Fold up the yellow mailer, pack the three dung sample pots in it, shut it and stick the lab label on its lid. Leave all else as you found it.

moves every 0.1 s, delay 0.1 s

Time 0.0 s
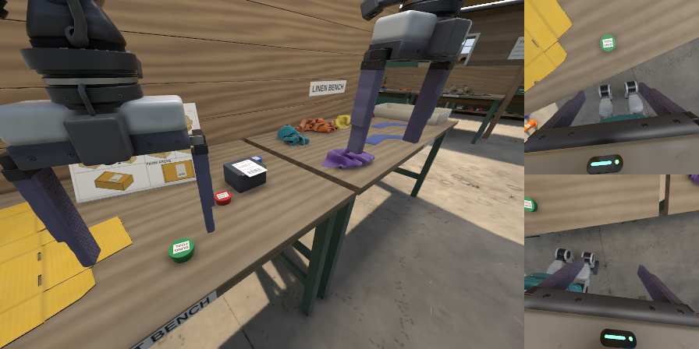C529 R557531331500600500592500539128e606491281 L468552296500600500592500539128e411497249 E478529

hold
E510509
E535531
E563556
E580572
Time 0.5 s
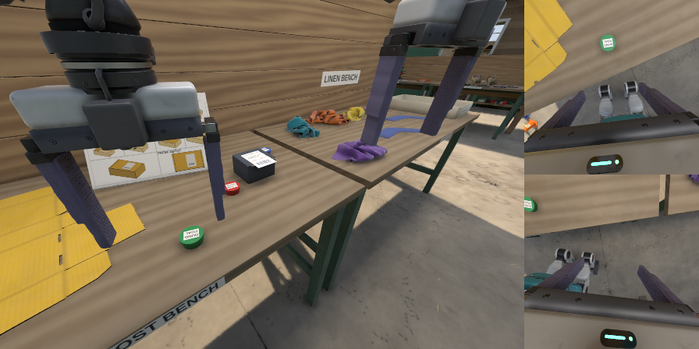C535 R569529324500600500596500527128e612489269 L477550300500600500596500527128e414495260 E485535

E575568
E550546
hold
hold
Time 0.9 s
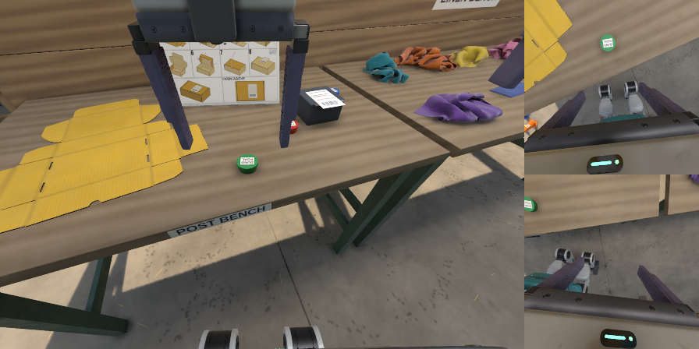C549 R591524306500600500600500501128e618484242 L496545307500600500600500501128e425491284 E499548

hold
hold
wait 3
R500496500e500496500 L500496500e500496500
R500489500e500489500 L500489500e500489500
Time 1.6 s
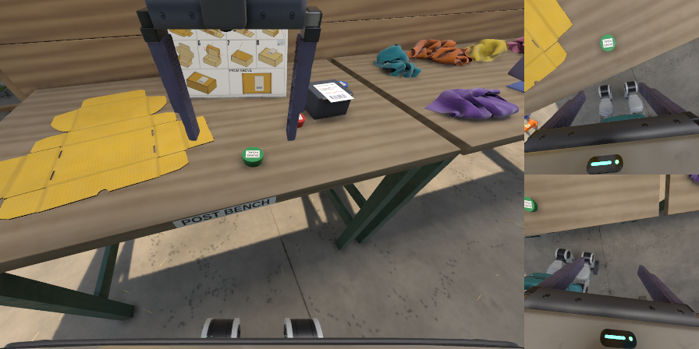C549 R592524305500600500600500500128e618484241 L496545307500600500600500500128e426490285 E500549

R500482500e500482500 L500482500e500482500
R500477500e499478500 L500477500e500479500
R500474500e498477501 L500474500e501478499
R500476500e498478501 L500476500e501478499
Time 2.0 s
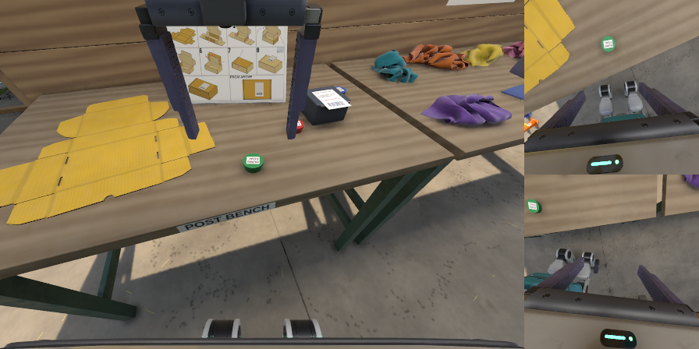C549 R592523305500600500600500500128e617482241 L496544307500600500600500500128e426489285 E500549

R500479500e500479500 L500479500e500479500
R500480500e500479500 L500480500e500479500
R500481500e501480500 L500481500e500480500
R500480500e500480500 L500480500e500480500
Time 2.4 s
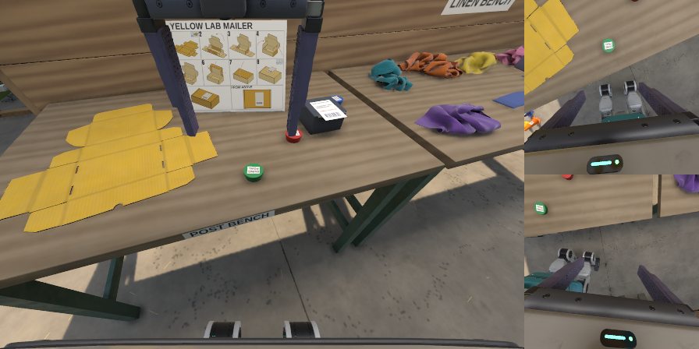C549 R592522305500600500600500500128e617482241 L496543307500600500600500500128e426489285 E500549

R500480500e500480500 L500480500e500480500
R500481500e500480500 L500481500e500480500
R500485500e502482499 L500485500e499482501
R500491500e503487499 L500491500e498487501
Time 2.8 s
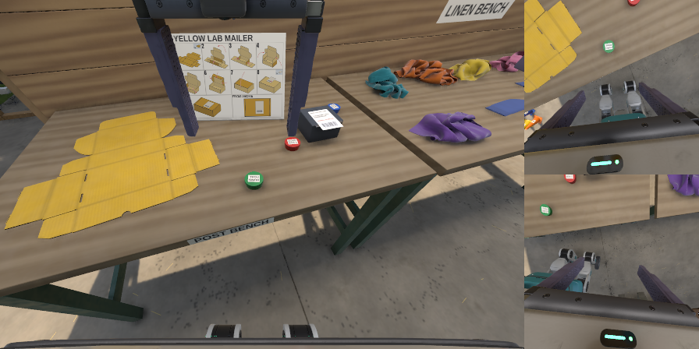C549 R592522306500600500600500500128e618483241 L496543307500600500600500500128e426489285 E500549

hold
R500500500 L500500500
hold
hold
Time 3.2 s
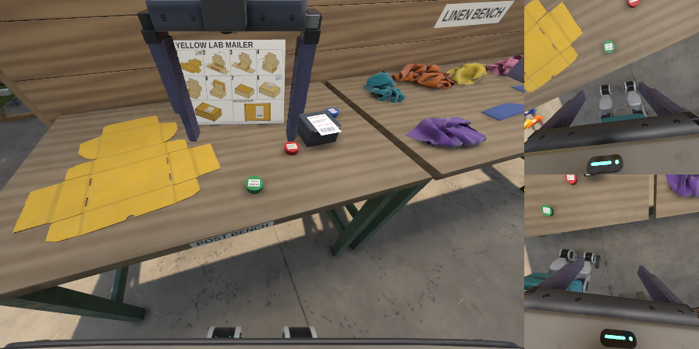C549 R592524305500600500600500500128e618484241 L496545307500600500600500500128e426490285 E500549

hold
B500500502
B500500508
B500500517
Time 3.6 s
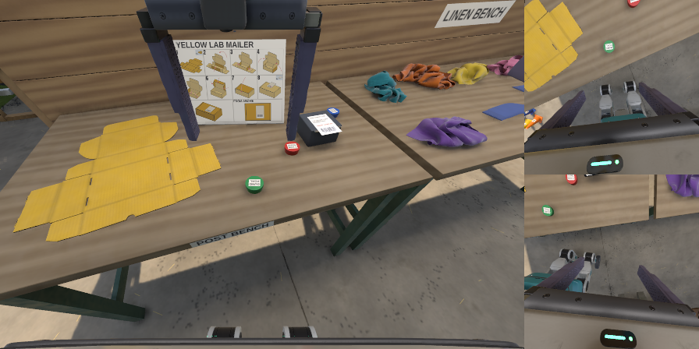C549 R592524305500600500600500500128e618484241 L496545307500600500600500500128e426490285 E500549

B500500526
R499500501 L499500500 B500500535
B500500543
B500500550
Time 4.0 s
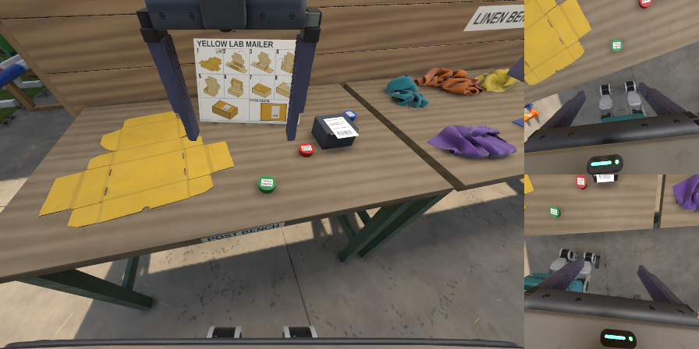C549 R592524306500600500600500500128e618484241 L496545307500600500600500500128e425490285 E500549

B500500557
B500500563
R499499500 L499500500 B500500568
B500500572
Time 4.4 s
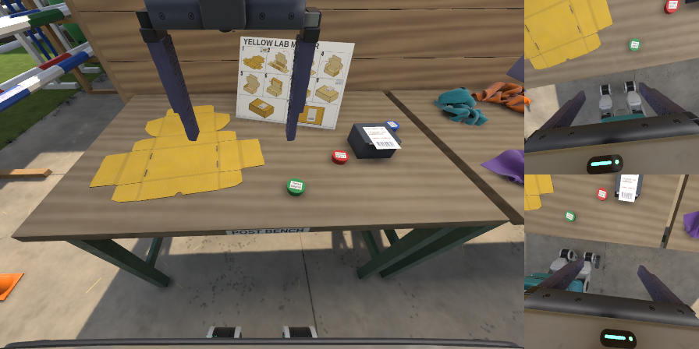C549 R592524306500600500600500500128e618484241 L496545307500600500600500500128e425490285 E500549

B500500576
B500500579
B500500580
B500500580
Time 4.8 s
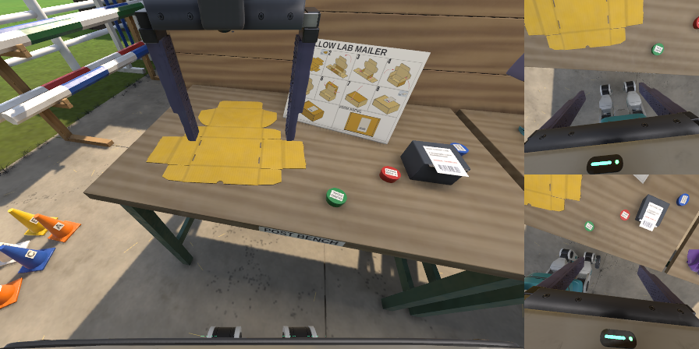C549 R592524306500600500600500500128e618484241 L496545307500600500600500500128e425490285 E500549

R500500500 B500500579
B500500578
B500500575
B500500571
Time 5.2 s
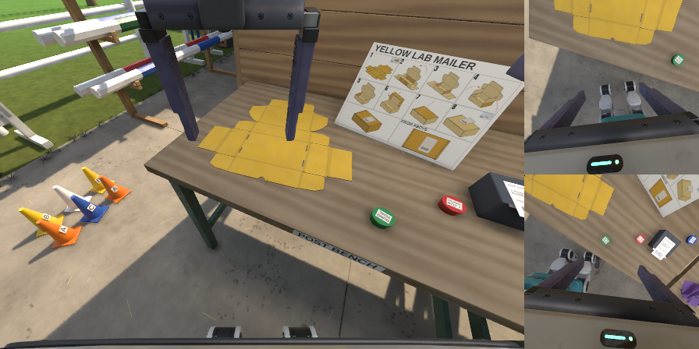C549 R592524306500600500600500500128e618484241 L496545307500600500600500500128e425490285 E500549

R500500500 B500500567
B500500562
B500500555
B500500548
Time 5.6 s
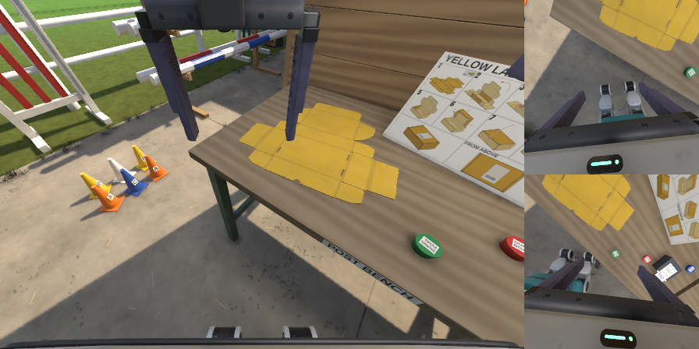C549 R592524306500600500600500500128e618484241 L496545307500600500600500500128e425490285 E500549

B500500540
R501500499 B500500532
L501500500 B500500524
B500500516
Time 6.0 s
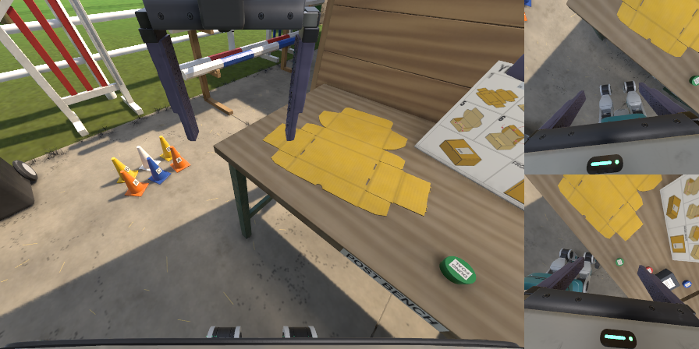C549 R592524306500600500600500500128e618484241 L496545307500600500600500500128e425490285 E500549

R501500499 L501500500 B501500507
B509500506
B523500514
B537501524
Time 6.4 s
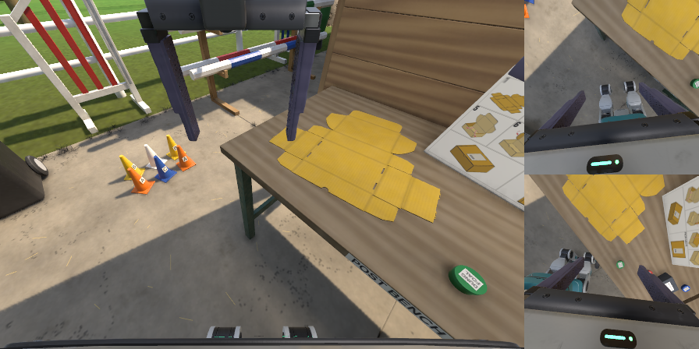C549 R592524305500600501600500500128e618484242 L496545307500600501600500500128e425491286 E500549

R499502505 B545501529
B544501528
B533501521
B516501510
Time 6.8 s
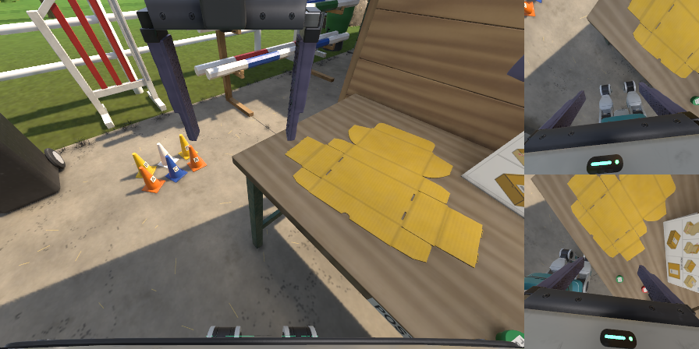C549 R592524305500600499600500500128e618484240 L496545307500600500600500500128e426490284 E500549

B509500498
B517499488
B533499479
B546499472
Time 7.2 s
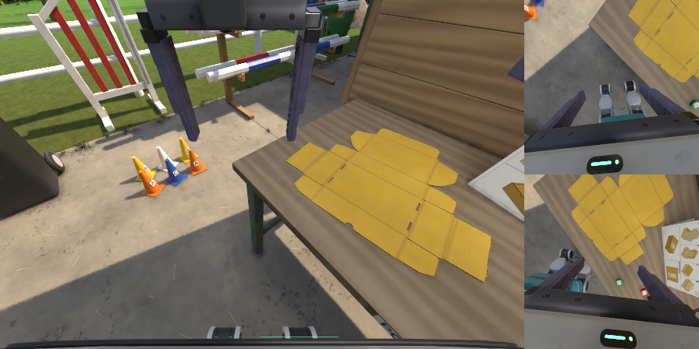C549 R592524306500600500600500500128e618484241 L496545307500600501600500500128e426491286 E500549

R500501503 L500501503 B553499469
R501500499 B553499469
B548499472
B538499478
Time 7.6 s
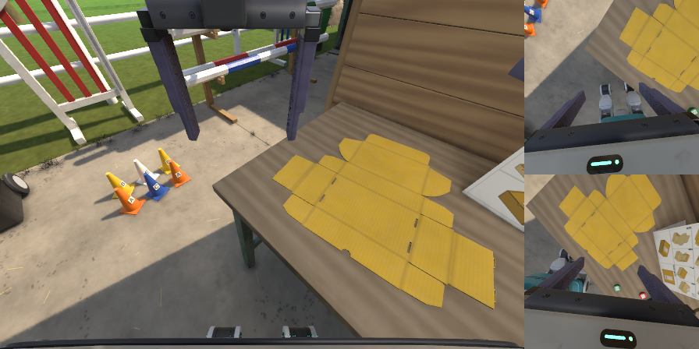C549 R592524305500600500600500500128e618484240 L496545307500600500600500500128e426490285 E500549

L500500499 B523499486
R499499498 B508500493
B499500491
B498500480
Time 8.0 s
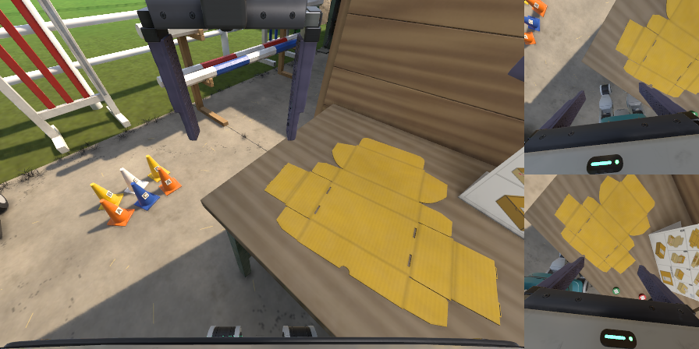C549 R592524305500600500600500500128e618484241 L496545307500600500600500500128e426490285 E500549

R501500500 B500500466
B501500454
R501500500 L501500500 B501500444
R501499498 B502500436
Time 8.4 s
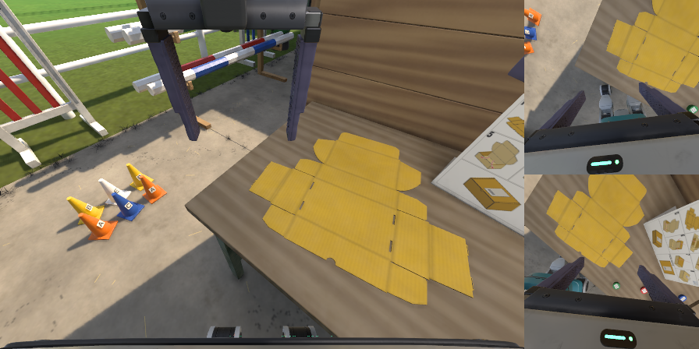C549 R592524305500600500600500500128e618484240 L497545307500600500600500500128e426490285 E500549

B502500430
B502500427
B501500426
B501500428
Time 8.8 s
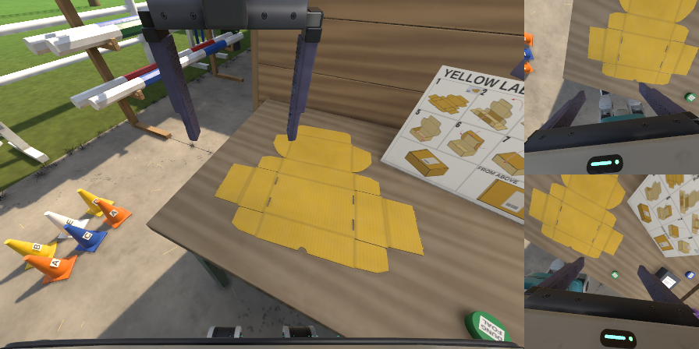C549 R592524305500600500600500500128e618484240 L497545307500600500600500500128e426490285 E500549

B501500433
B501500440
B501500449
B501500459
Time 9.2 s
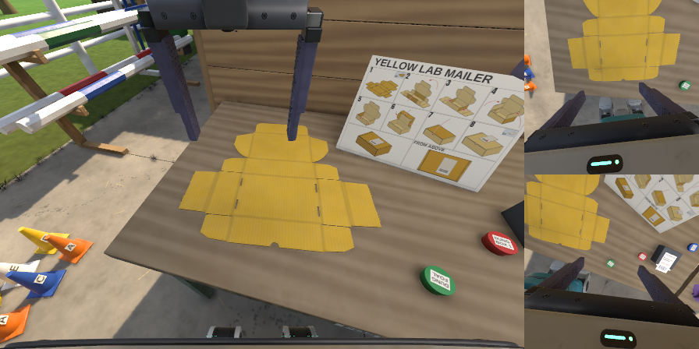C549 R592524305500600500600500500128e618484240 L497545307500600500600500500128e426490285 E500549

R499500501 B501500471
B500500484
R499500501 L499500501
hold
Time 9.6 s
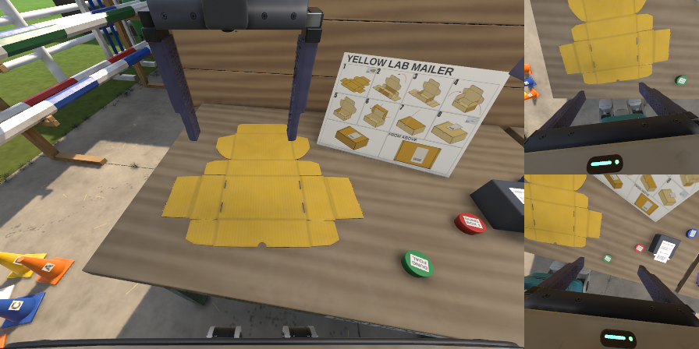C549 R592524305500600500600500500128e618484241 L497545307500600500600500500128e426490285 E500549

L499500500
hold
R500500500
hold
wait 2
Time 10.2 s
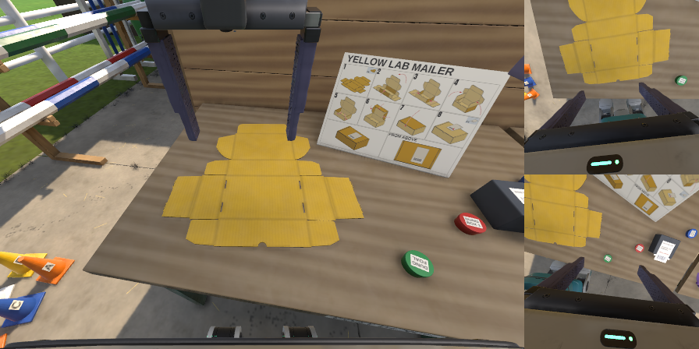C549 R592524305500600500600500500128e618484241 L496545307500600500600500500128e426490285 E500549

R501500499
R503499498501501501500
R505498497
R508497495502501502500
R510497494502501503500e506504488
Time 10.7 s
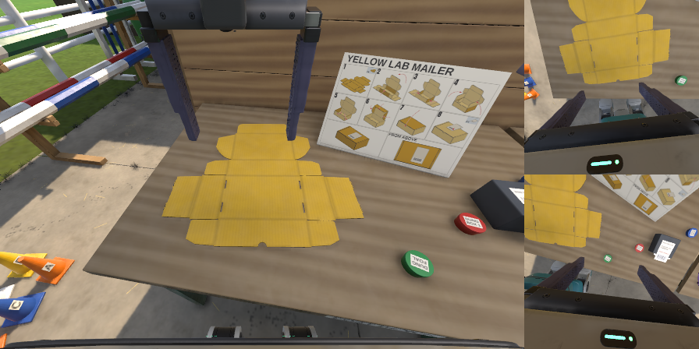C549 R594523304498600502600502499128e620486238 L496545307500600500600500500128e426490285 E500549

R511497493503502503500e506504486
R512496492503502503500e509507486
R513496490503502504500e511511485
R514498489504502505500e511513483
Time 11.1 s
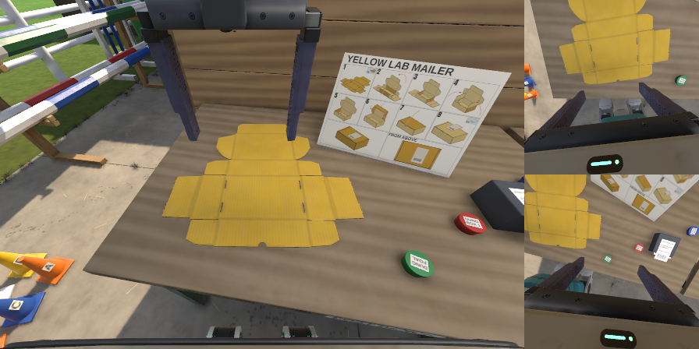C549 R600521300493599507600508496128e624489232 L496545307500600500600500500128e426490285 E500549

R514499489504501506500e512515482
R514499488504501507500e513517483
R513500488505501507500e513520483
R512502489505500508500e513523484
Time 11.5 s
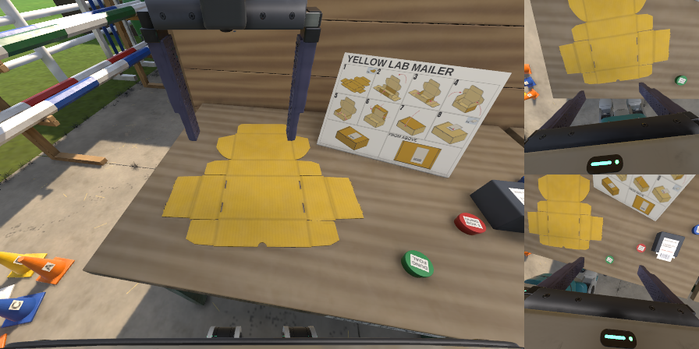C549 R606521295482597514598519496128e630497224 L496545307500600500600500500128e426490285 E500549

R510503490505498508500e513525487
R508505491506497508500e513527489
R506507492506497509500e512528491
R503507494506495509500e511530495
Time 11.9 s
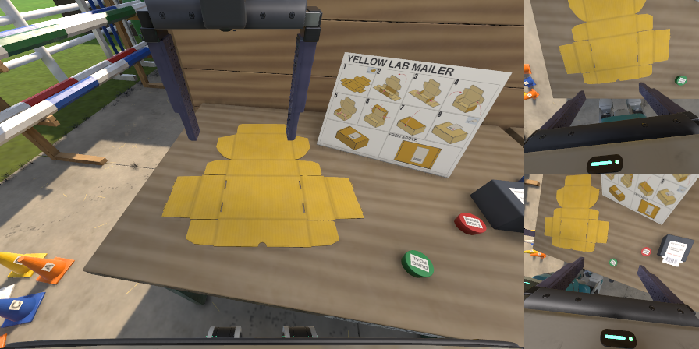C549 R609523291468592522595532501128e636509219 L496545307500600500600500500128e426490285 E500549

R499507496506494509500e511532501
R495507498506492509500e510532506
R492506501506490508500e508530510
R488505503507489507500e506527514
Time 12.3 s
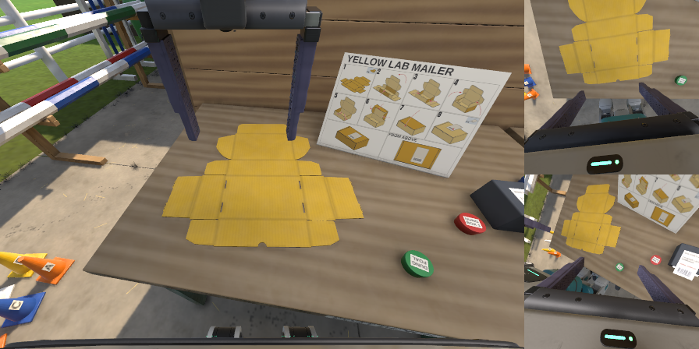C549 R608526290455585526589543514128e639521220 L496545307500600500600500500128e426490285 E500549

R484503505507488506500
R480501506507487505500e503523523
R477499507507486504500e501523527
R474498510507485503500e499518532 Le501499500
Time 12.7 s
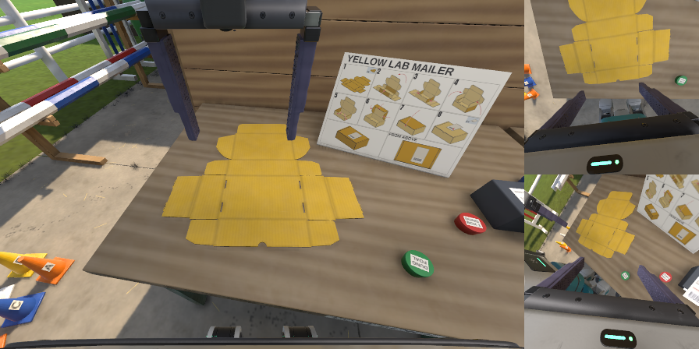C549 R599527293441577525579548539128e641535231 L496545307500600500600500500128e426490285 E500549

R471499515505486502500e497513537
R464502523502488501500e493508544 Le500499499
R462509530497493500500e491503543
R464517534492498499500e489499538 Le500499499
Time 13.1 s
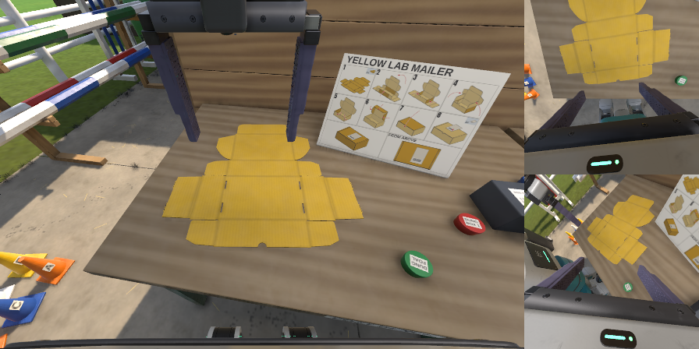C549 R585529302437576516571548552128e638539249 L496545307500600500600500500128e426490285 E500549

R466525535489503498500e488497533 Le500499498
R469530534487506496500e487497530 Le500504501
R471534532487507494500e486496527
R473536530489508493500e486495525
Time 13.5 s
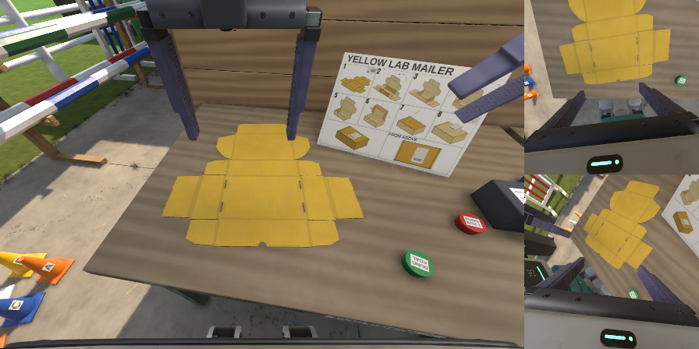C549 R570541317443582505577552538128e632536264 L496545307500600500600500500128e426490285 E500549

R475537527490508491500e486494522
R478537523491508490500e486493521
R480537521493508489500e486493519
R484536518495507489500e485492519
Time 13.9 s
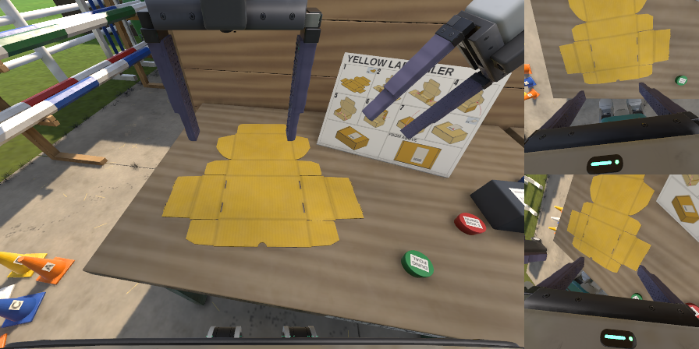C549 R560558328456590498588543522128e625533274 L496545307500600500600500500128e426490285 E500549

R488534516496507488500e486493516
R491531514497507488500e485490516
R493529512498506488500e486489513
R496526511499506489500e487489511
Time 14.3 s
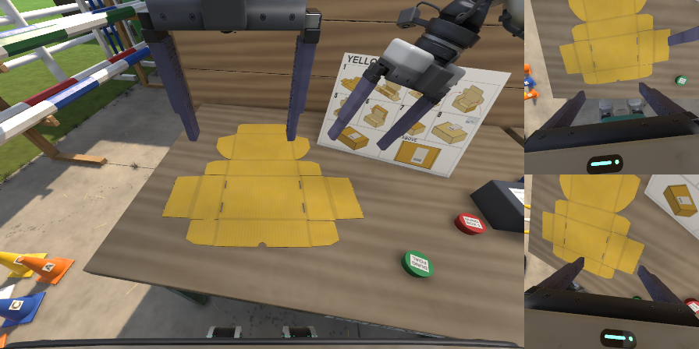C549 R555572334473596496596527511128e619529281 L496545307500600500600500500128e426490285 E500549

R499523510500505490500e488491510
R501520509500504490500e489493509
R502518509501504491500e490494508
R503516508501504492500e491493506
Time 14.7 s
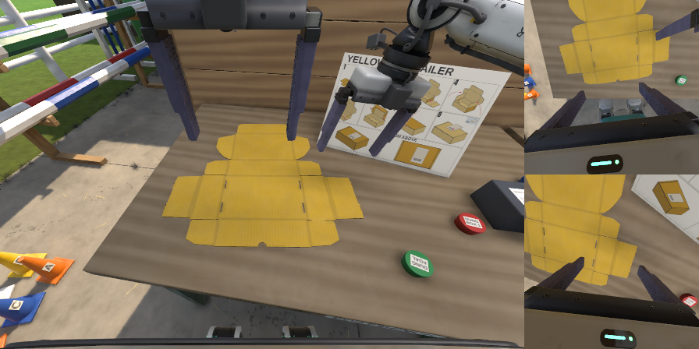C549 R555581338488599498599512504128e613526285 L496545307500600500600500500128e426490285 E500549

R503513506501503493500e492494505
R503510505501502494500e493494504
R503507504501502495500
R502505503501501496500
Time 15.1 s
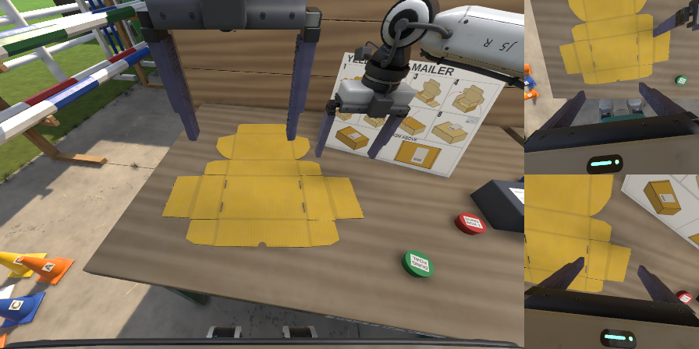C549 R557586341498600499600502500128e610523287 L496545307500600500600500500128e426490285 E500549

R502504502
R501502501501500499500
hold
hold
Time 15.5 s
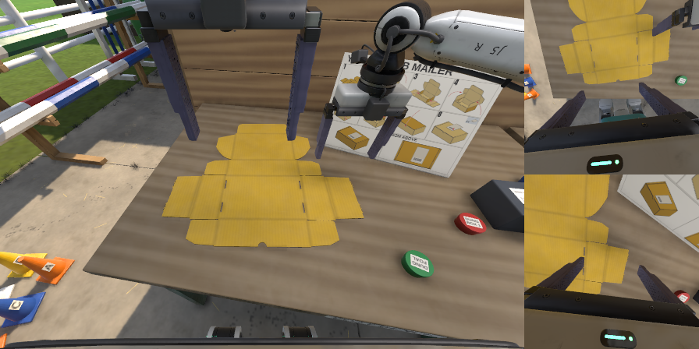C549 R557587341500600500600500500128e610523288 L496545307500600500600500500128e426490285 E500549

hold
R500508505500500500460 L488518514500500500460
R499516510500500500460 L476536527500500500460
R498520513499500500460 L470543533500500500460
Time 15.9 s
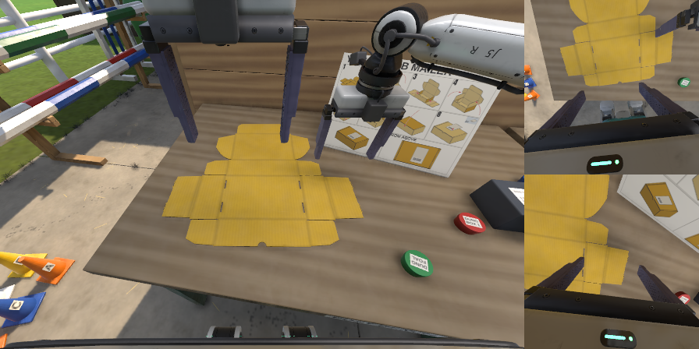C549 R557590344500600500600500500122e608525289 L491553313500600500600500500115e421495288 E500549

R499519513500500500460 L471541533500500500460
R499519513500500500460 L471541532500500500460e482522505
R499519513500500500460 L471541532500500500460
R499519513501500500460 L471541532501500500460
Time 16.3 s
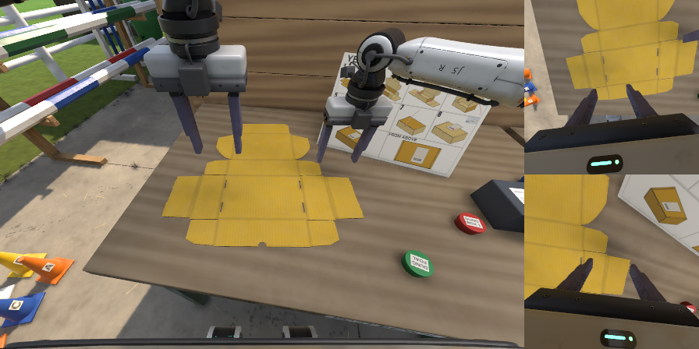C549 R556598349500600499600500500088e605529292 L478571327500600499600500500048e413506290 E500549

R499519512501500500460 L472541532501500500460
R499518512 L472541532501500500471
R499519511500500500460 L471541532
R499520510500500500460 L471541532e497519505
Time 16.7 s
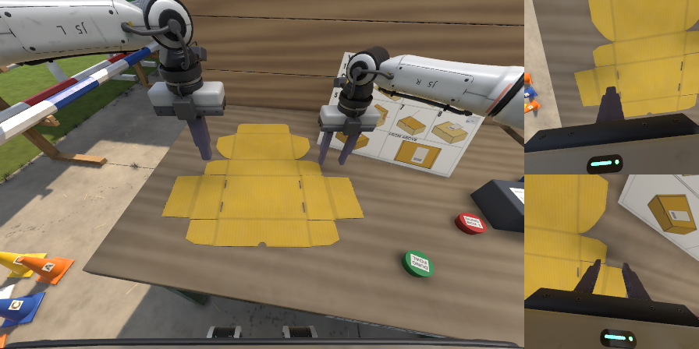C549 R556607354500600500600500500048e601533295 L466589341500600500600500500000e408517293 E500549

R499521509500500500460 L472541532e500520506
R500519506500500500469 L473542531
R499517503 L474543529
R500513501 L482540520
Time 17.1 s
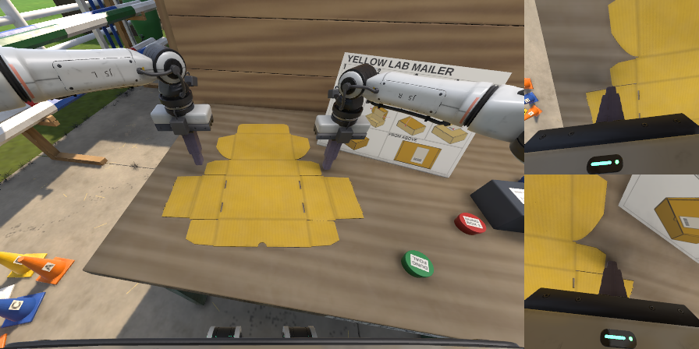C549 R556616357500600499600500500000e598537297 L453608355500600499600500500000e409528295 E500549

R500509500 L491535510
R500507500 L498521504
hold
L501506502
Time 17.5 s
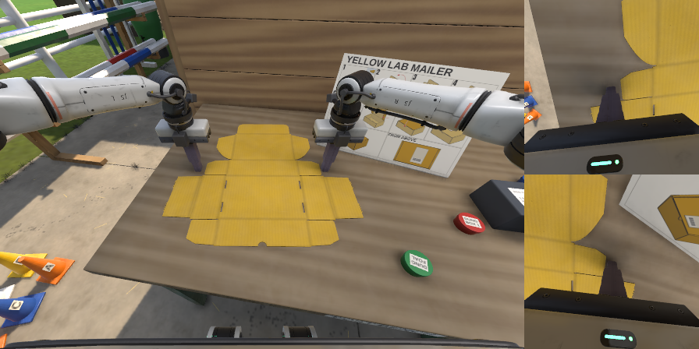C549 R555617358500600500600500500000e598538297 L451617358500600500600500500000e410533297 E500549

hold
R500506499 L502506502500500500500
R495504497 L508504500
R491502495 L515502498
R489502495 L517502498
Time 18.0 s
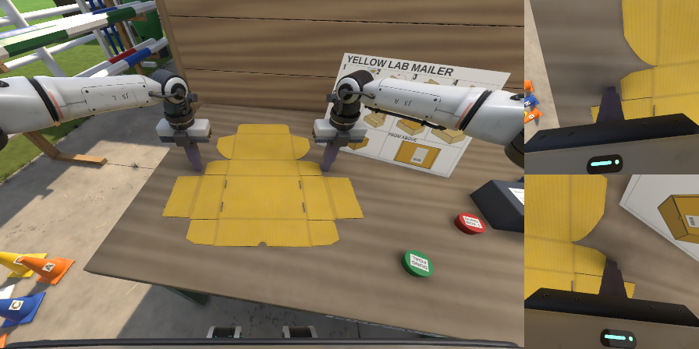C549 R554616357501600500600499500000e598538297 L453617357499600500600501500000e411532297 E500549

R492500497 L512500498
R494494498e499494500 L508495498
R494487499e499491500 L508488498
R492481500500500503500e500491500 L510480499500501497500
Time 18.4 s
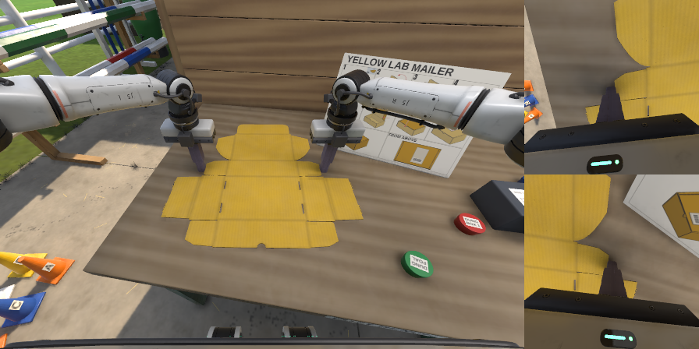C549 R553614356501600500600499499000e597536297 L454615357499600500600501500000e412531297 E500549

R489480499500500504500e501492499 L513478499500501496500
R484479499500500505500 L517478500500500495500
R481482499500499506500 L520481499500500494500
R476485500500499506500 L525484499500500493500
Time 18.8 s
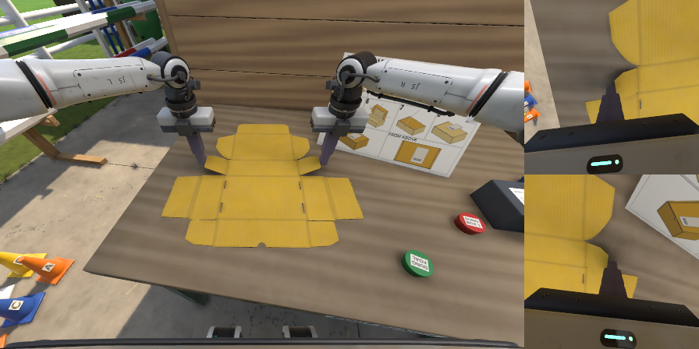C549 R550605356497600500600503499000e598532297 L458605357503600500600497500000e412528297 E500549

R473490500499499506500 L528489499500500494500
R471497500499500503500 L530496499499501497500
R476499500500500500500 L526498500500500500500
R478499499501500498500 L523498499500500502500e520494506
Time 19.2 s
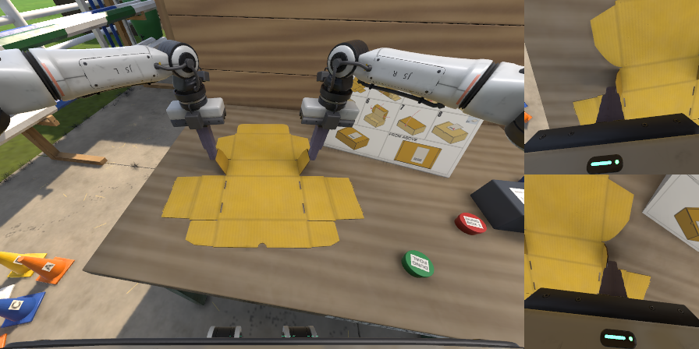C549 R538602356493600499600507500000e592531299 L469602356507600500600493500000e417527299 E500549

R480500500500500497500 L521499500500500503500
R478504500500500501500 L523503500500500499500
R475508500500500507500 L525508500500500493500
R476514500500500509500 L524513500500500490500
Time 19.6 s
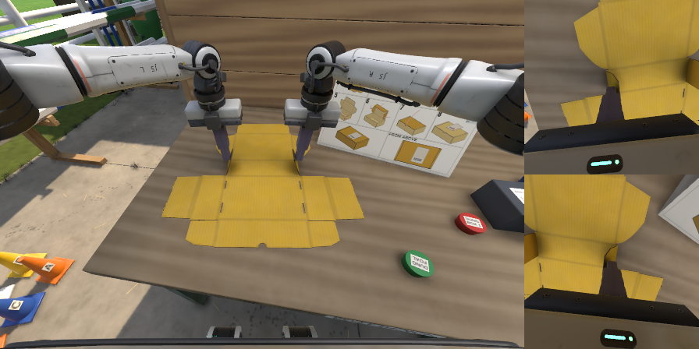C549 R529604356491600499600509499000e586533301 L479604356509600500600491500000e424527301 E500549

R479518501500500509500 L521518500500500491500
R484521500500500508500 L516522500500500493500
R489521500501500506500 L511522500500500494500
R494515500 L505514500
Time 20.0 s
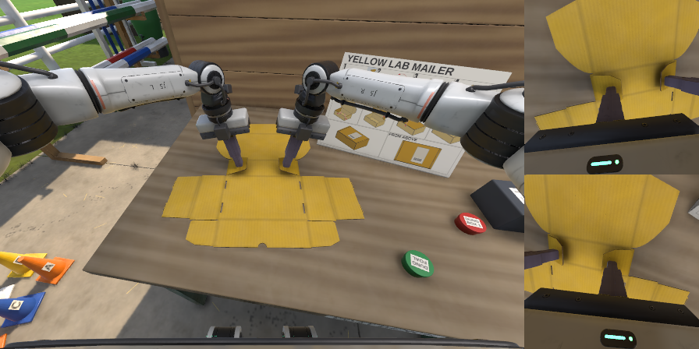C549 R521613356480598500598520499000e586539301 L487613356520598499598480500000e423534301 E500549

R499503500 L500503499
R507481497 L494481496501500501500
R514464490500500498500 L486464491500500502500
R519468475500500494500 L480468475500500505500
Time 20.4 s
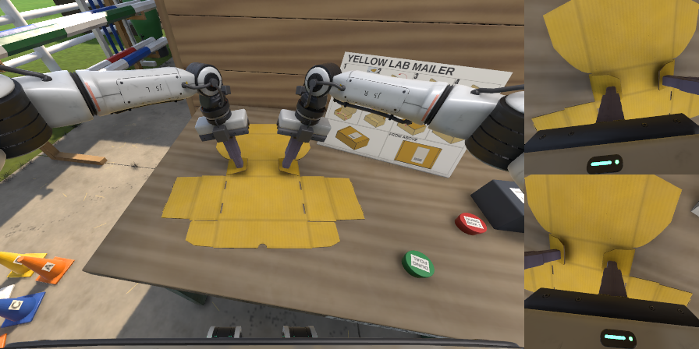C549 R524606354480598500598520499000e590536300 L484606354519598500598481500000e420530300 E500549

R522484460499500492500e525480489 L477484460500500509500
R525496454499500491500 L474496454500500509500
R527501453499500492500 L473501453499500508500e471486483
R529505454499500494500 L471505454499500506500e470490481
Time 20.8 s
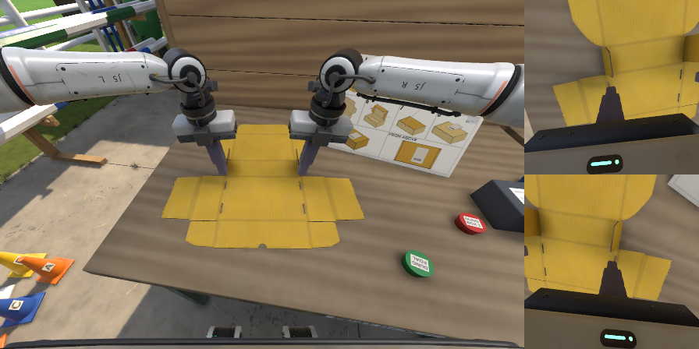C549 R534602335492600500600508499000e602529294 L473602336508600501600492500000e407522293 E500549

R530507455499500496500 L470508456499500504500e469495479
R530509456499500497500 L469509456498500503500
R530510457499500497500 L469509457499500503500
R530512457 L470512458499500503500
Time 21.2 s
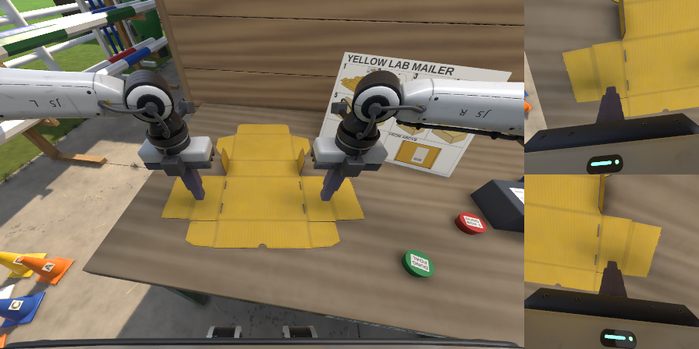C549 R548605316497600501600503499000e617530283 L460605316503600501600497500000e392521283 E500549

R528516460499500498500 L472516461499500503500
R518526473499500498500 L481526474
R508532488e503510497 L491533488e497511499
R503523497 L498523497
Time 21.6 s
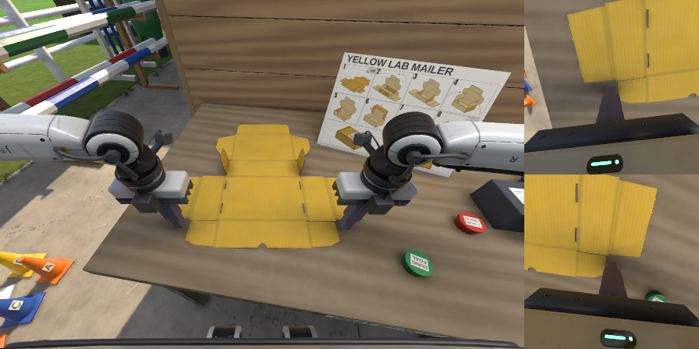C549 R556614304499600500600501499000e624533276 L452614305500600501600500500000e385525276 E500549

L500508500
R500505500
hold
R499505500 L501505500
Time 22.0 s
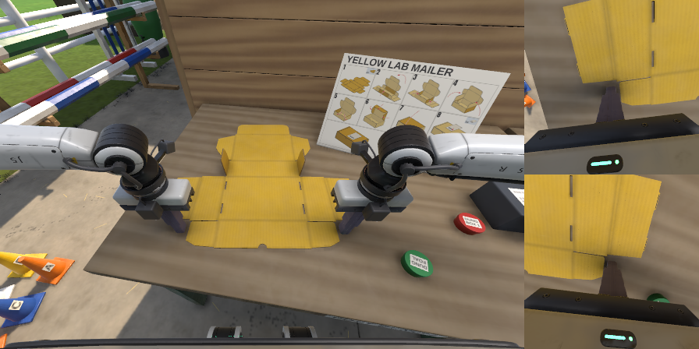C549 R556617304500600500600500499000e624534276 L451617305500600500600500500000e385526277 E500549

R494503498 L507504498
R489501497 L513503496
R488501497 L514502496
R493499498 L510501498
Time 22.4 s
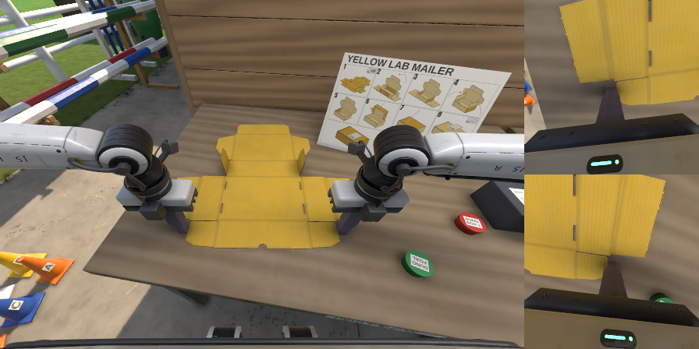C549 R554616303500600500600500499000e623534278 L454617304499600500600501500000e387526279 E500549

R495494499 L508495498
R494487500 L508488498
R491480501 L509481500500500497500
R488478501500499504500 L512479501500500496500
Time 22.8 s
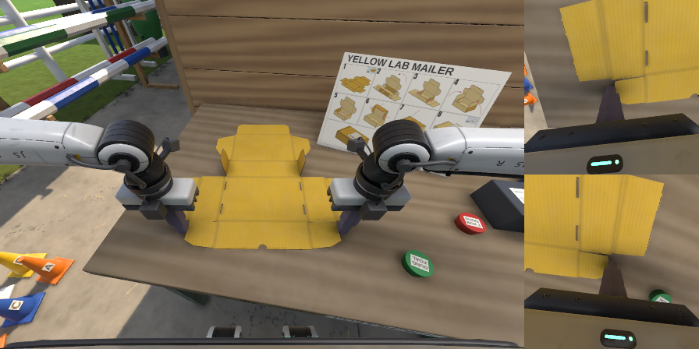C549 R553612303501600500600499499000e622532278 L455612303498600500600502500000e388524279 E500549

R484480501500499506500 L516480501500500494500
R481482501500500506500 L520481501500500493500
R477485501500500507500 L524485501500500493500
R474490501500500507500 L526490501500500494500
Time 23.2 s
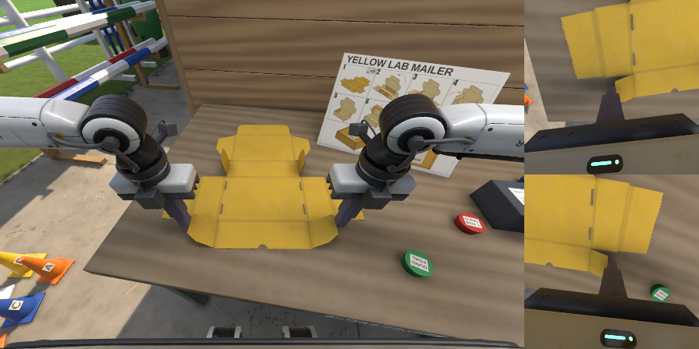C549 R547603303495600500600505499000e621530279 L461604303505600500600495500000e388522279 E500549

R473497501500500503500 L527497501e515495513
R475498501500500500500 L525498500500500500500e519492516
R478499500500500498500 L522498500500500502500e525492518
R480500500500500498500 L521499500500500502500
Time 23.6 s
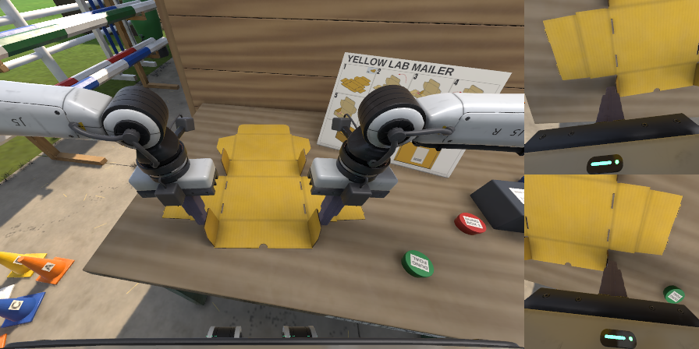C549 R536602303494600499600506499000e613528286 L472602303505600500600495500000e397518286 E500549

R477503501501500502500e484497512 L523503501500500498500
R475508501501500507500 L524508500500500493500
R477514500500500509500 L523514500500500491500
R479519499500500509500 L521519500500500491500
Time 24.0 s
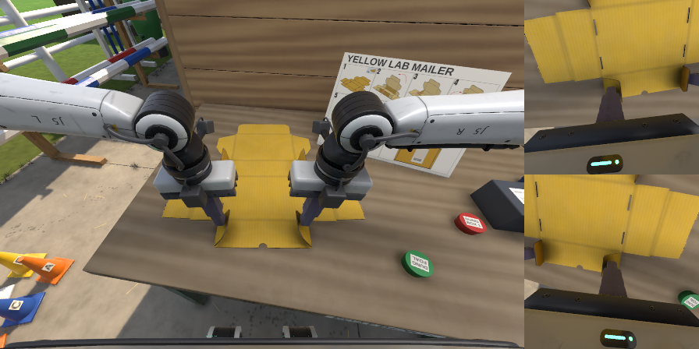C549 R526606303488599500599512499000e608530290 L482606303512599500599488500000e402521290 E500549

R484521500500500508500 L516521500500500492500
R489521500500500506500 L511521500500500494500
R495514500 L506514500
R499503501 L501503501
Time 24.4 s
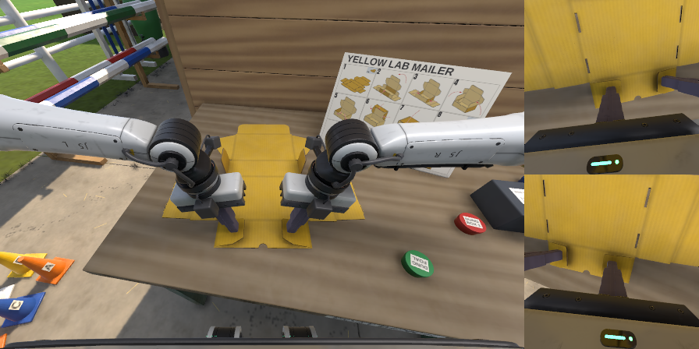C549 R521614303479598500598521499000e608536291 L487614303520598499598480500000e402527291 E500549

R506482503 L494482503
R512465509500500499500 L488465509501500501500
R515470524500499496500 L485470524501500504500e496483494
R517484539500500494500 L483484539500500506500e507489502
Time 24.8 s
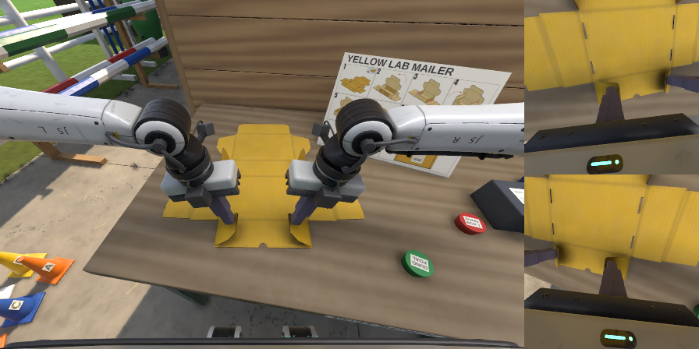C549 R524604306480598500598520499000e610533289 L483604307519598501598481500000e399524289 E500549

R519494547500500493500 L482494547499500507500e512496507
R521499546500500492500 L480498545500500507500e513499508
R531502534500500493500 L469502533500500507500e501501501
R542504521501500495500 L458505521500500505500e487502492
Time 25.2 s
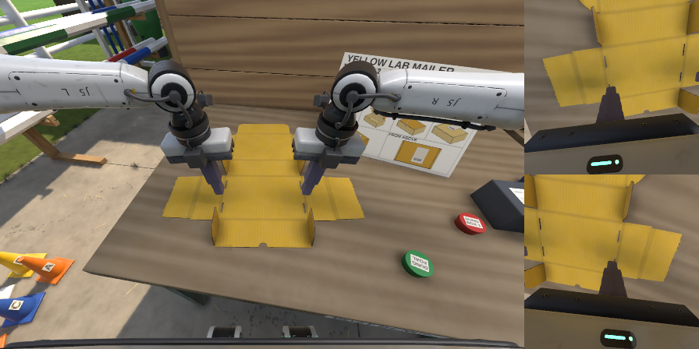C549 R536602326492600499600508500000e607530291 L472602326508600499600492500000e403521290 E500549

R549506509501500496500 L452506510501500504500
R551507502500500497500 L449507503501500503500
R551508500500500497500e527502476 L449508500501500503500
R550509500e524500476 L449508500500500503500
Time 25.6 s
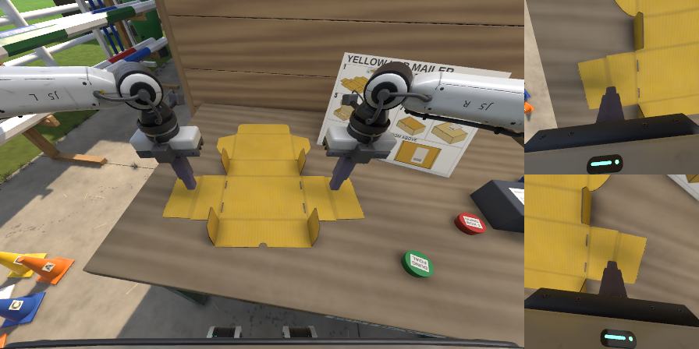C549 R558605329496600499600504500000e618531282 L450605329503600500600497500000e391524282 E500549

R549511500500500497500e521504478 L451510500500500503500
R546516499500500497500 L455516500
R530526499 L470526500500500502500
R513532499 L487531500
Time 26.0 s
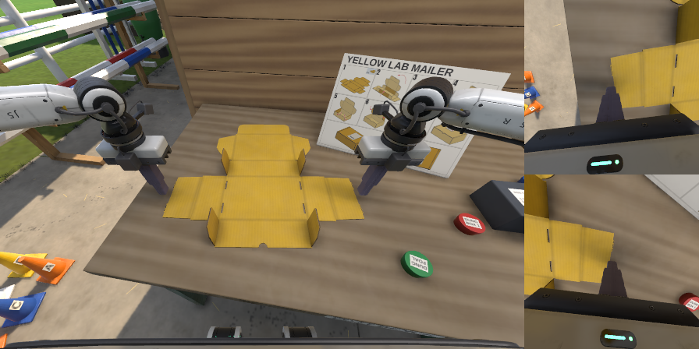C549 R576613329499600499600501500000e626535274 L432613329501600500600499500000e383528274 E500549

R503521501 L497522501
R500507501
hold
hold
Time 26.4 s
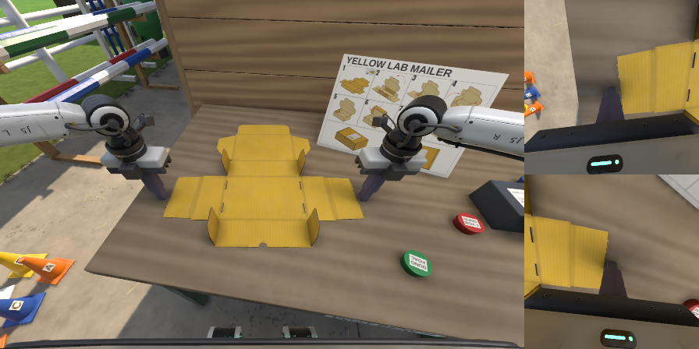C549 R577617329499600500600501500000e626536274 L431617330500600500600500500000e383530276 E500549

R494504502 L507504502
R489502503 L513503504
R487501503 L516502504
R491500502 L512500502
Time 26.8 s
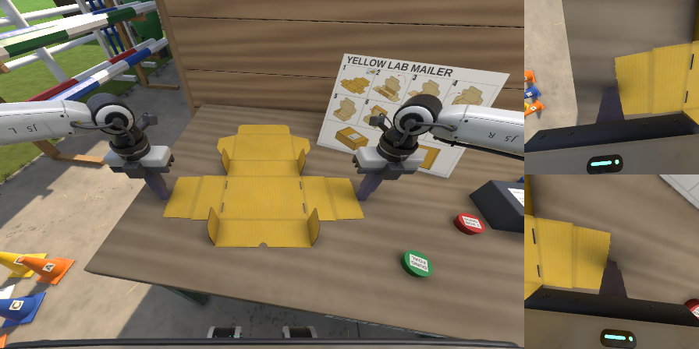C549 R575617329500600500600500500000e625536276 L434617330499600500600501500000e385530277 E500549

R494494501 L508495501
R494487501500500501500 L507487501
R491480500500500502500 L509480500500501497500
R488477500500500504500 L512478499500501496500
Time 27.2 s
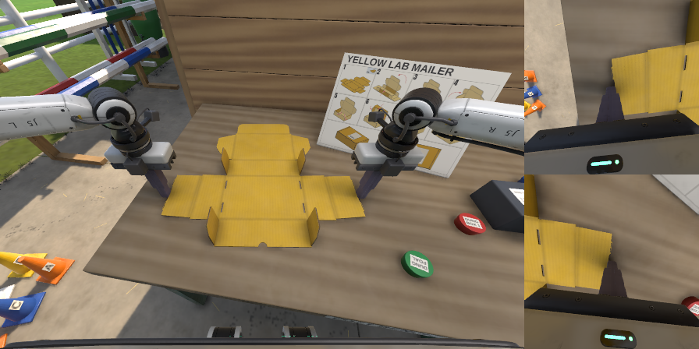C549 R574614329501600499600499499000e624535276 L434614330498600500600502500000e385529277 E500549

R484478500500500505500 L517478499500500495500e501491499
R480481500500500506500e498492502 L521480500500500494500e502492500
R476484500500499507500 L525484500500500493500e504495503
R473488500500499506500 L528488500500500494500e506495505
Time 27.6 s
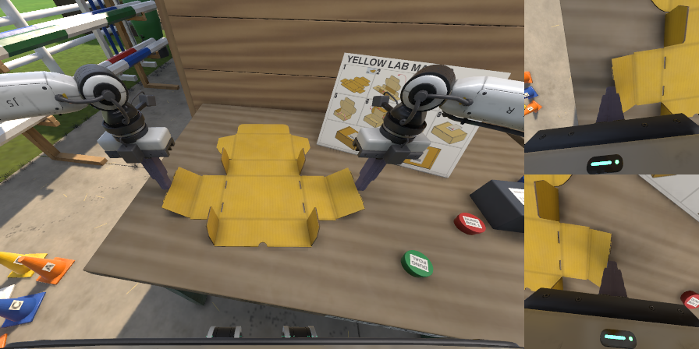C549 R568603330495600500600505499000e624531276 L440603331505600500600495500000e386525277 E500549

R470495500 L530496500
R472500501500500500500 L528500500500500500500
R477503500500500496500 L523503500500500504500
R482505500500500493500 L517504500500500506500
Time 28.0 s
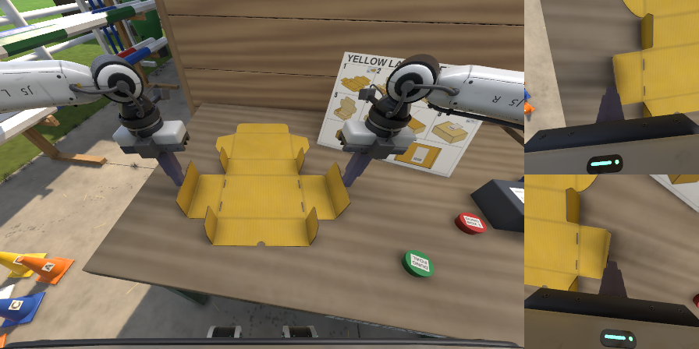C549 R557602330496600500600504499000e618530282 L451602330504600500600496500000e392522283 E500549

R484497500500500495500 L516496500500500504500
R482486500 L518486500
R478481500 L523482500
R473484500e482489512 L527484500
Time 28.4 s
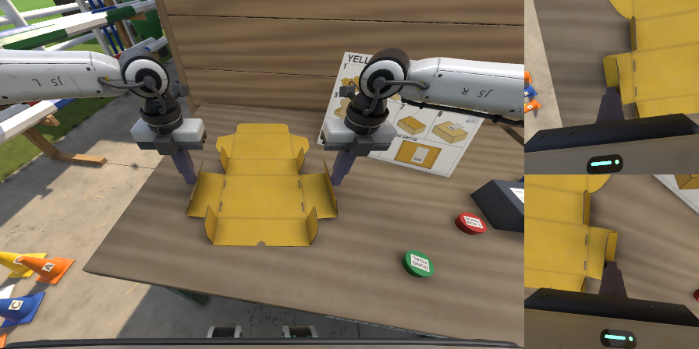C549 R549597330500600500600500499000e611527288 L459598330500600500600500500000e399519287 E500549

R469492501e478491514 L530491500
R468498501 L532498500
R471505500 L530506500
R474509500 L526510500
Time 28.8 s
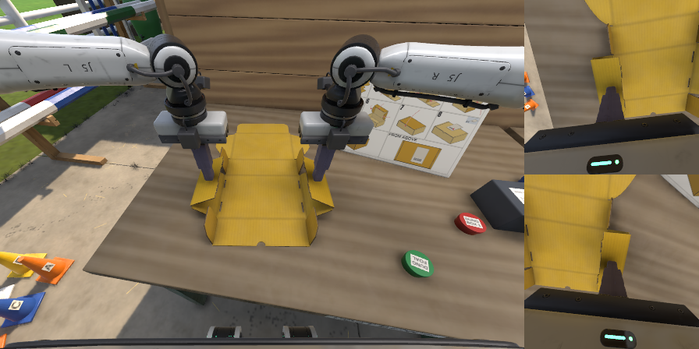C549 R536596330500600500600500499000e601525294 L473596330500600500600500500000e408518293 E500549

R479510500 L520510500e516501508
R485509500 L515508500
R492506500 L509505500
R497501500 L502501500
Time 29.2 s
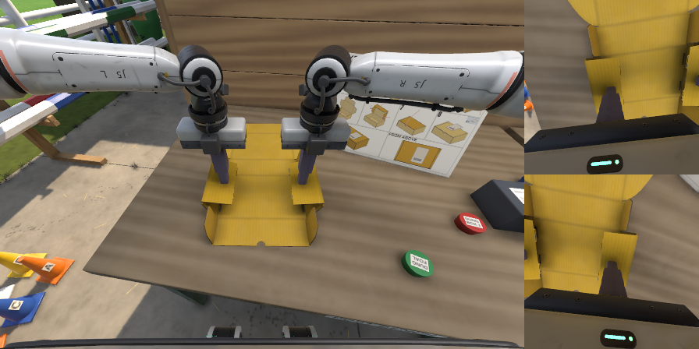C549 R529599330500600500600500499000e596526297 L480599330500600500600500500000e414518296 E500549

R504485500 L495486500
R509469498 L491469498
R509462492 L492462492
R506465488 L495465488
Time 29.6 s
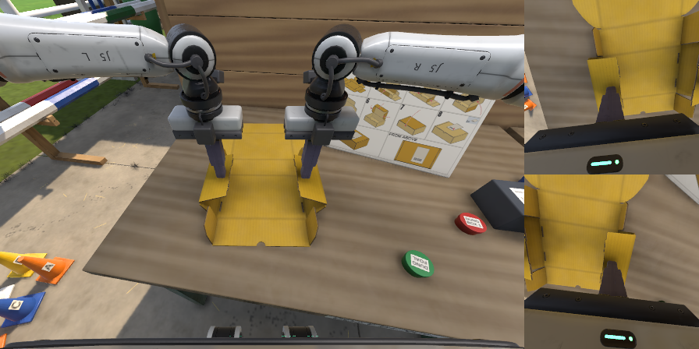C549 R531590329500600500600500499000e598523295 L477590329500600500600500500000e412516294 E500549

R503479492 L497479492
R501493497 L499493497
hold
hold
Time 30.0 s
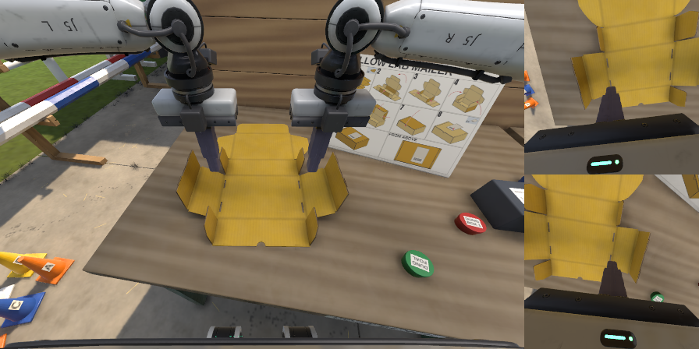C549 R532582326500600500600500499000e600519293 L476583326500600500600500500000e410511291 E500549

R489503501499512503540 L497502486
R478507502497523507540e493501504 L495504473e488495491
R473507502497527508540 L494504469
R473506501498527508540 L495503469
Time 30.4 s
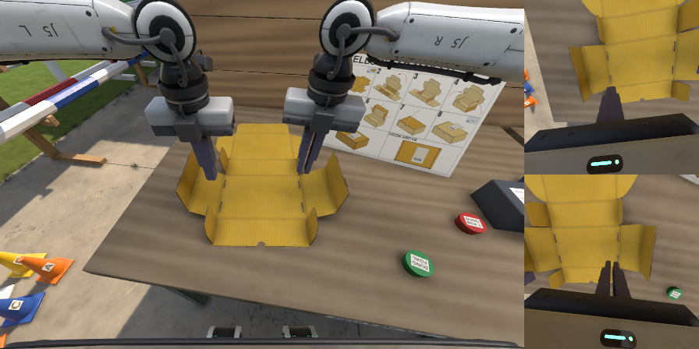C549 R525584326492600498596507472028e597519294 L475584317500600500600500500000e405510288 E500549

R474507502497527508528 L496504469
R474508502497527508500 L496506469
R475511502496527508500 L497509470
R476515501494527508500 L498512470
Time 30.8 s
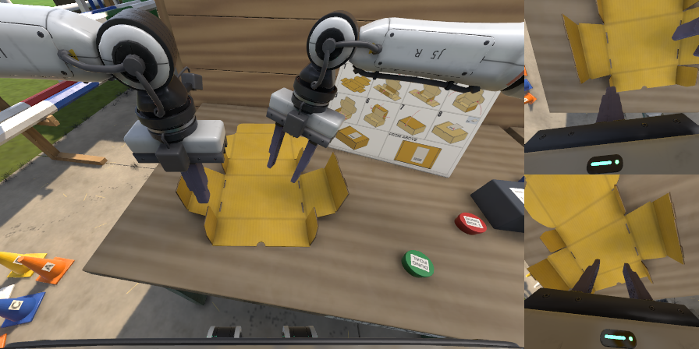C549 R513588327479598499575515435056e595522296 L473586303500600500600500500000e400510285 E500549

R476518501493527508500 L499514471e497499497
R476521500492526508500 L500516473
R476521500492526508500 L500519476
R477522501492526508500 L500523481
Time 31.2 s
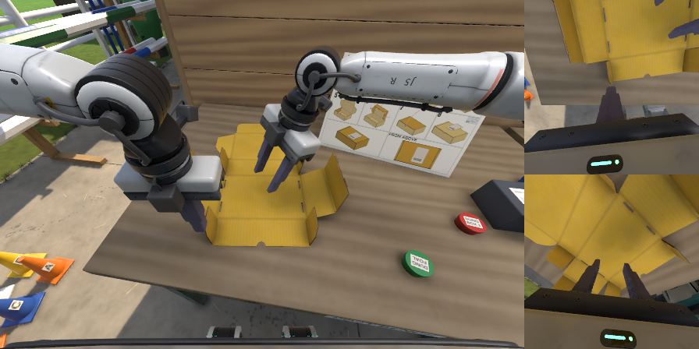C549 R504596327469595498546513412056e593527298 L473593293500600500600500500000e399510284 E500549

R480531500493522507500e497516503 L500527491
R485540500495517506500e496517503 L501528499500501500500
R491540500497510503500e497519502 L500523503e503506505
R497533500 L500516504500500500500e502508504
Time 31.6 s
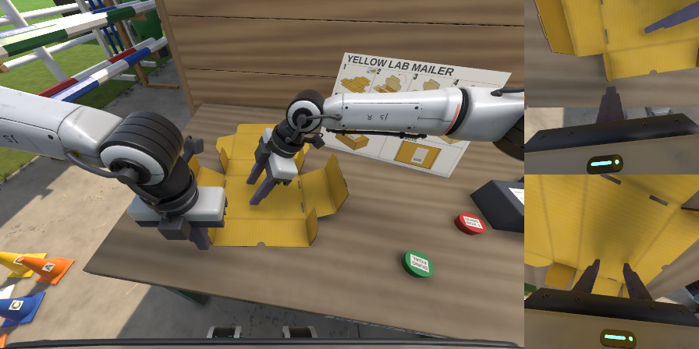C549 R496613327460592499515506401056e591536300 L473605289500600500600500499000e401515287 E500549

R500519500 L500506507
L499498511
L500491515
L500485518
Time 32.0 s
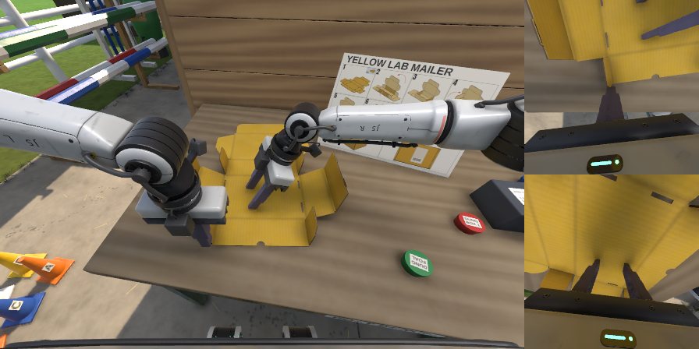C549 R495614328459591499515505401056e591538300 L473605293500600500600500499000e401517288 E500549

R501514500 L500484522
L500486525
L500488527
L500491529
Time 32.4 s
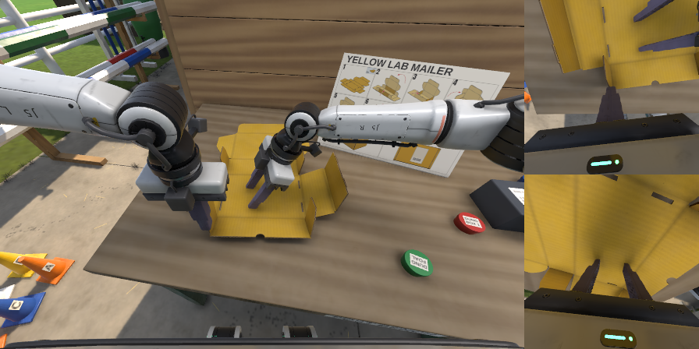C549 R495614328459591499514505401055e591538301 L473598301500600499600500499000e401515288 E500549

L500496530
L501501530e508499505
L501505529
L501509527
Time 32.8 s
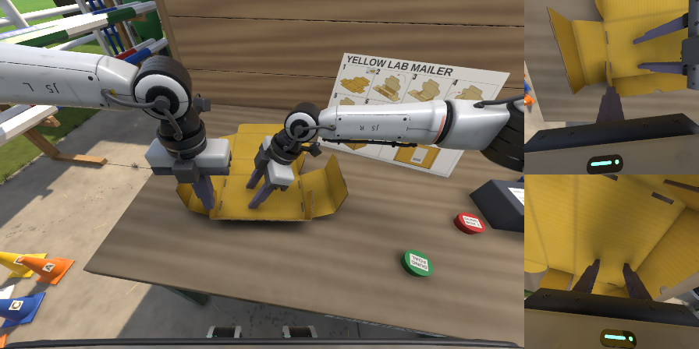C549 R495614328459591499515505401056e590538300 L473597313500600500600500499000e403515290 E500549

L501512524
L500512518
L499500503
L499488489
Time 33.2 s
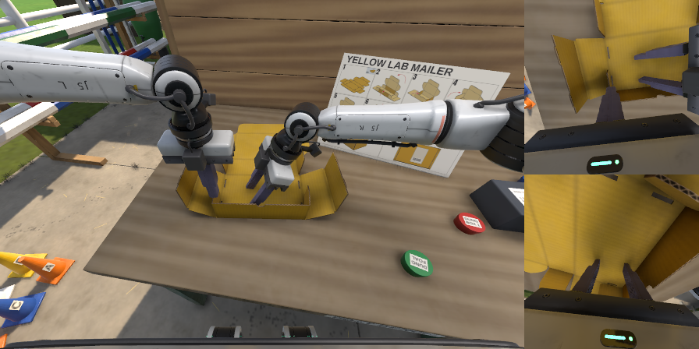C549 R495614328459591499515505401056e590538300 L473598319500600500600500499000e405517291 E500549

L499479482
L497478482
L495481506501500500500
L494487532502500500500e504494500
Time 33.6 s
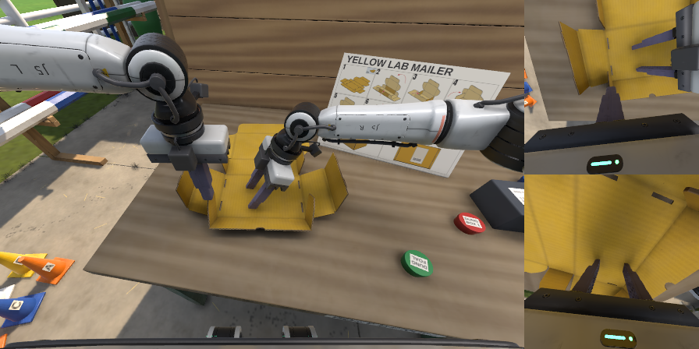C549 R495614328459591499515505401055e591538300 L473590313500600501600500499000e402513288 E500549

L496493546503500500500
L498497550505500500500
L499499551505500500500
L499500551505500500500
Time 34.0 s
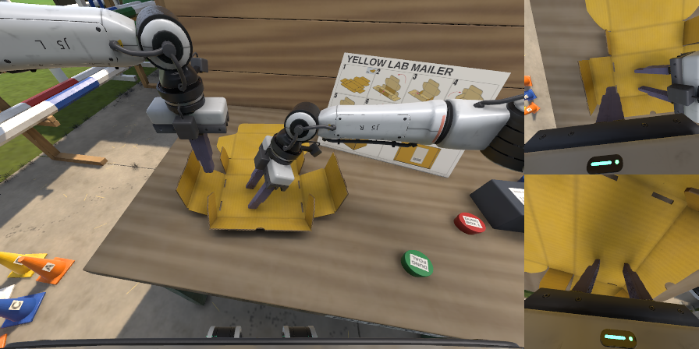C549 R495614328459591499515505401056e591538300 L471587335500600507600500499000e407514291 E500549

L499501551505500500500
L500503551506500500500e520504511
L502508549505500500500
L504513548504500500500
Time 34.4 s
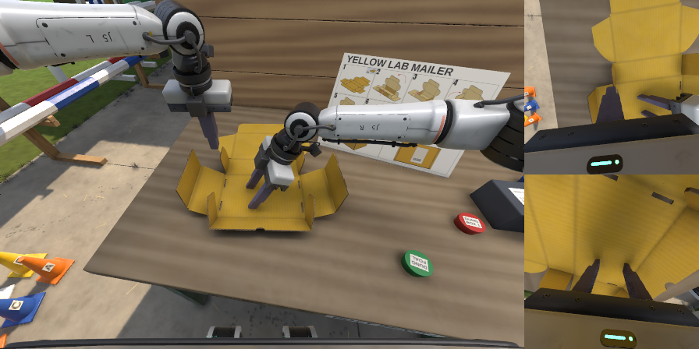C549 R495614328459591499515505401056e590538300 L471588357500599514600500499000e416517297 E500549

L506517548503500500500
L506517544503500500500
L504512527
L501505510
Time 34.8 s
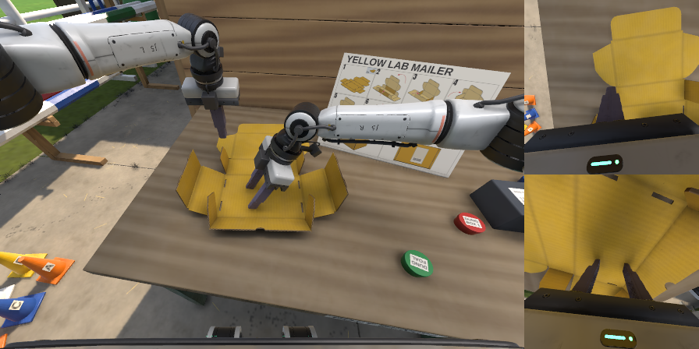C549 R495614328459591498515505401056e590538300 L473594373500599516600500500000e429524302 E500549

hold
hold
hold
hold
L500502502
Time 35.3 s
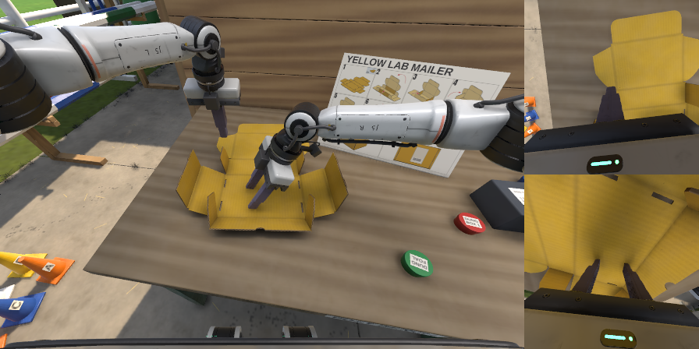C549 R495614328459591499515505401056e590538300 L473594374500599517600500499000e429524302 E500549

L500503503
hold
hold
hold
L500516500500501500500
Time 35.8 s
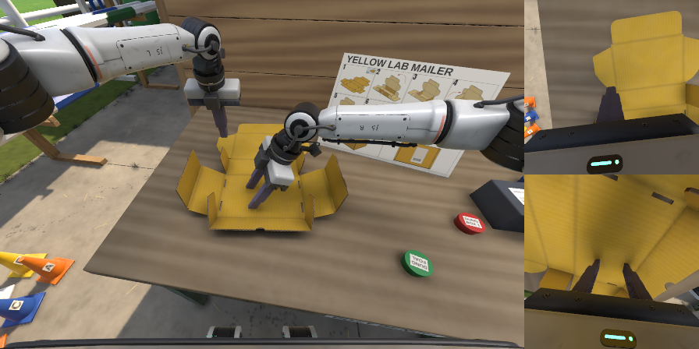C549 R495614328459591499515505401056e590538300 L473594374500599517600500499000e429524302 E500549

L500530498
L499532497
L500523497
L500511494
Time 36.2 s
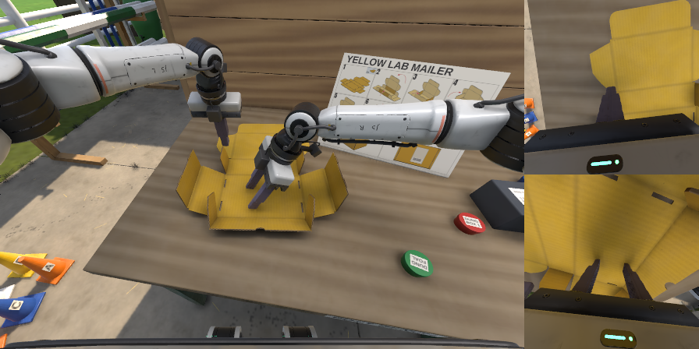C549 R495614328459591499515505401056e591538300 L473605373500598517600500499000e428529302 E500549

L499500490
L499491487501500500500
L500487484501500500500
L500487480501500500500
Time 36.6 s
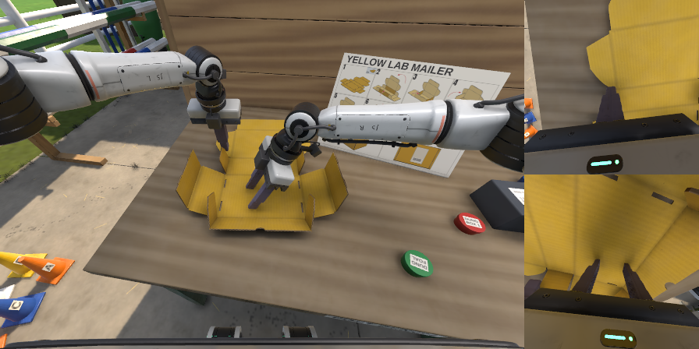C549 R495614328459591498515505401056e590538300 L473603369500598520600500499000e422525300 E500549

L500488477501501500500e483484491
L499492475500501500500
L499496473499500500500
L500500472499500500500
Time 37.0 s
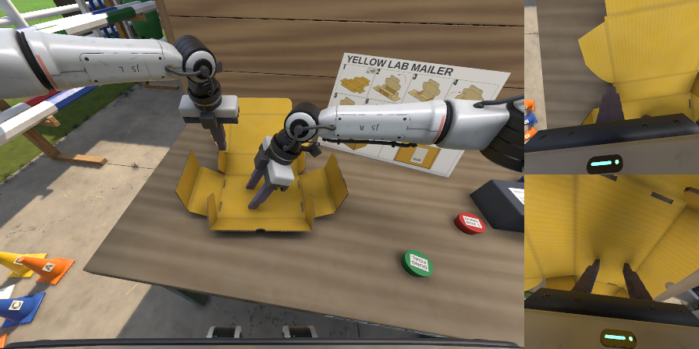C549 R495614328459591498515505401056e590538300 L473597360501597524600500498000e414519296 E500549

L500503471500500500500
L500507471500500500500
L500510474500500500500
L500514477
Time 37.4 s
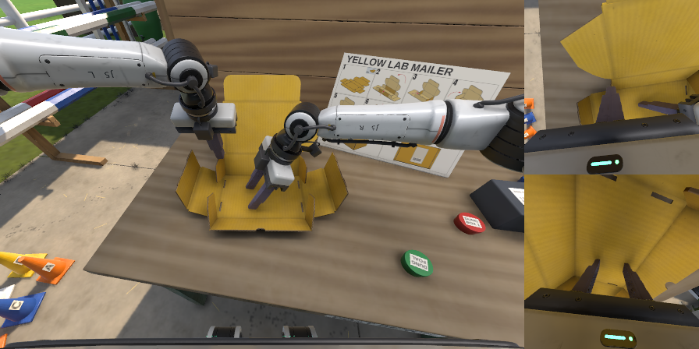C549 R495614328459591498515505401056e590538300 L473596349501596527600500498000e408517293 E500549

L499516481499500500500
L499515491
R501510500 L499514499499500501500
R504490500
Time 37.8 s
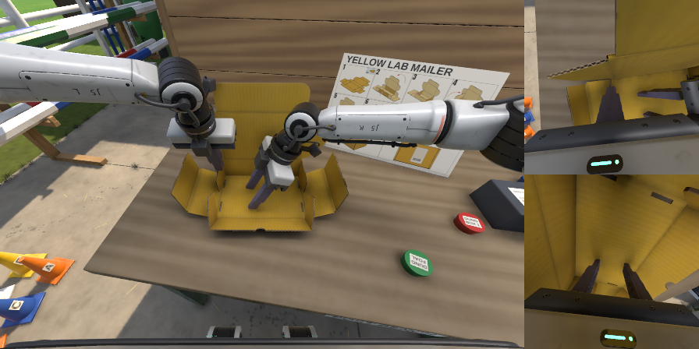C549 R495614328459591499515505401056e590538301 L474599343501596529600500498000e407517293 E500549

R508467500
R514451497502499497500
R522454489501497492500
R533467479501495486500 L499513501
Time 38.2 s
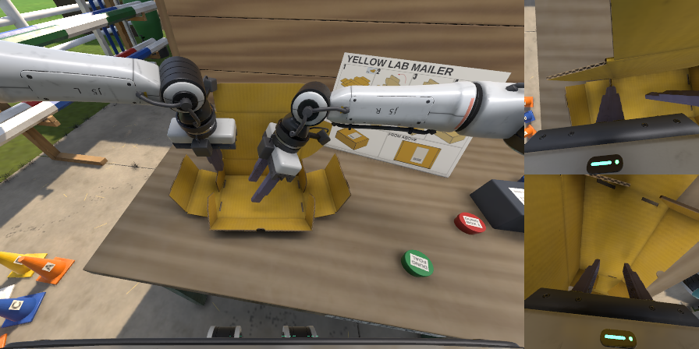C549 R500600326463593500516506401056e595528298 L474599342500596528600500498000e407517293 E500549

R543478472501494481500e507467490
R549485469501494479500e506469489
R549492471500494479500e506476490
R542509481499496485500e508493493
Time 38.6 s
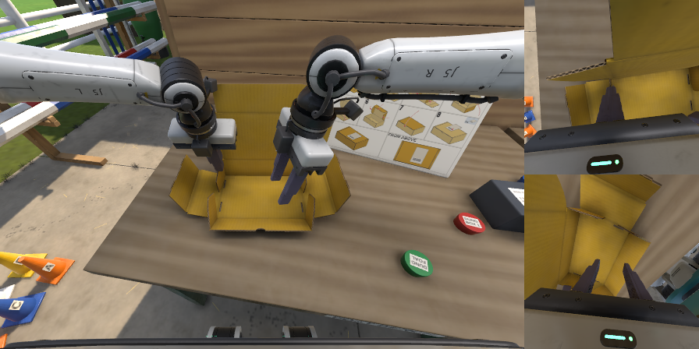C549 R519590313489599501525503403056e599515293 L474599342500596528600500498000e407517293 E500549

R532525494499498492500e510507496
R519523505499501496500e507509499
R507512514499504499500e499505502
R502503521499509500500
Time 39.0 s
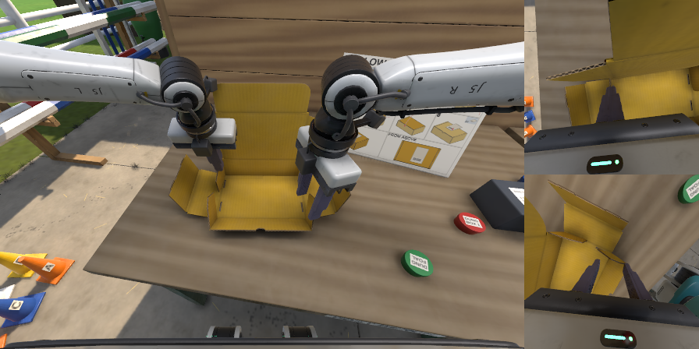C549 R530597312500600500526500403056e602518292 L474599342500596528600500498000e407517293 E500549

R503501525500513500500
R503503527500516500500
R503505527500516500500
R502508526501511499500
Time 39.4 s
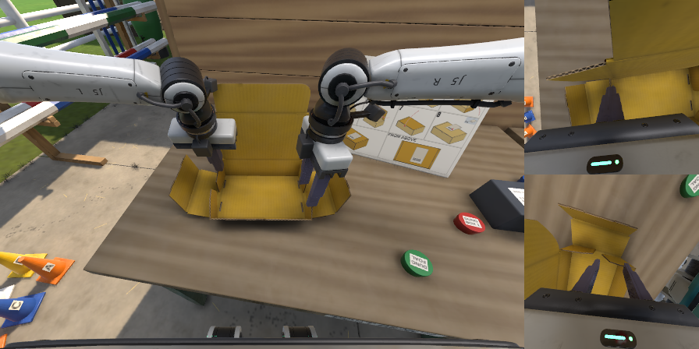C549 R532597322499600499506499400056e600519294 L474599343500596528600500498000e407517293 E500549

R501510525501506500500
R500510519
R500509511
R498508506
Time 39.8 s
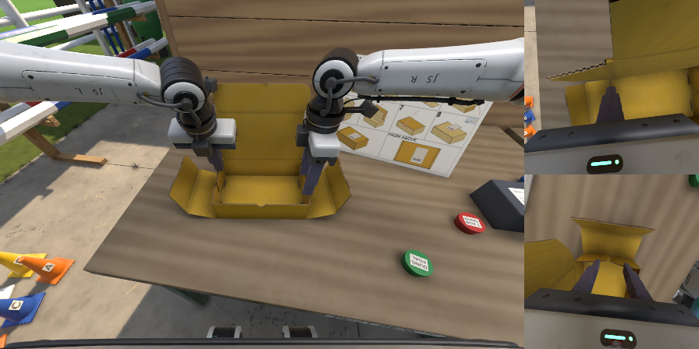C549 R532599330499600499498499400055e597521295 L474599343500596528600500498000e407517293 E500549

R497509503
hold
hold
hold
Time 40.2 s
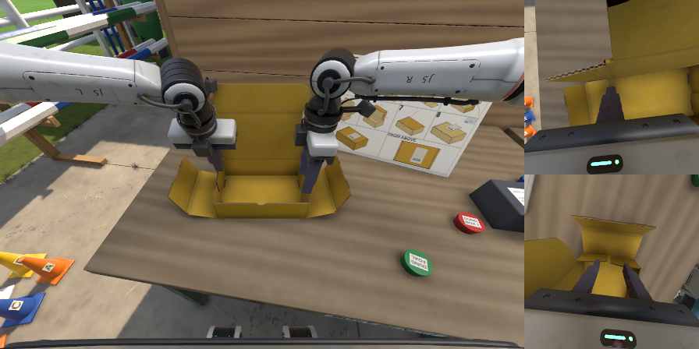C549 R532599330500600499498499400055e597521296 L474599343500596528600500498000e407517293 E500549

hold
L497487496499500499540e496490494
L493464488498500499540
L483457476497499497540
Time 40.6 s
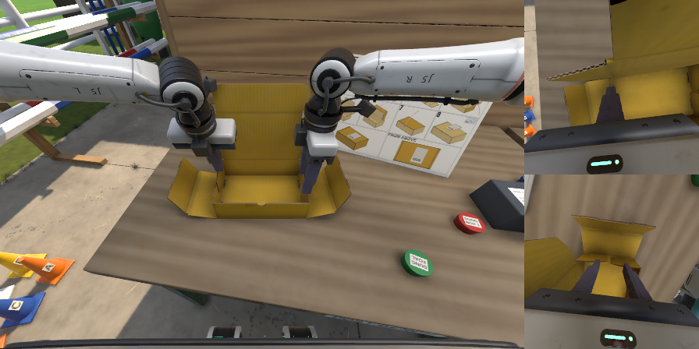C549 R531599330500600499498499400055e597520295 L473594340501596527600500498000e405513289 E500549

L471469466495499495540
L457483471496500495540
L447494480499501496520
L442502489501501497500e454520451
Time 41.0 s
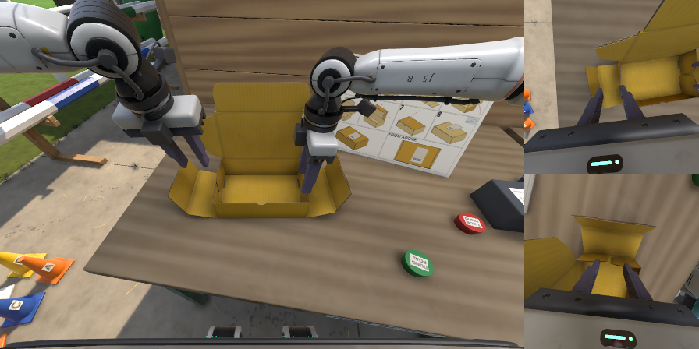C549 R531599330500600499498499400056e597520295 L458582328507597523600493499050e385515273 E500549

L443505495502500498500e463521453
L465504498501500499500
L488502501
R500509501500500500500
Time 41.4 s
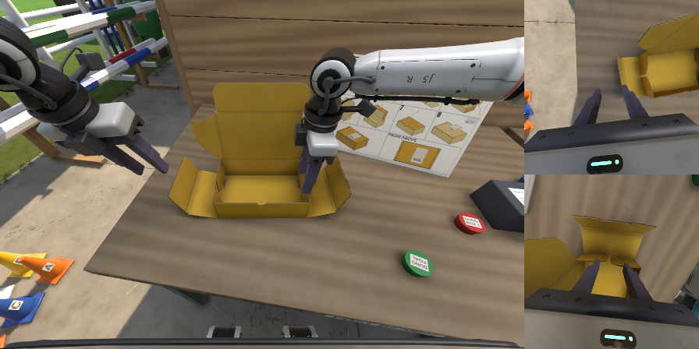C549 R532599330500600499498499400056e597520295 L439583325511596526599489498050e375521259 E500549

hold
L499504501
L495515501
L491527501
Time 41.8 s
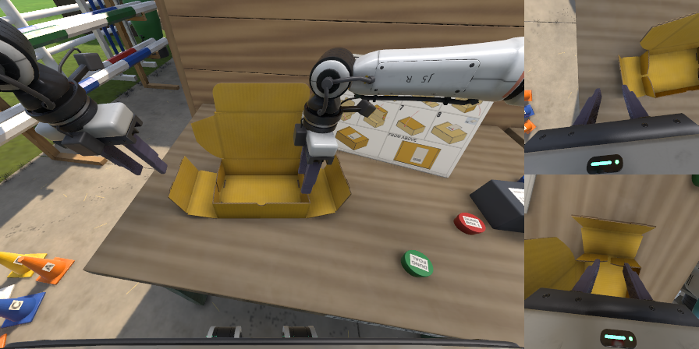C549 R531599330500600499498499400056e597520295 L439584325510596526599490498050e375522259 E500549

L495534501
L503533501
L516521501
L527508501e512491520
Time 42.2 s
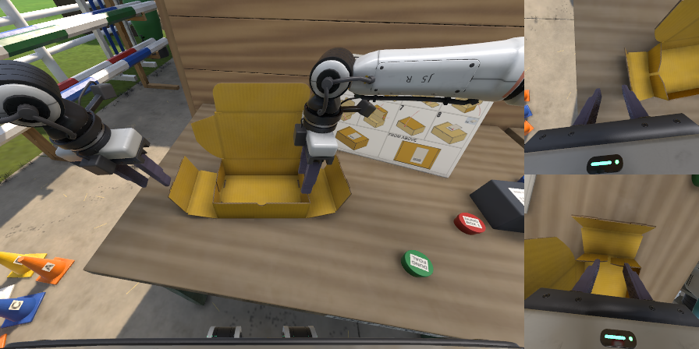C549 R531599330500600499498499400056e597520295 L438598325510596526599490498050e375526261 E500549

L531501501
L531499501
L532498502500501496500
L532497502500502492500
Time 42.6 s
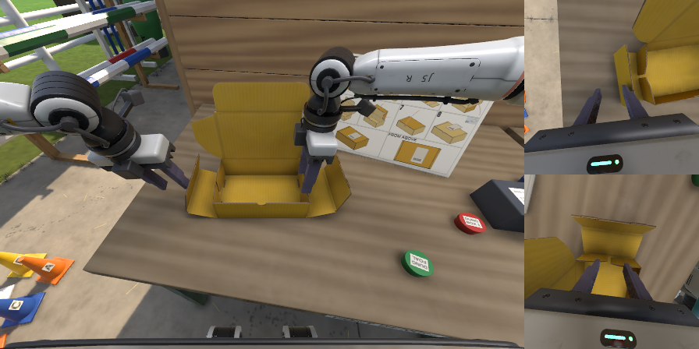C549 R531599330500600499498499400056e597520295 L452598325511596526599490498050e381522271 E500549

L531497502500502491500
L531499502500502491500
L530503502500503491500
L529506502500503491500e505504508
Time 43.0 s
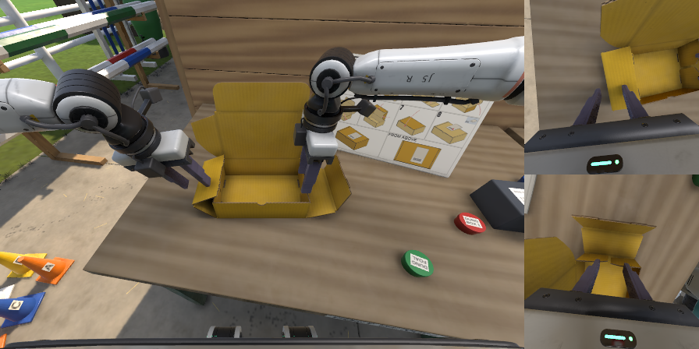C549 R531599330500600500498500400055e597520295 L466596326524594526597477495050e384523275 E500549

L529510502500502491500e506505509
L527513501500502493500
L517516499502499503500
L508517497505496514500
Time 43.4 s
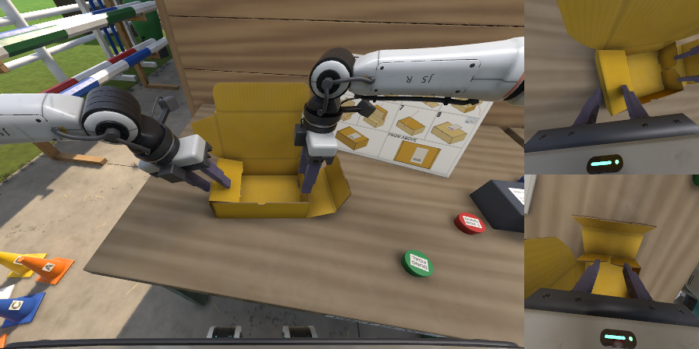C549 R531599330500600500498500400055e597520295 L477601326534591525594467492050e389525280 E500549

L503516499506495518500
L499516501507494517500
L496515502507494515500
L495513502506495512500
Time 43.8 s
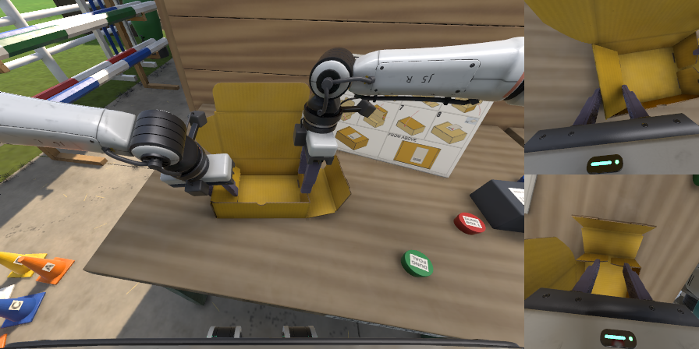C549 R531599330500600500498500400055e597520295 L478607325508593537600492498050e404521291 E500549

L493510502506497506500
L491507501507500502500
L490506501507500501500
L493504501506500500500
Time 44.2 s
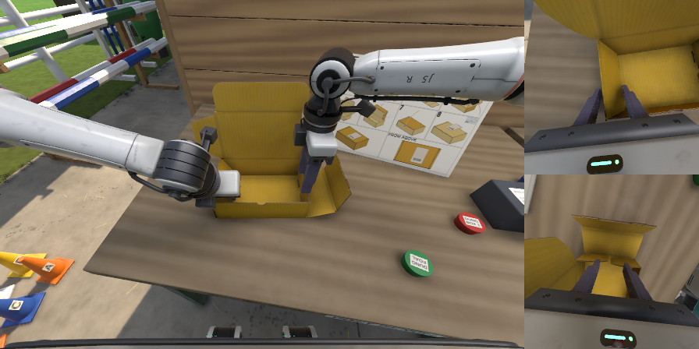C549 R531599330500600500498500400055e597520295 L475611325500588547600500501050e406522293 E500549

L495503501e499499499
L496502501
hold
hold
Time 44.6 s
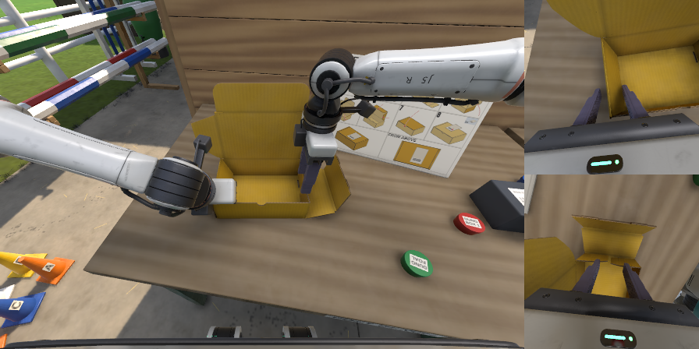C549 R531600330500600500498500400055e597520295 L474611325501586550600499501051e405522293 E500549

R500508500 L497501501500500501460
L497501501500500501460
R500507500 L498501501499499501460
R500504500
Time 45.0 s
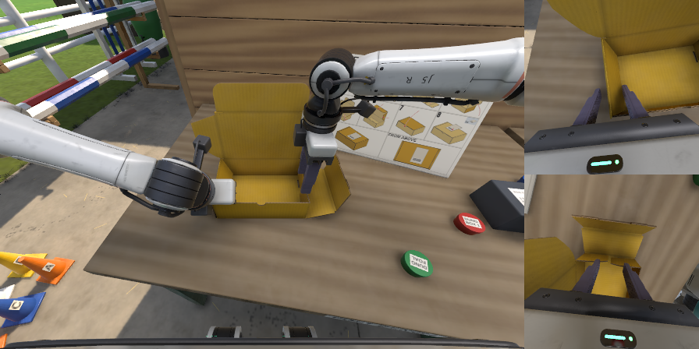C549 R531600330500600500498500400055e597520295 L474611325501586551600499500051e405522293 E500549

R499491500 L497501501499500501462
R495476500499499500500
R481473499500496502500
R469481498500493504500
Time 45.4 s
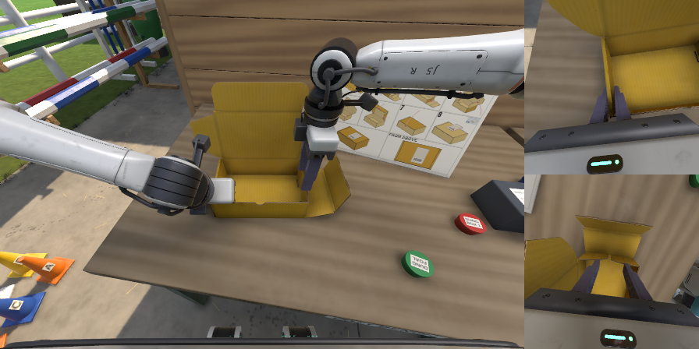C549 R529593330499600500499500400056e595517295 L473612325500587550600500501013e405522292 E500549

R462490499500492504500e478495507 L500500500500500500496
R462495499500492504500
R475498499
hold
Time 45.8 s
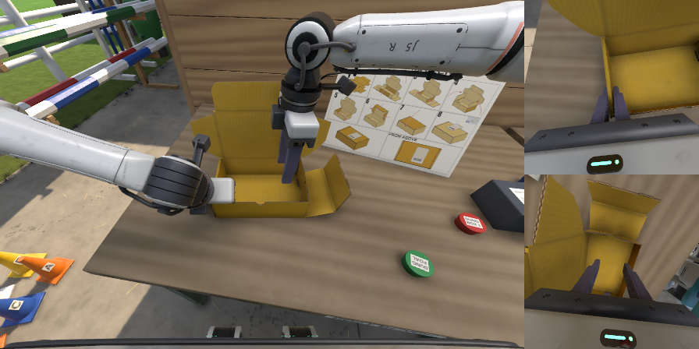C549 R514588329494600499511500401056e586516298 L474611325500587550600500501010e405522292 E500549

R500500500501500501500
hold
L500500500500500500496
L500501500500500500508
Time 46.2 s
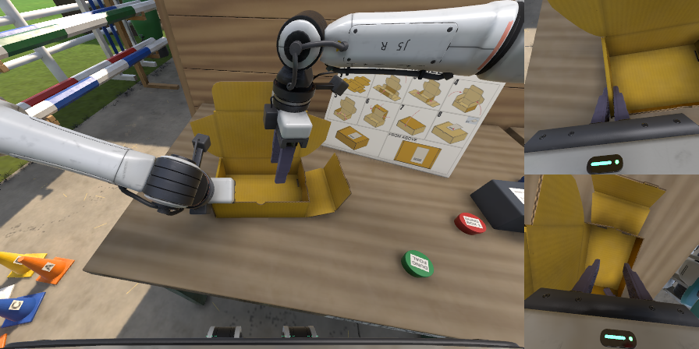C549 R513588329493600500511501401056e586516298 L474611325500587550600500501009e405522292 E500549

hold
hold
R500501500
hold
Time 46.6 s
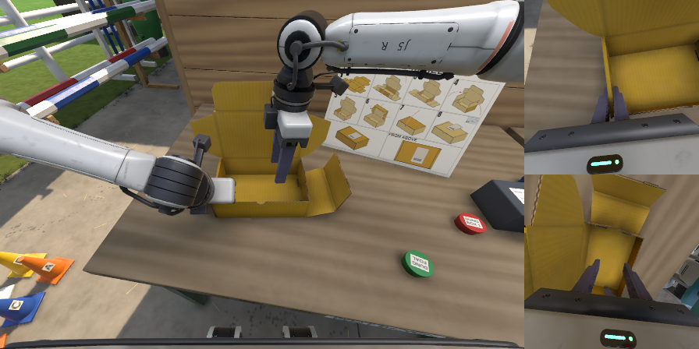C549 R513588329493600500511501401056e586516298 L474611325500587550600500501009e405522292 E500549

R500500500 L500500500
R500500500 L500499499
R500501500 L501499499
L501499499
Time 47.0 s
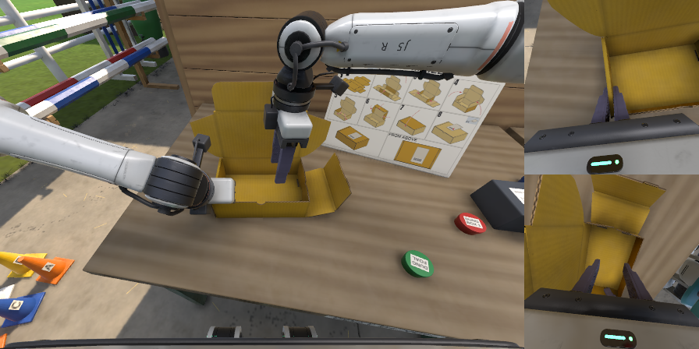C549 R513588329493600500511501401056e586516298 L474611325500587550600500501009e405522292 E500549

hold
hold
hold
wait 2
L500499499
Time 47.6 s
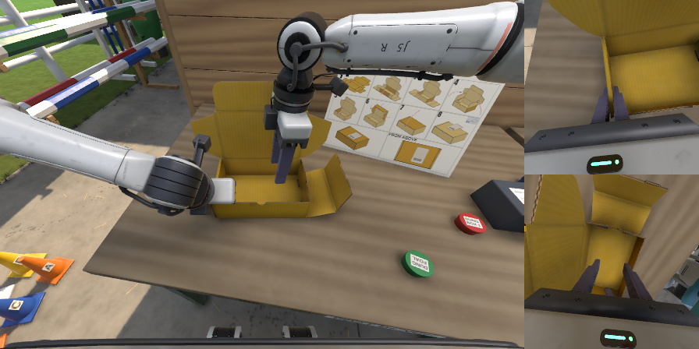C549 R513589329493600500511501401056e586516298 L474611325500587550600500501009e405522292 E500549

hold
L501499500
hold
hold
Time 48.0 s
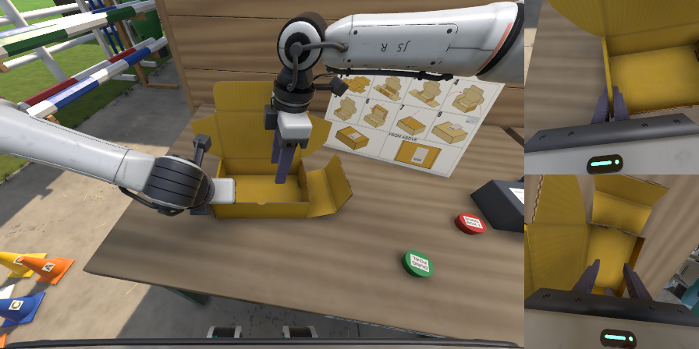C549 R513589329493600500511501401056e586516298 L474611325500587550600500501009e405522292 E500549

R473502502501496502466
R445504504501493504500
R434504504501493504500 L499500500
R437505503501493505500
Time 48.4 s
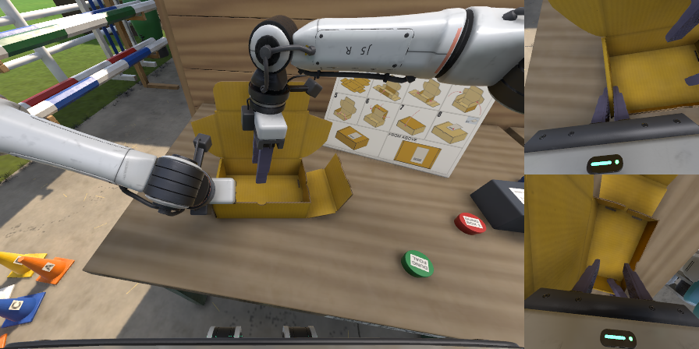C549 R494590330489599500519502402054e571519302 L474611325500587550600500501009e406522292 E500549

R444514503501493506500
R453522503501495505500
R473521502501497503500
R492516501 L500500500
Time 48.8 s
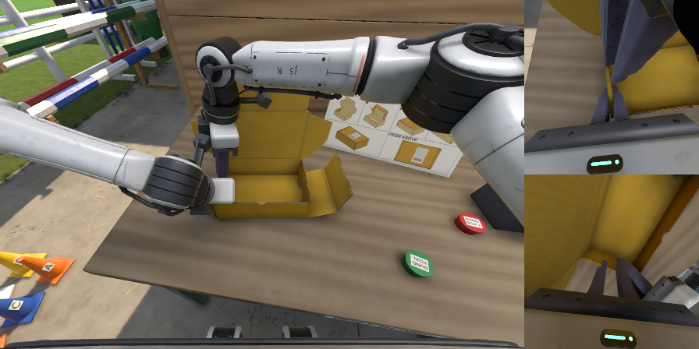C549 R475597331483599499526503404022e556525303 L474611324499587549600500501009e405522292 E500549

R501516501 L502501500501500500500
R502520501 L502503500
R502521501 L502506500
L502508500
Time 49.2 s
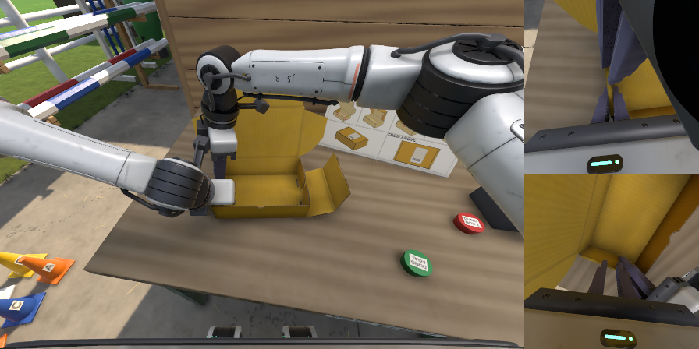C549 R475598332481598500526505404022e557526304 L473612326499586551600500501009e405523294 E500549

L502510499
L502510500
hold
L502506500
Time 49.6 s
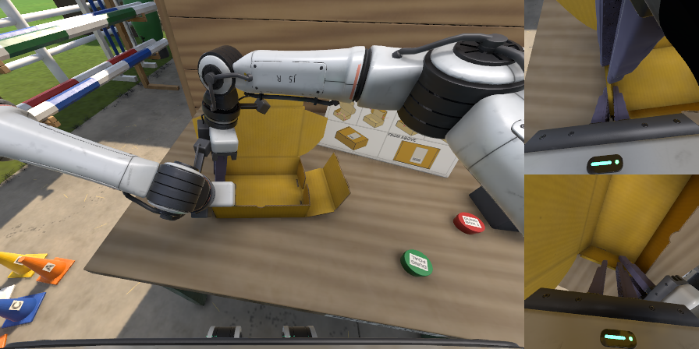C549 R475597332481598500526505404022e557526304 L473613325499586551600500501009e405524294 E500549

hold
hold
hold
hold
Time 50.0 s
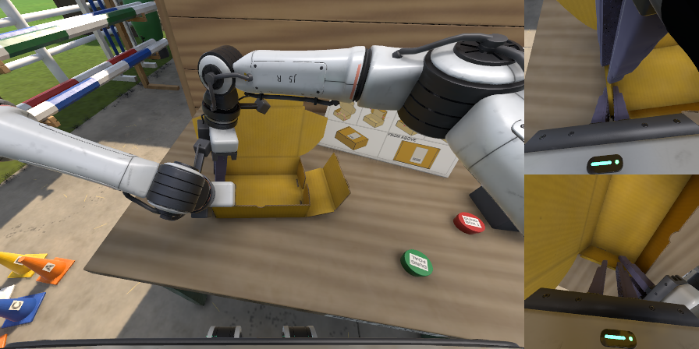C549 R475597332481598500526505404022e557526304 L473613325499586551600500501009e405524294 E500549

hold
hold
R502522501 L502504500499500500510
R502523501 L502502500499500500505
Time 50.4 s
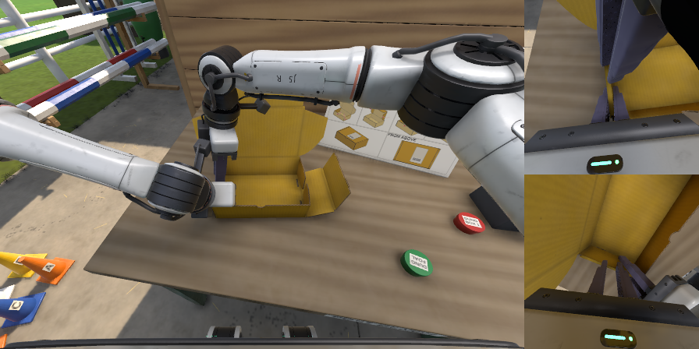C549 R475597332481598500526505404022e557526304 L473613325499586551600500501009e406524294 E500549

L502501500
L502499500
L499498502499500500500
L500498502
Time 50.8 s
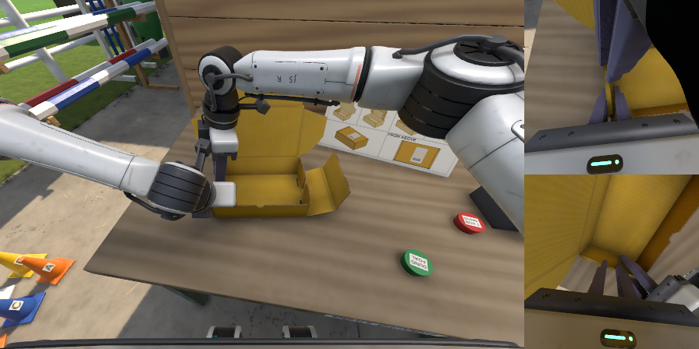C549 R475598332480598500526505404022e557527304 L474612325499586550600500501014e406523294 E500549

L500497502
L500497502
L500498502
L500499502
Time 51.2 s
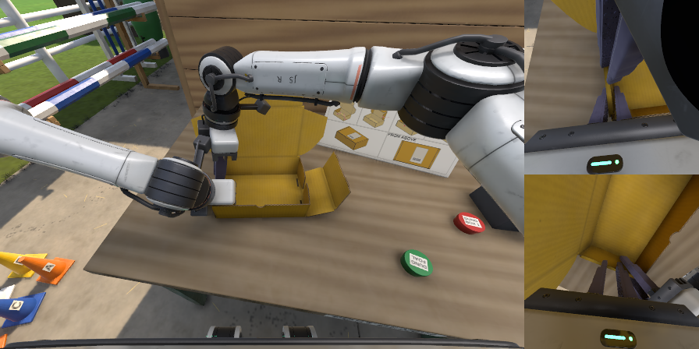C549 R475598332480598500526505404022e557527304 L474611325499586550600500501014e405522293 E500549

hold
hold
hold
hold
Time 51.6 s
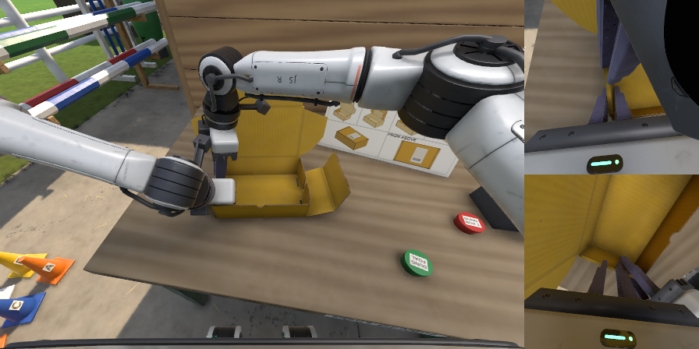C549 R475598332480598500526505404022e557527304 L474611325499586550600500501014e405522293 E500549

hold
hold
hold
R504516500500500497528
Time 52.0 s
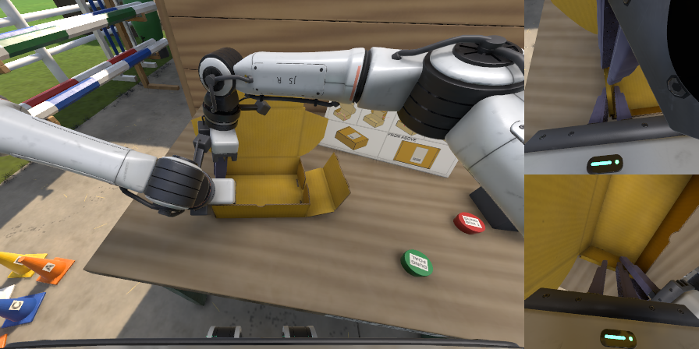C549 R475598332481598500526505404022e557527304 L474611325499586550600500501015e405522293 E500549

R512496496500499497500
R524474492501496497500e521478497
R538466492504488497500e535474495
R549475494507479496500e542481494 L500499499
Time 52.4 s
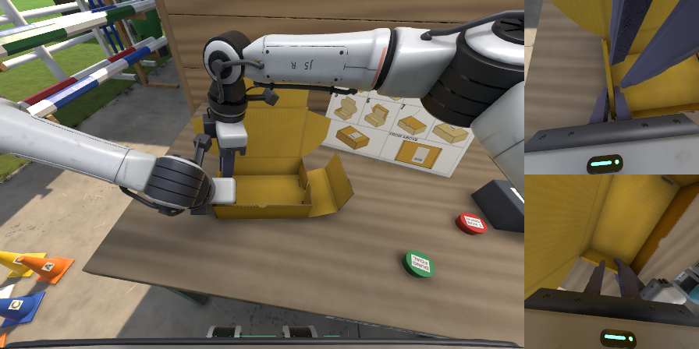C549 R485589329484599501535507407050e566519302 L474610325499587550600500501014e406522292 E500549

R554488497507474495500e544490493
R555493499507472494500e543494491
R554494498508472494500e544496488
R554495498508472494500e544497485
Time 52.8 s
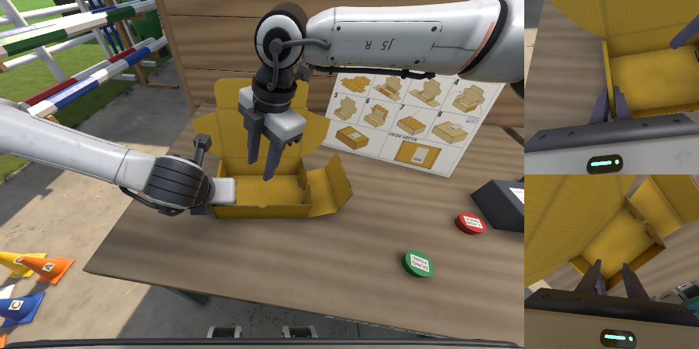C549 R508585327489599508570513430050e586516298 L474610325499587550600500501014e406522292 E500549

R553495499507472494500
R553495499507472494500
R553495499507472494500
R553495498508473494500
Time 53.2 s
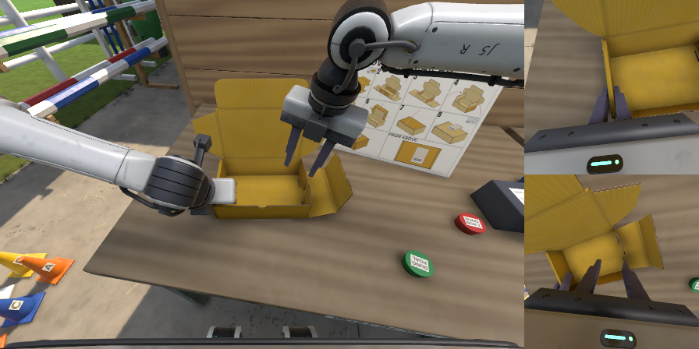C549 R531582327492598516594513467050e607517288 L474611325499587550600500501014e406522292 E500549

R556497498507477495500
R561500498506481497500e547512456
R563504498505485498500e545515450
R558505497504489499500
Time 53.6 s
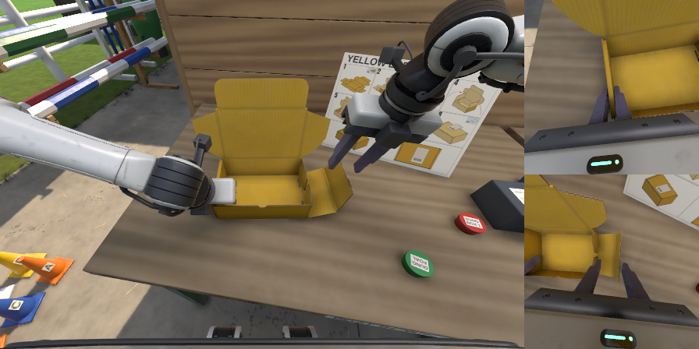C549 R558582326490597524599511498050e627523269 L474611325499587550600500501014e405522292 E500549

R536503498502494499500
R512501499501498499500
hold
hold
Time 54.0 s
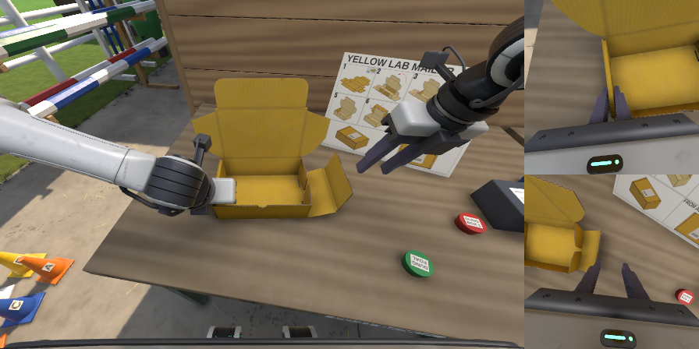C549 R567582325489596526599510504050e633526261 L474611325499587550600500501014e406522292 E500549

R501513502
R501527504500499500500
R499532502
R495529500
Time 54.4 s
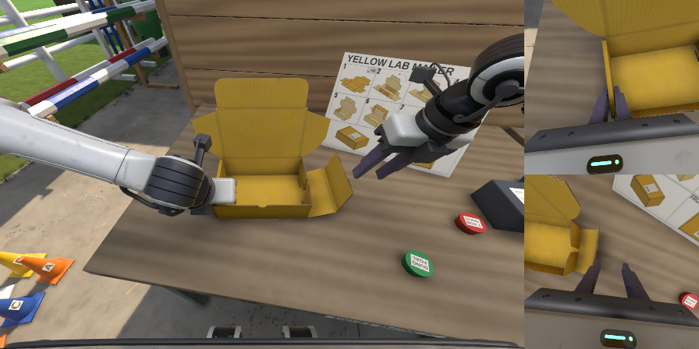C549 R567590326489596526599510505050e633528262 L474611325499587550600500501014e406522292 E500549

R485518500
R475507500
R470500500e486492522
R470500499500500501500
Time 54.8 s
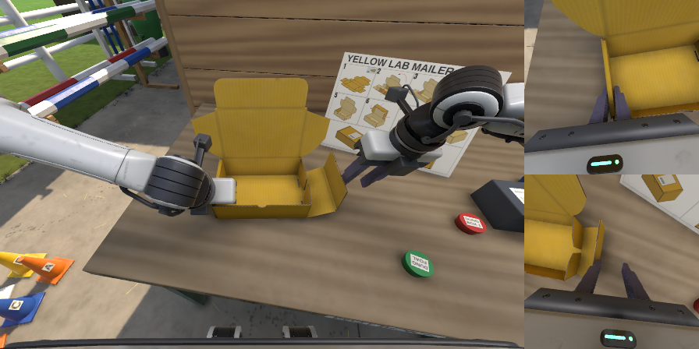C549 R558597326489596526599510505050e628529269 L474611325499587550600500501014e406522292 E500549

R470499500500499504500
R470499500499498507500
R471499500500498509500
R471501500500497509500 L500500500
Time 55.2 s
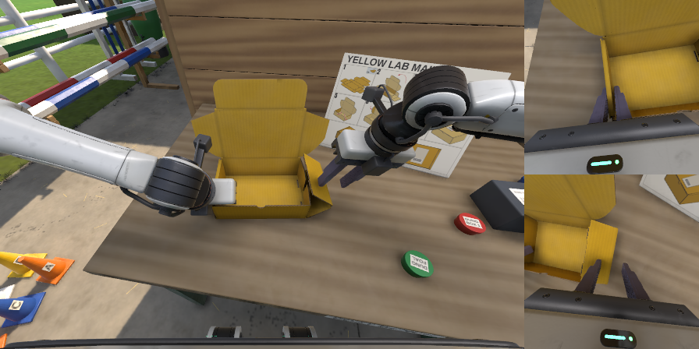C549 R545596326480595525598519506050e624529275 L474611325499587550600500501014e406522292 E500549

R472503500500497509500
R473506500500498509500
R474509500500498509500e495506506
R476512500500498507500
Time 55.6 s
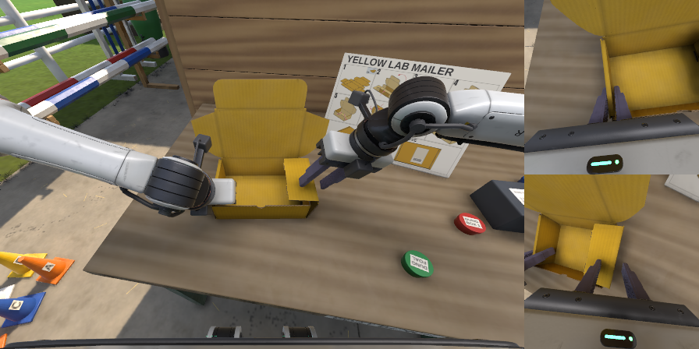C549 R532598326467591524594532510050e622532278 L474611325499587550600500501014e406522292 E500549

R484515497502500497500
R492517495505504486500
R498516497507506482500
R501514501508506483500
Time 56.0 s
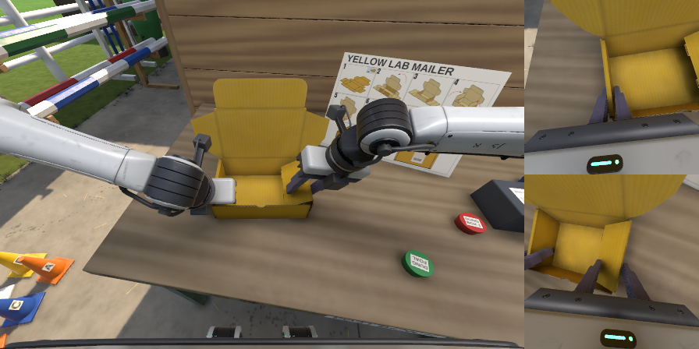C549 R528605325482593531598517507050e613530287 L474611325499587550600500501014e406522292 E500549

R503513502508505486500
R505512502507504489500
R508509501506503493500
R509507500507501498500
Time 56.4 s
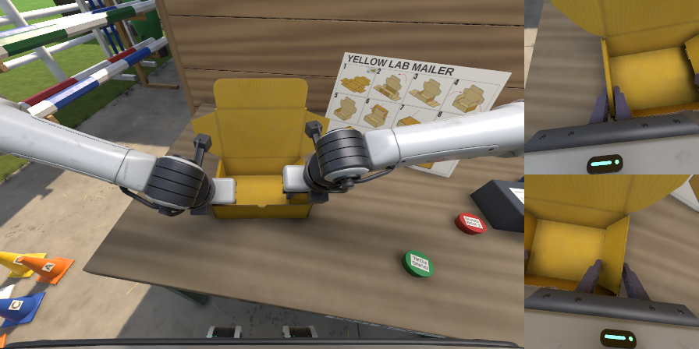C549 R529609326498591541600501502050e604530293 L474611325499587550600500501014e406522292 E500549

R509505500507500500500
R507503500506500500500
R505502500
hold
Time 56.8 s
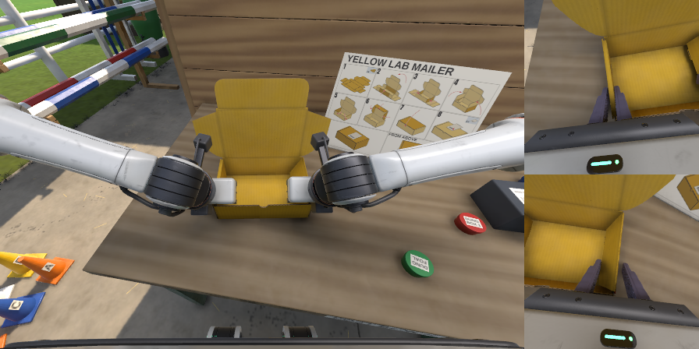C549 R532611326499586550600501502050e606532292 L474611325500587550600500501015e406522293 E500549

hold
R502501500500500499500
hold
hold
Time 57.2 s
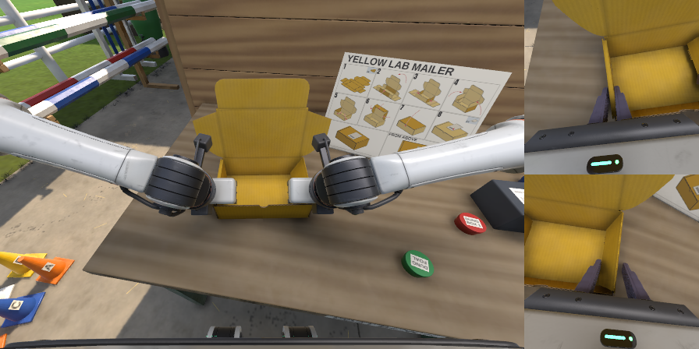C549 R532611326498586551600501502050e606532292 L474611325499587550600500501015e406522293 E500549

R502501500499500499460 L499475500500500500507
R502501500499500499460 L500451500499499499500
R502501501500500499460 L504448501497495497500
L510458503495489494500e503477493
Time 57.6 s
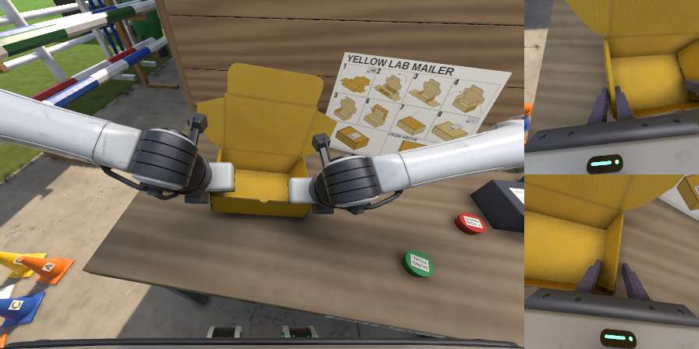C549 R531610326496586551600503503034e606532292 L476596324499588548600499504019e405514289 E500549

R508505501499502497475 L515472504492483490500
L522489502489480488500
L523499504488478488500
L523499504489478488500
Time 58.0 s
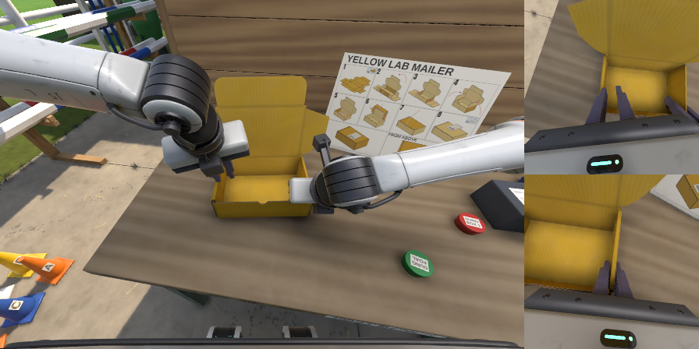C549 R533611326499587550600500501010e606532292 L484589326500594534593487534022e411511291 E500549

R500499500500500500497 L523498503489479488500
L524498503489479488500
L525499504489479489500
L528499505490479489500
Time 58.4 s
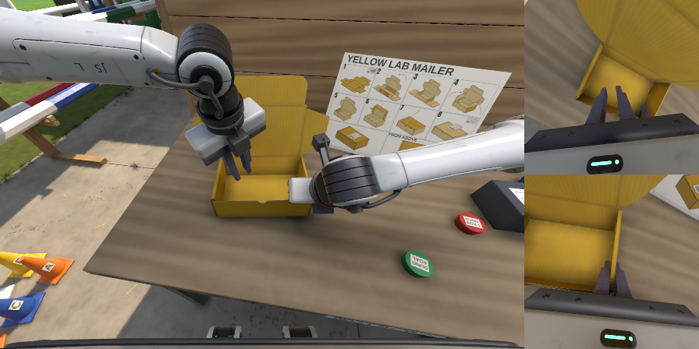C549 R533611326499587550600500501009e606532292 L494588328508598519574481565022e416514295 E500549

L538501505490478491500e528505511
L549503505490478493500e543504513
L555505505490478495500e552505512
L556507506490479496500e554509509
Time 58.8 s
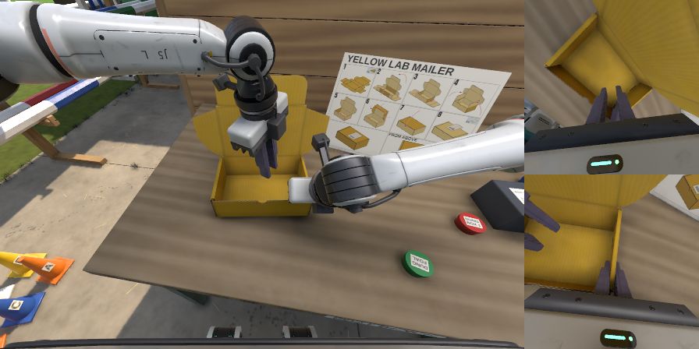C549 R533611326500587550600500501009e605532292 L514589330515599507545487588022e434517300 E500549

L550515505492481497500e550517507
L541523504494485497500e540519504
L523522503497492498500
L506516502
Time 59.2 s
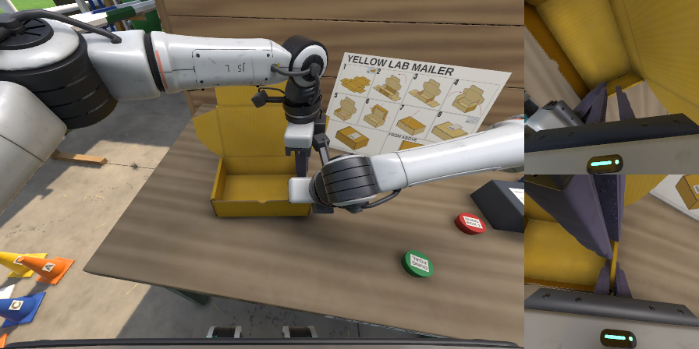C549 R534612326500587549600500501009e606532292 L531596332517599499524497597022e451523302 E500549

R496499499501499500500 L500517501
R496501499 L499521501
R496502500
R496502500 L499517504
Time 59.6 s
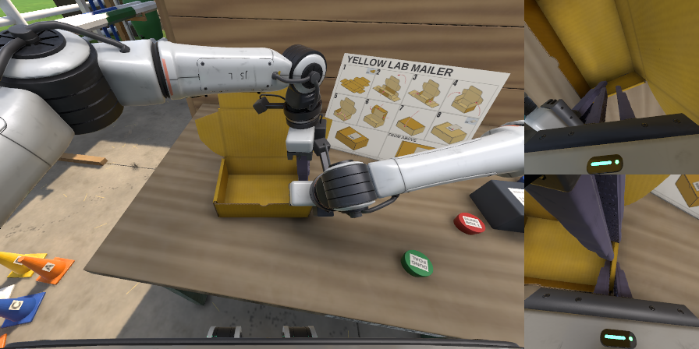C549 R534614326500586551600500501009e606534293 L531598331518598499524496597021e450525303 E500549

R496503500
R496505500
hold
hold
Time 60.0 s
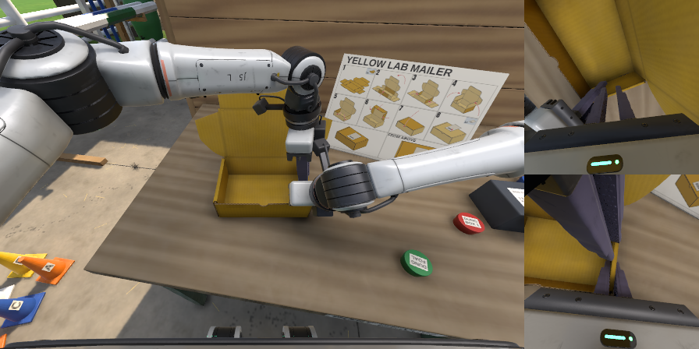C549 R534614327500586551600500501009e606534293 L531598332519598500524496597021e450525304 E500549

R496503500499499500505 L499519504
R496502500 L499521504
R496500500
R498499501
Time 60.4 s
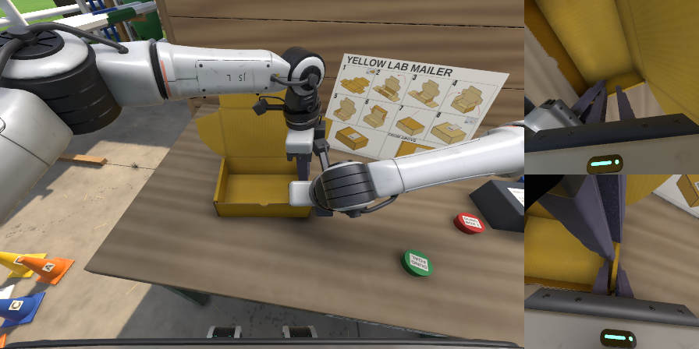C549 R534614326500586550600500501014e606534293 L532598332519598500524495597021e450525304 E500549

R498497501
R498496501
R498496502
R498496502
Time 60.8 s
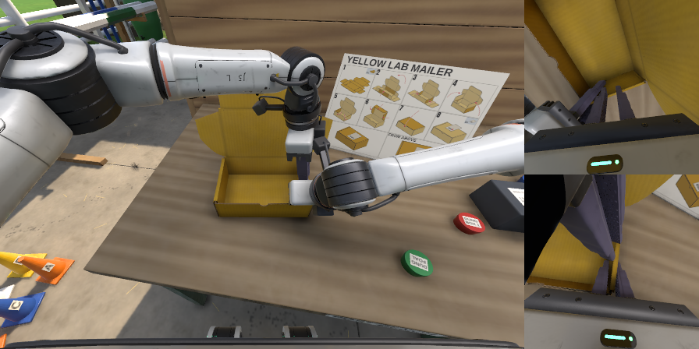C549 R534612326500587550600500501014e606533293 L532598332519598500524495597021e450525304 E500549

R498497502
R498497502
hold
hold
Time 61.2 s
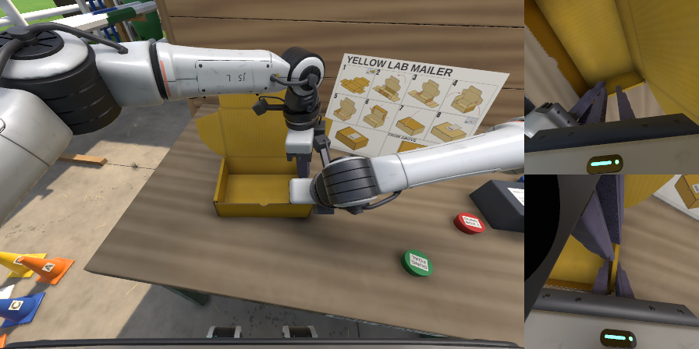C549 R534611326500587550600500501014e606533293 L532598332519598500524495597021e450525304 E500549

hold
R498500502500499500494 L499511504
L500503504
R498501502 L501501504
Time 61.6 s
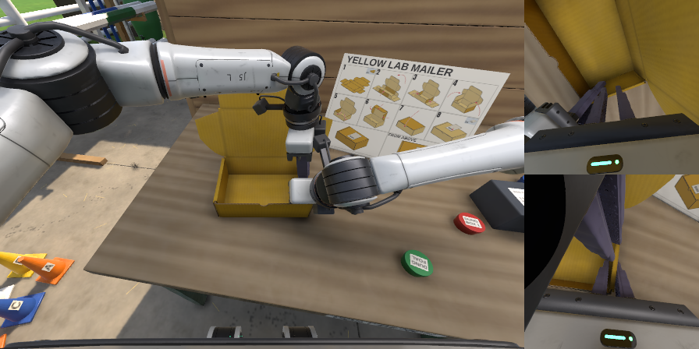C549 R533611326499587550600500502014e606532292 L532597332518598500524496597021e450524303 E500549

L501501502
hold
hold
R498500499
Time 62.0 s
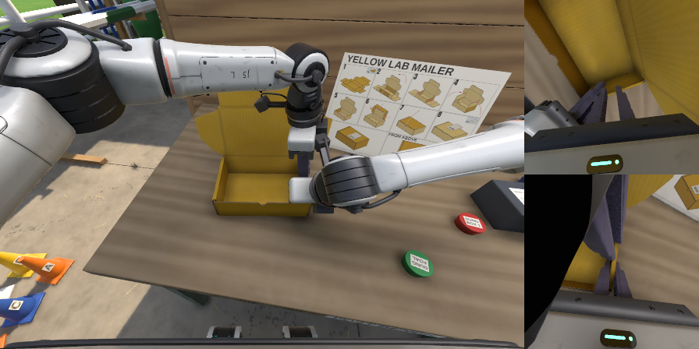C549 R533611326500587550600500501009e606532292 L532597332517599500524496597022e451524303 E500549

R498499499500499500497
L499506500
R498500499 L499510501
R497502499 L498517501
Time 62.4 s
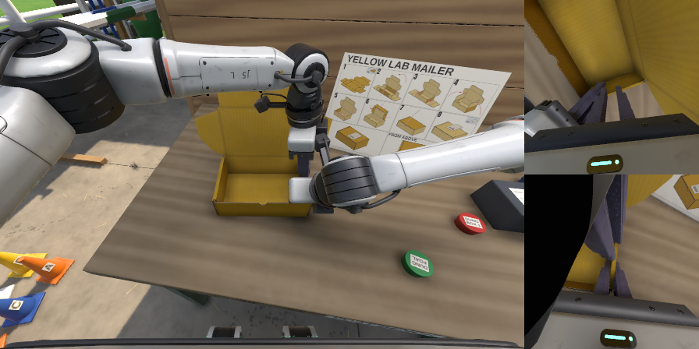C549 R533611326500587550600499500009e606532292 L532597332518598500523496597022e451524303 E500549

R498504499 L497523500
R497507499 L496525500
R498510499
R498511499
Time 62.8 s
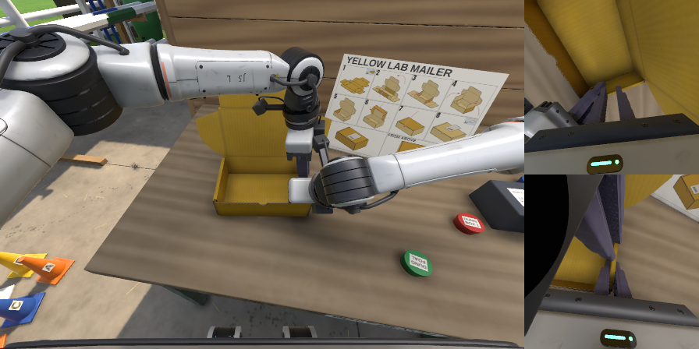C549 R534612327501586551600499500009e605533293 L532598333520598500523495597022e450525304 E500549

R498511499499498501506
R498511499
hold
hold
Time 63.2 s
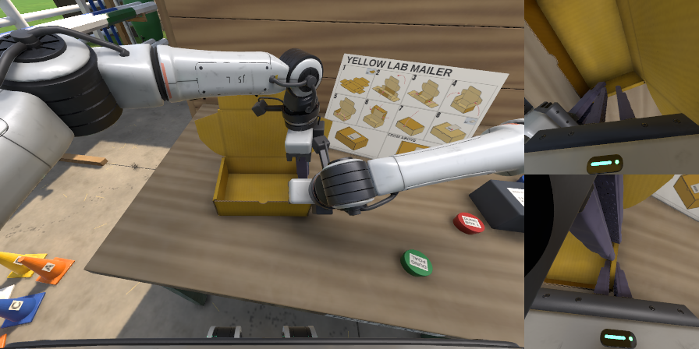C549 R534612327500586551600500500009e606534293 L532598333520598501523495597022e450525304 E500549

hold
hold
R500502502499500500500
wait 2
R500502502
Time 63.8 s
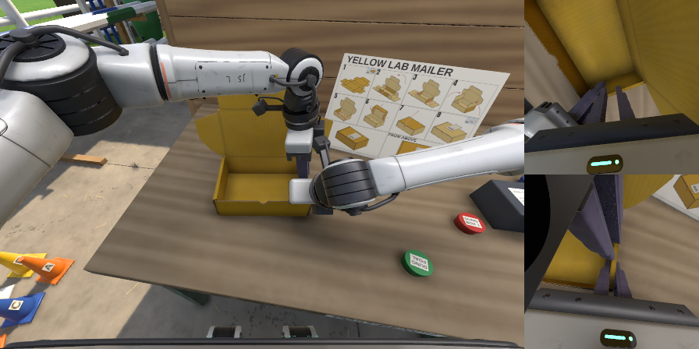C549 R534612327500586551600500500009e606533293 L532598333520598500523495597022e450525304 E500549

R500502502500500500500
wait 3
R501502502500500500540 L494495493500501503540
R501502502500500500540 L487471486500501503540
R501502501500500500540 L472457485502500501540
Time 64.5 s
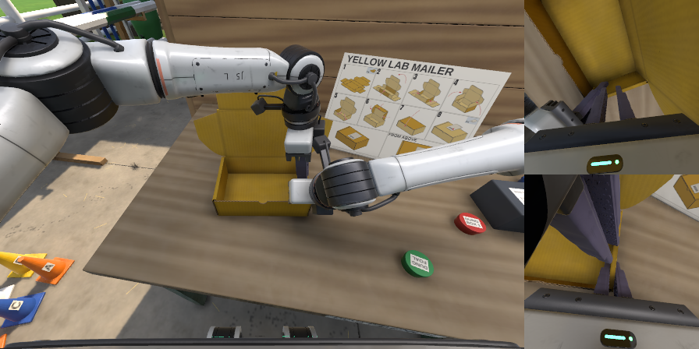C549 R533612326500586551600500500022e606533292 L529593329518598500523496597023e447521302 E500549

R500500499500500500540 L454461484502500501540
R500500500500500500524 L444469485502500500522
R501498501499500499500 L440473487501500501500
R500480500498499500500 L440472497
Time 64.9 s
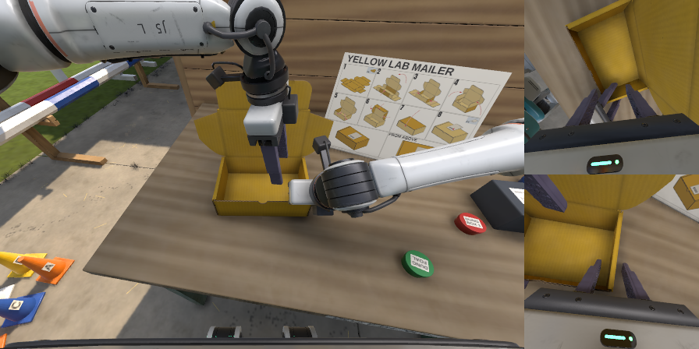C549 R534612326500586551600500501067e606533292 L507578323518598504522492597067e423512297 E500549

R499458497 L442473509e456491480
R509450498 L444473519e464495482
R522453501500501500500 L446473525e473499485
R541470503500503499500 L448474528e479499487
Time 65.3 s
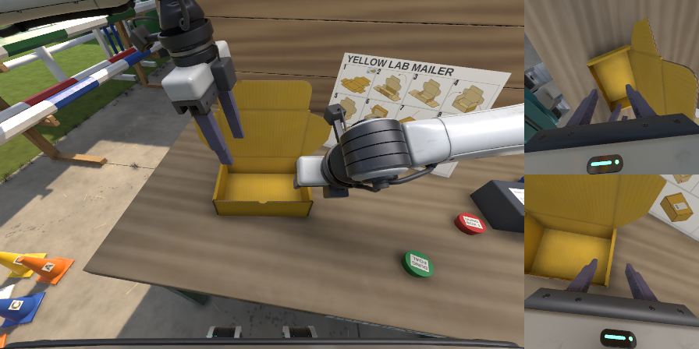C549 R538592326499586551600500501067e613522286 L483565330518598503522492597067e407510289 E500549

R556487503500504499500 L448475529
R562495503500504499500 L448480532499500501500
R563497503500504499500 L449489535
R562498503500504499500 L453505540499501501500
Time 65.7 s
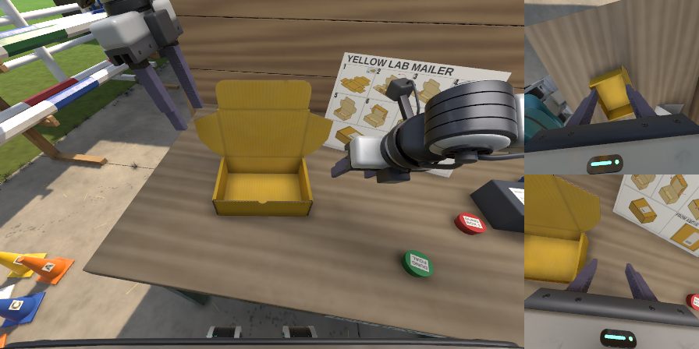C549 R564587327503586550600499496067e631526264 L460557344518598502523494597067e402511286 E500549

R562497503501504499500 L459518540499501501500
R563497504501504499500 L476516526499501501500
R563496504500505499500 L492507510
R563496502500506498500
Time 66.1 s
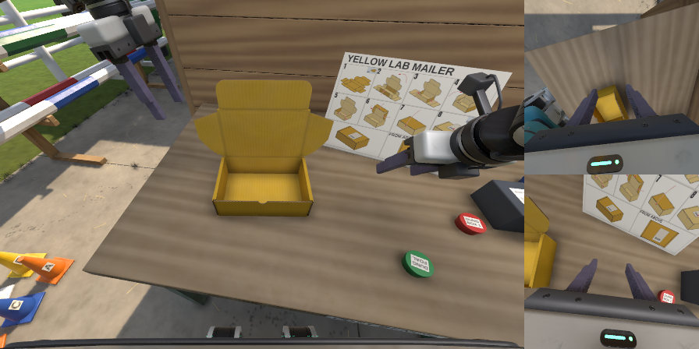C549 R591586329506586551599499489067e640534242 L449561355518598500524496597067e405514290 E500549

R563496502501508498500
R563495503502511498500
R564494502502514497500
R564494502502515497500 L500500500
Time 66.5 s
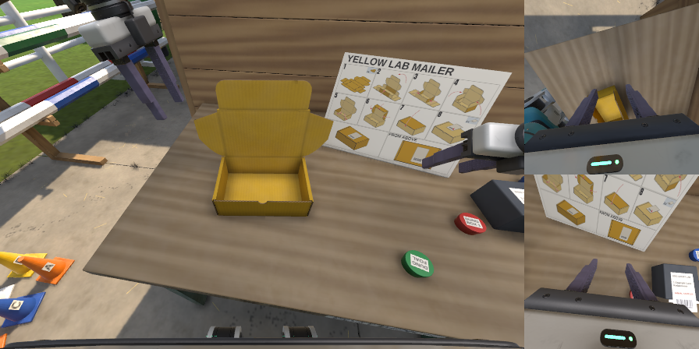C549 R619583330517585551596497474067e642538229 L449562355518598500524496597067e405514290 E500549

R564494502502515497500
R564495502502515497500
R564497502502514497500e500503496
R563504502502514498500e499504498
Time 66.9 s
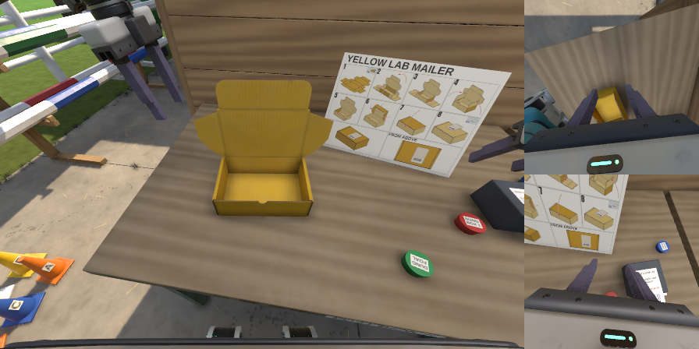C549 R648581331530582548588494453067e642539226 L449561355518598500524495597067e405514290 E500549

R561512502503514499500 Le500497499
R559519503503514499500
R559523502503514500500
R558524503503513500500
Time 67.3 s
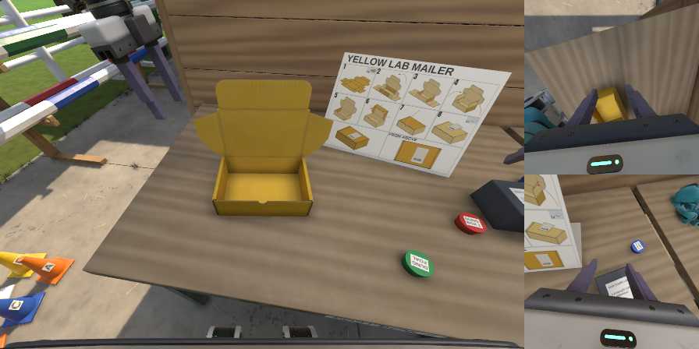C549 R675589332540581543576496436067e642539228 L449561355518598500524495597067e405514289 E500549

R557524504503513499500
R557524503503513499500
R553522503503512500500e497496525
R533513502503507500500e498496517 Le500498500
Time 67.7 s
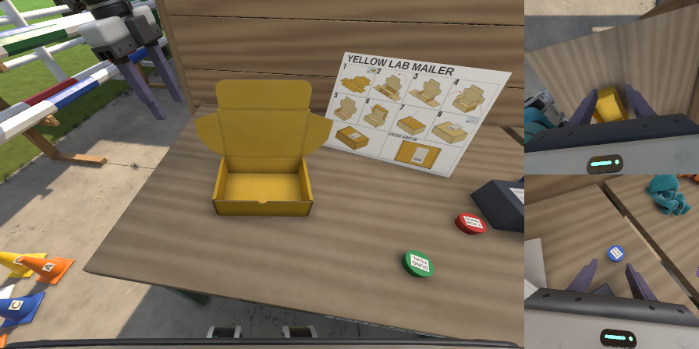C549 R700599332548580538563499422067e641538237 L449562355518598500524496597067e405514289 E500549

R510504502
hold
hold
hold
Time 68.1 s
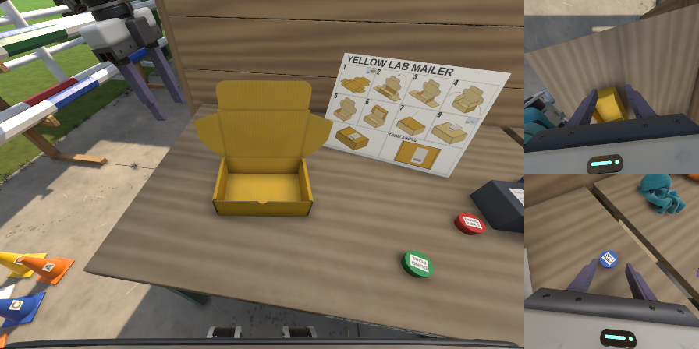C549 R703600333549579538561500421067e641538239 L449562355518598500524496597067e405514289 E500549

hold
hold
R499501501
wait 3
R503511508500500500515
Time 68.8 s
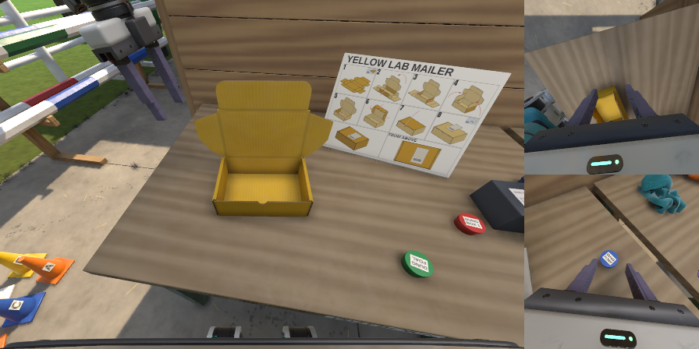C549 R702600333549579538561500421067e641538239 L449562355518598500524496597067e405514289 E500549

R508522515
R511526516
R512524512
R511519509
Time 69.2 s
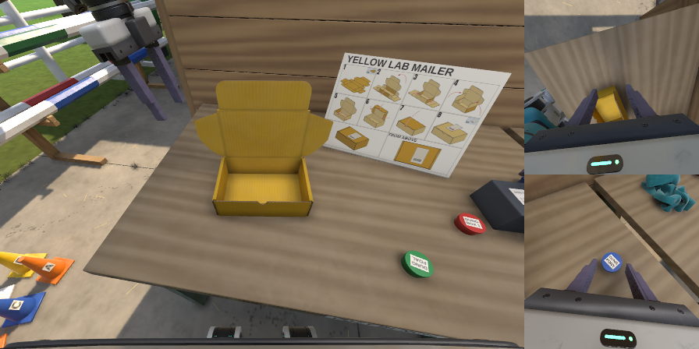C549 R706609339548579538561500421076e638539250 L449562355518598500524496597067e405514289 E500549

R508513506
R504506503
hold
R500500500
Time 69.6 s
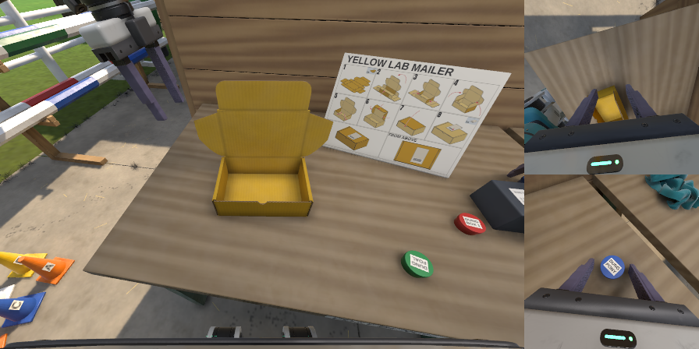C549 R709614341549579538561500421082e636541255 L449562355518598500524496597067e405514289 E500549

hold
R500500500500500500469
hold
hold
hold
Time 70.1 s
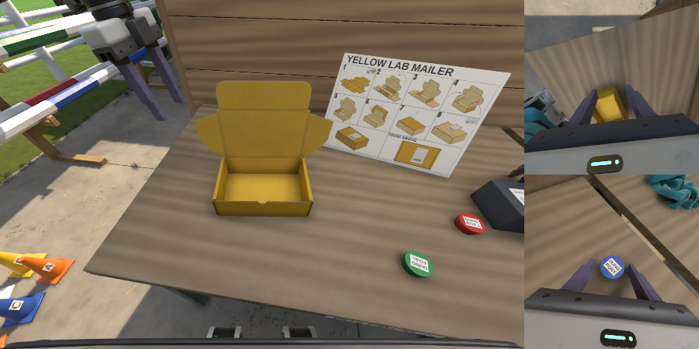C549 R709614341549579538561500421057e636541255 L449562355518598500524496597067e405514289 E500549

R498496500
R490476498
R479457496499498499500
R461460500499495499500
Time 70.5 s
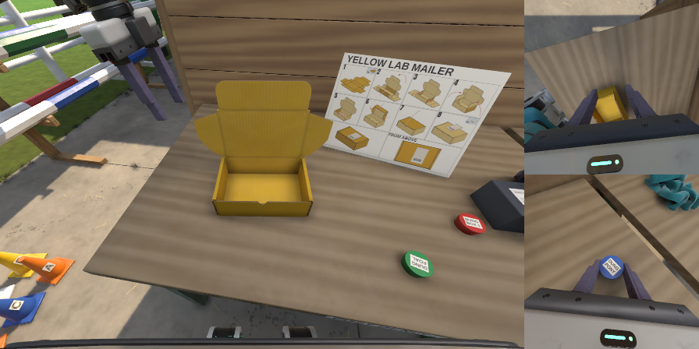C549 R706607340549579538562500421054e639537248 L449562355518598500524496597067e405514289 E500549

R447474505499493499500
R440482509499492498500
R438484509498492498500
R437487507498492499500
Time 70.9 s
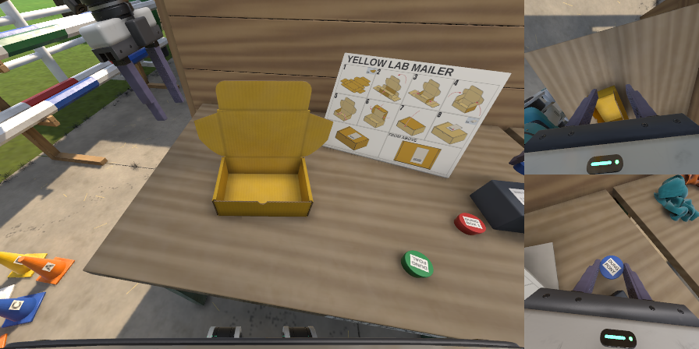C549 R683595343547578542570497428054e640537240 L449562355518598500524496597067e405514289 E500549

R436491503499492500500
R436495499499493500500
R435498496499494501500
R435499495499494501500e499495504 Le500500499
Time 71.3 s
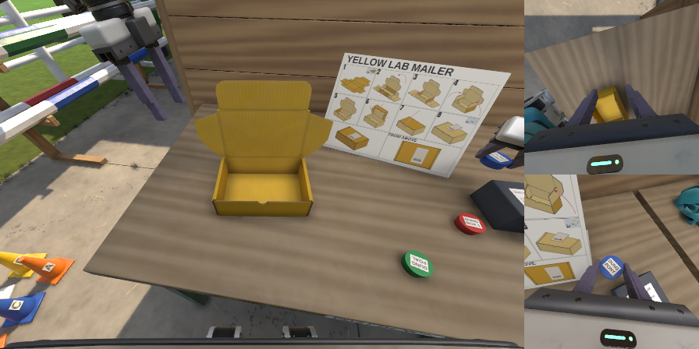C549 R655591343543578546577495436054e641537239 L449562355518598500524496597067e405514289 E500549

R435499494499494501500
R435498495499494501500
R434500494499494501500
R434499494499494501500
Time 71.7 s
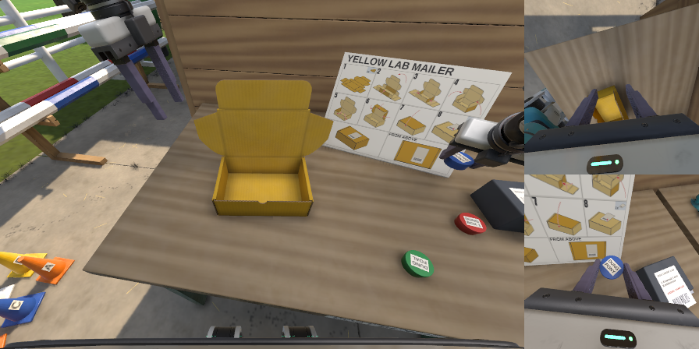C549 R627590341539578549582495443054e639534245 L449561355518598500524496597067e405513289 E500549

R435498494499494501500
R436498494499494500500e487486535
R436498495499494500500e483484539
R436498495499494501500e478484541
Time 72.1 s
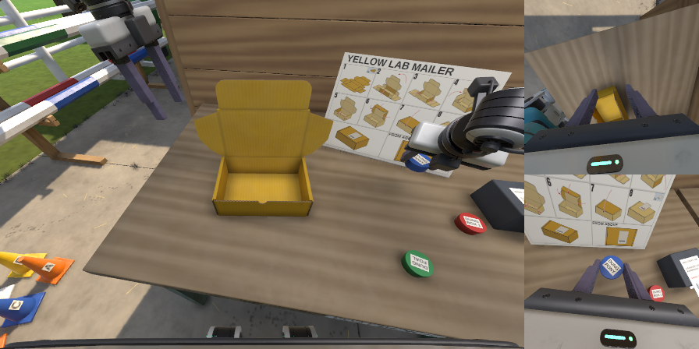C549 R598589338534578552587495450054e633528260 L449562355517598500524496597067e405513289 E500549

R436499494499494501500e472485543
R436497494500494500500
R436497494500494501500
R436498494499494501500
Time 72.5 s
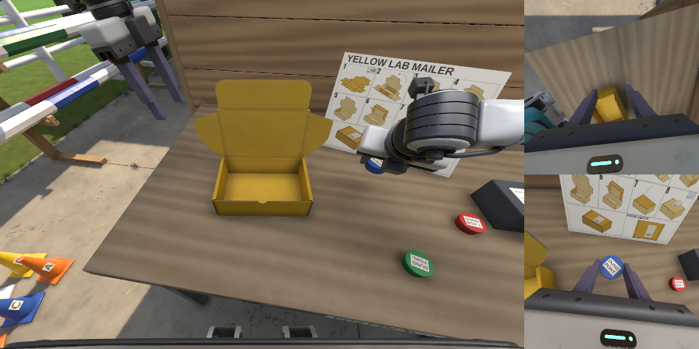C549 R570587335529579555591495458054e619522279 L449561355517598500524496597067e405513289 E500549

R436498494499494501500
R436497494500494500500
R436497495500493500500e446491529
R436500499500492501500
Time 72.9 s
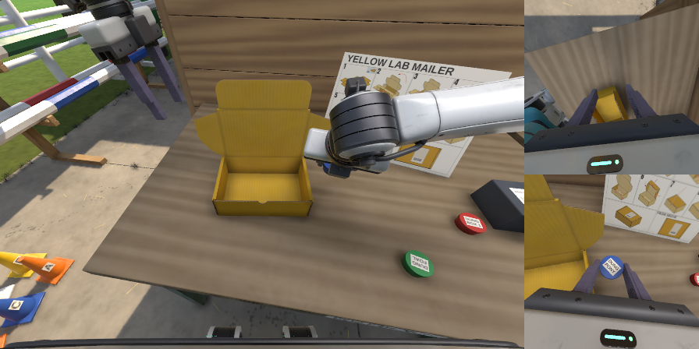C549 R541586332524579556594495466054e596519295 L449561355517598500524496597067e405513289 E500549

R436502504500490502500
R436506510500488502500
R437509516501486503500
R438512519501485503500
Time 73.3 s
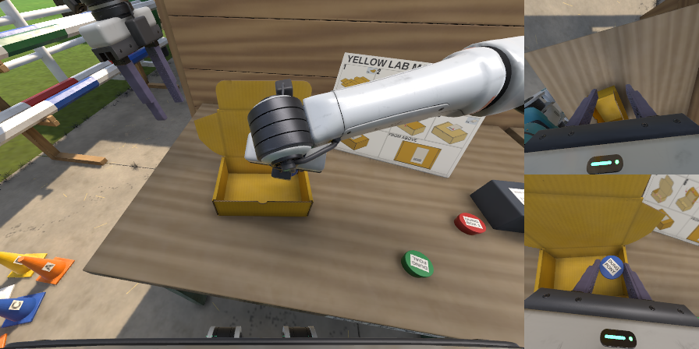C549 R513588335514579559598497481054e575520302 L449562355517598500524496597067e405513289 E500549

R442518518501485502500
R460535513501489502500
R481550507501494502500
R494548503
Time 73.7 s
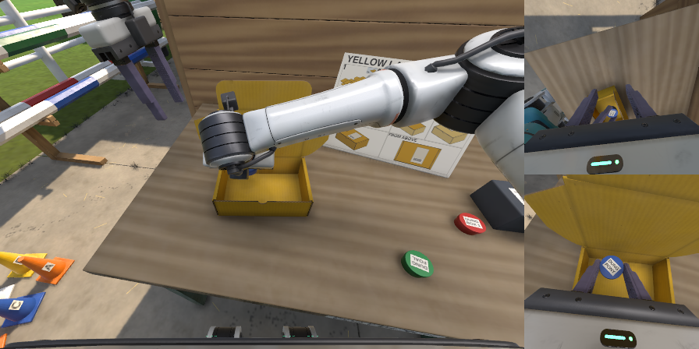C549 R492600341502579561600499498054e563530304 L449562355518598500524496597067e405513289 E500549

R499537501
R501521501
hold
R501501500
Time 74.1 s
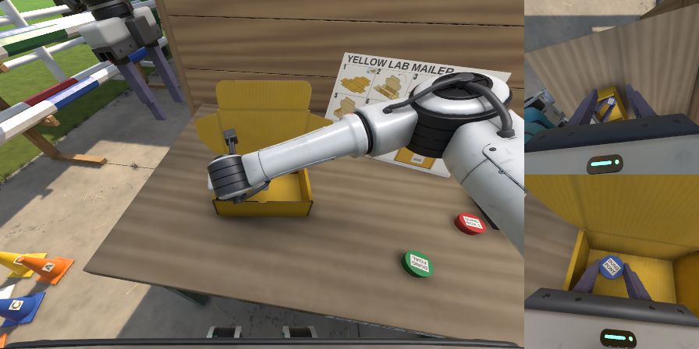C549 R491613342500579562600500500054e562535304 L449562355518598500524496597067e405513289 E500549

hold
R501501500500500500513
hold
hold
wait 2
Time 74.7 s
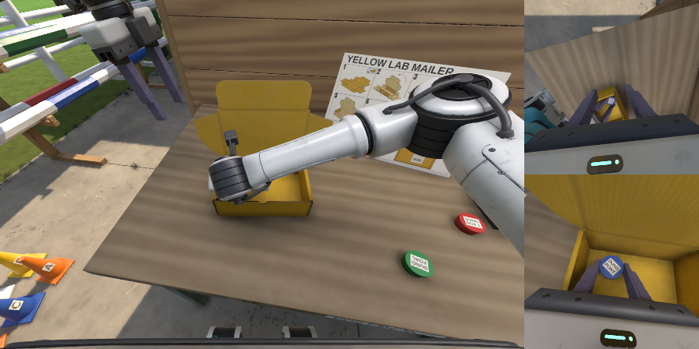C549 R491614342500579562600500500067e562535304 L449562355518598500524496597067e405513289 E500549

hold
R500495500
R500474500
R503452500
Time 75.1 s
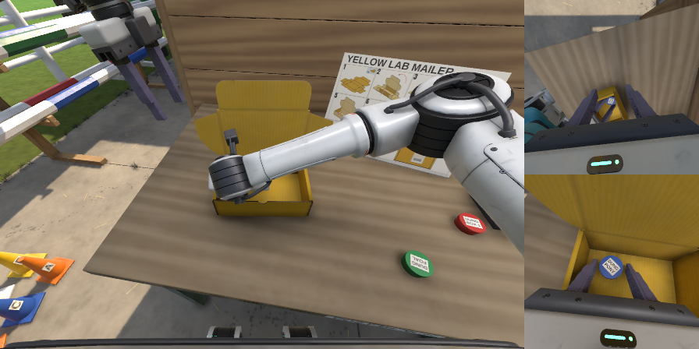C549 R491609342500579562600500500067e563533304 L449562355518598500524496597067e405513289 E500549

R516449497499503500500
R531459494498506500500
R546476491498509500500
R557491489498511501500
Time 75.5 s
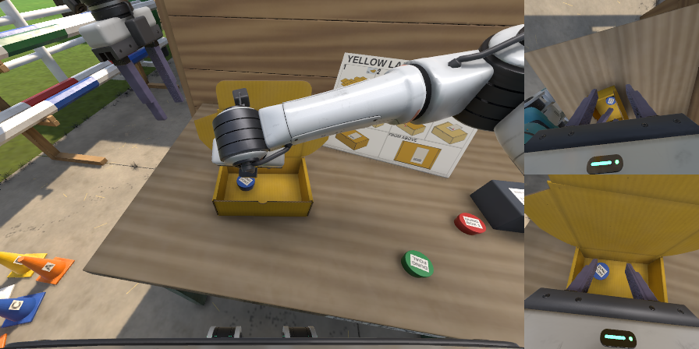C549 R504591339504580560600501492067e575522302 L449562355518598500524496597067e405513289 E500549

R561498488498512501500
R562500487497512500500
R562500487497513500500
R562502487497514500500
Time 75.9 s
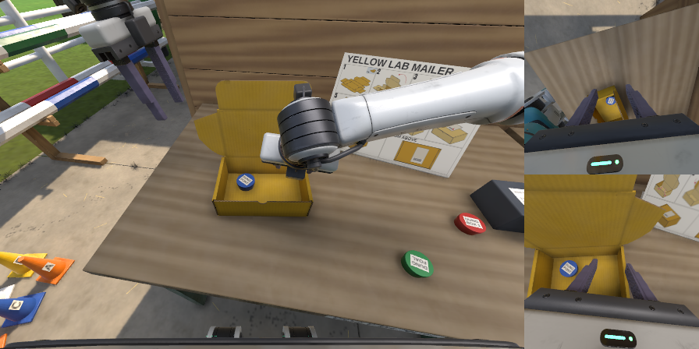C549 R531590334513582556597502474067e596521296 L449562355518598500524496597067e405513289 E500549

R562505486497514500500
R562506486497515500500
R561506486497515500500
R561506486497515500500
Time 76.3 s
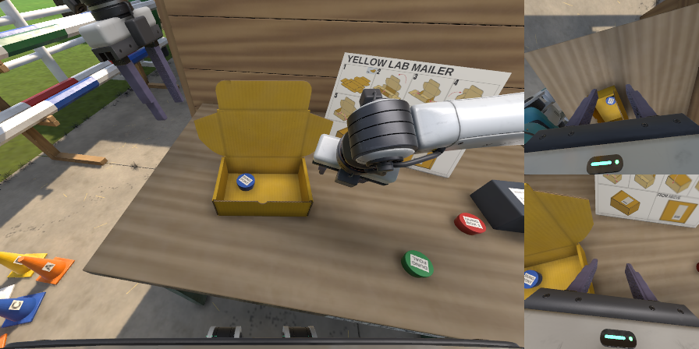C549 R558592328524584548589501454067e615524283 L449562355518598500524496597067e405513289 E500549

R561506486497515500500
R560506485497514500500
R559506483497513500500
R559505482499511500500
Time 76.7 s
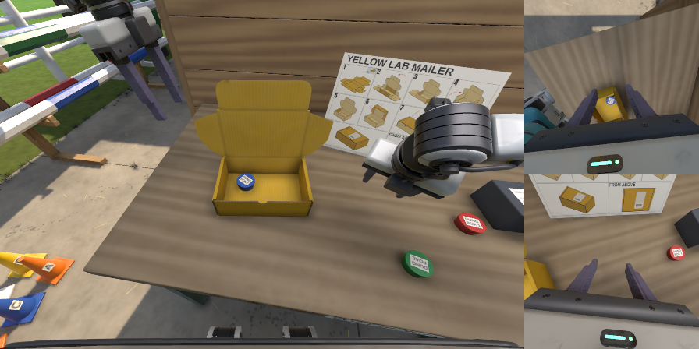C549 R585595321532587538577500436067e631529264 L449562355518598500524496597067e405513289 E500549

R558505480500508499500
R557506478501507498500
R556507477501506498500
R556507477501506499500
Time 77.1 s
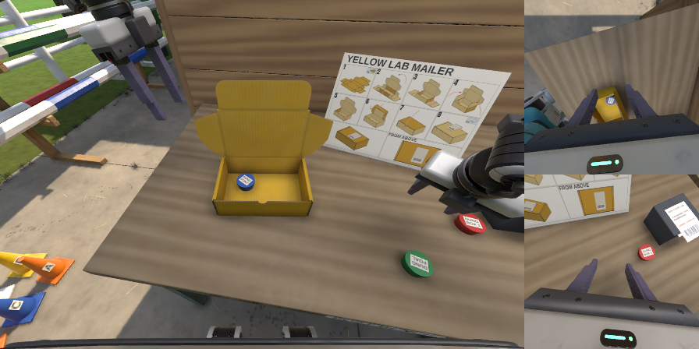C549 R610597311537586536570500428067e641537237 L449562355518598500524496597067e405513289 E500549

R556506477501506499500e501519437
R553505478501505498500e496519445
R532503486501503499500
hold
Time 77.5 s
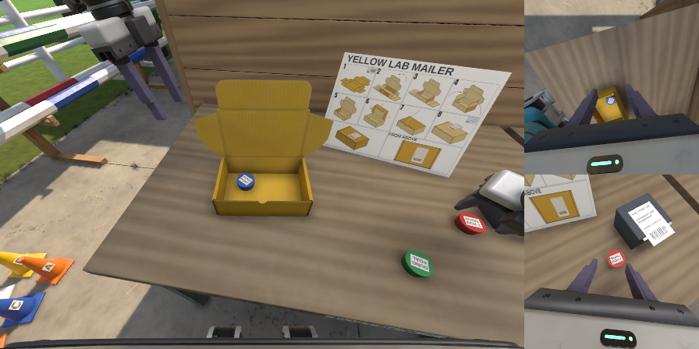C549 R630599303540585535565501424067e640544214 L449561355518598500524496597067e405513289 E500549

R501500500
R500500501
R501502501500501500515
R509511501
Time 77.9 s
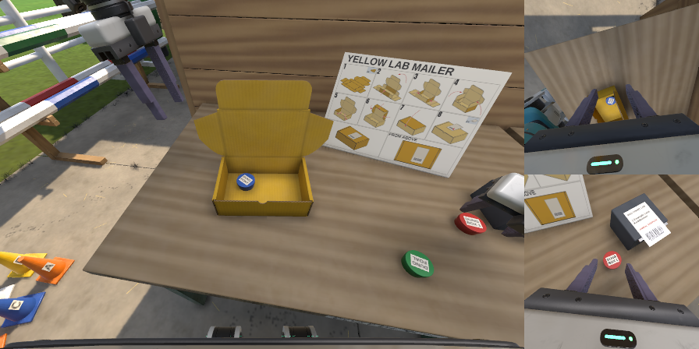C549 R631600303540585534564500423067e640544214 L449561355518598500524496597067e405513289 E500549

R517521502
R518526505
R516526508
R511521507
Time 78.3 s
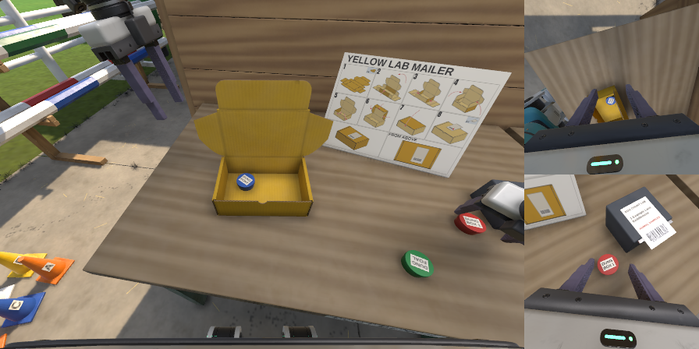C549 R638610305540585534564500423082e640543214 L449561355518598500524496597067e405513289 E500549

R507515505
R504507503
hold
hold
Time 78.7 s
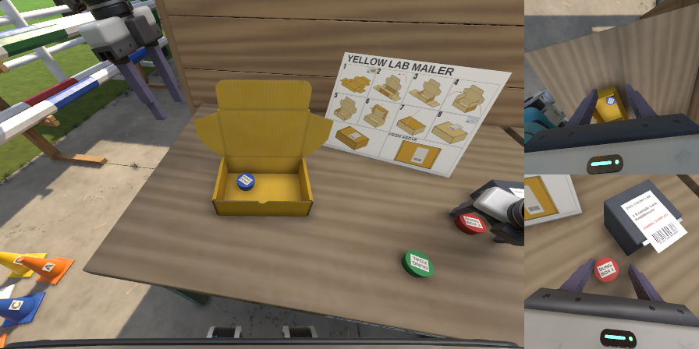C549 R640614307540585534564500423082e641543215 L449561355518598500524496597067e405513289 E500549

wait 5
R500500499500500500470
hold
hold
hold
hold
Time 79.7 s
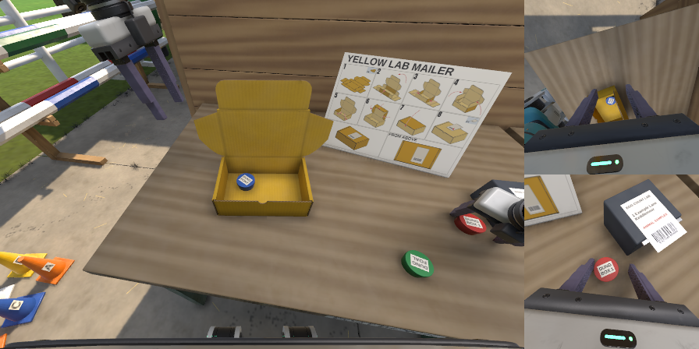C549 R640614306540585534564501423075e641543215 L449562355518598500524496597067e405513289 E500549

hold
hold
hold
R495487500499499500500
R487464498e500505496
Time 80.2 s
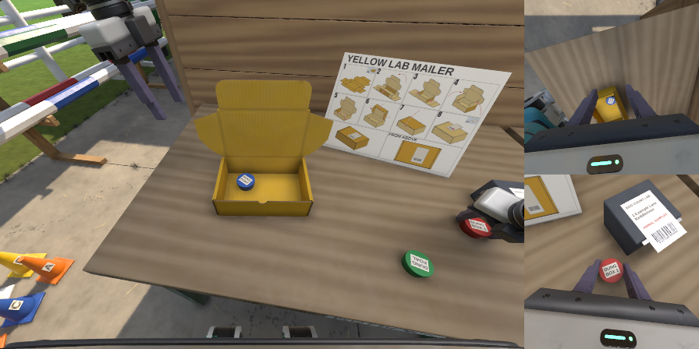C549 R640614306540585534564500423054e640543215 L449562355518598500524496597067e405513289 E500549

R473456502500496500500
R456469510499493500500
R444481516498491500500
R440487518498490500500
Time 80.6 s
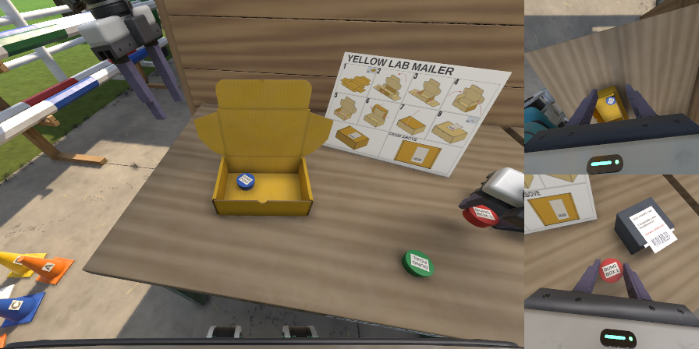C549 R625598309537585536570500429054e642540225 L449561355518598500524496597067e405513289 E500549

R441488518499489500500
R441489518499489501500e492480554
R440489518500489501500e487477555
R440488518500488501500e482477553
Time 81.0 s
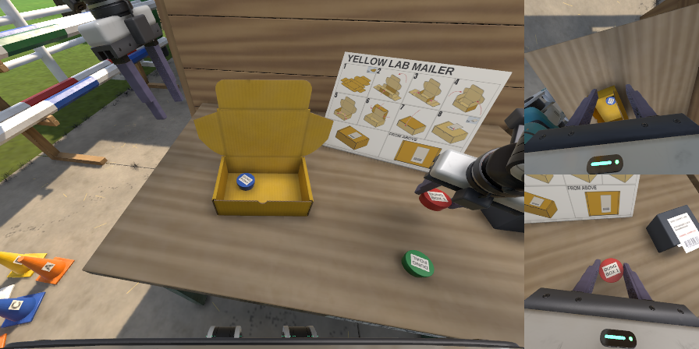C549 R599593317531586540581498441054e638532249 L449561355517598500524496597067e405513289 E500549

R440489517500488501500
R440488517501488501500
R439489517501487501500
R439489517501487501500e465483542
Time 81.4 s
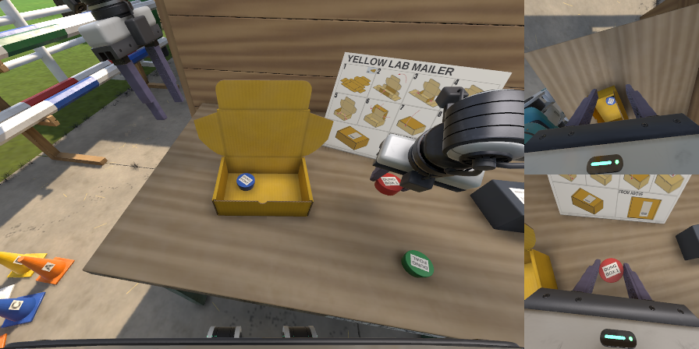C549 R572588324523586546590499456054e626524272 L449562355517598500524496597067e405513289 E500549

R439489517501487501500e462484538
R439490517501487501500e461487534
R440497518501487501500
R441506519501486501500
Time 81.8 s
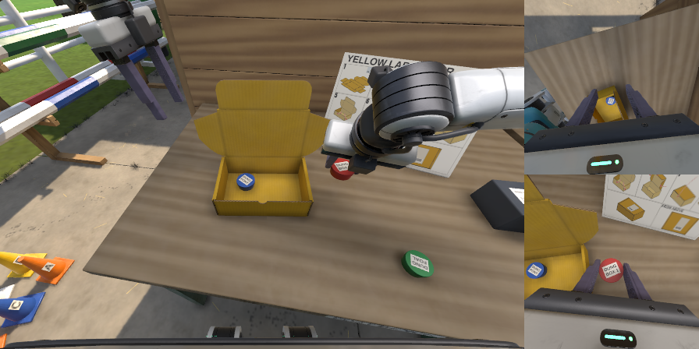C549 R545584332513586550597500475054e608518288 L449562355517598500524496597067e405513289 E500549

R443515520501485500500
R445523519501485500500
R457535515501488500500
R477549509501493501500
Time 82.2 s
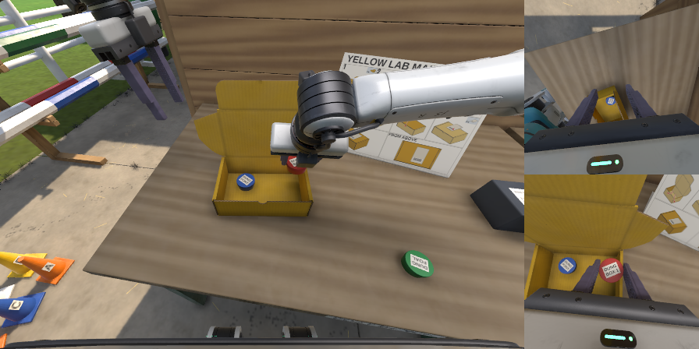C549 R520592340503585552600499495054e591523298 L449562355517598500524496597067e405513289 E500549

R492552504501497501500
R499544501
R501528500
R501512500
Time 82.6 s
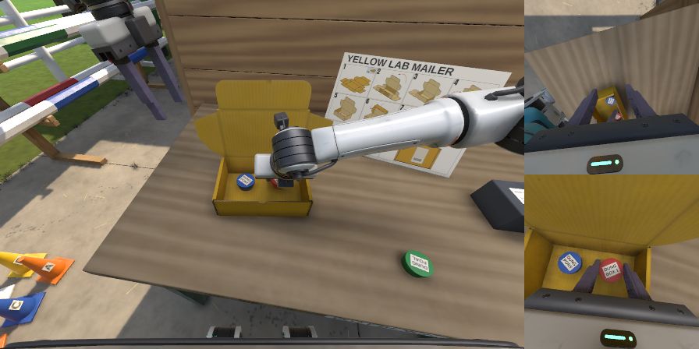C549 R516612341501585553600500499054e588534301 L449562355518598500524496597067e405513289 E500549

hold
hold
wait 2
R501500500500500500513
hold
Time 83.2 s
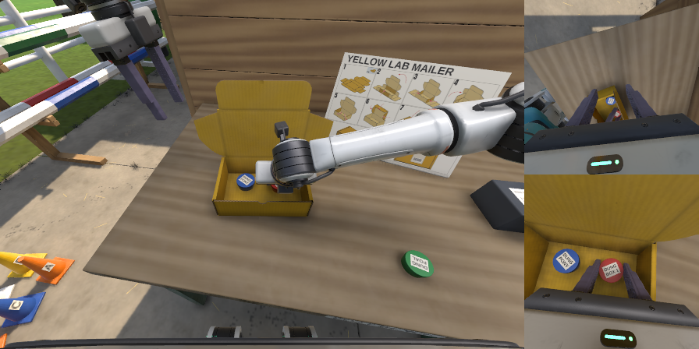C549 R516613341500585553600500500054e588534301 L449562355518598500524496597067e405513289 E500549

hold
hold
hold
hold
R500486500
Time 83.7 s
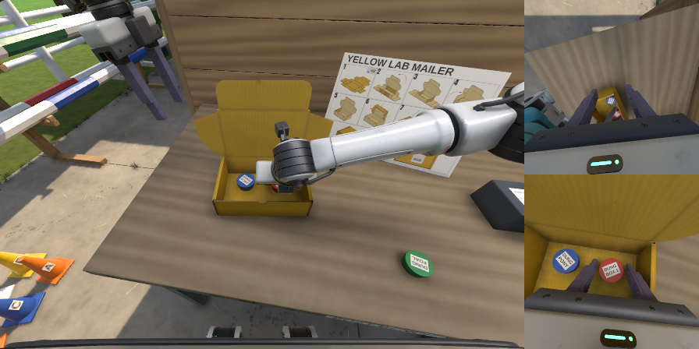C549 R517613341500585553600500500067e588534301 L449562355518598500524496597067e405513289 E500549

R500460500
R507448494498500500500
R521454484493501500500
R534470474488503501500e535479480
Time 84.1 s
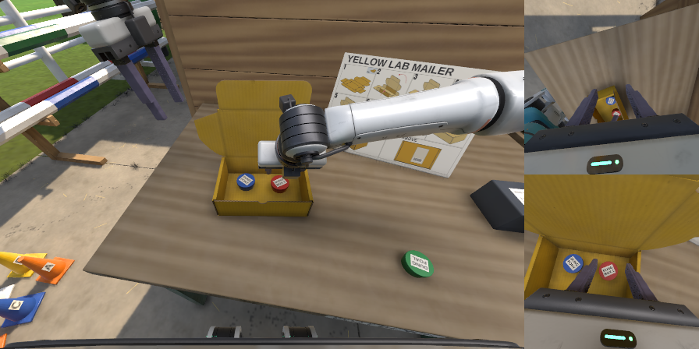C549 R521595338500587549600500499067e594524297 L449562355518598500524496597067e405513289 E500549

R545487465485504501500
R550498461484504501500
R551503459483504501500
R551505459484504501500
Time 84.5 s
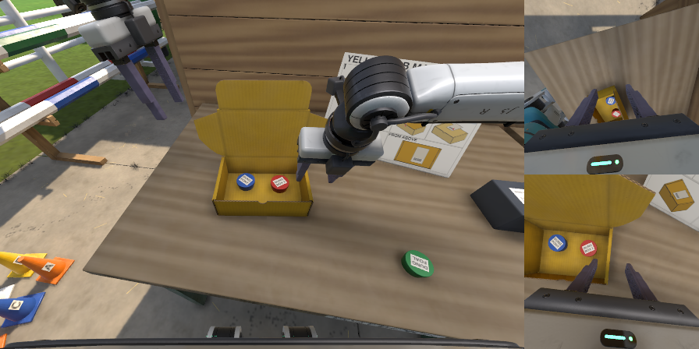C549 R541591322500596528600502493067e614522284 L449562355518598500524496597067e405513289 E500549

R550506458485504501500
R551507458486504501500
R551508459488503500500
R551508460490503500500
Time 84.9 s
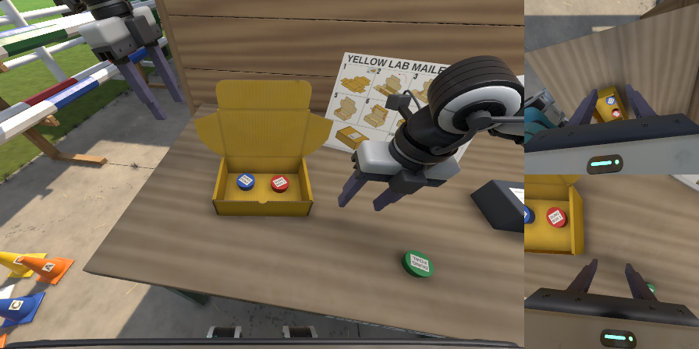C549 R563594304499600509599502488067e631528264 L449562355518598500524496597067e405513289 E500549

R551509460492503500500
R551509460493503499500
R551509461493503499500
R539507470494503499500
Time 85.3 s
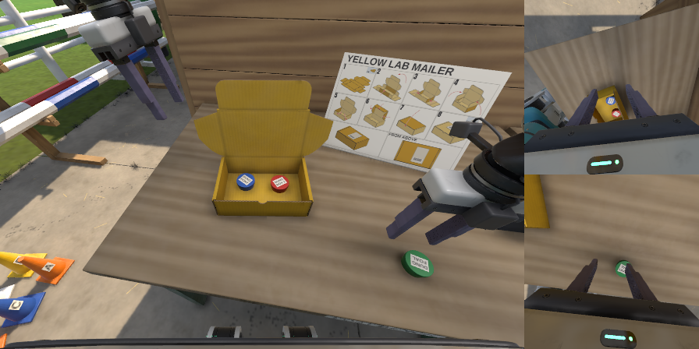C549 R585597287499600499599501484067e641536236 L449562355518598500524496597067e405513289 E500549

R519504485
R505502496
hold
hold
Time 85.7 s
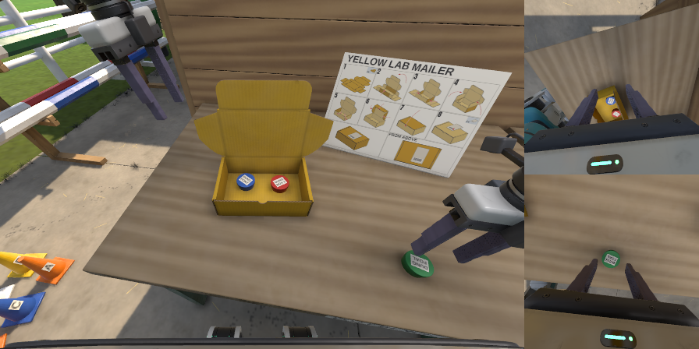C549 R590598283499600497598500483067e642538231 L449562355518598500524496597067e405513289 E500549

hold
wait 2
R501500501
hold
hold
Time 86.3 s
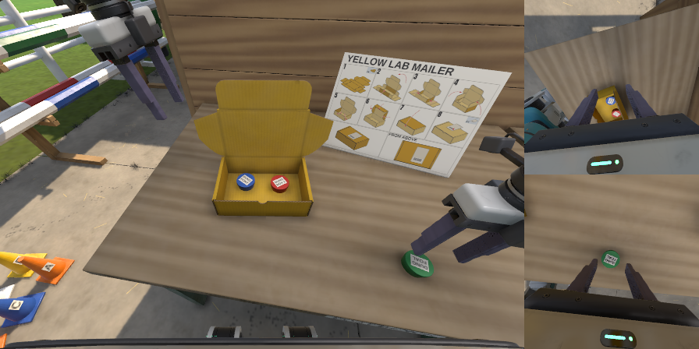C549 R590598283500600496598500482067e642538231 L449561355518598500524496597067e405513289 E500549

hold
R500514500500500500516
R500528500
R500533499
R500531499
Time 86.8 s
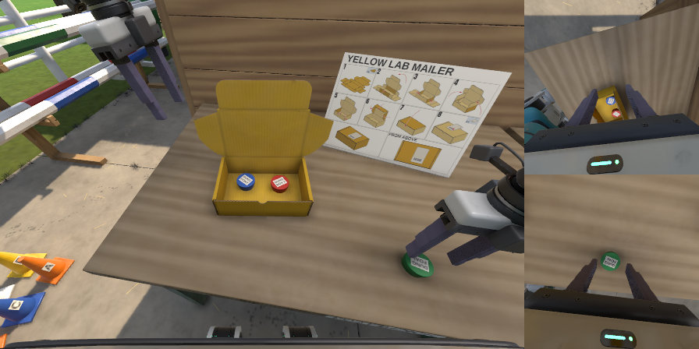C549 R590606283500600496598500482083e642538231 L449562355518598500524496597067e405513289 E500549

R500524499
R500516499
R500508500
hold
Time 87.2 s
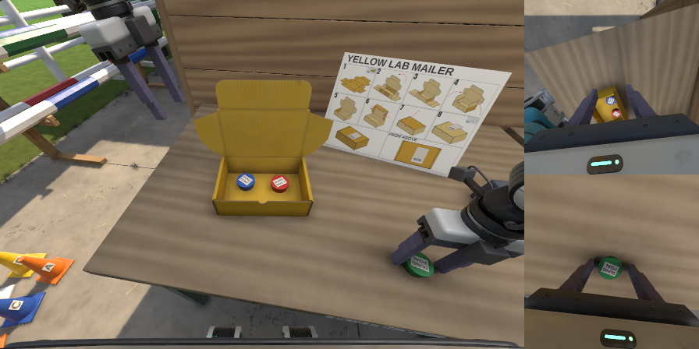C549 R590616283500600496598500482083e641539231 L449562355518598500524496597067e405513289 E500549

R500500500
hold
hold
hold
R500500500500500500469
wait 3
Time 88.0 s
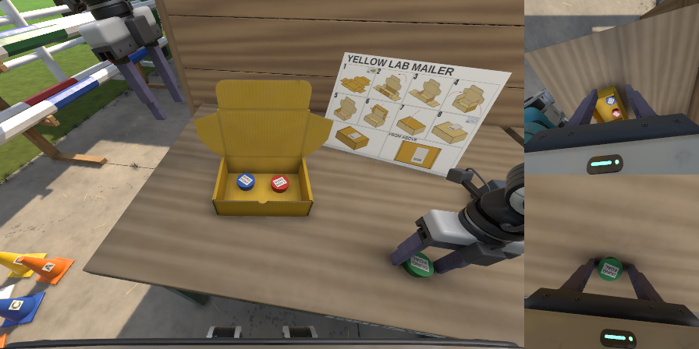C549 R590616283500600496598500482059e642539231 L449562355518598500524496597067e405513289 E500549

hold
hold
R498486501
R494462504
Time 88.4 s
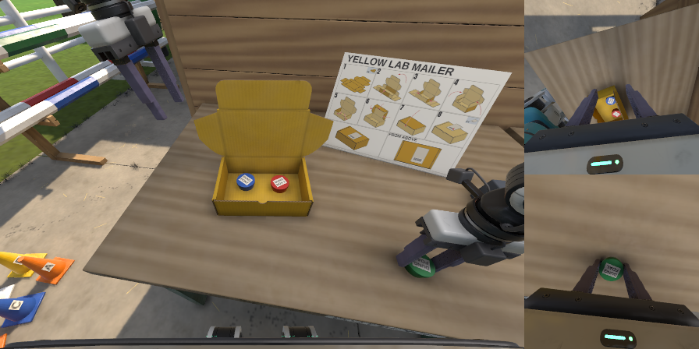C549 R590614283500600496598500482054e641539231 L449562355518598500524496597067e405513289 E500549

R481454511500498500500
R464465520500497500500e492482552 Le500501500
R452477527500497499500
R448482530500497499500
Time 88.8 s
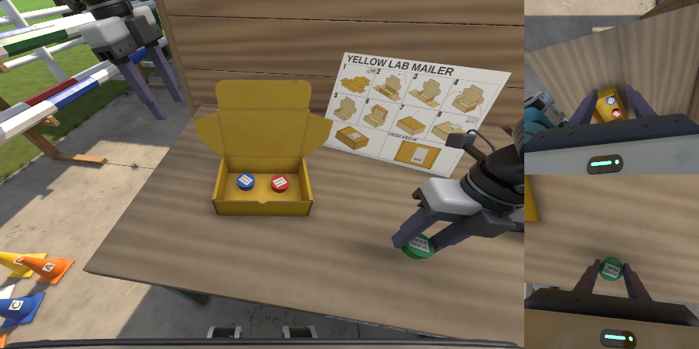C549 R579599290500600497599499485054e640535243 L449561355517598500524496597067e405513289 E500549

R447485529499496500500
R447485529500496500500
R447485530500497501500e459482551
R447486530500497502500e457483543
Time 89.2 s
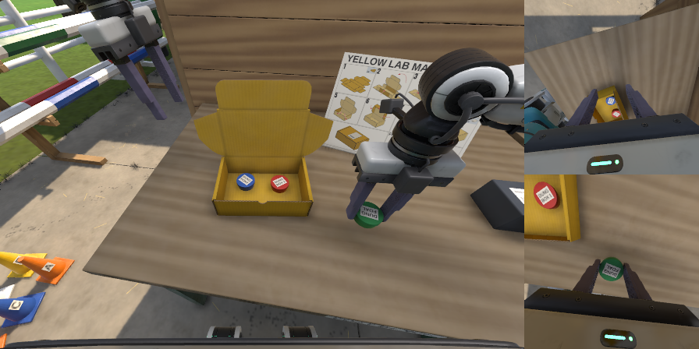C549 R553591304502600496600498491054e621523278 L449562355517598500524496597067e405513289 E500549

R447487531500496502500
R447489531501496502500
R446496529501497501500
R444506525501497501500
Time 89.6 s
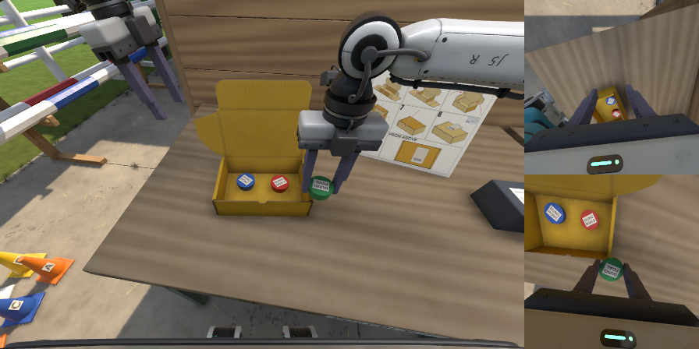C549 R532586316501600496600499496054e605519290 L449562355517598500524496597067e405513289 E500549

R444515522e447505523
R446521521501498501500e448508518
R458533517501498501500
R477548510
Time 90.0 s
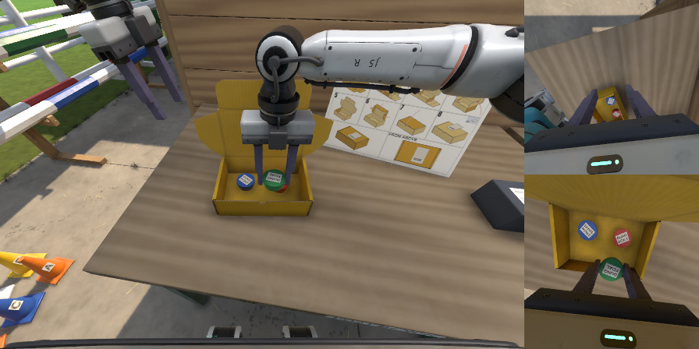C549 R507596325501600495600499499054e576523302 L449561355518598500524496597067e405513289 E500549

R492552505
R499544502
R500529501
R500513500
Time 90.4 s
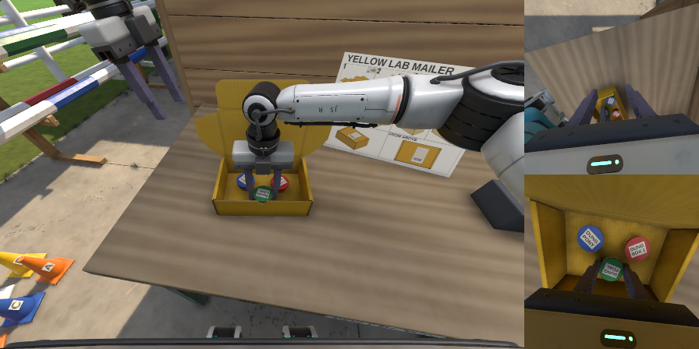C549 R504614326500600496600500500054e573533304 L449561355518598500524496597067e405513289 E500549

hold
hold
hold
R501500500500500500513 L515497500499493510473
L531493500498486519500
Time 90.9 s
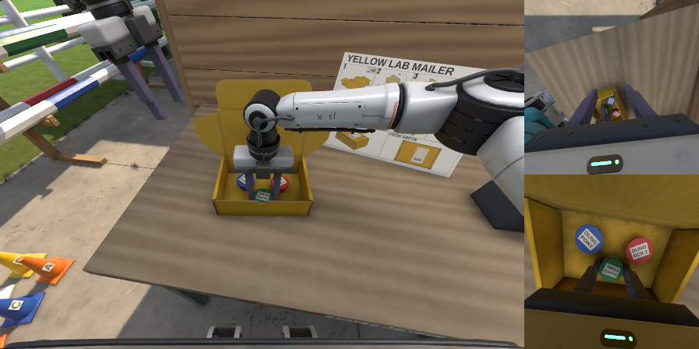C549 R504615326500600496600500500054e574534304 L449561355516599500522496597067e409512291 E500549

R501500500 L544490497497485522500
L544492494497486521500
L527496496498491513500
R500496500 L509498499
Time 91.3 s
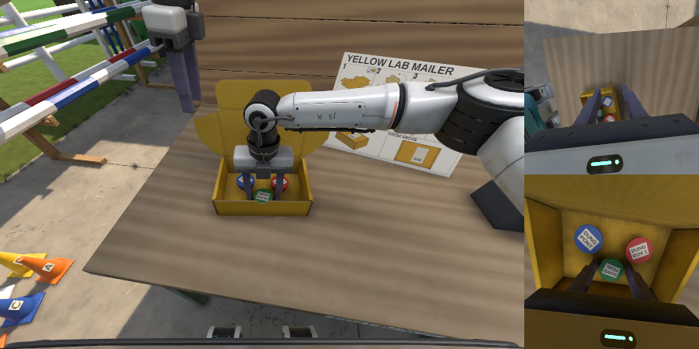C549 R504615326500600496600500500067e573534304 L467558353485599496501505600040e434506297 E500549

R499474500
R501451500
R509442502501505499500
R518445503501512498500e513468492
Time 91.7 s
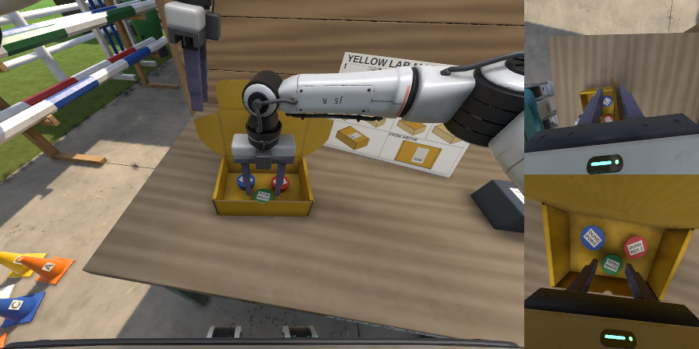C549 R505601327500600497600500499067e576525302 L468558353484599495500505600040e435506297 E500549

R528453504501519498500e521470489
R536460505501524497500
R540464507501527497500
R539464508502527497500
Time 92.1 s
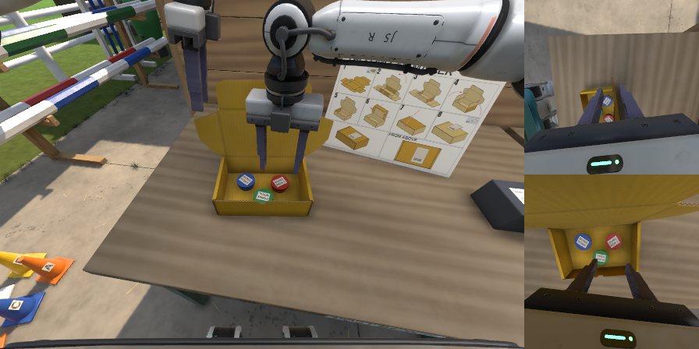C549 R518580329503600499595497468067e586514297 L468558353485599495500505600040e435506297 E500549

R536465511502527496500
R533465514502527496500
R531466515501527496500
R530467516501527496500
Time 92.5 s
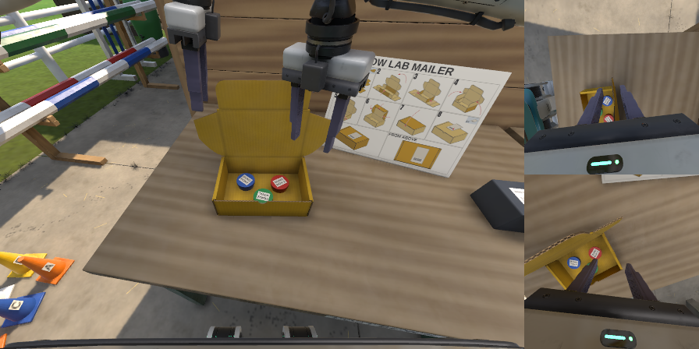C549 R532567333506600500577495436067e591508293 L468558353485599495500505600040e435506297 E500549

R526471517502527496500
R520479518502526496500e489483495
R508492523502526496500e479485499
R498504527502527496500e470496508
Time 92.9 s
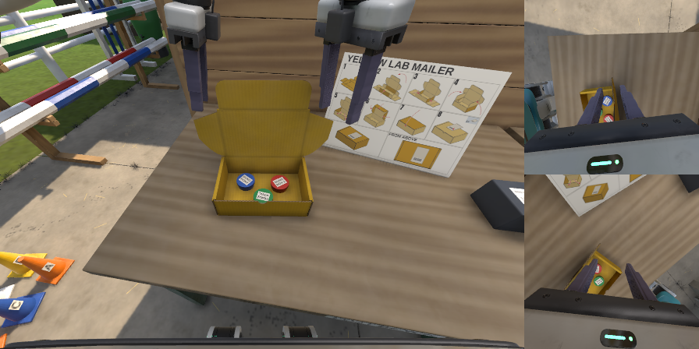C549 R544554342512599498539493408067e586500291 L468558353484599495500505600040e435506297 E500549

R493511529502527496500
R492513527503525496500 L500501500
R494508516503515498500
R498503505
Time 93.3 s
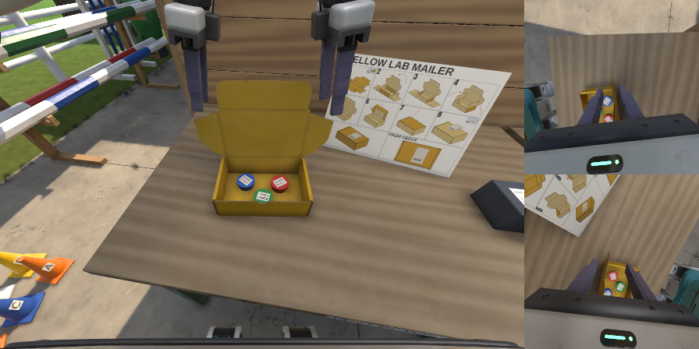C549 R541558353516599495501495400067e573503296 L468558353484599495500505600040e435506297 E500549

R500500501501500500500
hold
hold
hold
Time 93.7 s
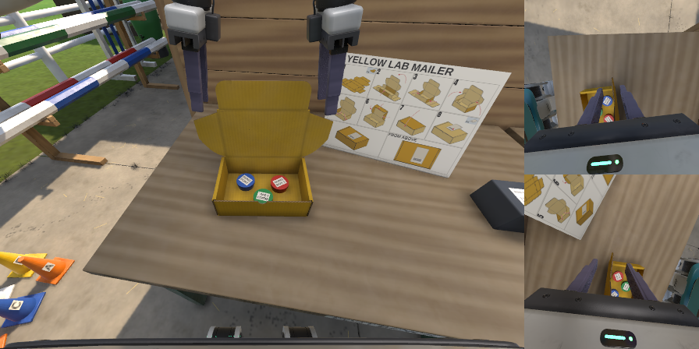C549 R541558354516599496500496400067e573503296 L468558353485599495500505600040e435506297 E500549

hold
R503516497501500500460 L498516498501500500486
R505532495502501500500 L495532497502501500500
R506536496 L494536498
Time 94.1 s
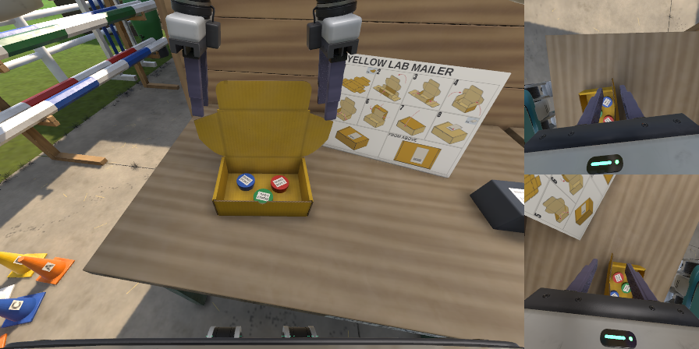C549 R542565353516599497499497400067e578505296 L467565353484599497501503600040e430509297 E500549

R505530498 L495530499
R503518499 L497518499
hold
R500500500
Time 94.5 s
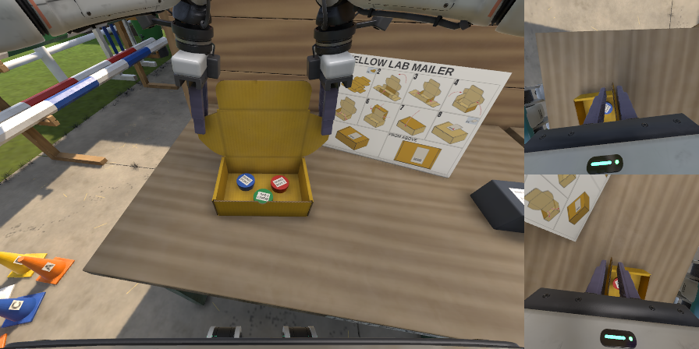C549 R543574352516599497499497400027e581508296 L465573352484599497501503600026e426512298 E500549

hold
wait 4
R500499500
hold
hold
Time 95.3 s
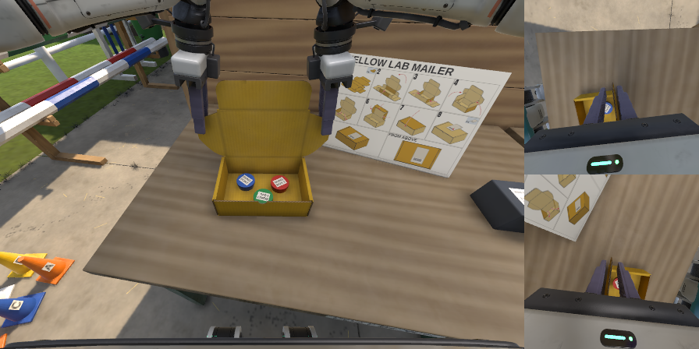C549 R543573352516599497499497400027e581508296 L465573352485599497501503600026e426512298 E500549

hold
R500500500500500500473 L500500500500500500474
hold
hold
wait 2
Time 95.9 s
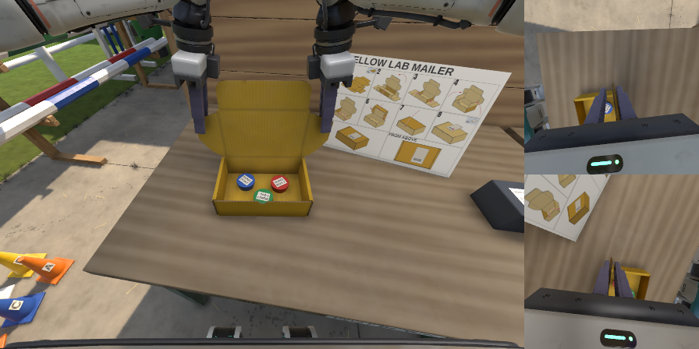C549 R543573352516599497499497400002e581508296 L465573352485599497501503600005e426512298 E500549

hold
R499500497500507500500 L501500497500493501500
R499500492500520500500 L501500492500480501500
R497500488500529499500 L502500488500471501500
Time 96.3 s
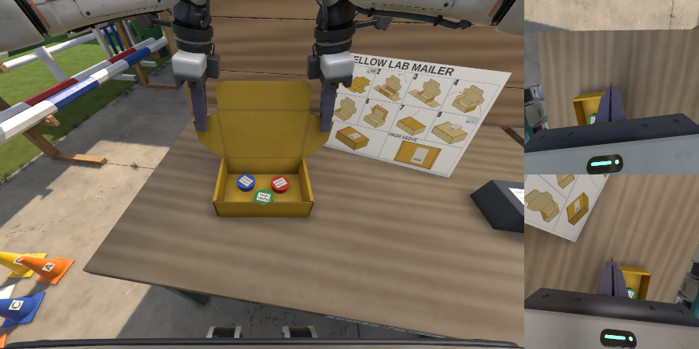C549 R543573351516599496491498400002e581508296 L465573351485599496492502600002e426512298 E500549

R495500488500532499500e498495498 L504500487500468501500
R494500488500532499500e497495498 L506500488500468501500
R493500489500532499500e498496498 L507500489499468501500
R491500490500532499500 L509500490499468501500
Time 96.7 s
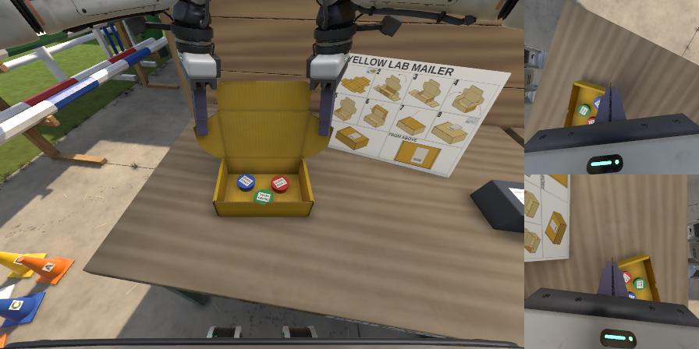C549 R542573346513599490446498416002e581506296 L467573346487599490447502585002e426511297 E500549

R490500491500532499500 L510500490499468501500
R489500492500532499500 L511500491500468501500
R488500493500532499500 L511500493500468501500
R487500494500532499500 L512500495499468501500e504495499
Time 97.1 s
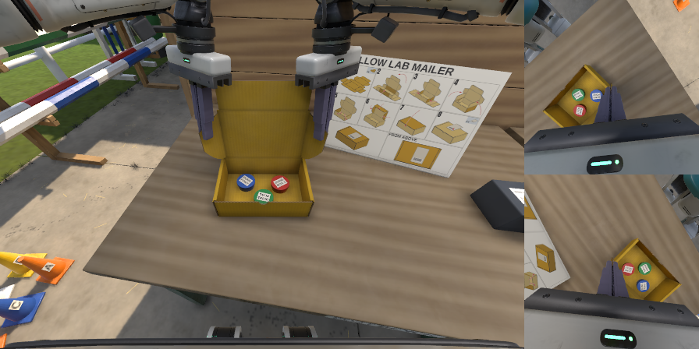C549 R537573342508598484412499452002e580505295 L471573342492598484413501550002e426510297 E500549

R487500496500532499500 L513500496499468501500
R487500499500532499500 L513500497500468501500
R487500500500531499500 L513500499500468501500
R490503497505524500500 L510502497505476500500
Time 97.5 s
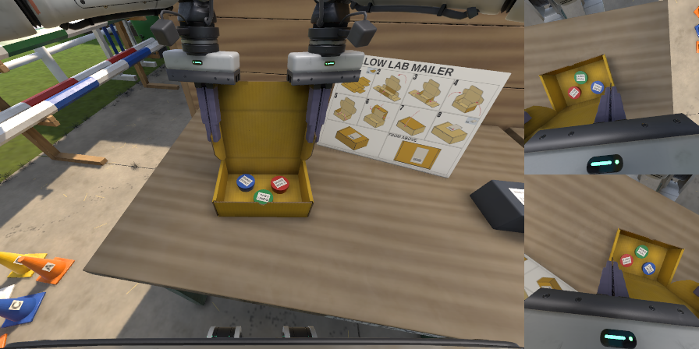C549 R532573340500598482400500499002e579504295 L476573340499598482400500503002e427509297 E500549

R495507490514511500500e522480482 L504506490513489500500
R499510484520502500500 L500510484519498500500
R501513483523499499500 L499513483522501500500
R501515484524499499500 L499515484523501500500
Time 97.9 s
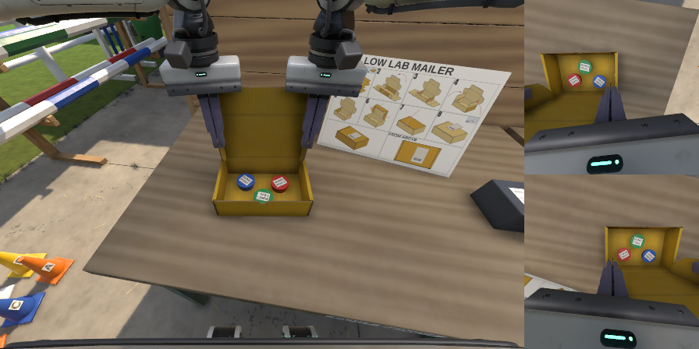C549 R530576336498600504401498514002e591495286 L478576336502600505401502488002e413503289 E500549

R501517484524499499500 L499517483524501501500
R501518485524499499500 L499518484523501501500
R502520486523500498500e496490494 L499520486523500501500e499489492
R501519488521500499500e495503506 L499518488521500500500e506492499
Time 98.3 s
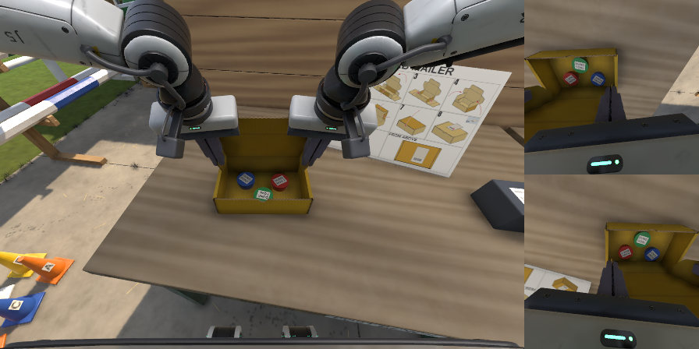C549 R530583329499591541401494510002e594488278 L478583329502591541400506492002e408498283 E500549

R500511493512500500500e496506508 L500511493512500500500
hold
R499501501
hold
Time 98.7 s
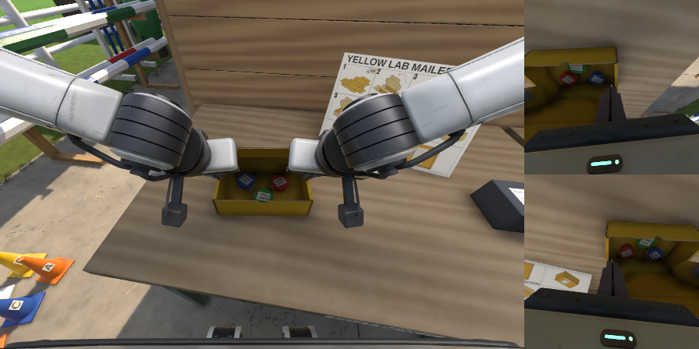C549 R530587326499584554401493508002e593489280 L478587326502584554400507493002e409497283 E500549

L500500500500500500540
L500500500500500500540
L500499500500500500540
L500500500500500500540
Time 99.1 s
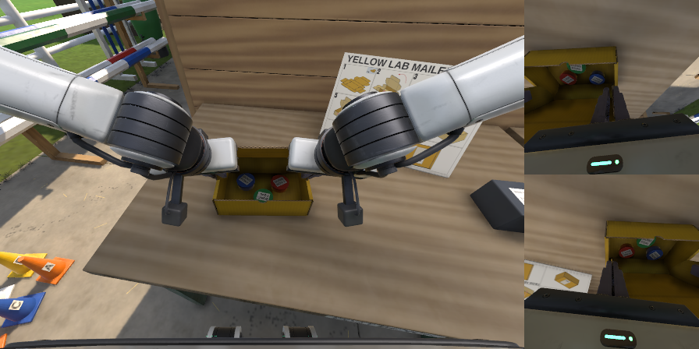C549 R530587326499584554401493508002e593489280 L478587326502584554400507493032e409497283 E500549

R500500500 L500500500500500500540
L500500500500500500540
L500500500500500500540
L500500500500500500540
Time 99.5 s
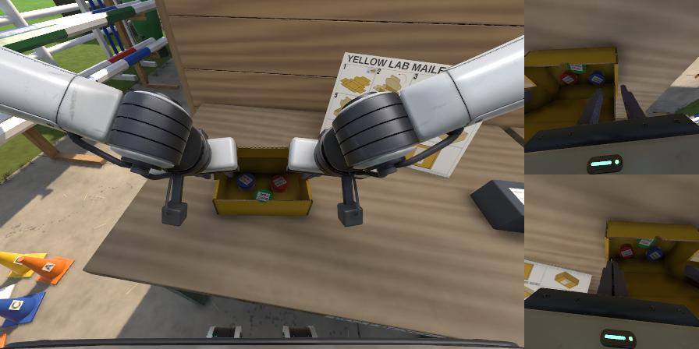C549 R530587326499584554401493508002e593489280 L478587326502584554400507493065e409497283 E500549

L500500500500500500533
hold
hold
hold
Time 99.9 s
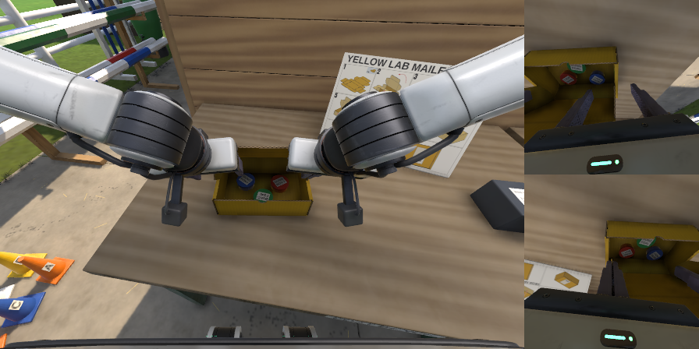C549 R530587326499584554401493508002e593489280 L478587326502584554400507493098e409498283 E500549

L499498498
L493490490499502502500
L485483482498503504500
L474480480496502503500
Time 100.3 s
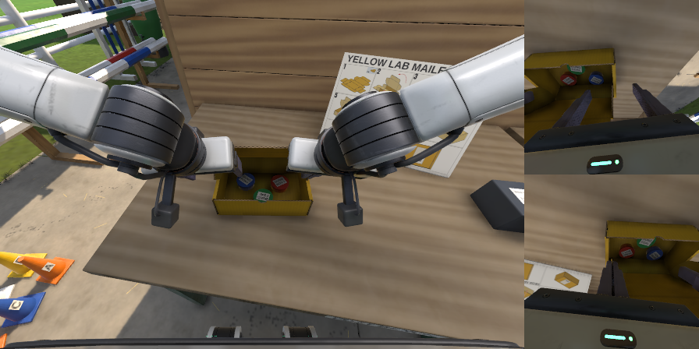C549 R530587326499584554401493508002e593489280 L475583322501585553400504496098e406495279 E500549

L465482483493501501500
L457489490491500500500e455512464
L457492496492502502500e462515467
L475479501495511506500e480505477
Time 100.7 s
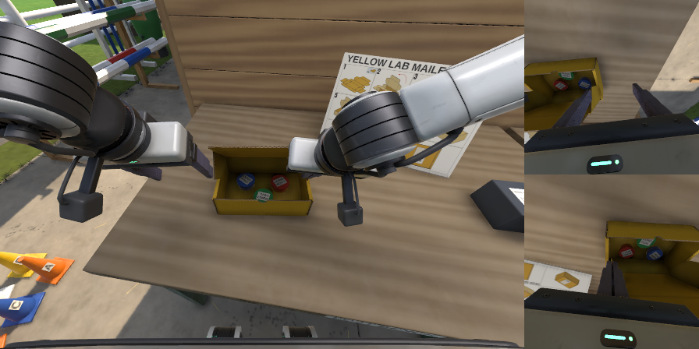C549 R530587326499584554401493509002e593489280 L458577317501590544400502498098e388499264 E500549

L495465504497521510500
L504458505499525512500
L507459505500525512500
L513463504500525512500
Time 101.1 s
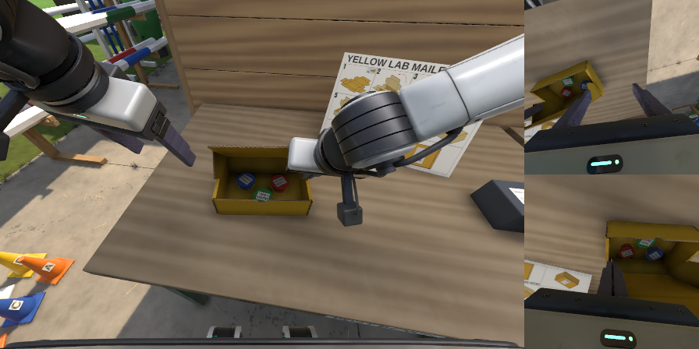C549 R530587326499584554401494509002e592489280 L457562319501591541404489527098e387497261 E500549

L521469504500525512500
L534478504501524512500e531478514
L546487504501523511500e540477519
L551491504501521510500e543481521
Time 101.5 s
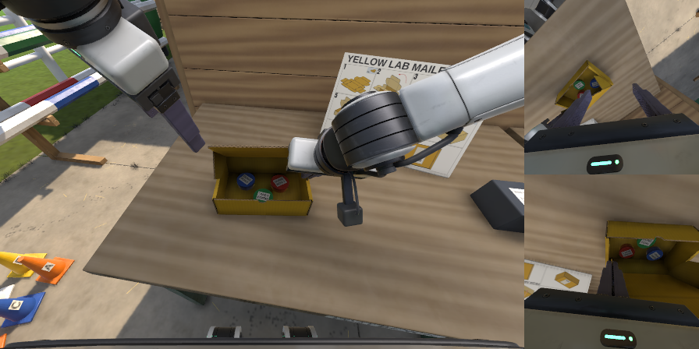C549 R530587326499584554401494509002e593489280 L472550321500591542428471563098e401487267 E500549

L551495505501518508500e544486520
L551501506502511504500
L546506507502505501500
L527509509503502500500
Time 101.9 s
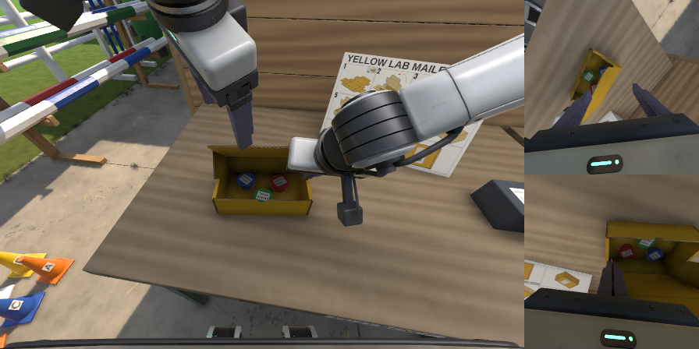C549 R530587326499584554401494509002e592489280 L493550323500590543443464574098e421482276 E500549

L508510508
L499509503503500499500
L499508498
L500504497
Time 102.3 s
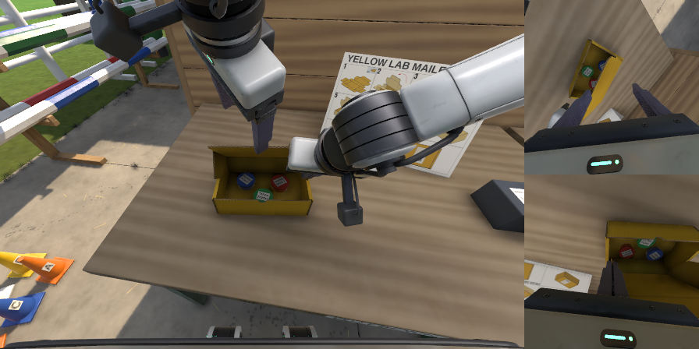C549 R530587326499584554401494509002e593489280 L496553325500589547444462573098e423483277 E500549

hold
hold
R500500500500500501522
hold
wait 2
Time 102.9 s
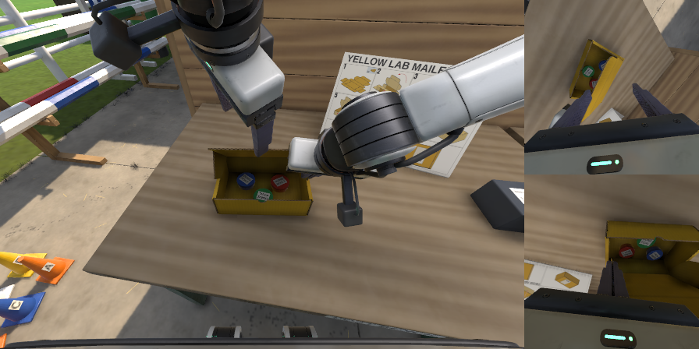C549 R530587326499584554401493509002e593489280 L496554324501589546444462573098e422483277 E500549

hold
hold
R500498498500499499500
R501490490499498497500
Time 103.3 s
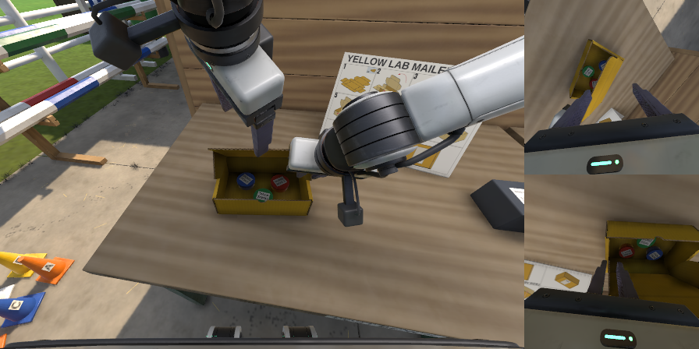C549 R530587326499584554401493509024e593489280 L495554324501589546443462573098e422483277 E500549

R503483482498497496500
R505480480496498497500
R511482483493499499500
R527488490492500500500e535504478
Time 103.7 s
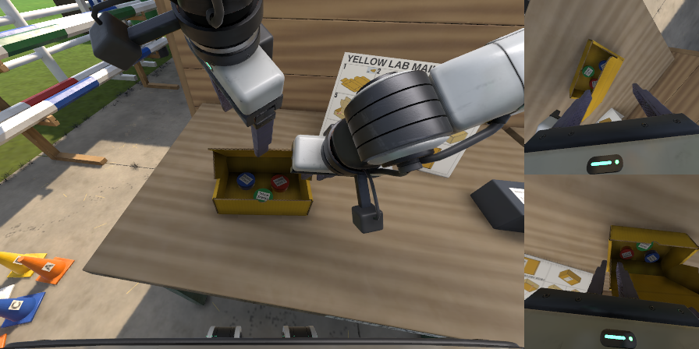C549 R532580319501586550400498505024e598485273 L496554324501589546443462573098e422483277 E500549

R538496501490499502500e546516478
R528501523486496508500
R513503545484494514500
R504506554484493517500
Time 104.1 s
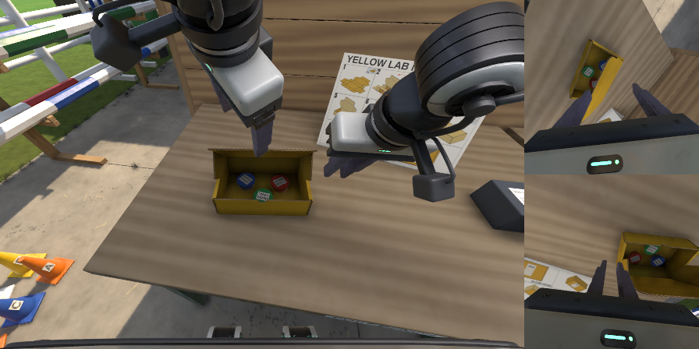C549 R544578324491594534401490503024e615497269 L495554324501589546444462573098e422483277 E500549

R496508553486492517500
R482513549489494516500
R469519545492496514500
R460522540494497512500
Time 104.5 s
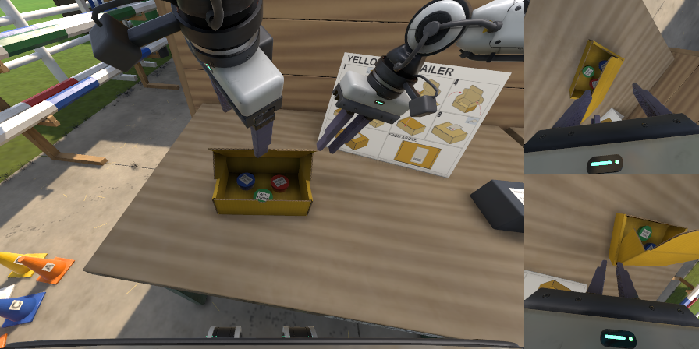C549 R540583347465593512406465499024e610512284 L495554324501589546444462573098e422483277 E500549

R454522533495498511500
R448522520497498509500
R443521509499499506500e465515521
R440520503500500504500e464510517
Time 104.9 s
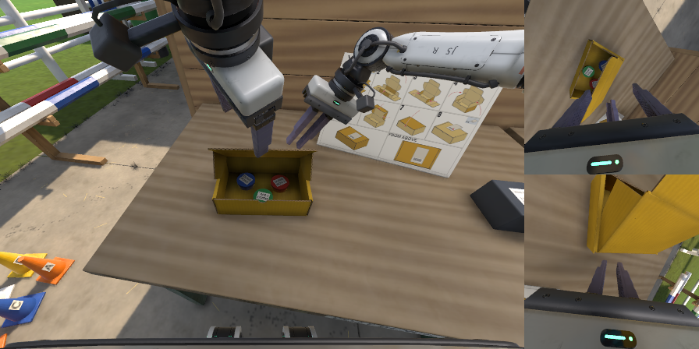C549 R520593358451587503413451499024e594523297 L495554324501589546444462573098e422483277 E500549

R445518500501500504500
R467510499
R489502500
R498500500500500500500
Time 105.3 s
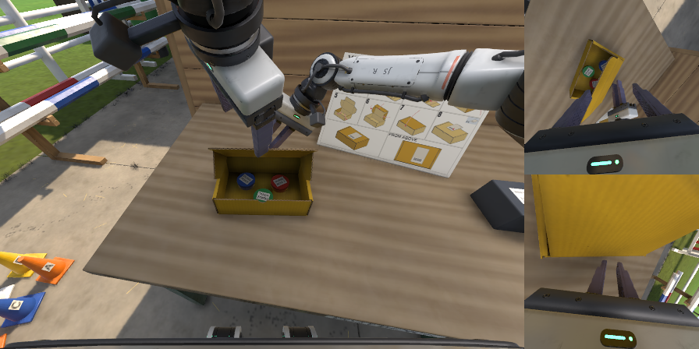C549 R502598359447585504415447499024e585525301 L496554324501589546444462573098e422483277 E500549

hold
hold
R500512496
R500522493
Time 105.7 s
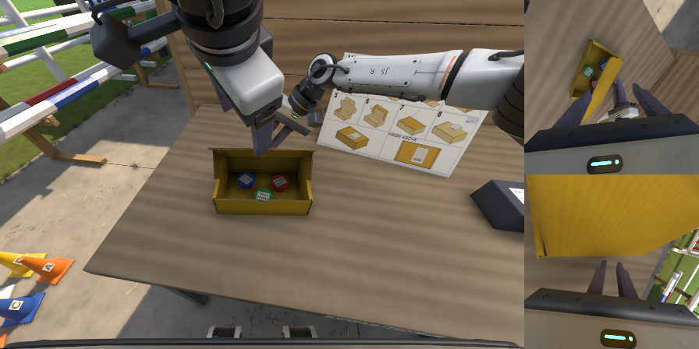C549 R502598359447585503415447499024e585526301 L495554324501589546444462573098e422483277 E500549

R500519491
R500510491 L499502500501500500500
R501504494 L499506499502500500500
L500511498503499500500
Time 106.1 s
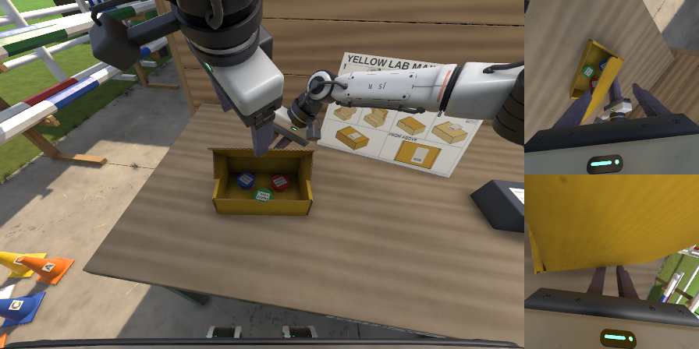C549 R502605356447585504415447499023e587528300 L495554324501589547444462573098e422483277 E500549

L500515497504499501500
L500516498505499501500
L500517499505499501500
L500518499506499501500
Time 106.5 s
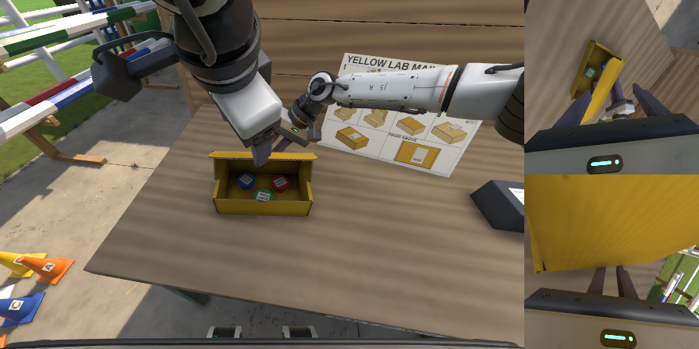C549 R502605356447585504415447499024e587528301 L495558321502586550444459572099e422482277 E500549

L500519499506498501500e512495499
L500519499505498501500
L500519500
L500520501
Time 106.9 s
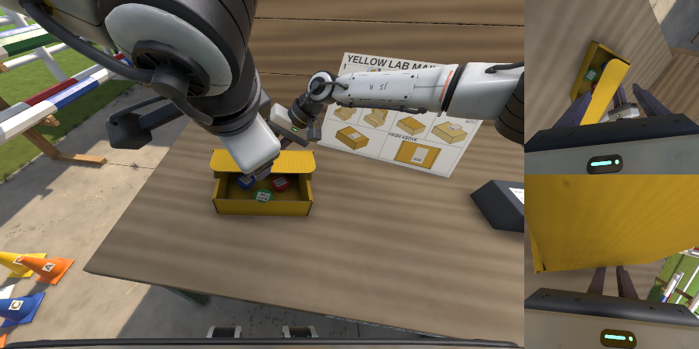C549 R502605356447585504415447499023e587528300 L495565319501584555444455569098e425481276 E500549

L500520504
L500520506500500500500
L500519508496500500500
L500518509491499501500
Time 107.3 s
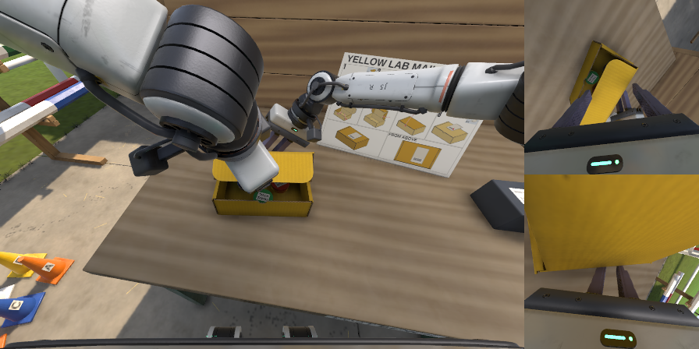C549 R502605355447585504415447499024e587528300 L495574320501584554444456570098e427485281 E500549

L500518511486499501500
L500521510483500500500
L499520509483500500500
L499519509485500500500
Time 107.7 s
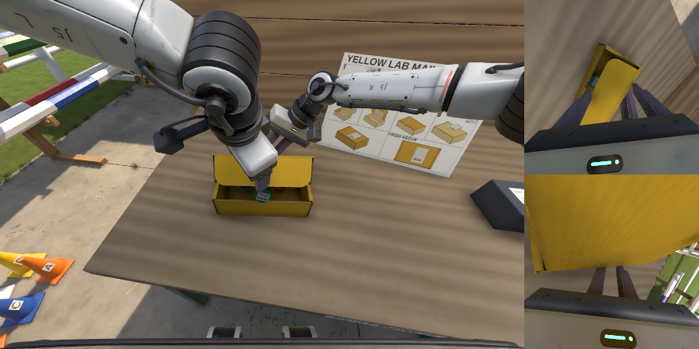C549 R502605355447585504415447499024e587528300 L496582324501594535444472578099e425494288 E500549

L500518507488499500500e505516512
L500518504492499500500
L500515500501499500497
L500513496509499500500
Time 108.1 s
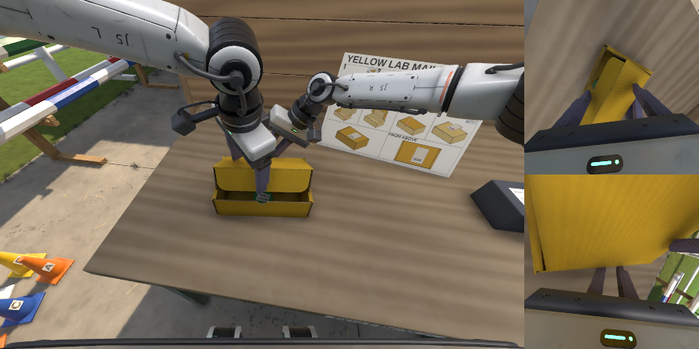C549 R502606355447585504415447499024e587528300 L495589326500598521444483581099e427499292 E500549

L500512495512500499500
L500510495511500499500
L500507495501499499500
L500504494489499500500
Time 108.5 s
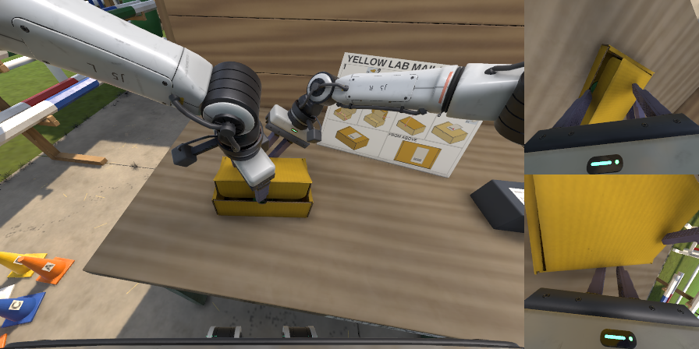C549 R502606355447585503415447499024e587528300 L495593324500593536444470578097e429496291 E500549

L499504495482499500500
L499505494480499499500
L500506494481499499500
L500508494482499499500
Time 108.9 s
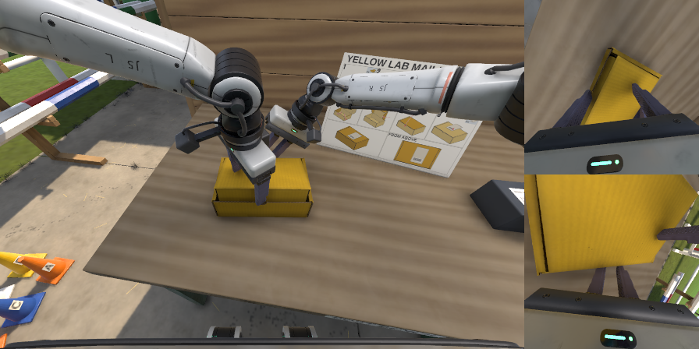C549 R502606355447585503415447499024e587528300 L495594322499599513444489582096e428503294 E500549

L501510495485499499503
L501510496489499499500
L500506498494500499500e502506503
L500503498
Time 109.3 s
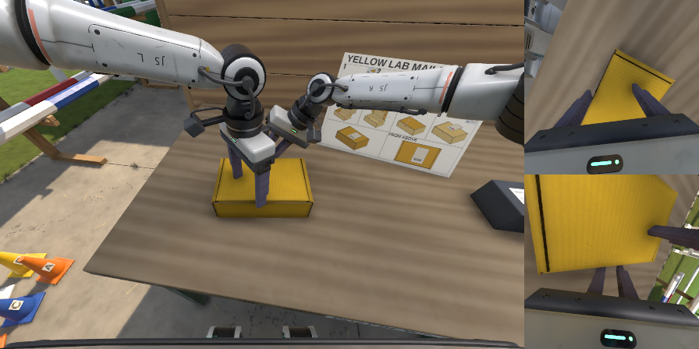C549 R502606355447585503415447499024e587528300 L495597321499600494443504582096e429509297 E500549

L500502498499500500503
hold
hold
hold
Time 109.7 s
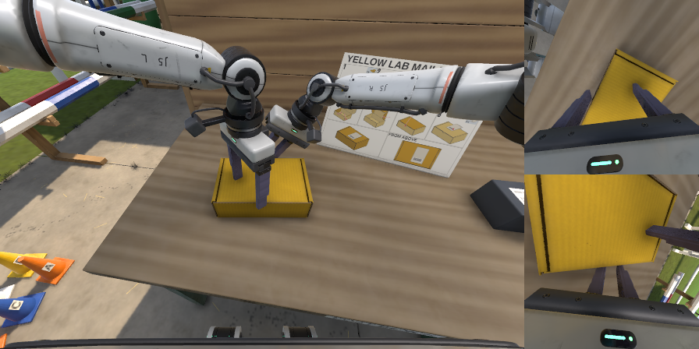C549 R502606355447585503415447499024e587528300 L495597321499600494443504582099e429508297 E500549

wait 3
R519485509502498498510 L488483503500505495460
R539471518504496496500 L475467508502511490460
R553471520508493493500 L463470516505516485460
R560483517511490490500 L455485522507519482460
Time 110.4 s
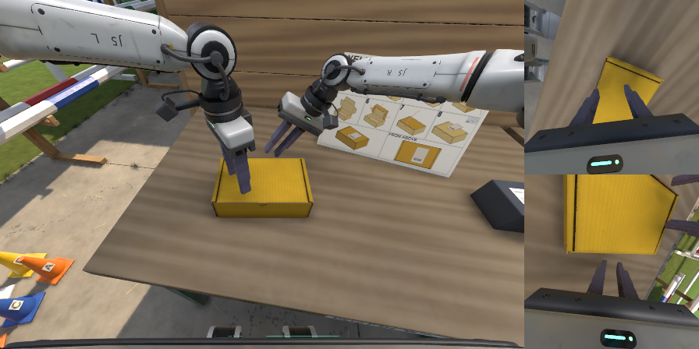C549 R516597361452588506412453490024e593524298 L485588324512599498457507590038e412508291 E500549

R563489515511488489500 L451492526508520480480
R562489510511488488500e523487484 L451492525508521480500
R561490495511488488500e531483477 L451491524508522481500
R558491478510487488500 L454492522508520483500
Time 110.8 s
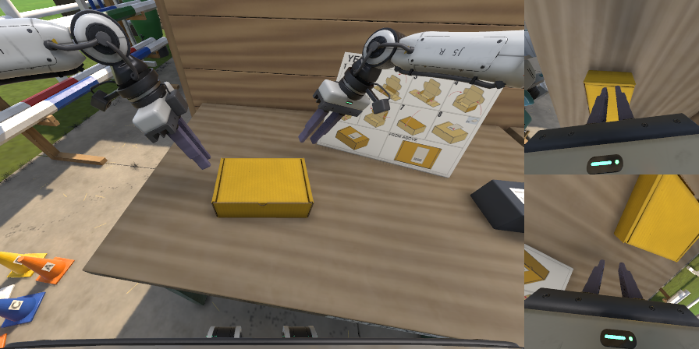C549 R544592364466593515410472467034e605518290 L464584335542591501489504599018e387522277 E500549

R555493468509488488500 L471495514505512489500
R552494463508488488500
R551494461508488489500
R551493461508488489500
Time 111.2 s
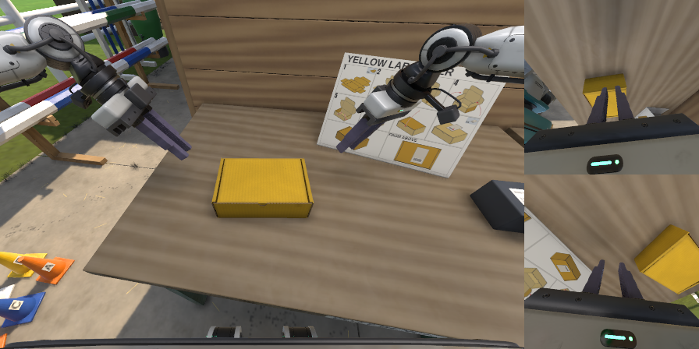C549 R567589348479595523415494448034e624515271 L456583339551586500500500600018e383526274 E500549

R550494461507488489500
R550494462507488488500 L500500500
R551493462507489488500
R552492462507489489500
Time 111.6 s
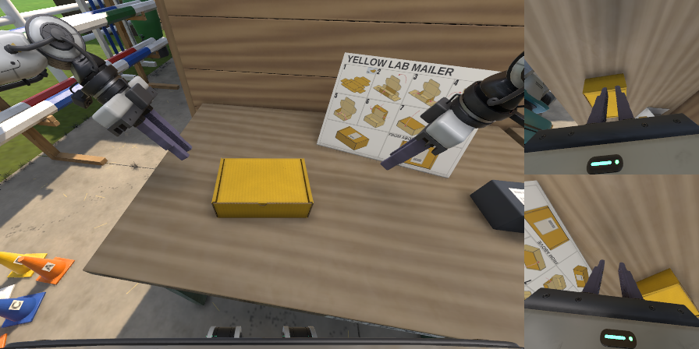C549 R590585332490594533426515434034e638525247 L456583339550586500500500600018e384526275 E500549

R551493462507488489500
R551493462508488488500
R551493463508489488500
R552495463507489488500
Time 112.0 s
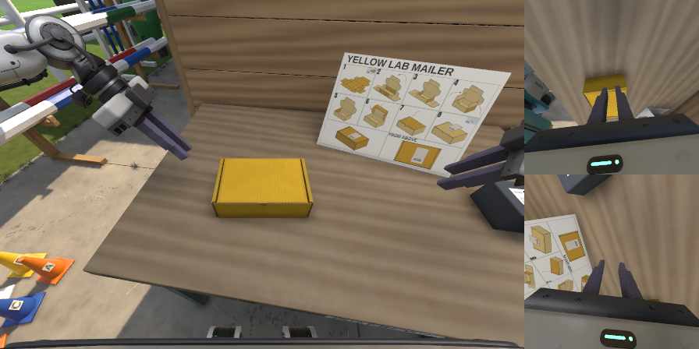C549 R612582315498590544443536426034e641548221 L456583339550586500500500600018e384526275 E500549

R555501467508489488500e481551452
R557507471509490488500e475548455
R558511475509490488500e473538459
R558513476509491487500e472529465
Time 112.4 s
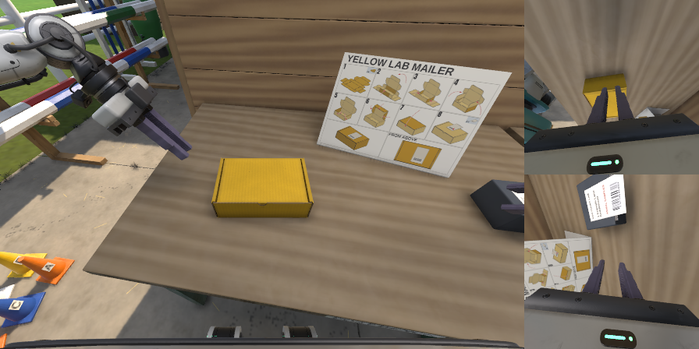C549 R636584303505582557464554424034e631568200 L456582339550586500500500600018e384526275 E500549

R558513477509491487500e472526471
R556513478509491488500e475522479
R548512481508492490500e482516486
R536509486506494492500e488510492
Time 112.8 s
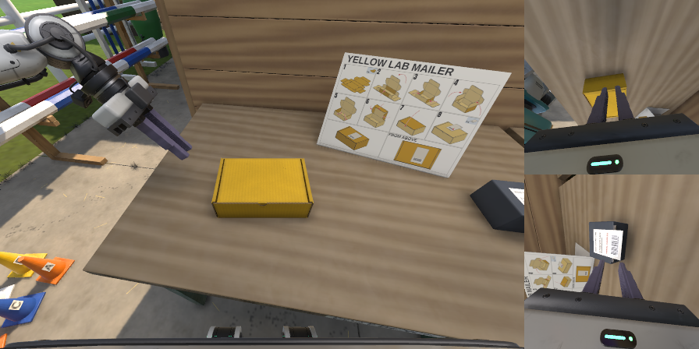C549 R660590293509572569484569429034e620578191 L456582339550586500500500600018e384526275 E500549

R521504492503497495500e494505497
R508501497
R502501500500500499500
hold
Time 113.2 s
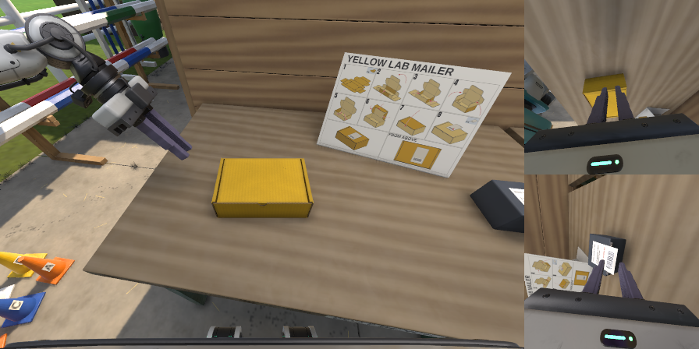C549 R666591291510570571490572431034e619579190 L456583339550586500500500600018e384526275 E500549

R500500500
hold
R500501501
R501510510
R502518519
R502518520
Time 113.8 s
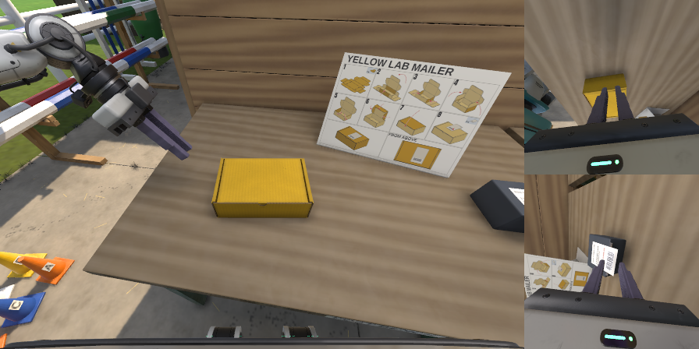C549 R666594294510570571490572431034e620579191 L456583339550587500500500600018e384526275 E500549

R501512514e502504508
R501502507
R500494502
R500490502
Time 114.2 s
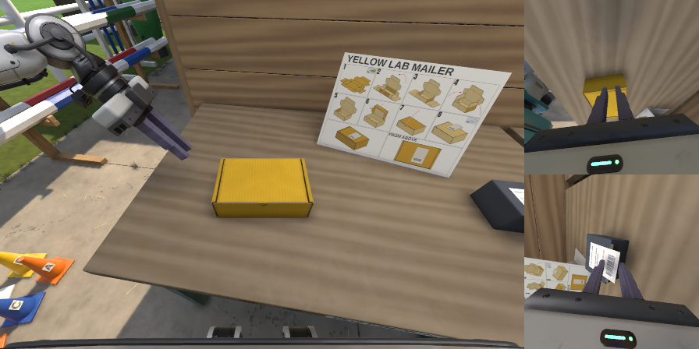C549 R667597299511570571490572431034e621579194 L456583339550587500500500600018e384526275 E500549

R500489503
hold
R500498502
R500500501
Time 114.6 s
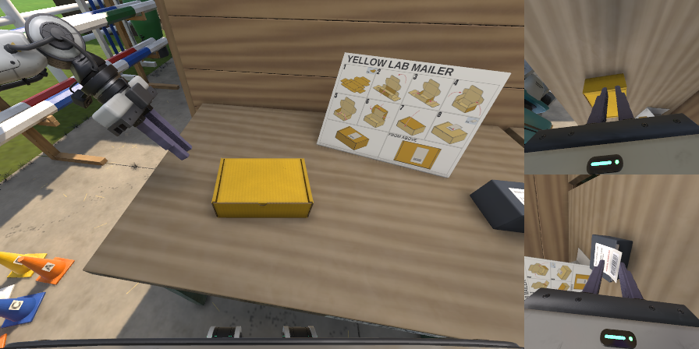C549 R667594300511570571490572431034e622578194 L456583339550587500500500600018e384526275 E500549

hold
R500500501501500500466
hold
hold
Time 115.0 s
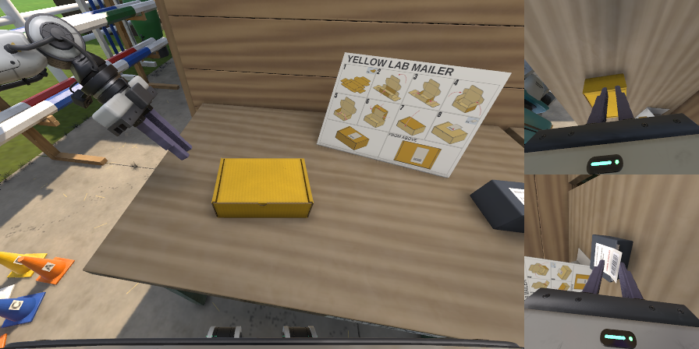C549 R667594300510569571490572431034e622578194 L456583339550587500500500600018e384526275 E500549

hold
hold
hold
hold
hold
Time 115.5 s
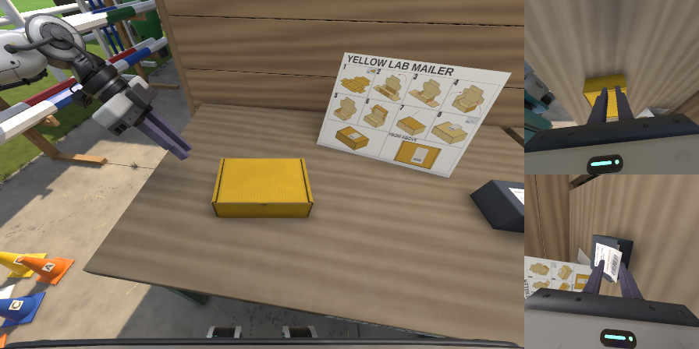C549 R667594300510569571490572432034e622578194 L456583339550587500500500600018e384526275 E500549

hold
hold
R500496499
R500475496e507493503
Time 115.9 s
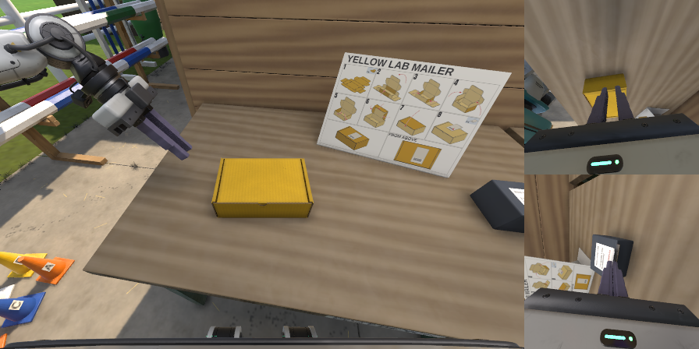C549 R666594300510569571490572432000e622578194 L456583339550587500500500600018e384526275 E500549

R498452491e512486506
R491443487499499500500e513484506
R483448489e511485506
R466467503498498500500e509489506
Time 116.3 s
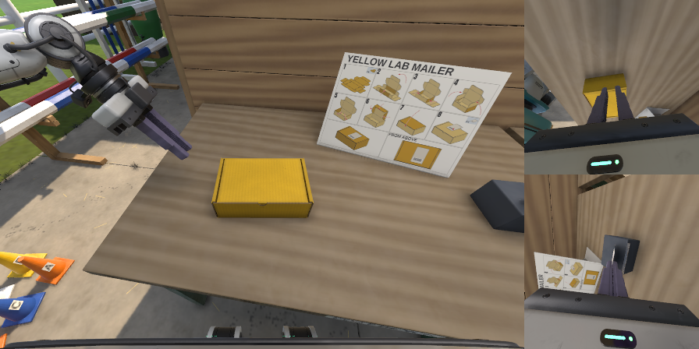C549 R664574296510570571490572431000e627572197 L456582339550586500500500600018e384526275 E500549

R451485517498497500500e508491507
R444495525498497501500e509490509
R443497526497496501500e512486513
R444497526497496500500e514482518
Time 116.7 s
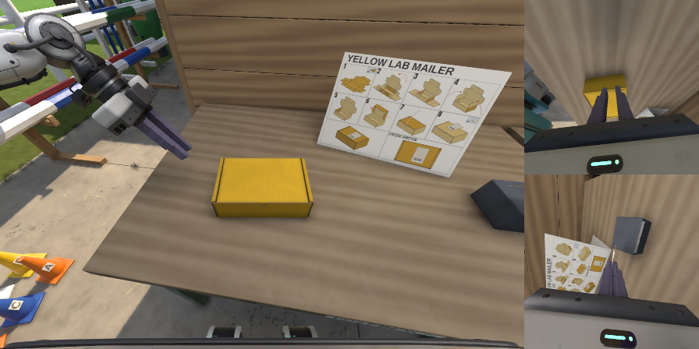C549 R643567303507572569493569428000e631566201 L456582339550587500500500600018e384526275 E500549

R444497527498496501500e515479522
R443496527498496501500e517473527
R443497525498497501500e516468533
R442496523499497501500
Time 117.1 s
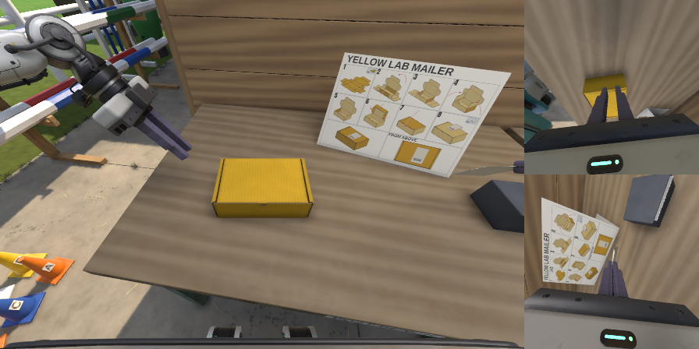C549 R618566314504575566496566425000e639554213 L456583339550587500500500600018e384526275 E500549

R442495521499497501500
R441496519
R440497518499498500500
R440497517499498500500
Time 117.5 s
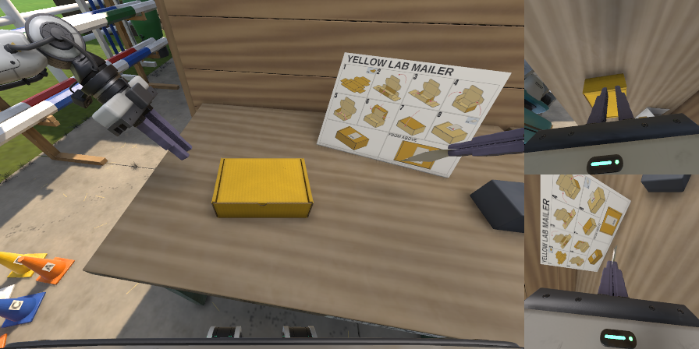C549 R592564323502576565498565424000e641534234 L456583339550587500500500600018e384526275 E500549

R440498515499499501500e484450554
R439501511
R439502508
R439504506
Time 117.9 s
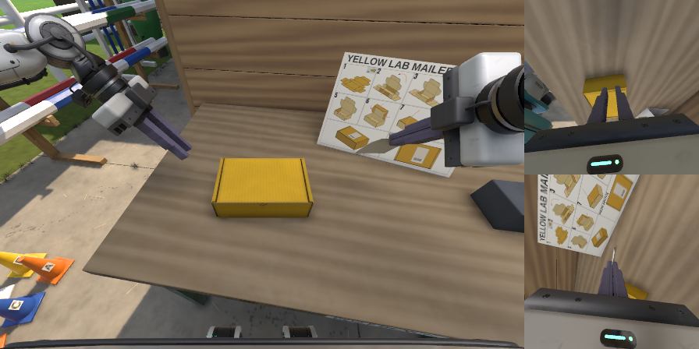C549 R565564329501577564499564423000e630513258 L456582339550587500500500600018e384526275 E500549

R439505506501499501500e454469550
R438505506e448472546
R438504505e443478542
R438504505e441484537
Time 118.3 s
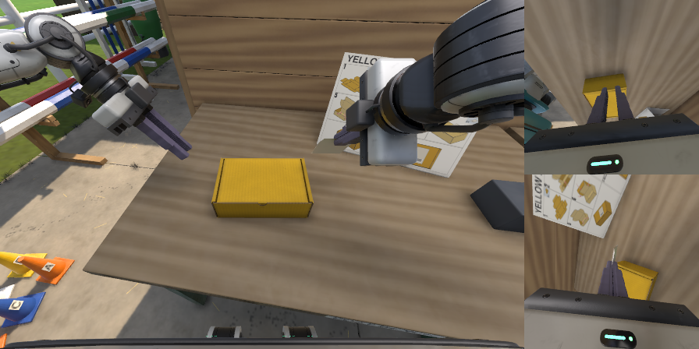C549 R538566331501577564499564423000e607501280 L456582339550587500500500600018e384526275 E500549

R440504506e441489530
R446504505
R455504504
R474502502
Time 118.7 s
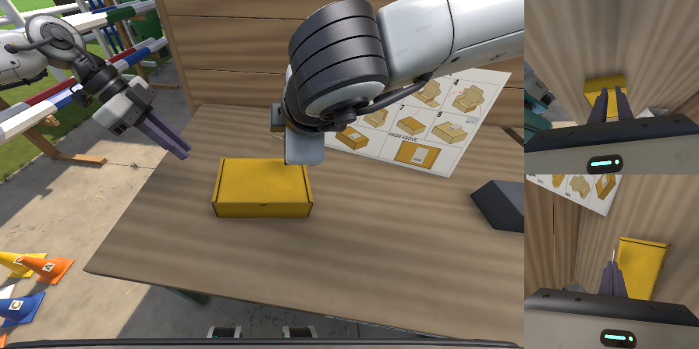C549 R513568333501577564499564423000e583498291 L456583339550587500500500600018e384526275 E500549

hold
hold
hold
R500500501
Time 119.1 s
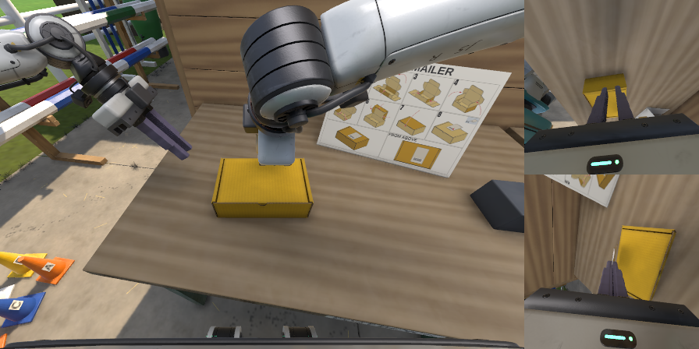C549 R509568334500577564499564423000e581498291 L456582339550587500500500600018e383526275 E500549

hold
R500507498500499500500
R500521494
R500529490
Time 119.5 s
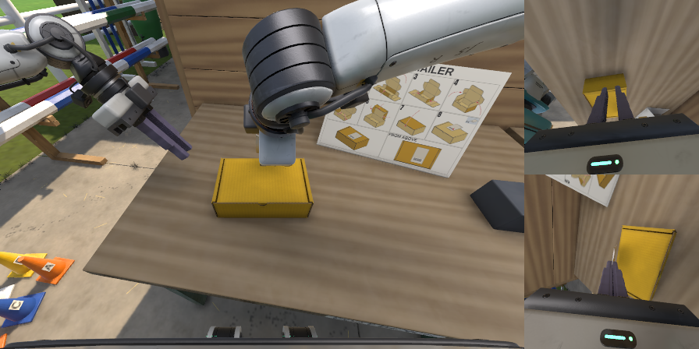C549 R509571333500577564500564423000e581500292 L456583339550587500500500600018e384526275 E500549

R500527485
R500522483 L512501500
R500519486e491503503 L534502500e514493514
R501517490e492503503 L550503499
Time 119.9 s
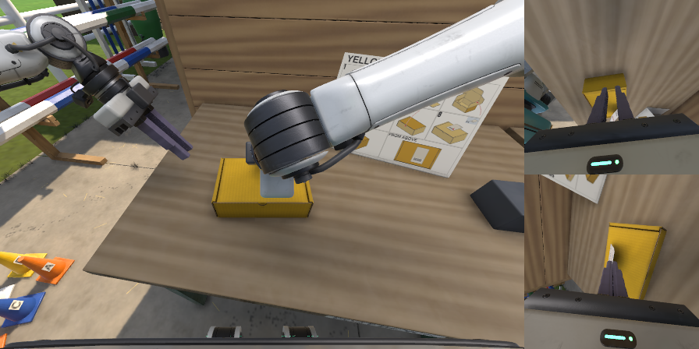C549 R509582327500577564500564423000e577503295 L461583339550586500500500600018e386525278 E500549

R500515495 L555502499
R500515496 L554503500
R500514495 L553504500
R500512495 L553505500
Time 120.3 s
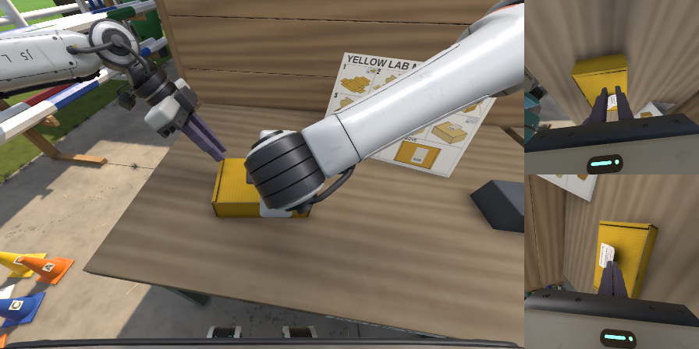C549 R509589324500577564500564423000e575506297 L484584339550587500500500600018e398523288 E500549

R500510496 L553507500
R500507497 L549508500e534497518
L541507500
L527504500
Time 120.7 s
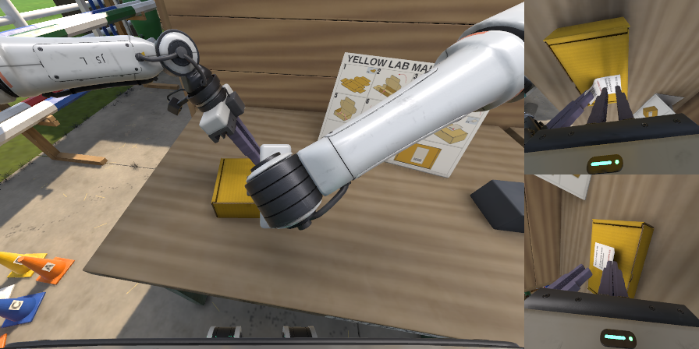C549 R509593323500577564500564423000e573507297 L507587339550587500500501600018e413522296 E500549

R500500500 L511501500
hold
hold
L500500500
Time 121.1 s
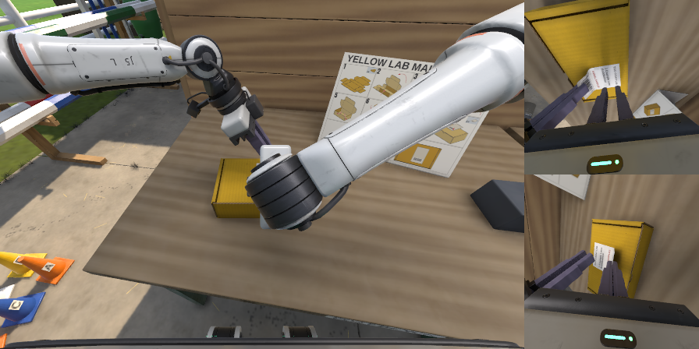C549 R509593323500577564500564423000e574507298 L511588339550587500500500600018e415522297 E500549

R500500500500500500518 L500505500
L500513500
L500519500
L500521500
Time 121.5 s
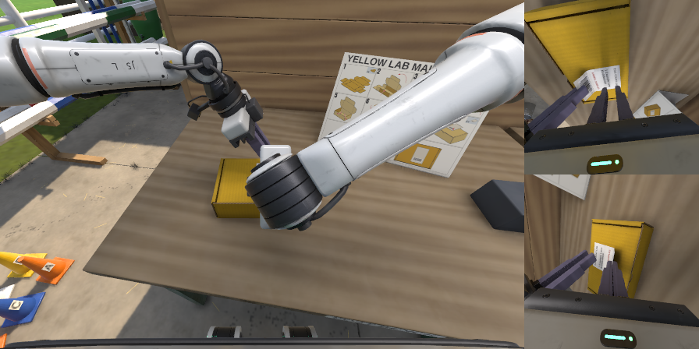C549 R509593323500577564500564423001e574507298 L511592339550587500500500600018e415524298 E500549

L500516500
L500508500
R500496497499499500500 L500505500
R500490492496499500500
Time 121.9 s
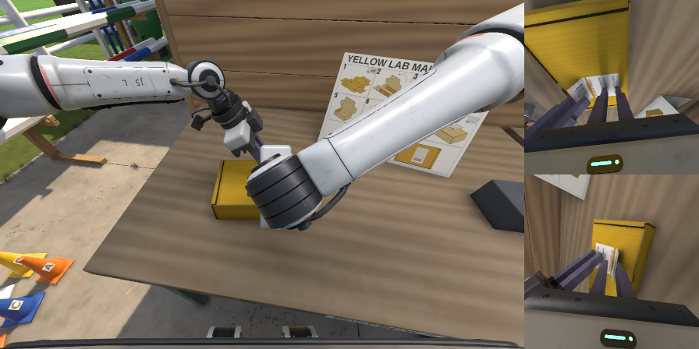C549 R509593323500577564500564423018e574507298 L512596339551586500500500600018e415526298 E500549

R500487489491500500500
R501486489485501500500
R510488488485497498500
R527493487490491496500
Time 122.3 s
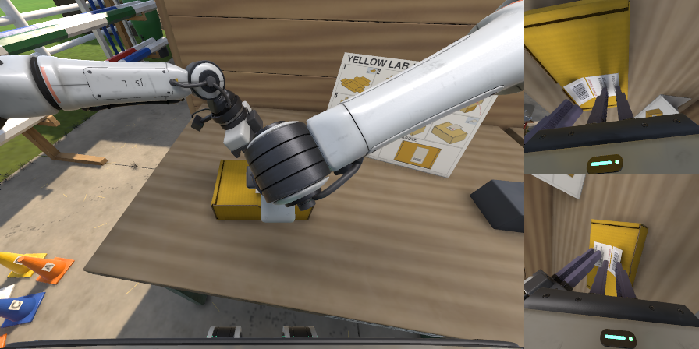C549 R509587318500586551501551414018e582504295 L512596339551586500500500600018e415526298 E500549

R540497489493487496500 L500499500
R544498492494486495500e553503478 L500489500
R543499497495486494500e548505475 L500482493
R542500503495486494500e545510474 L499482478
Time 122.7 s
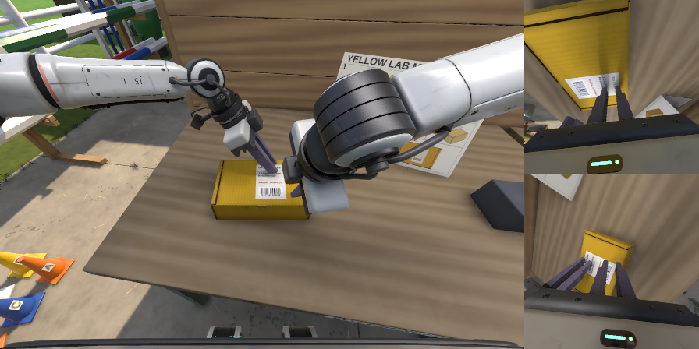C549 R526585313497591541521541411018e604506285 L511593338550586500500500600018e415524297 E500549

R542502509495486494500 L500490468
R542503513496486493500 L500499466
R542503515496486493500 L500507474
R542501517496486493500 L500512489
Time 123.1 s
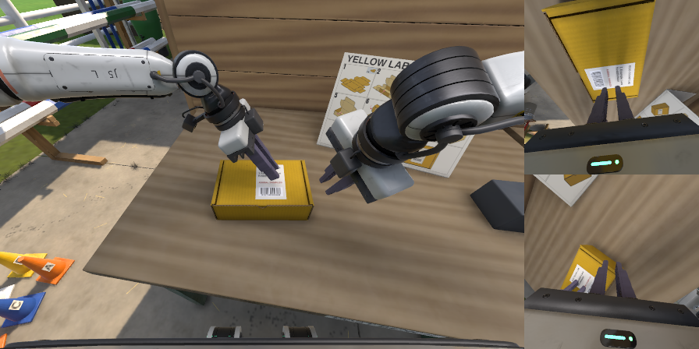C549 R545586318497594534543532416018e620513274 L511590325550587500500500600018e410520294 E500549

R543500517495486493500 L500515498e503502502
R543498516495486493500 L500516500e503503502
R534497512496489495500 L500512500e502504502
R516498506 Le501503501
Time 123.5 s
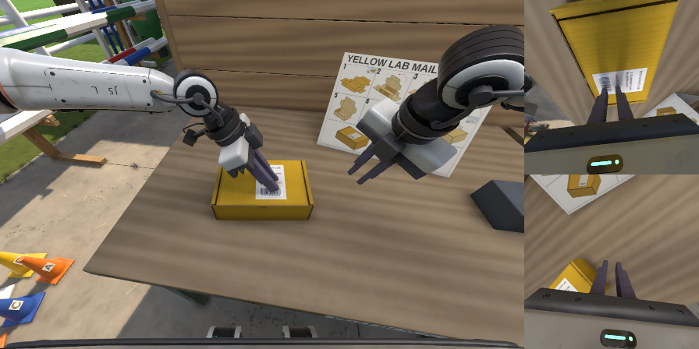C549 R563586325499596527562522425018e628518266 L511597324550586500500500600018e410521295 E500549

L500504500
R499500501500500499500
hold
hold
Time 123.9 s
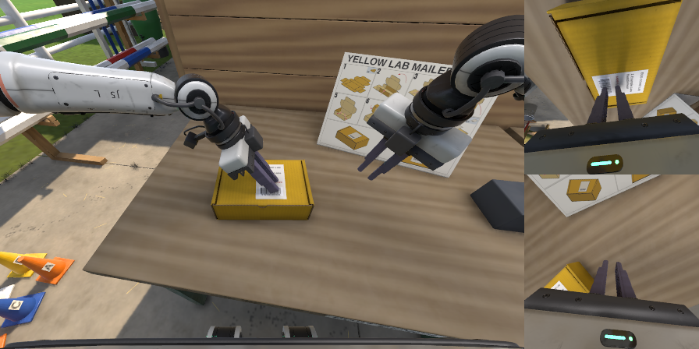C549 R565585326500597526565520426018e628518266 L512597324551586500500500600018e410521295 E500549

hold
hold
hold
R500501501
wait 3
L500506500
L500507500
hold
L500506500
L500496500
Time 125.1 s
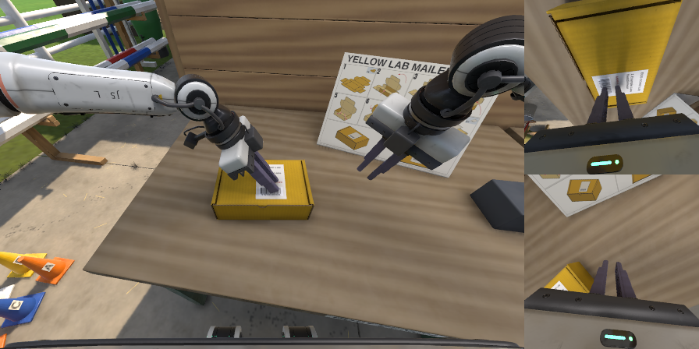C549 R565585326500597526565520426018e628518267 L511597324551586501500499600018e410521295 E500549

L500486502
L501482511
L500487521
L500497529
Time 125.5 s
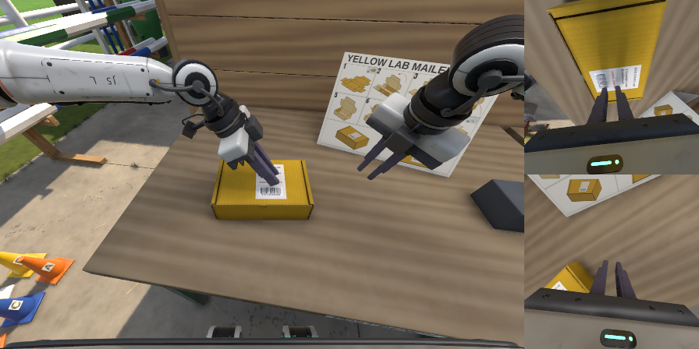C549 R565585326500597526564520426018e628518266 L511591329550586500500500600018e411520295 E500549

L500505530
L500513518
L500517506
L500515501
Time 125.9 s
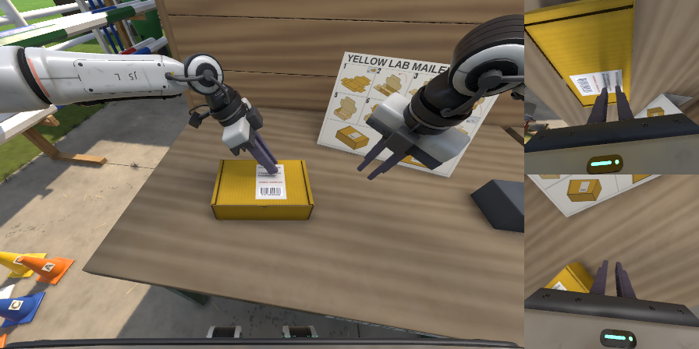C549 R565585326500597526565520426018e628518266 L511596337550587499500501600018e415525297 E500549

L500509500
hold
hold
R500496498500500500540 L495481498500500501540
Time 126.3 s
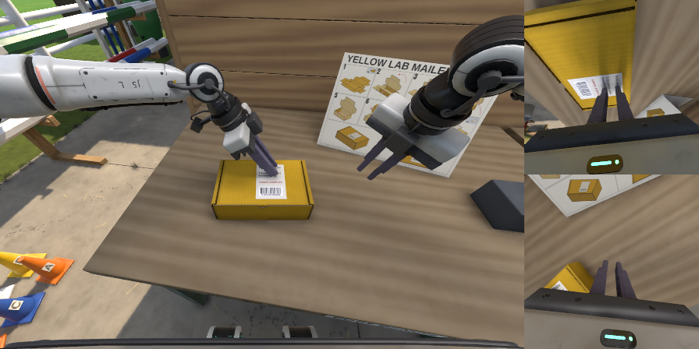C549 R565585326500597526565520426018e628518267 L512596337551586501500499600018e414526298 E500549

R500491495500500500540 L487457495501501502540
R500488493500500500540 L470455488503502503540e475473481
R500488492500500500540 L451471481505503505540e462479473
R499488493500500500529 L442482479506504505540e455488467
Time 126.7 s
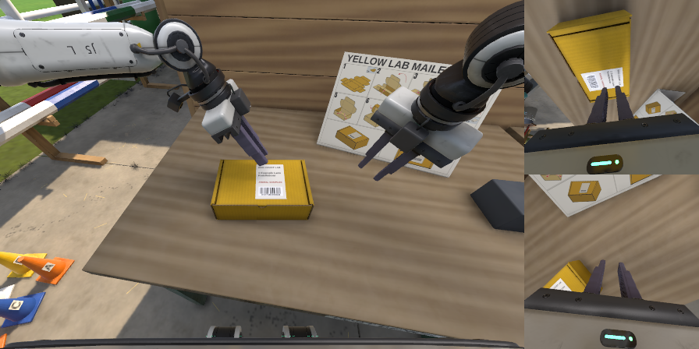C549 R565581323500597526565520426052e628517264 L498580332546589504503495600038e404516290 E500549

R500489493 L440486478506505505522e454495463
R501489493 L439488477506506506500e457500460
R500489494 L439488477506505506500e460504457
R500489493 L439488477506505506500e463507454
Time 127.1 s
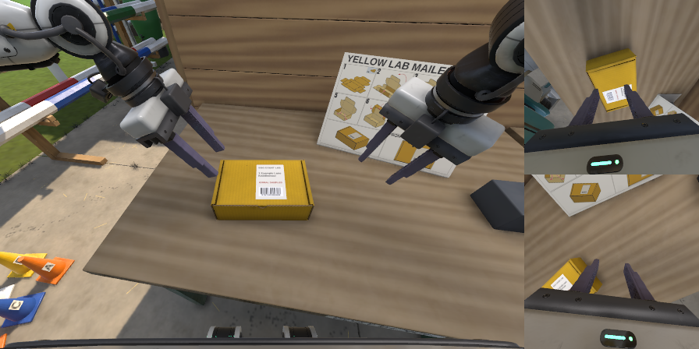C549 R565576320499597526564520426060e629515262 L472574322540591510510485598060e384516271 E500549

R500490494 L443488479506505506500
R500494496 L465493486
L488499495
hold
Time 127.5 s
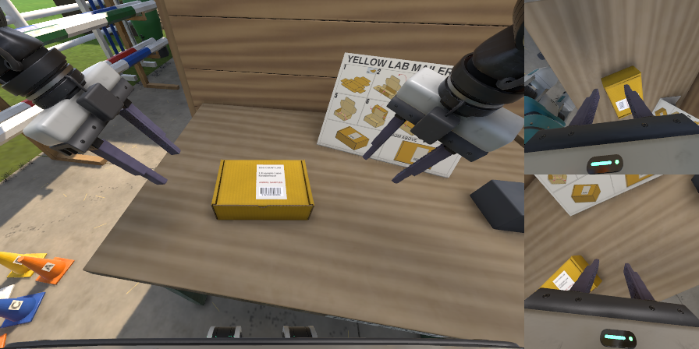C549 R566573318500597526564520426060e630515261 L456571316536592513515480597060e375519259 E500549

hold
L500500500
hold
R500500500
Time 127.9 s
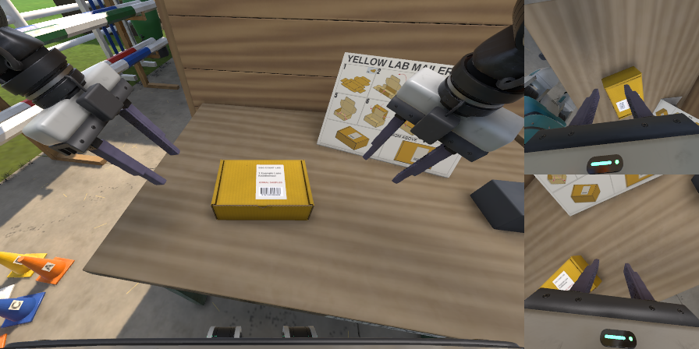C549 R566573318500597526564520426060e629515261 L456571316536592513516480597060e376519259 E500549

hold
hold
hold
hold
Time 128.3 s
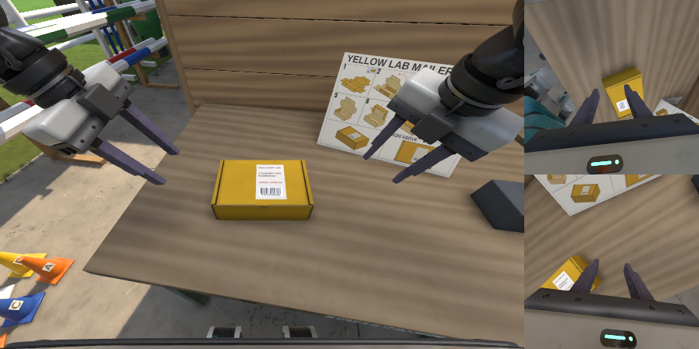C549 R565573318500597526564520426060e629515261 L456571316536592513516480597060e376519259 E500549

hold
hold
hold
hold
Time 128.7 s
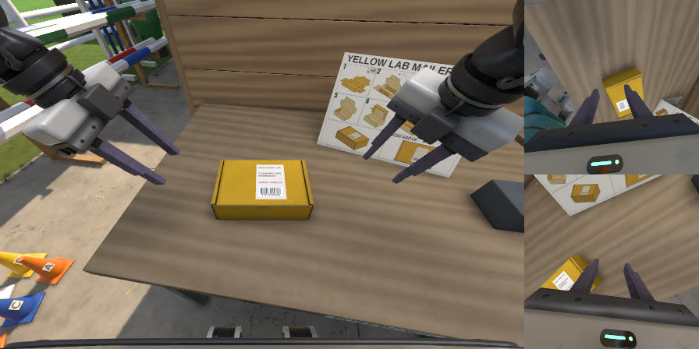C549 R565573318500597526564520426060e629515261 L456571316536592513516480597060e376519259 E500549

done
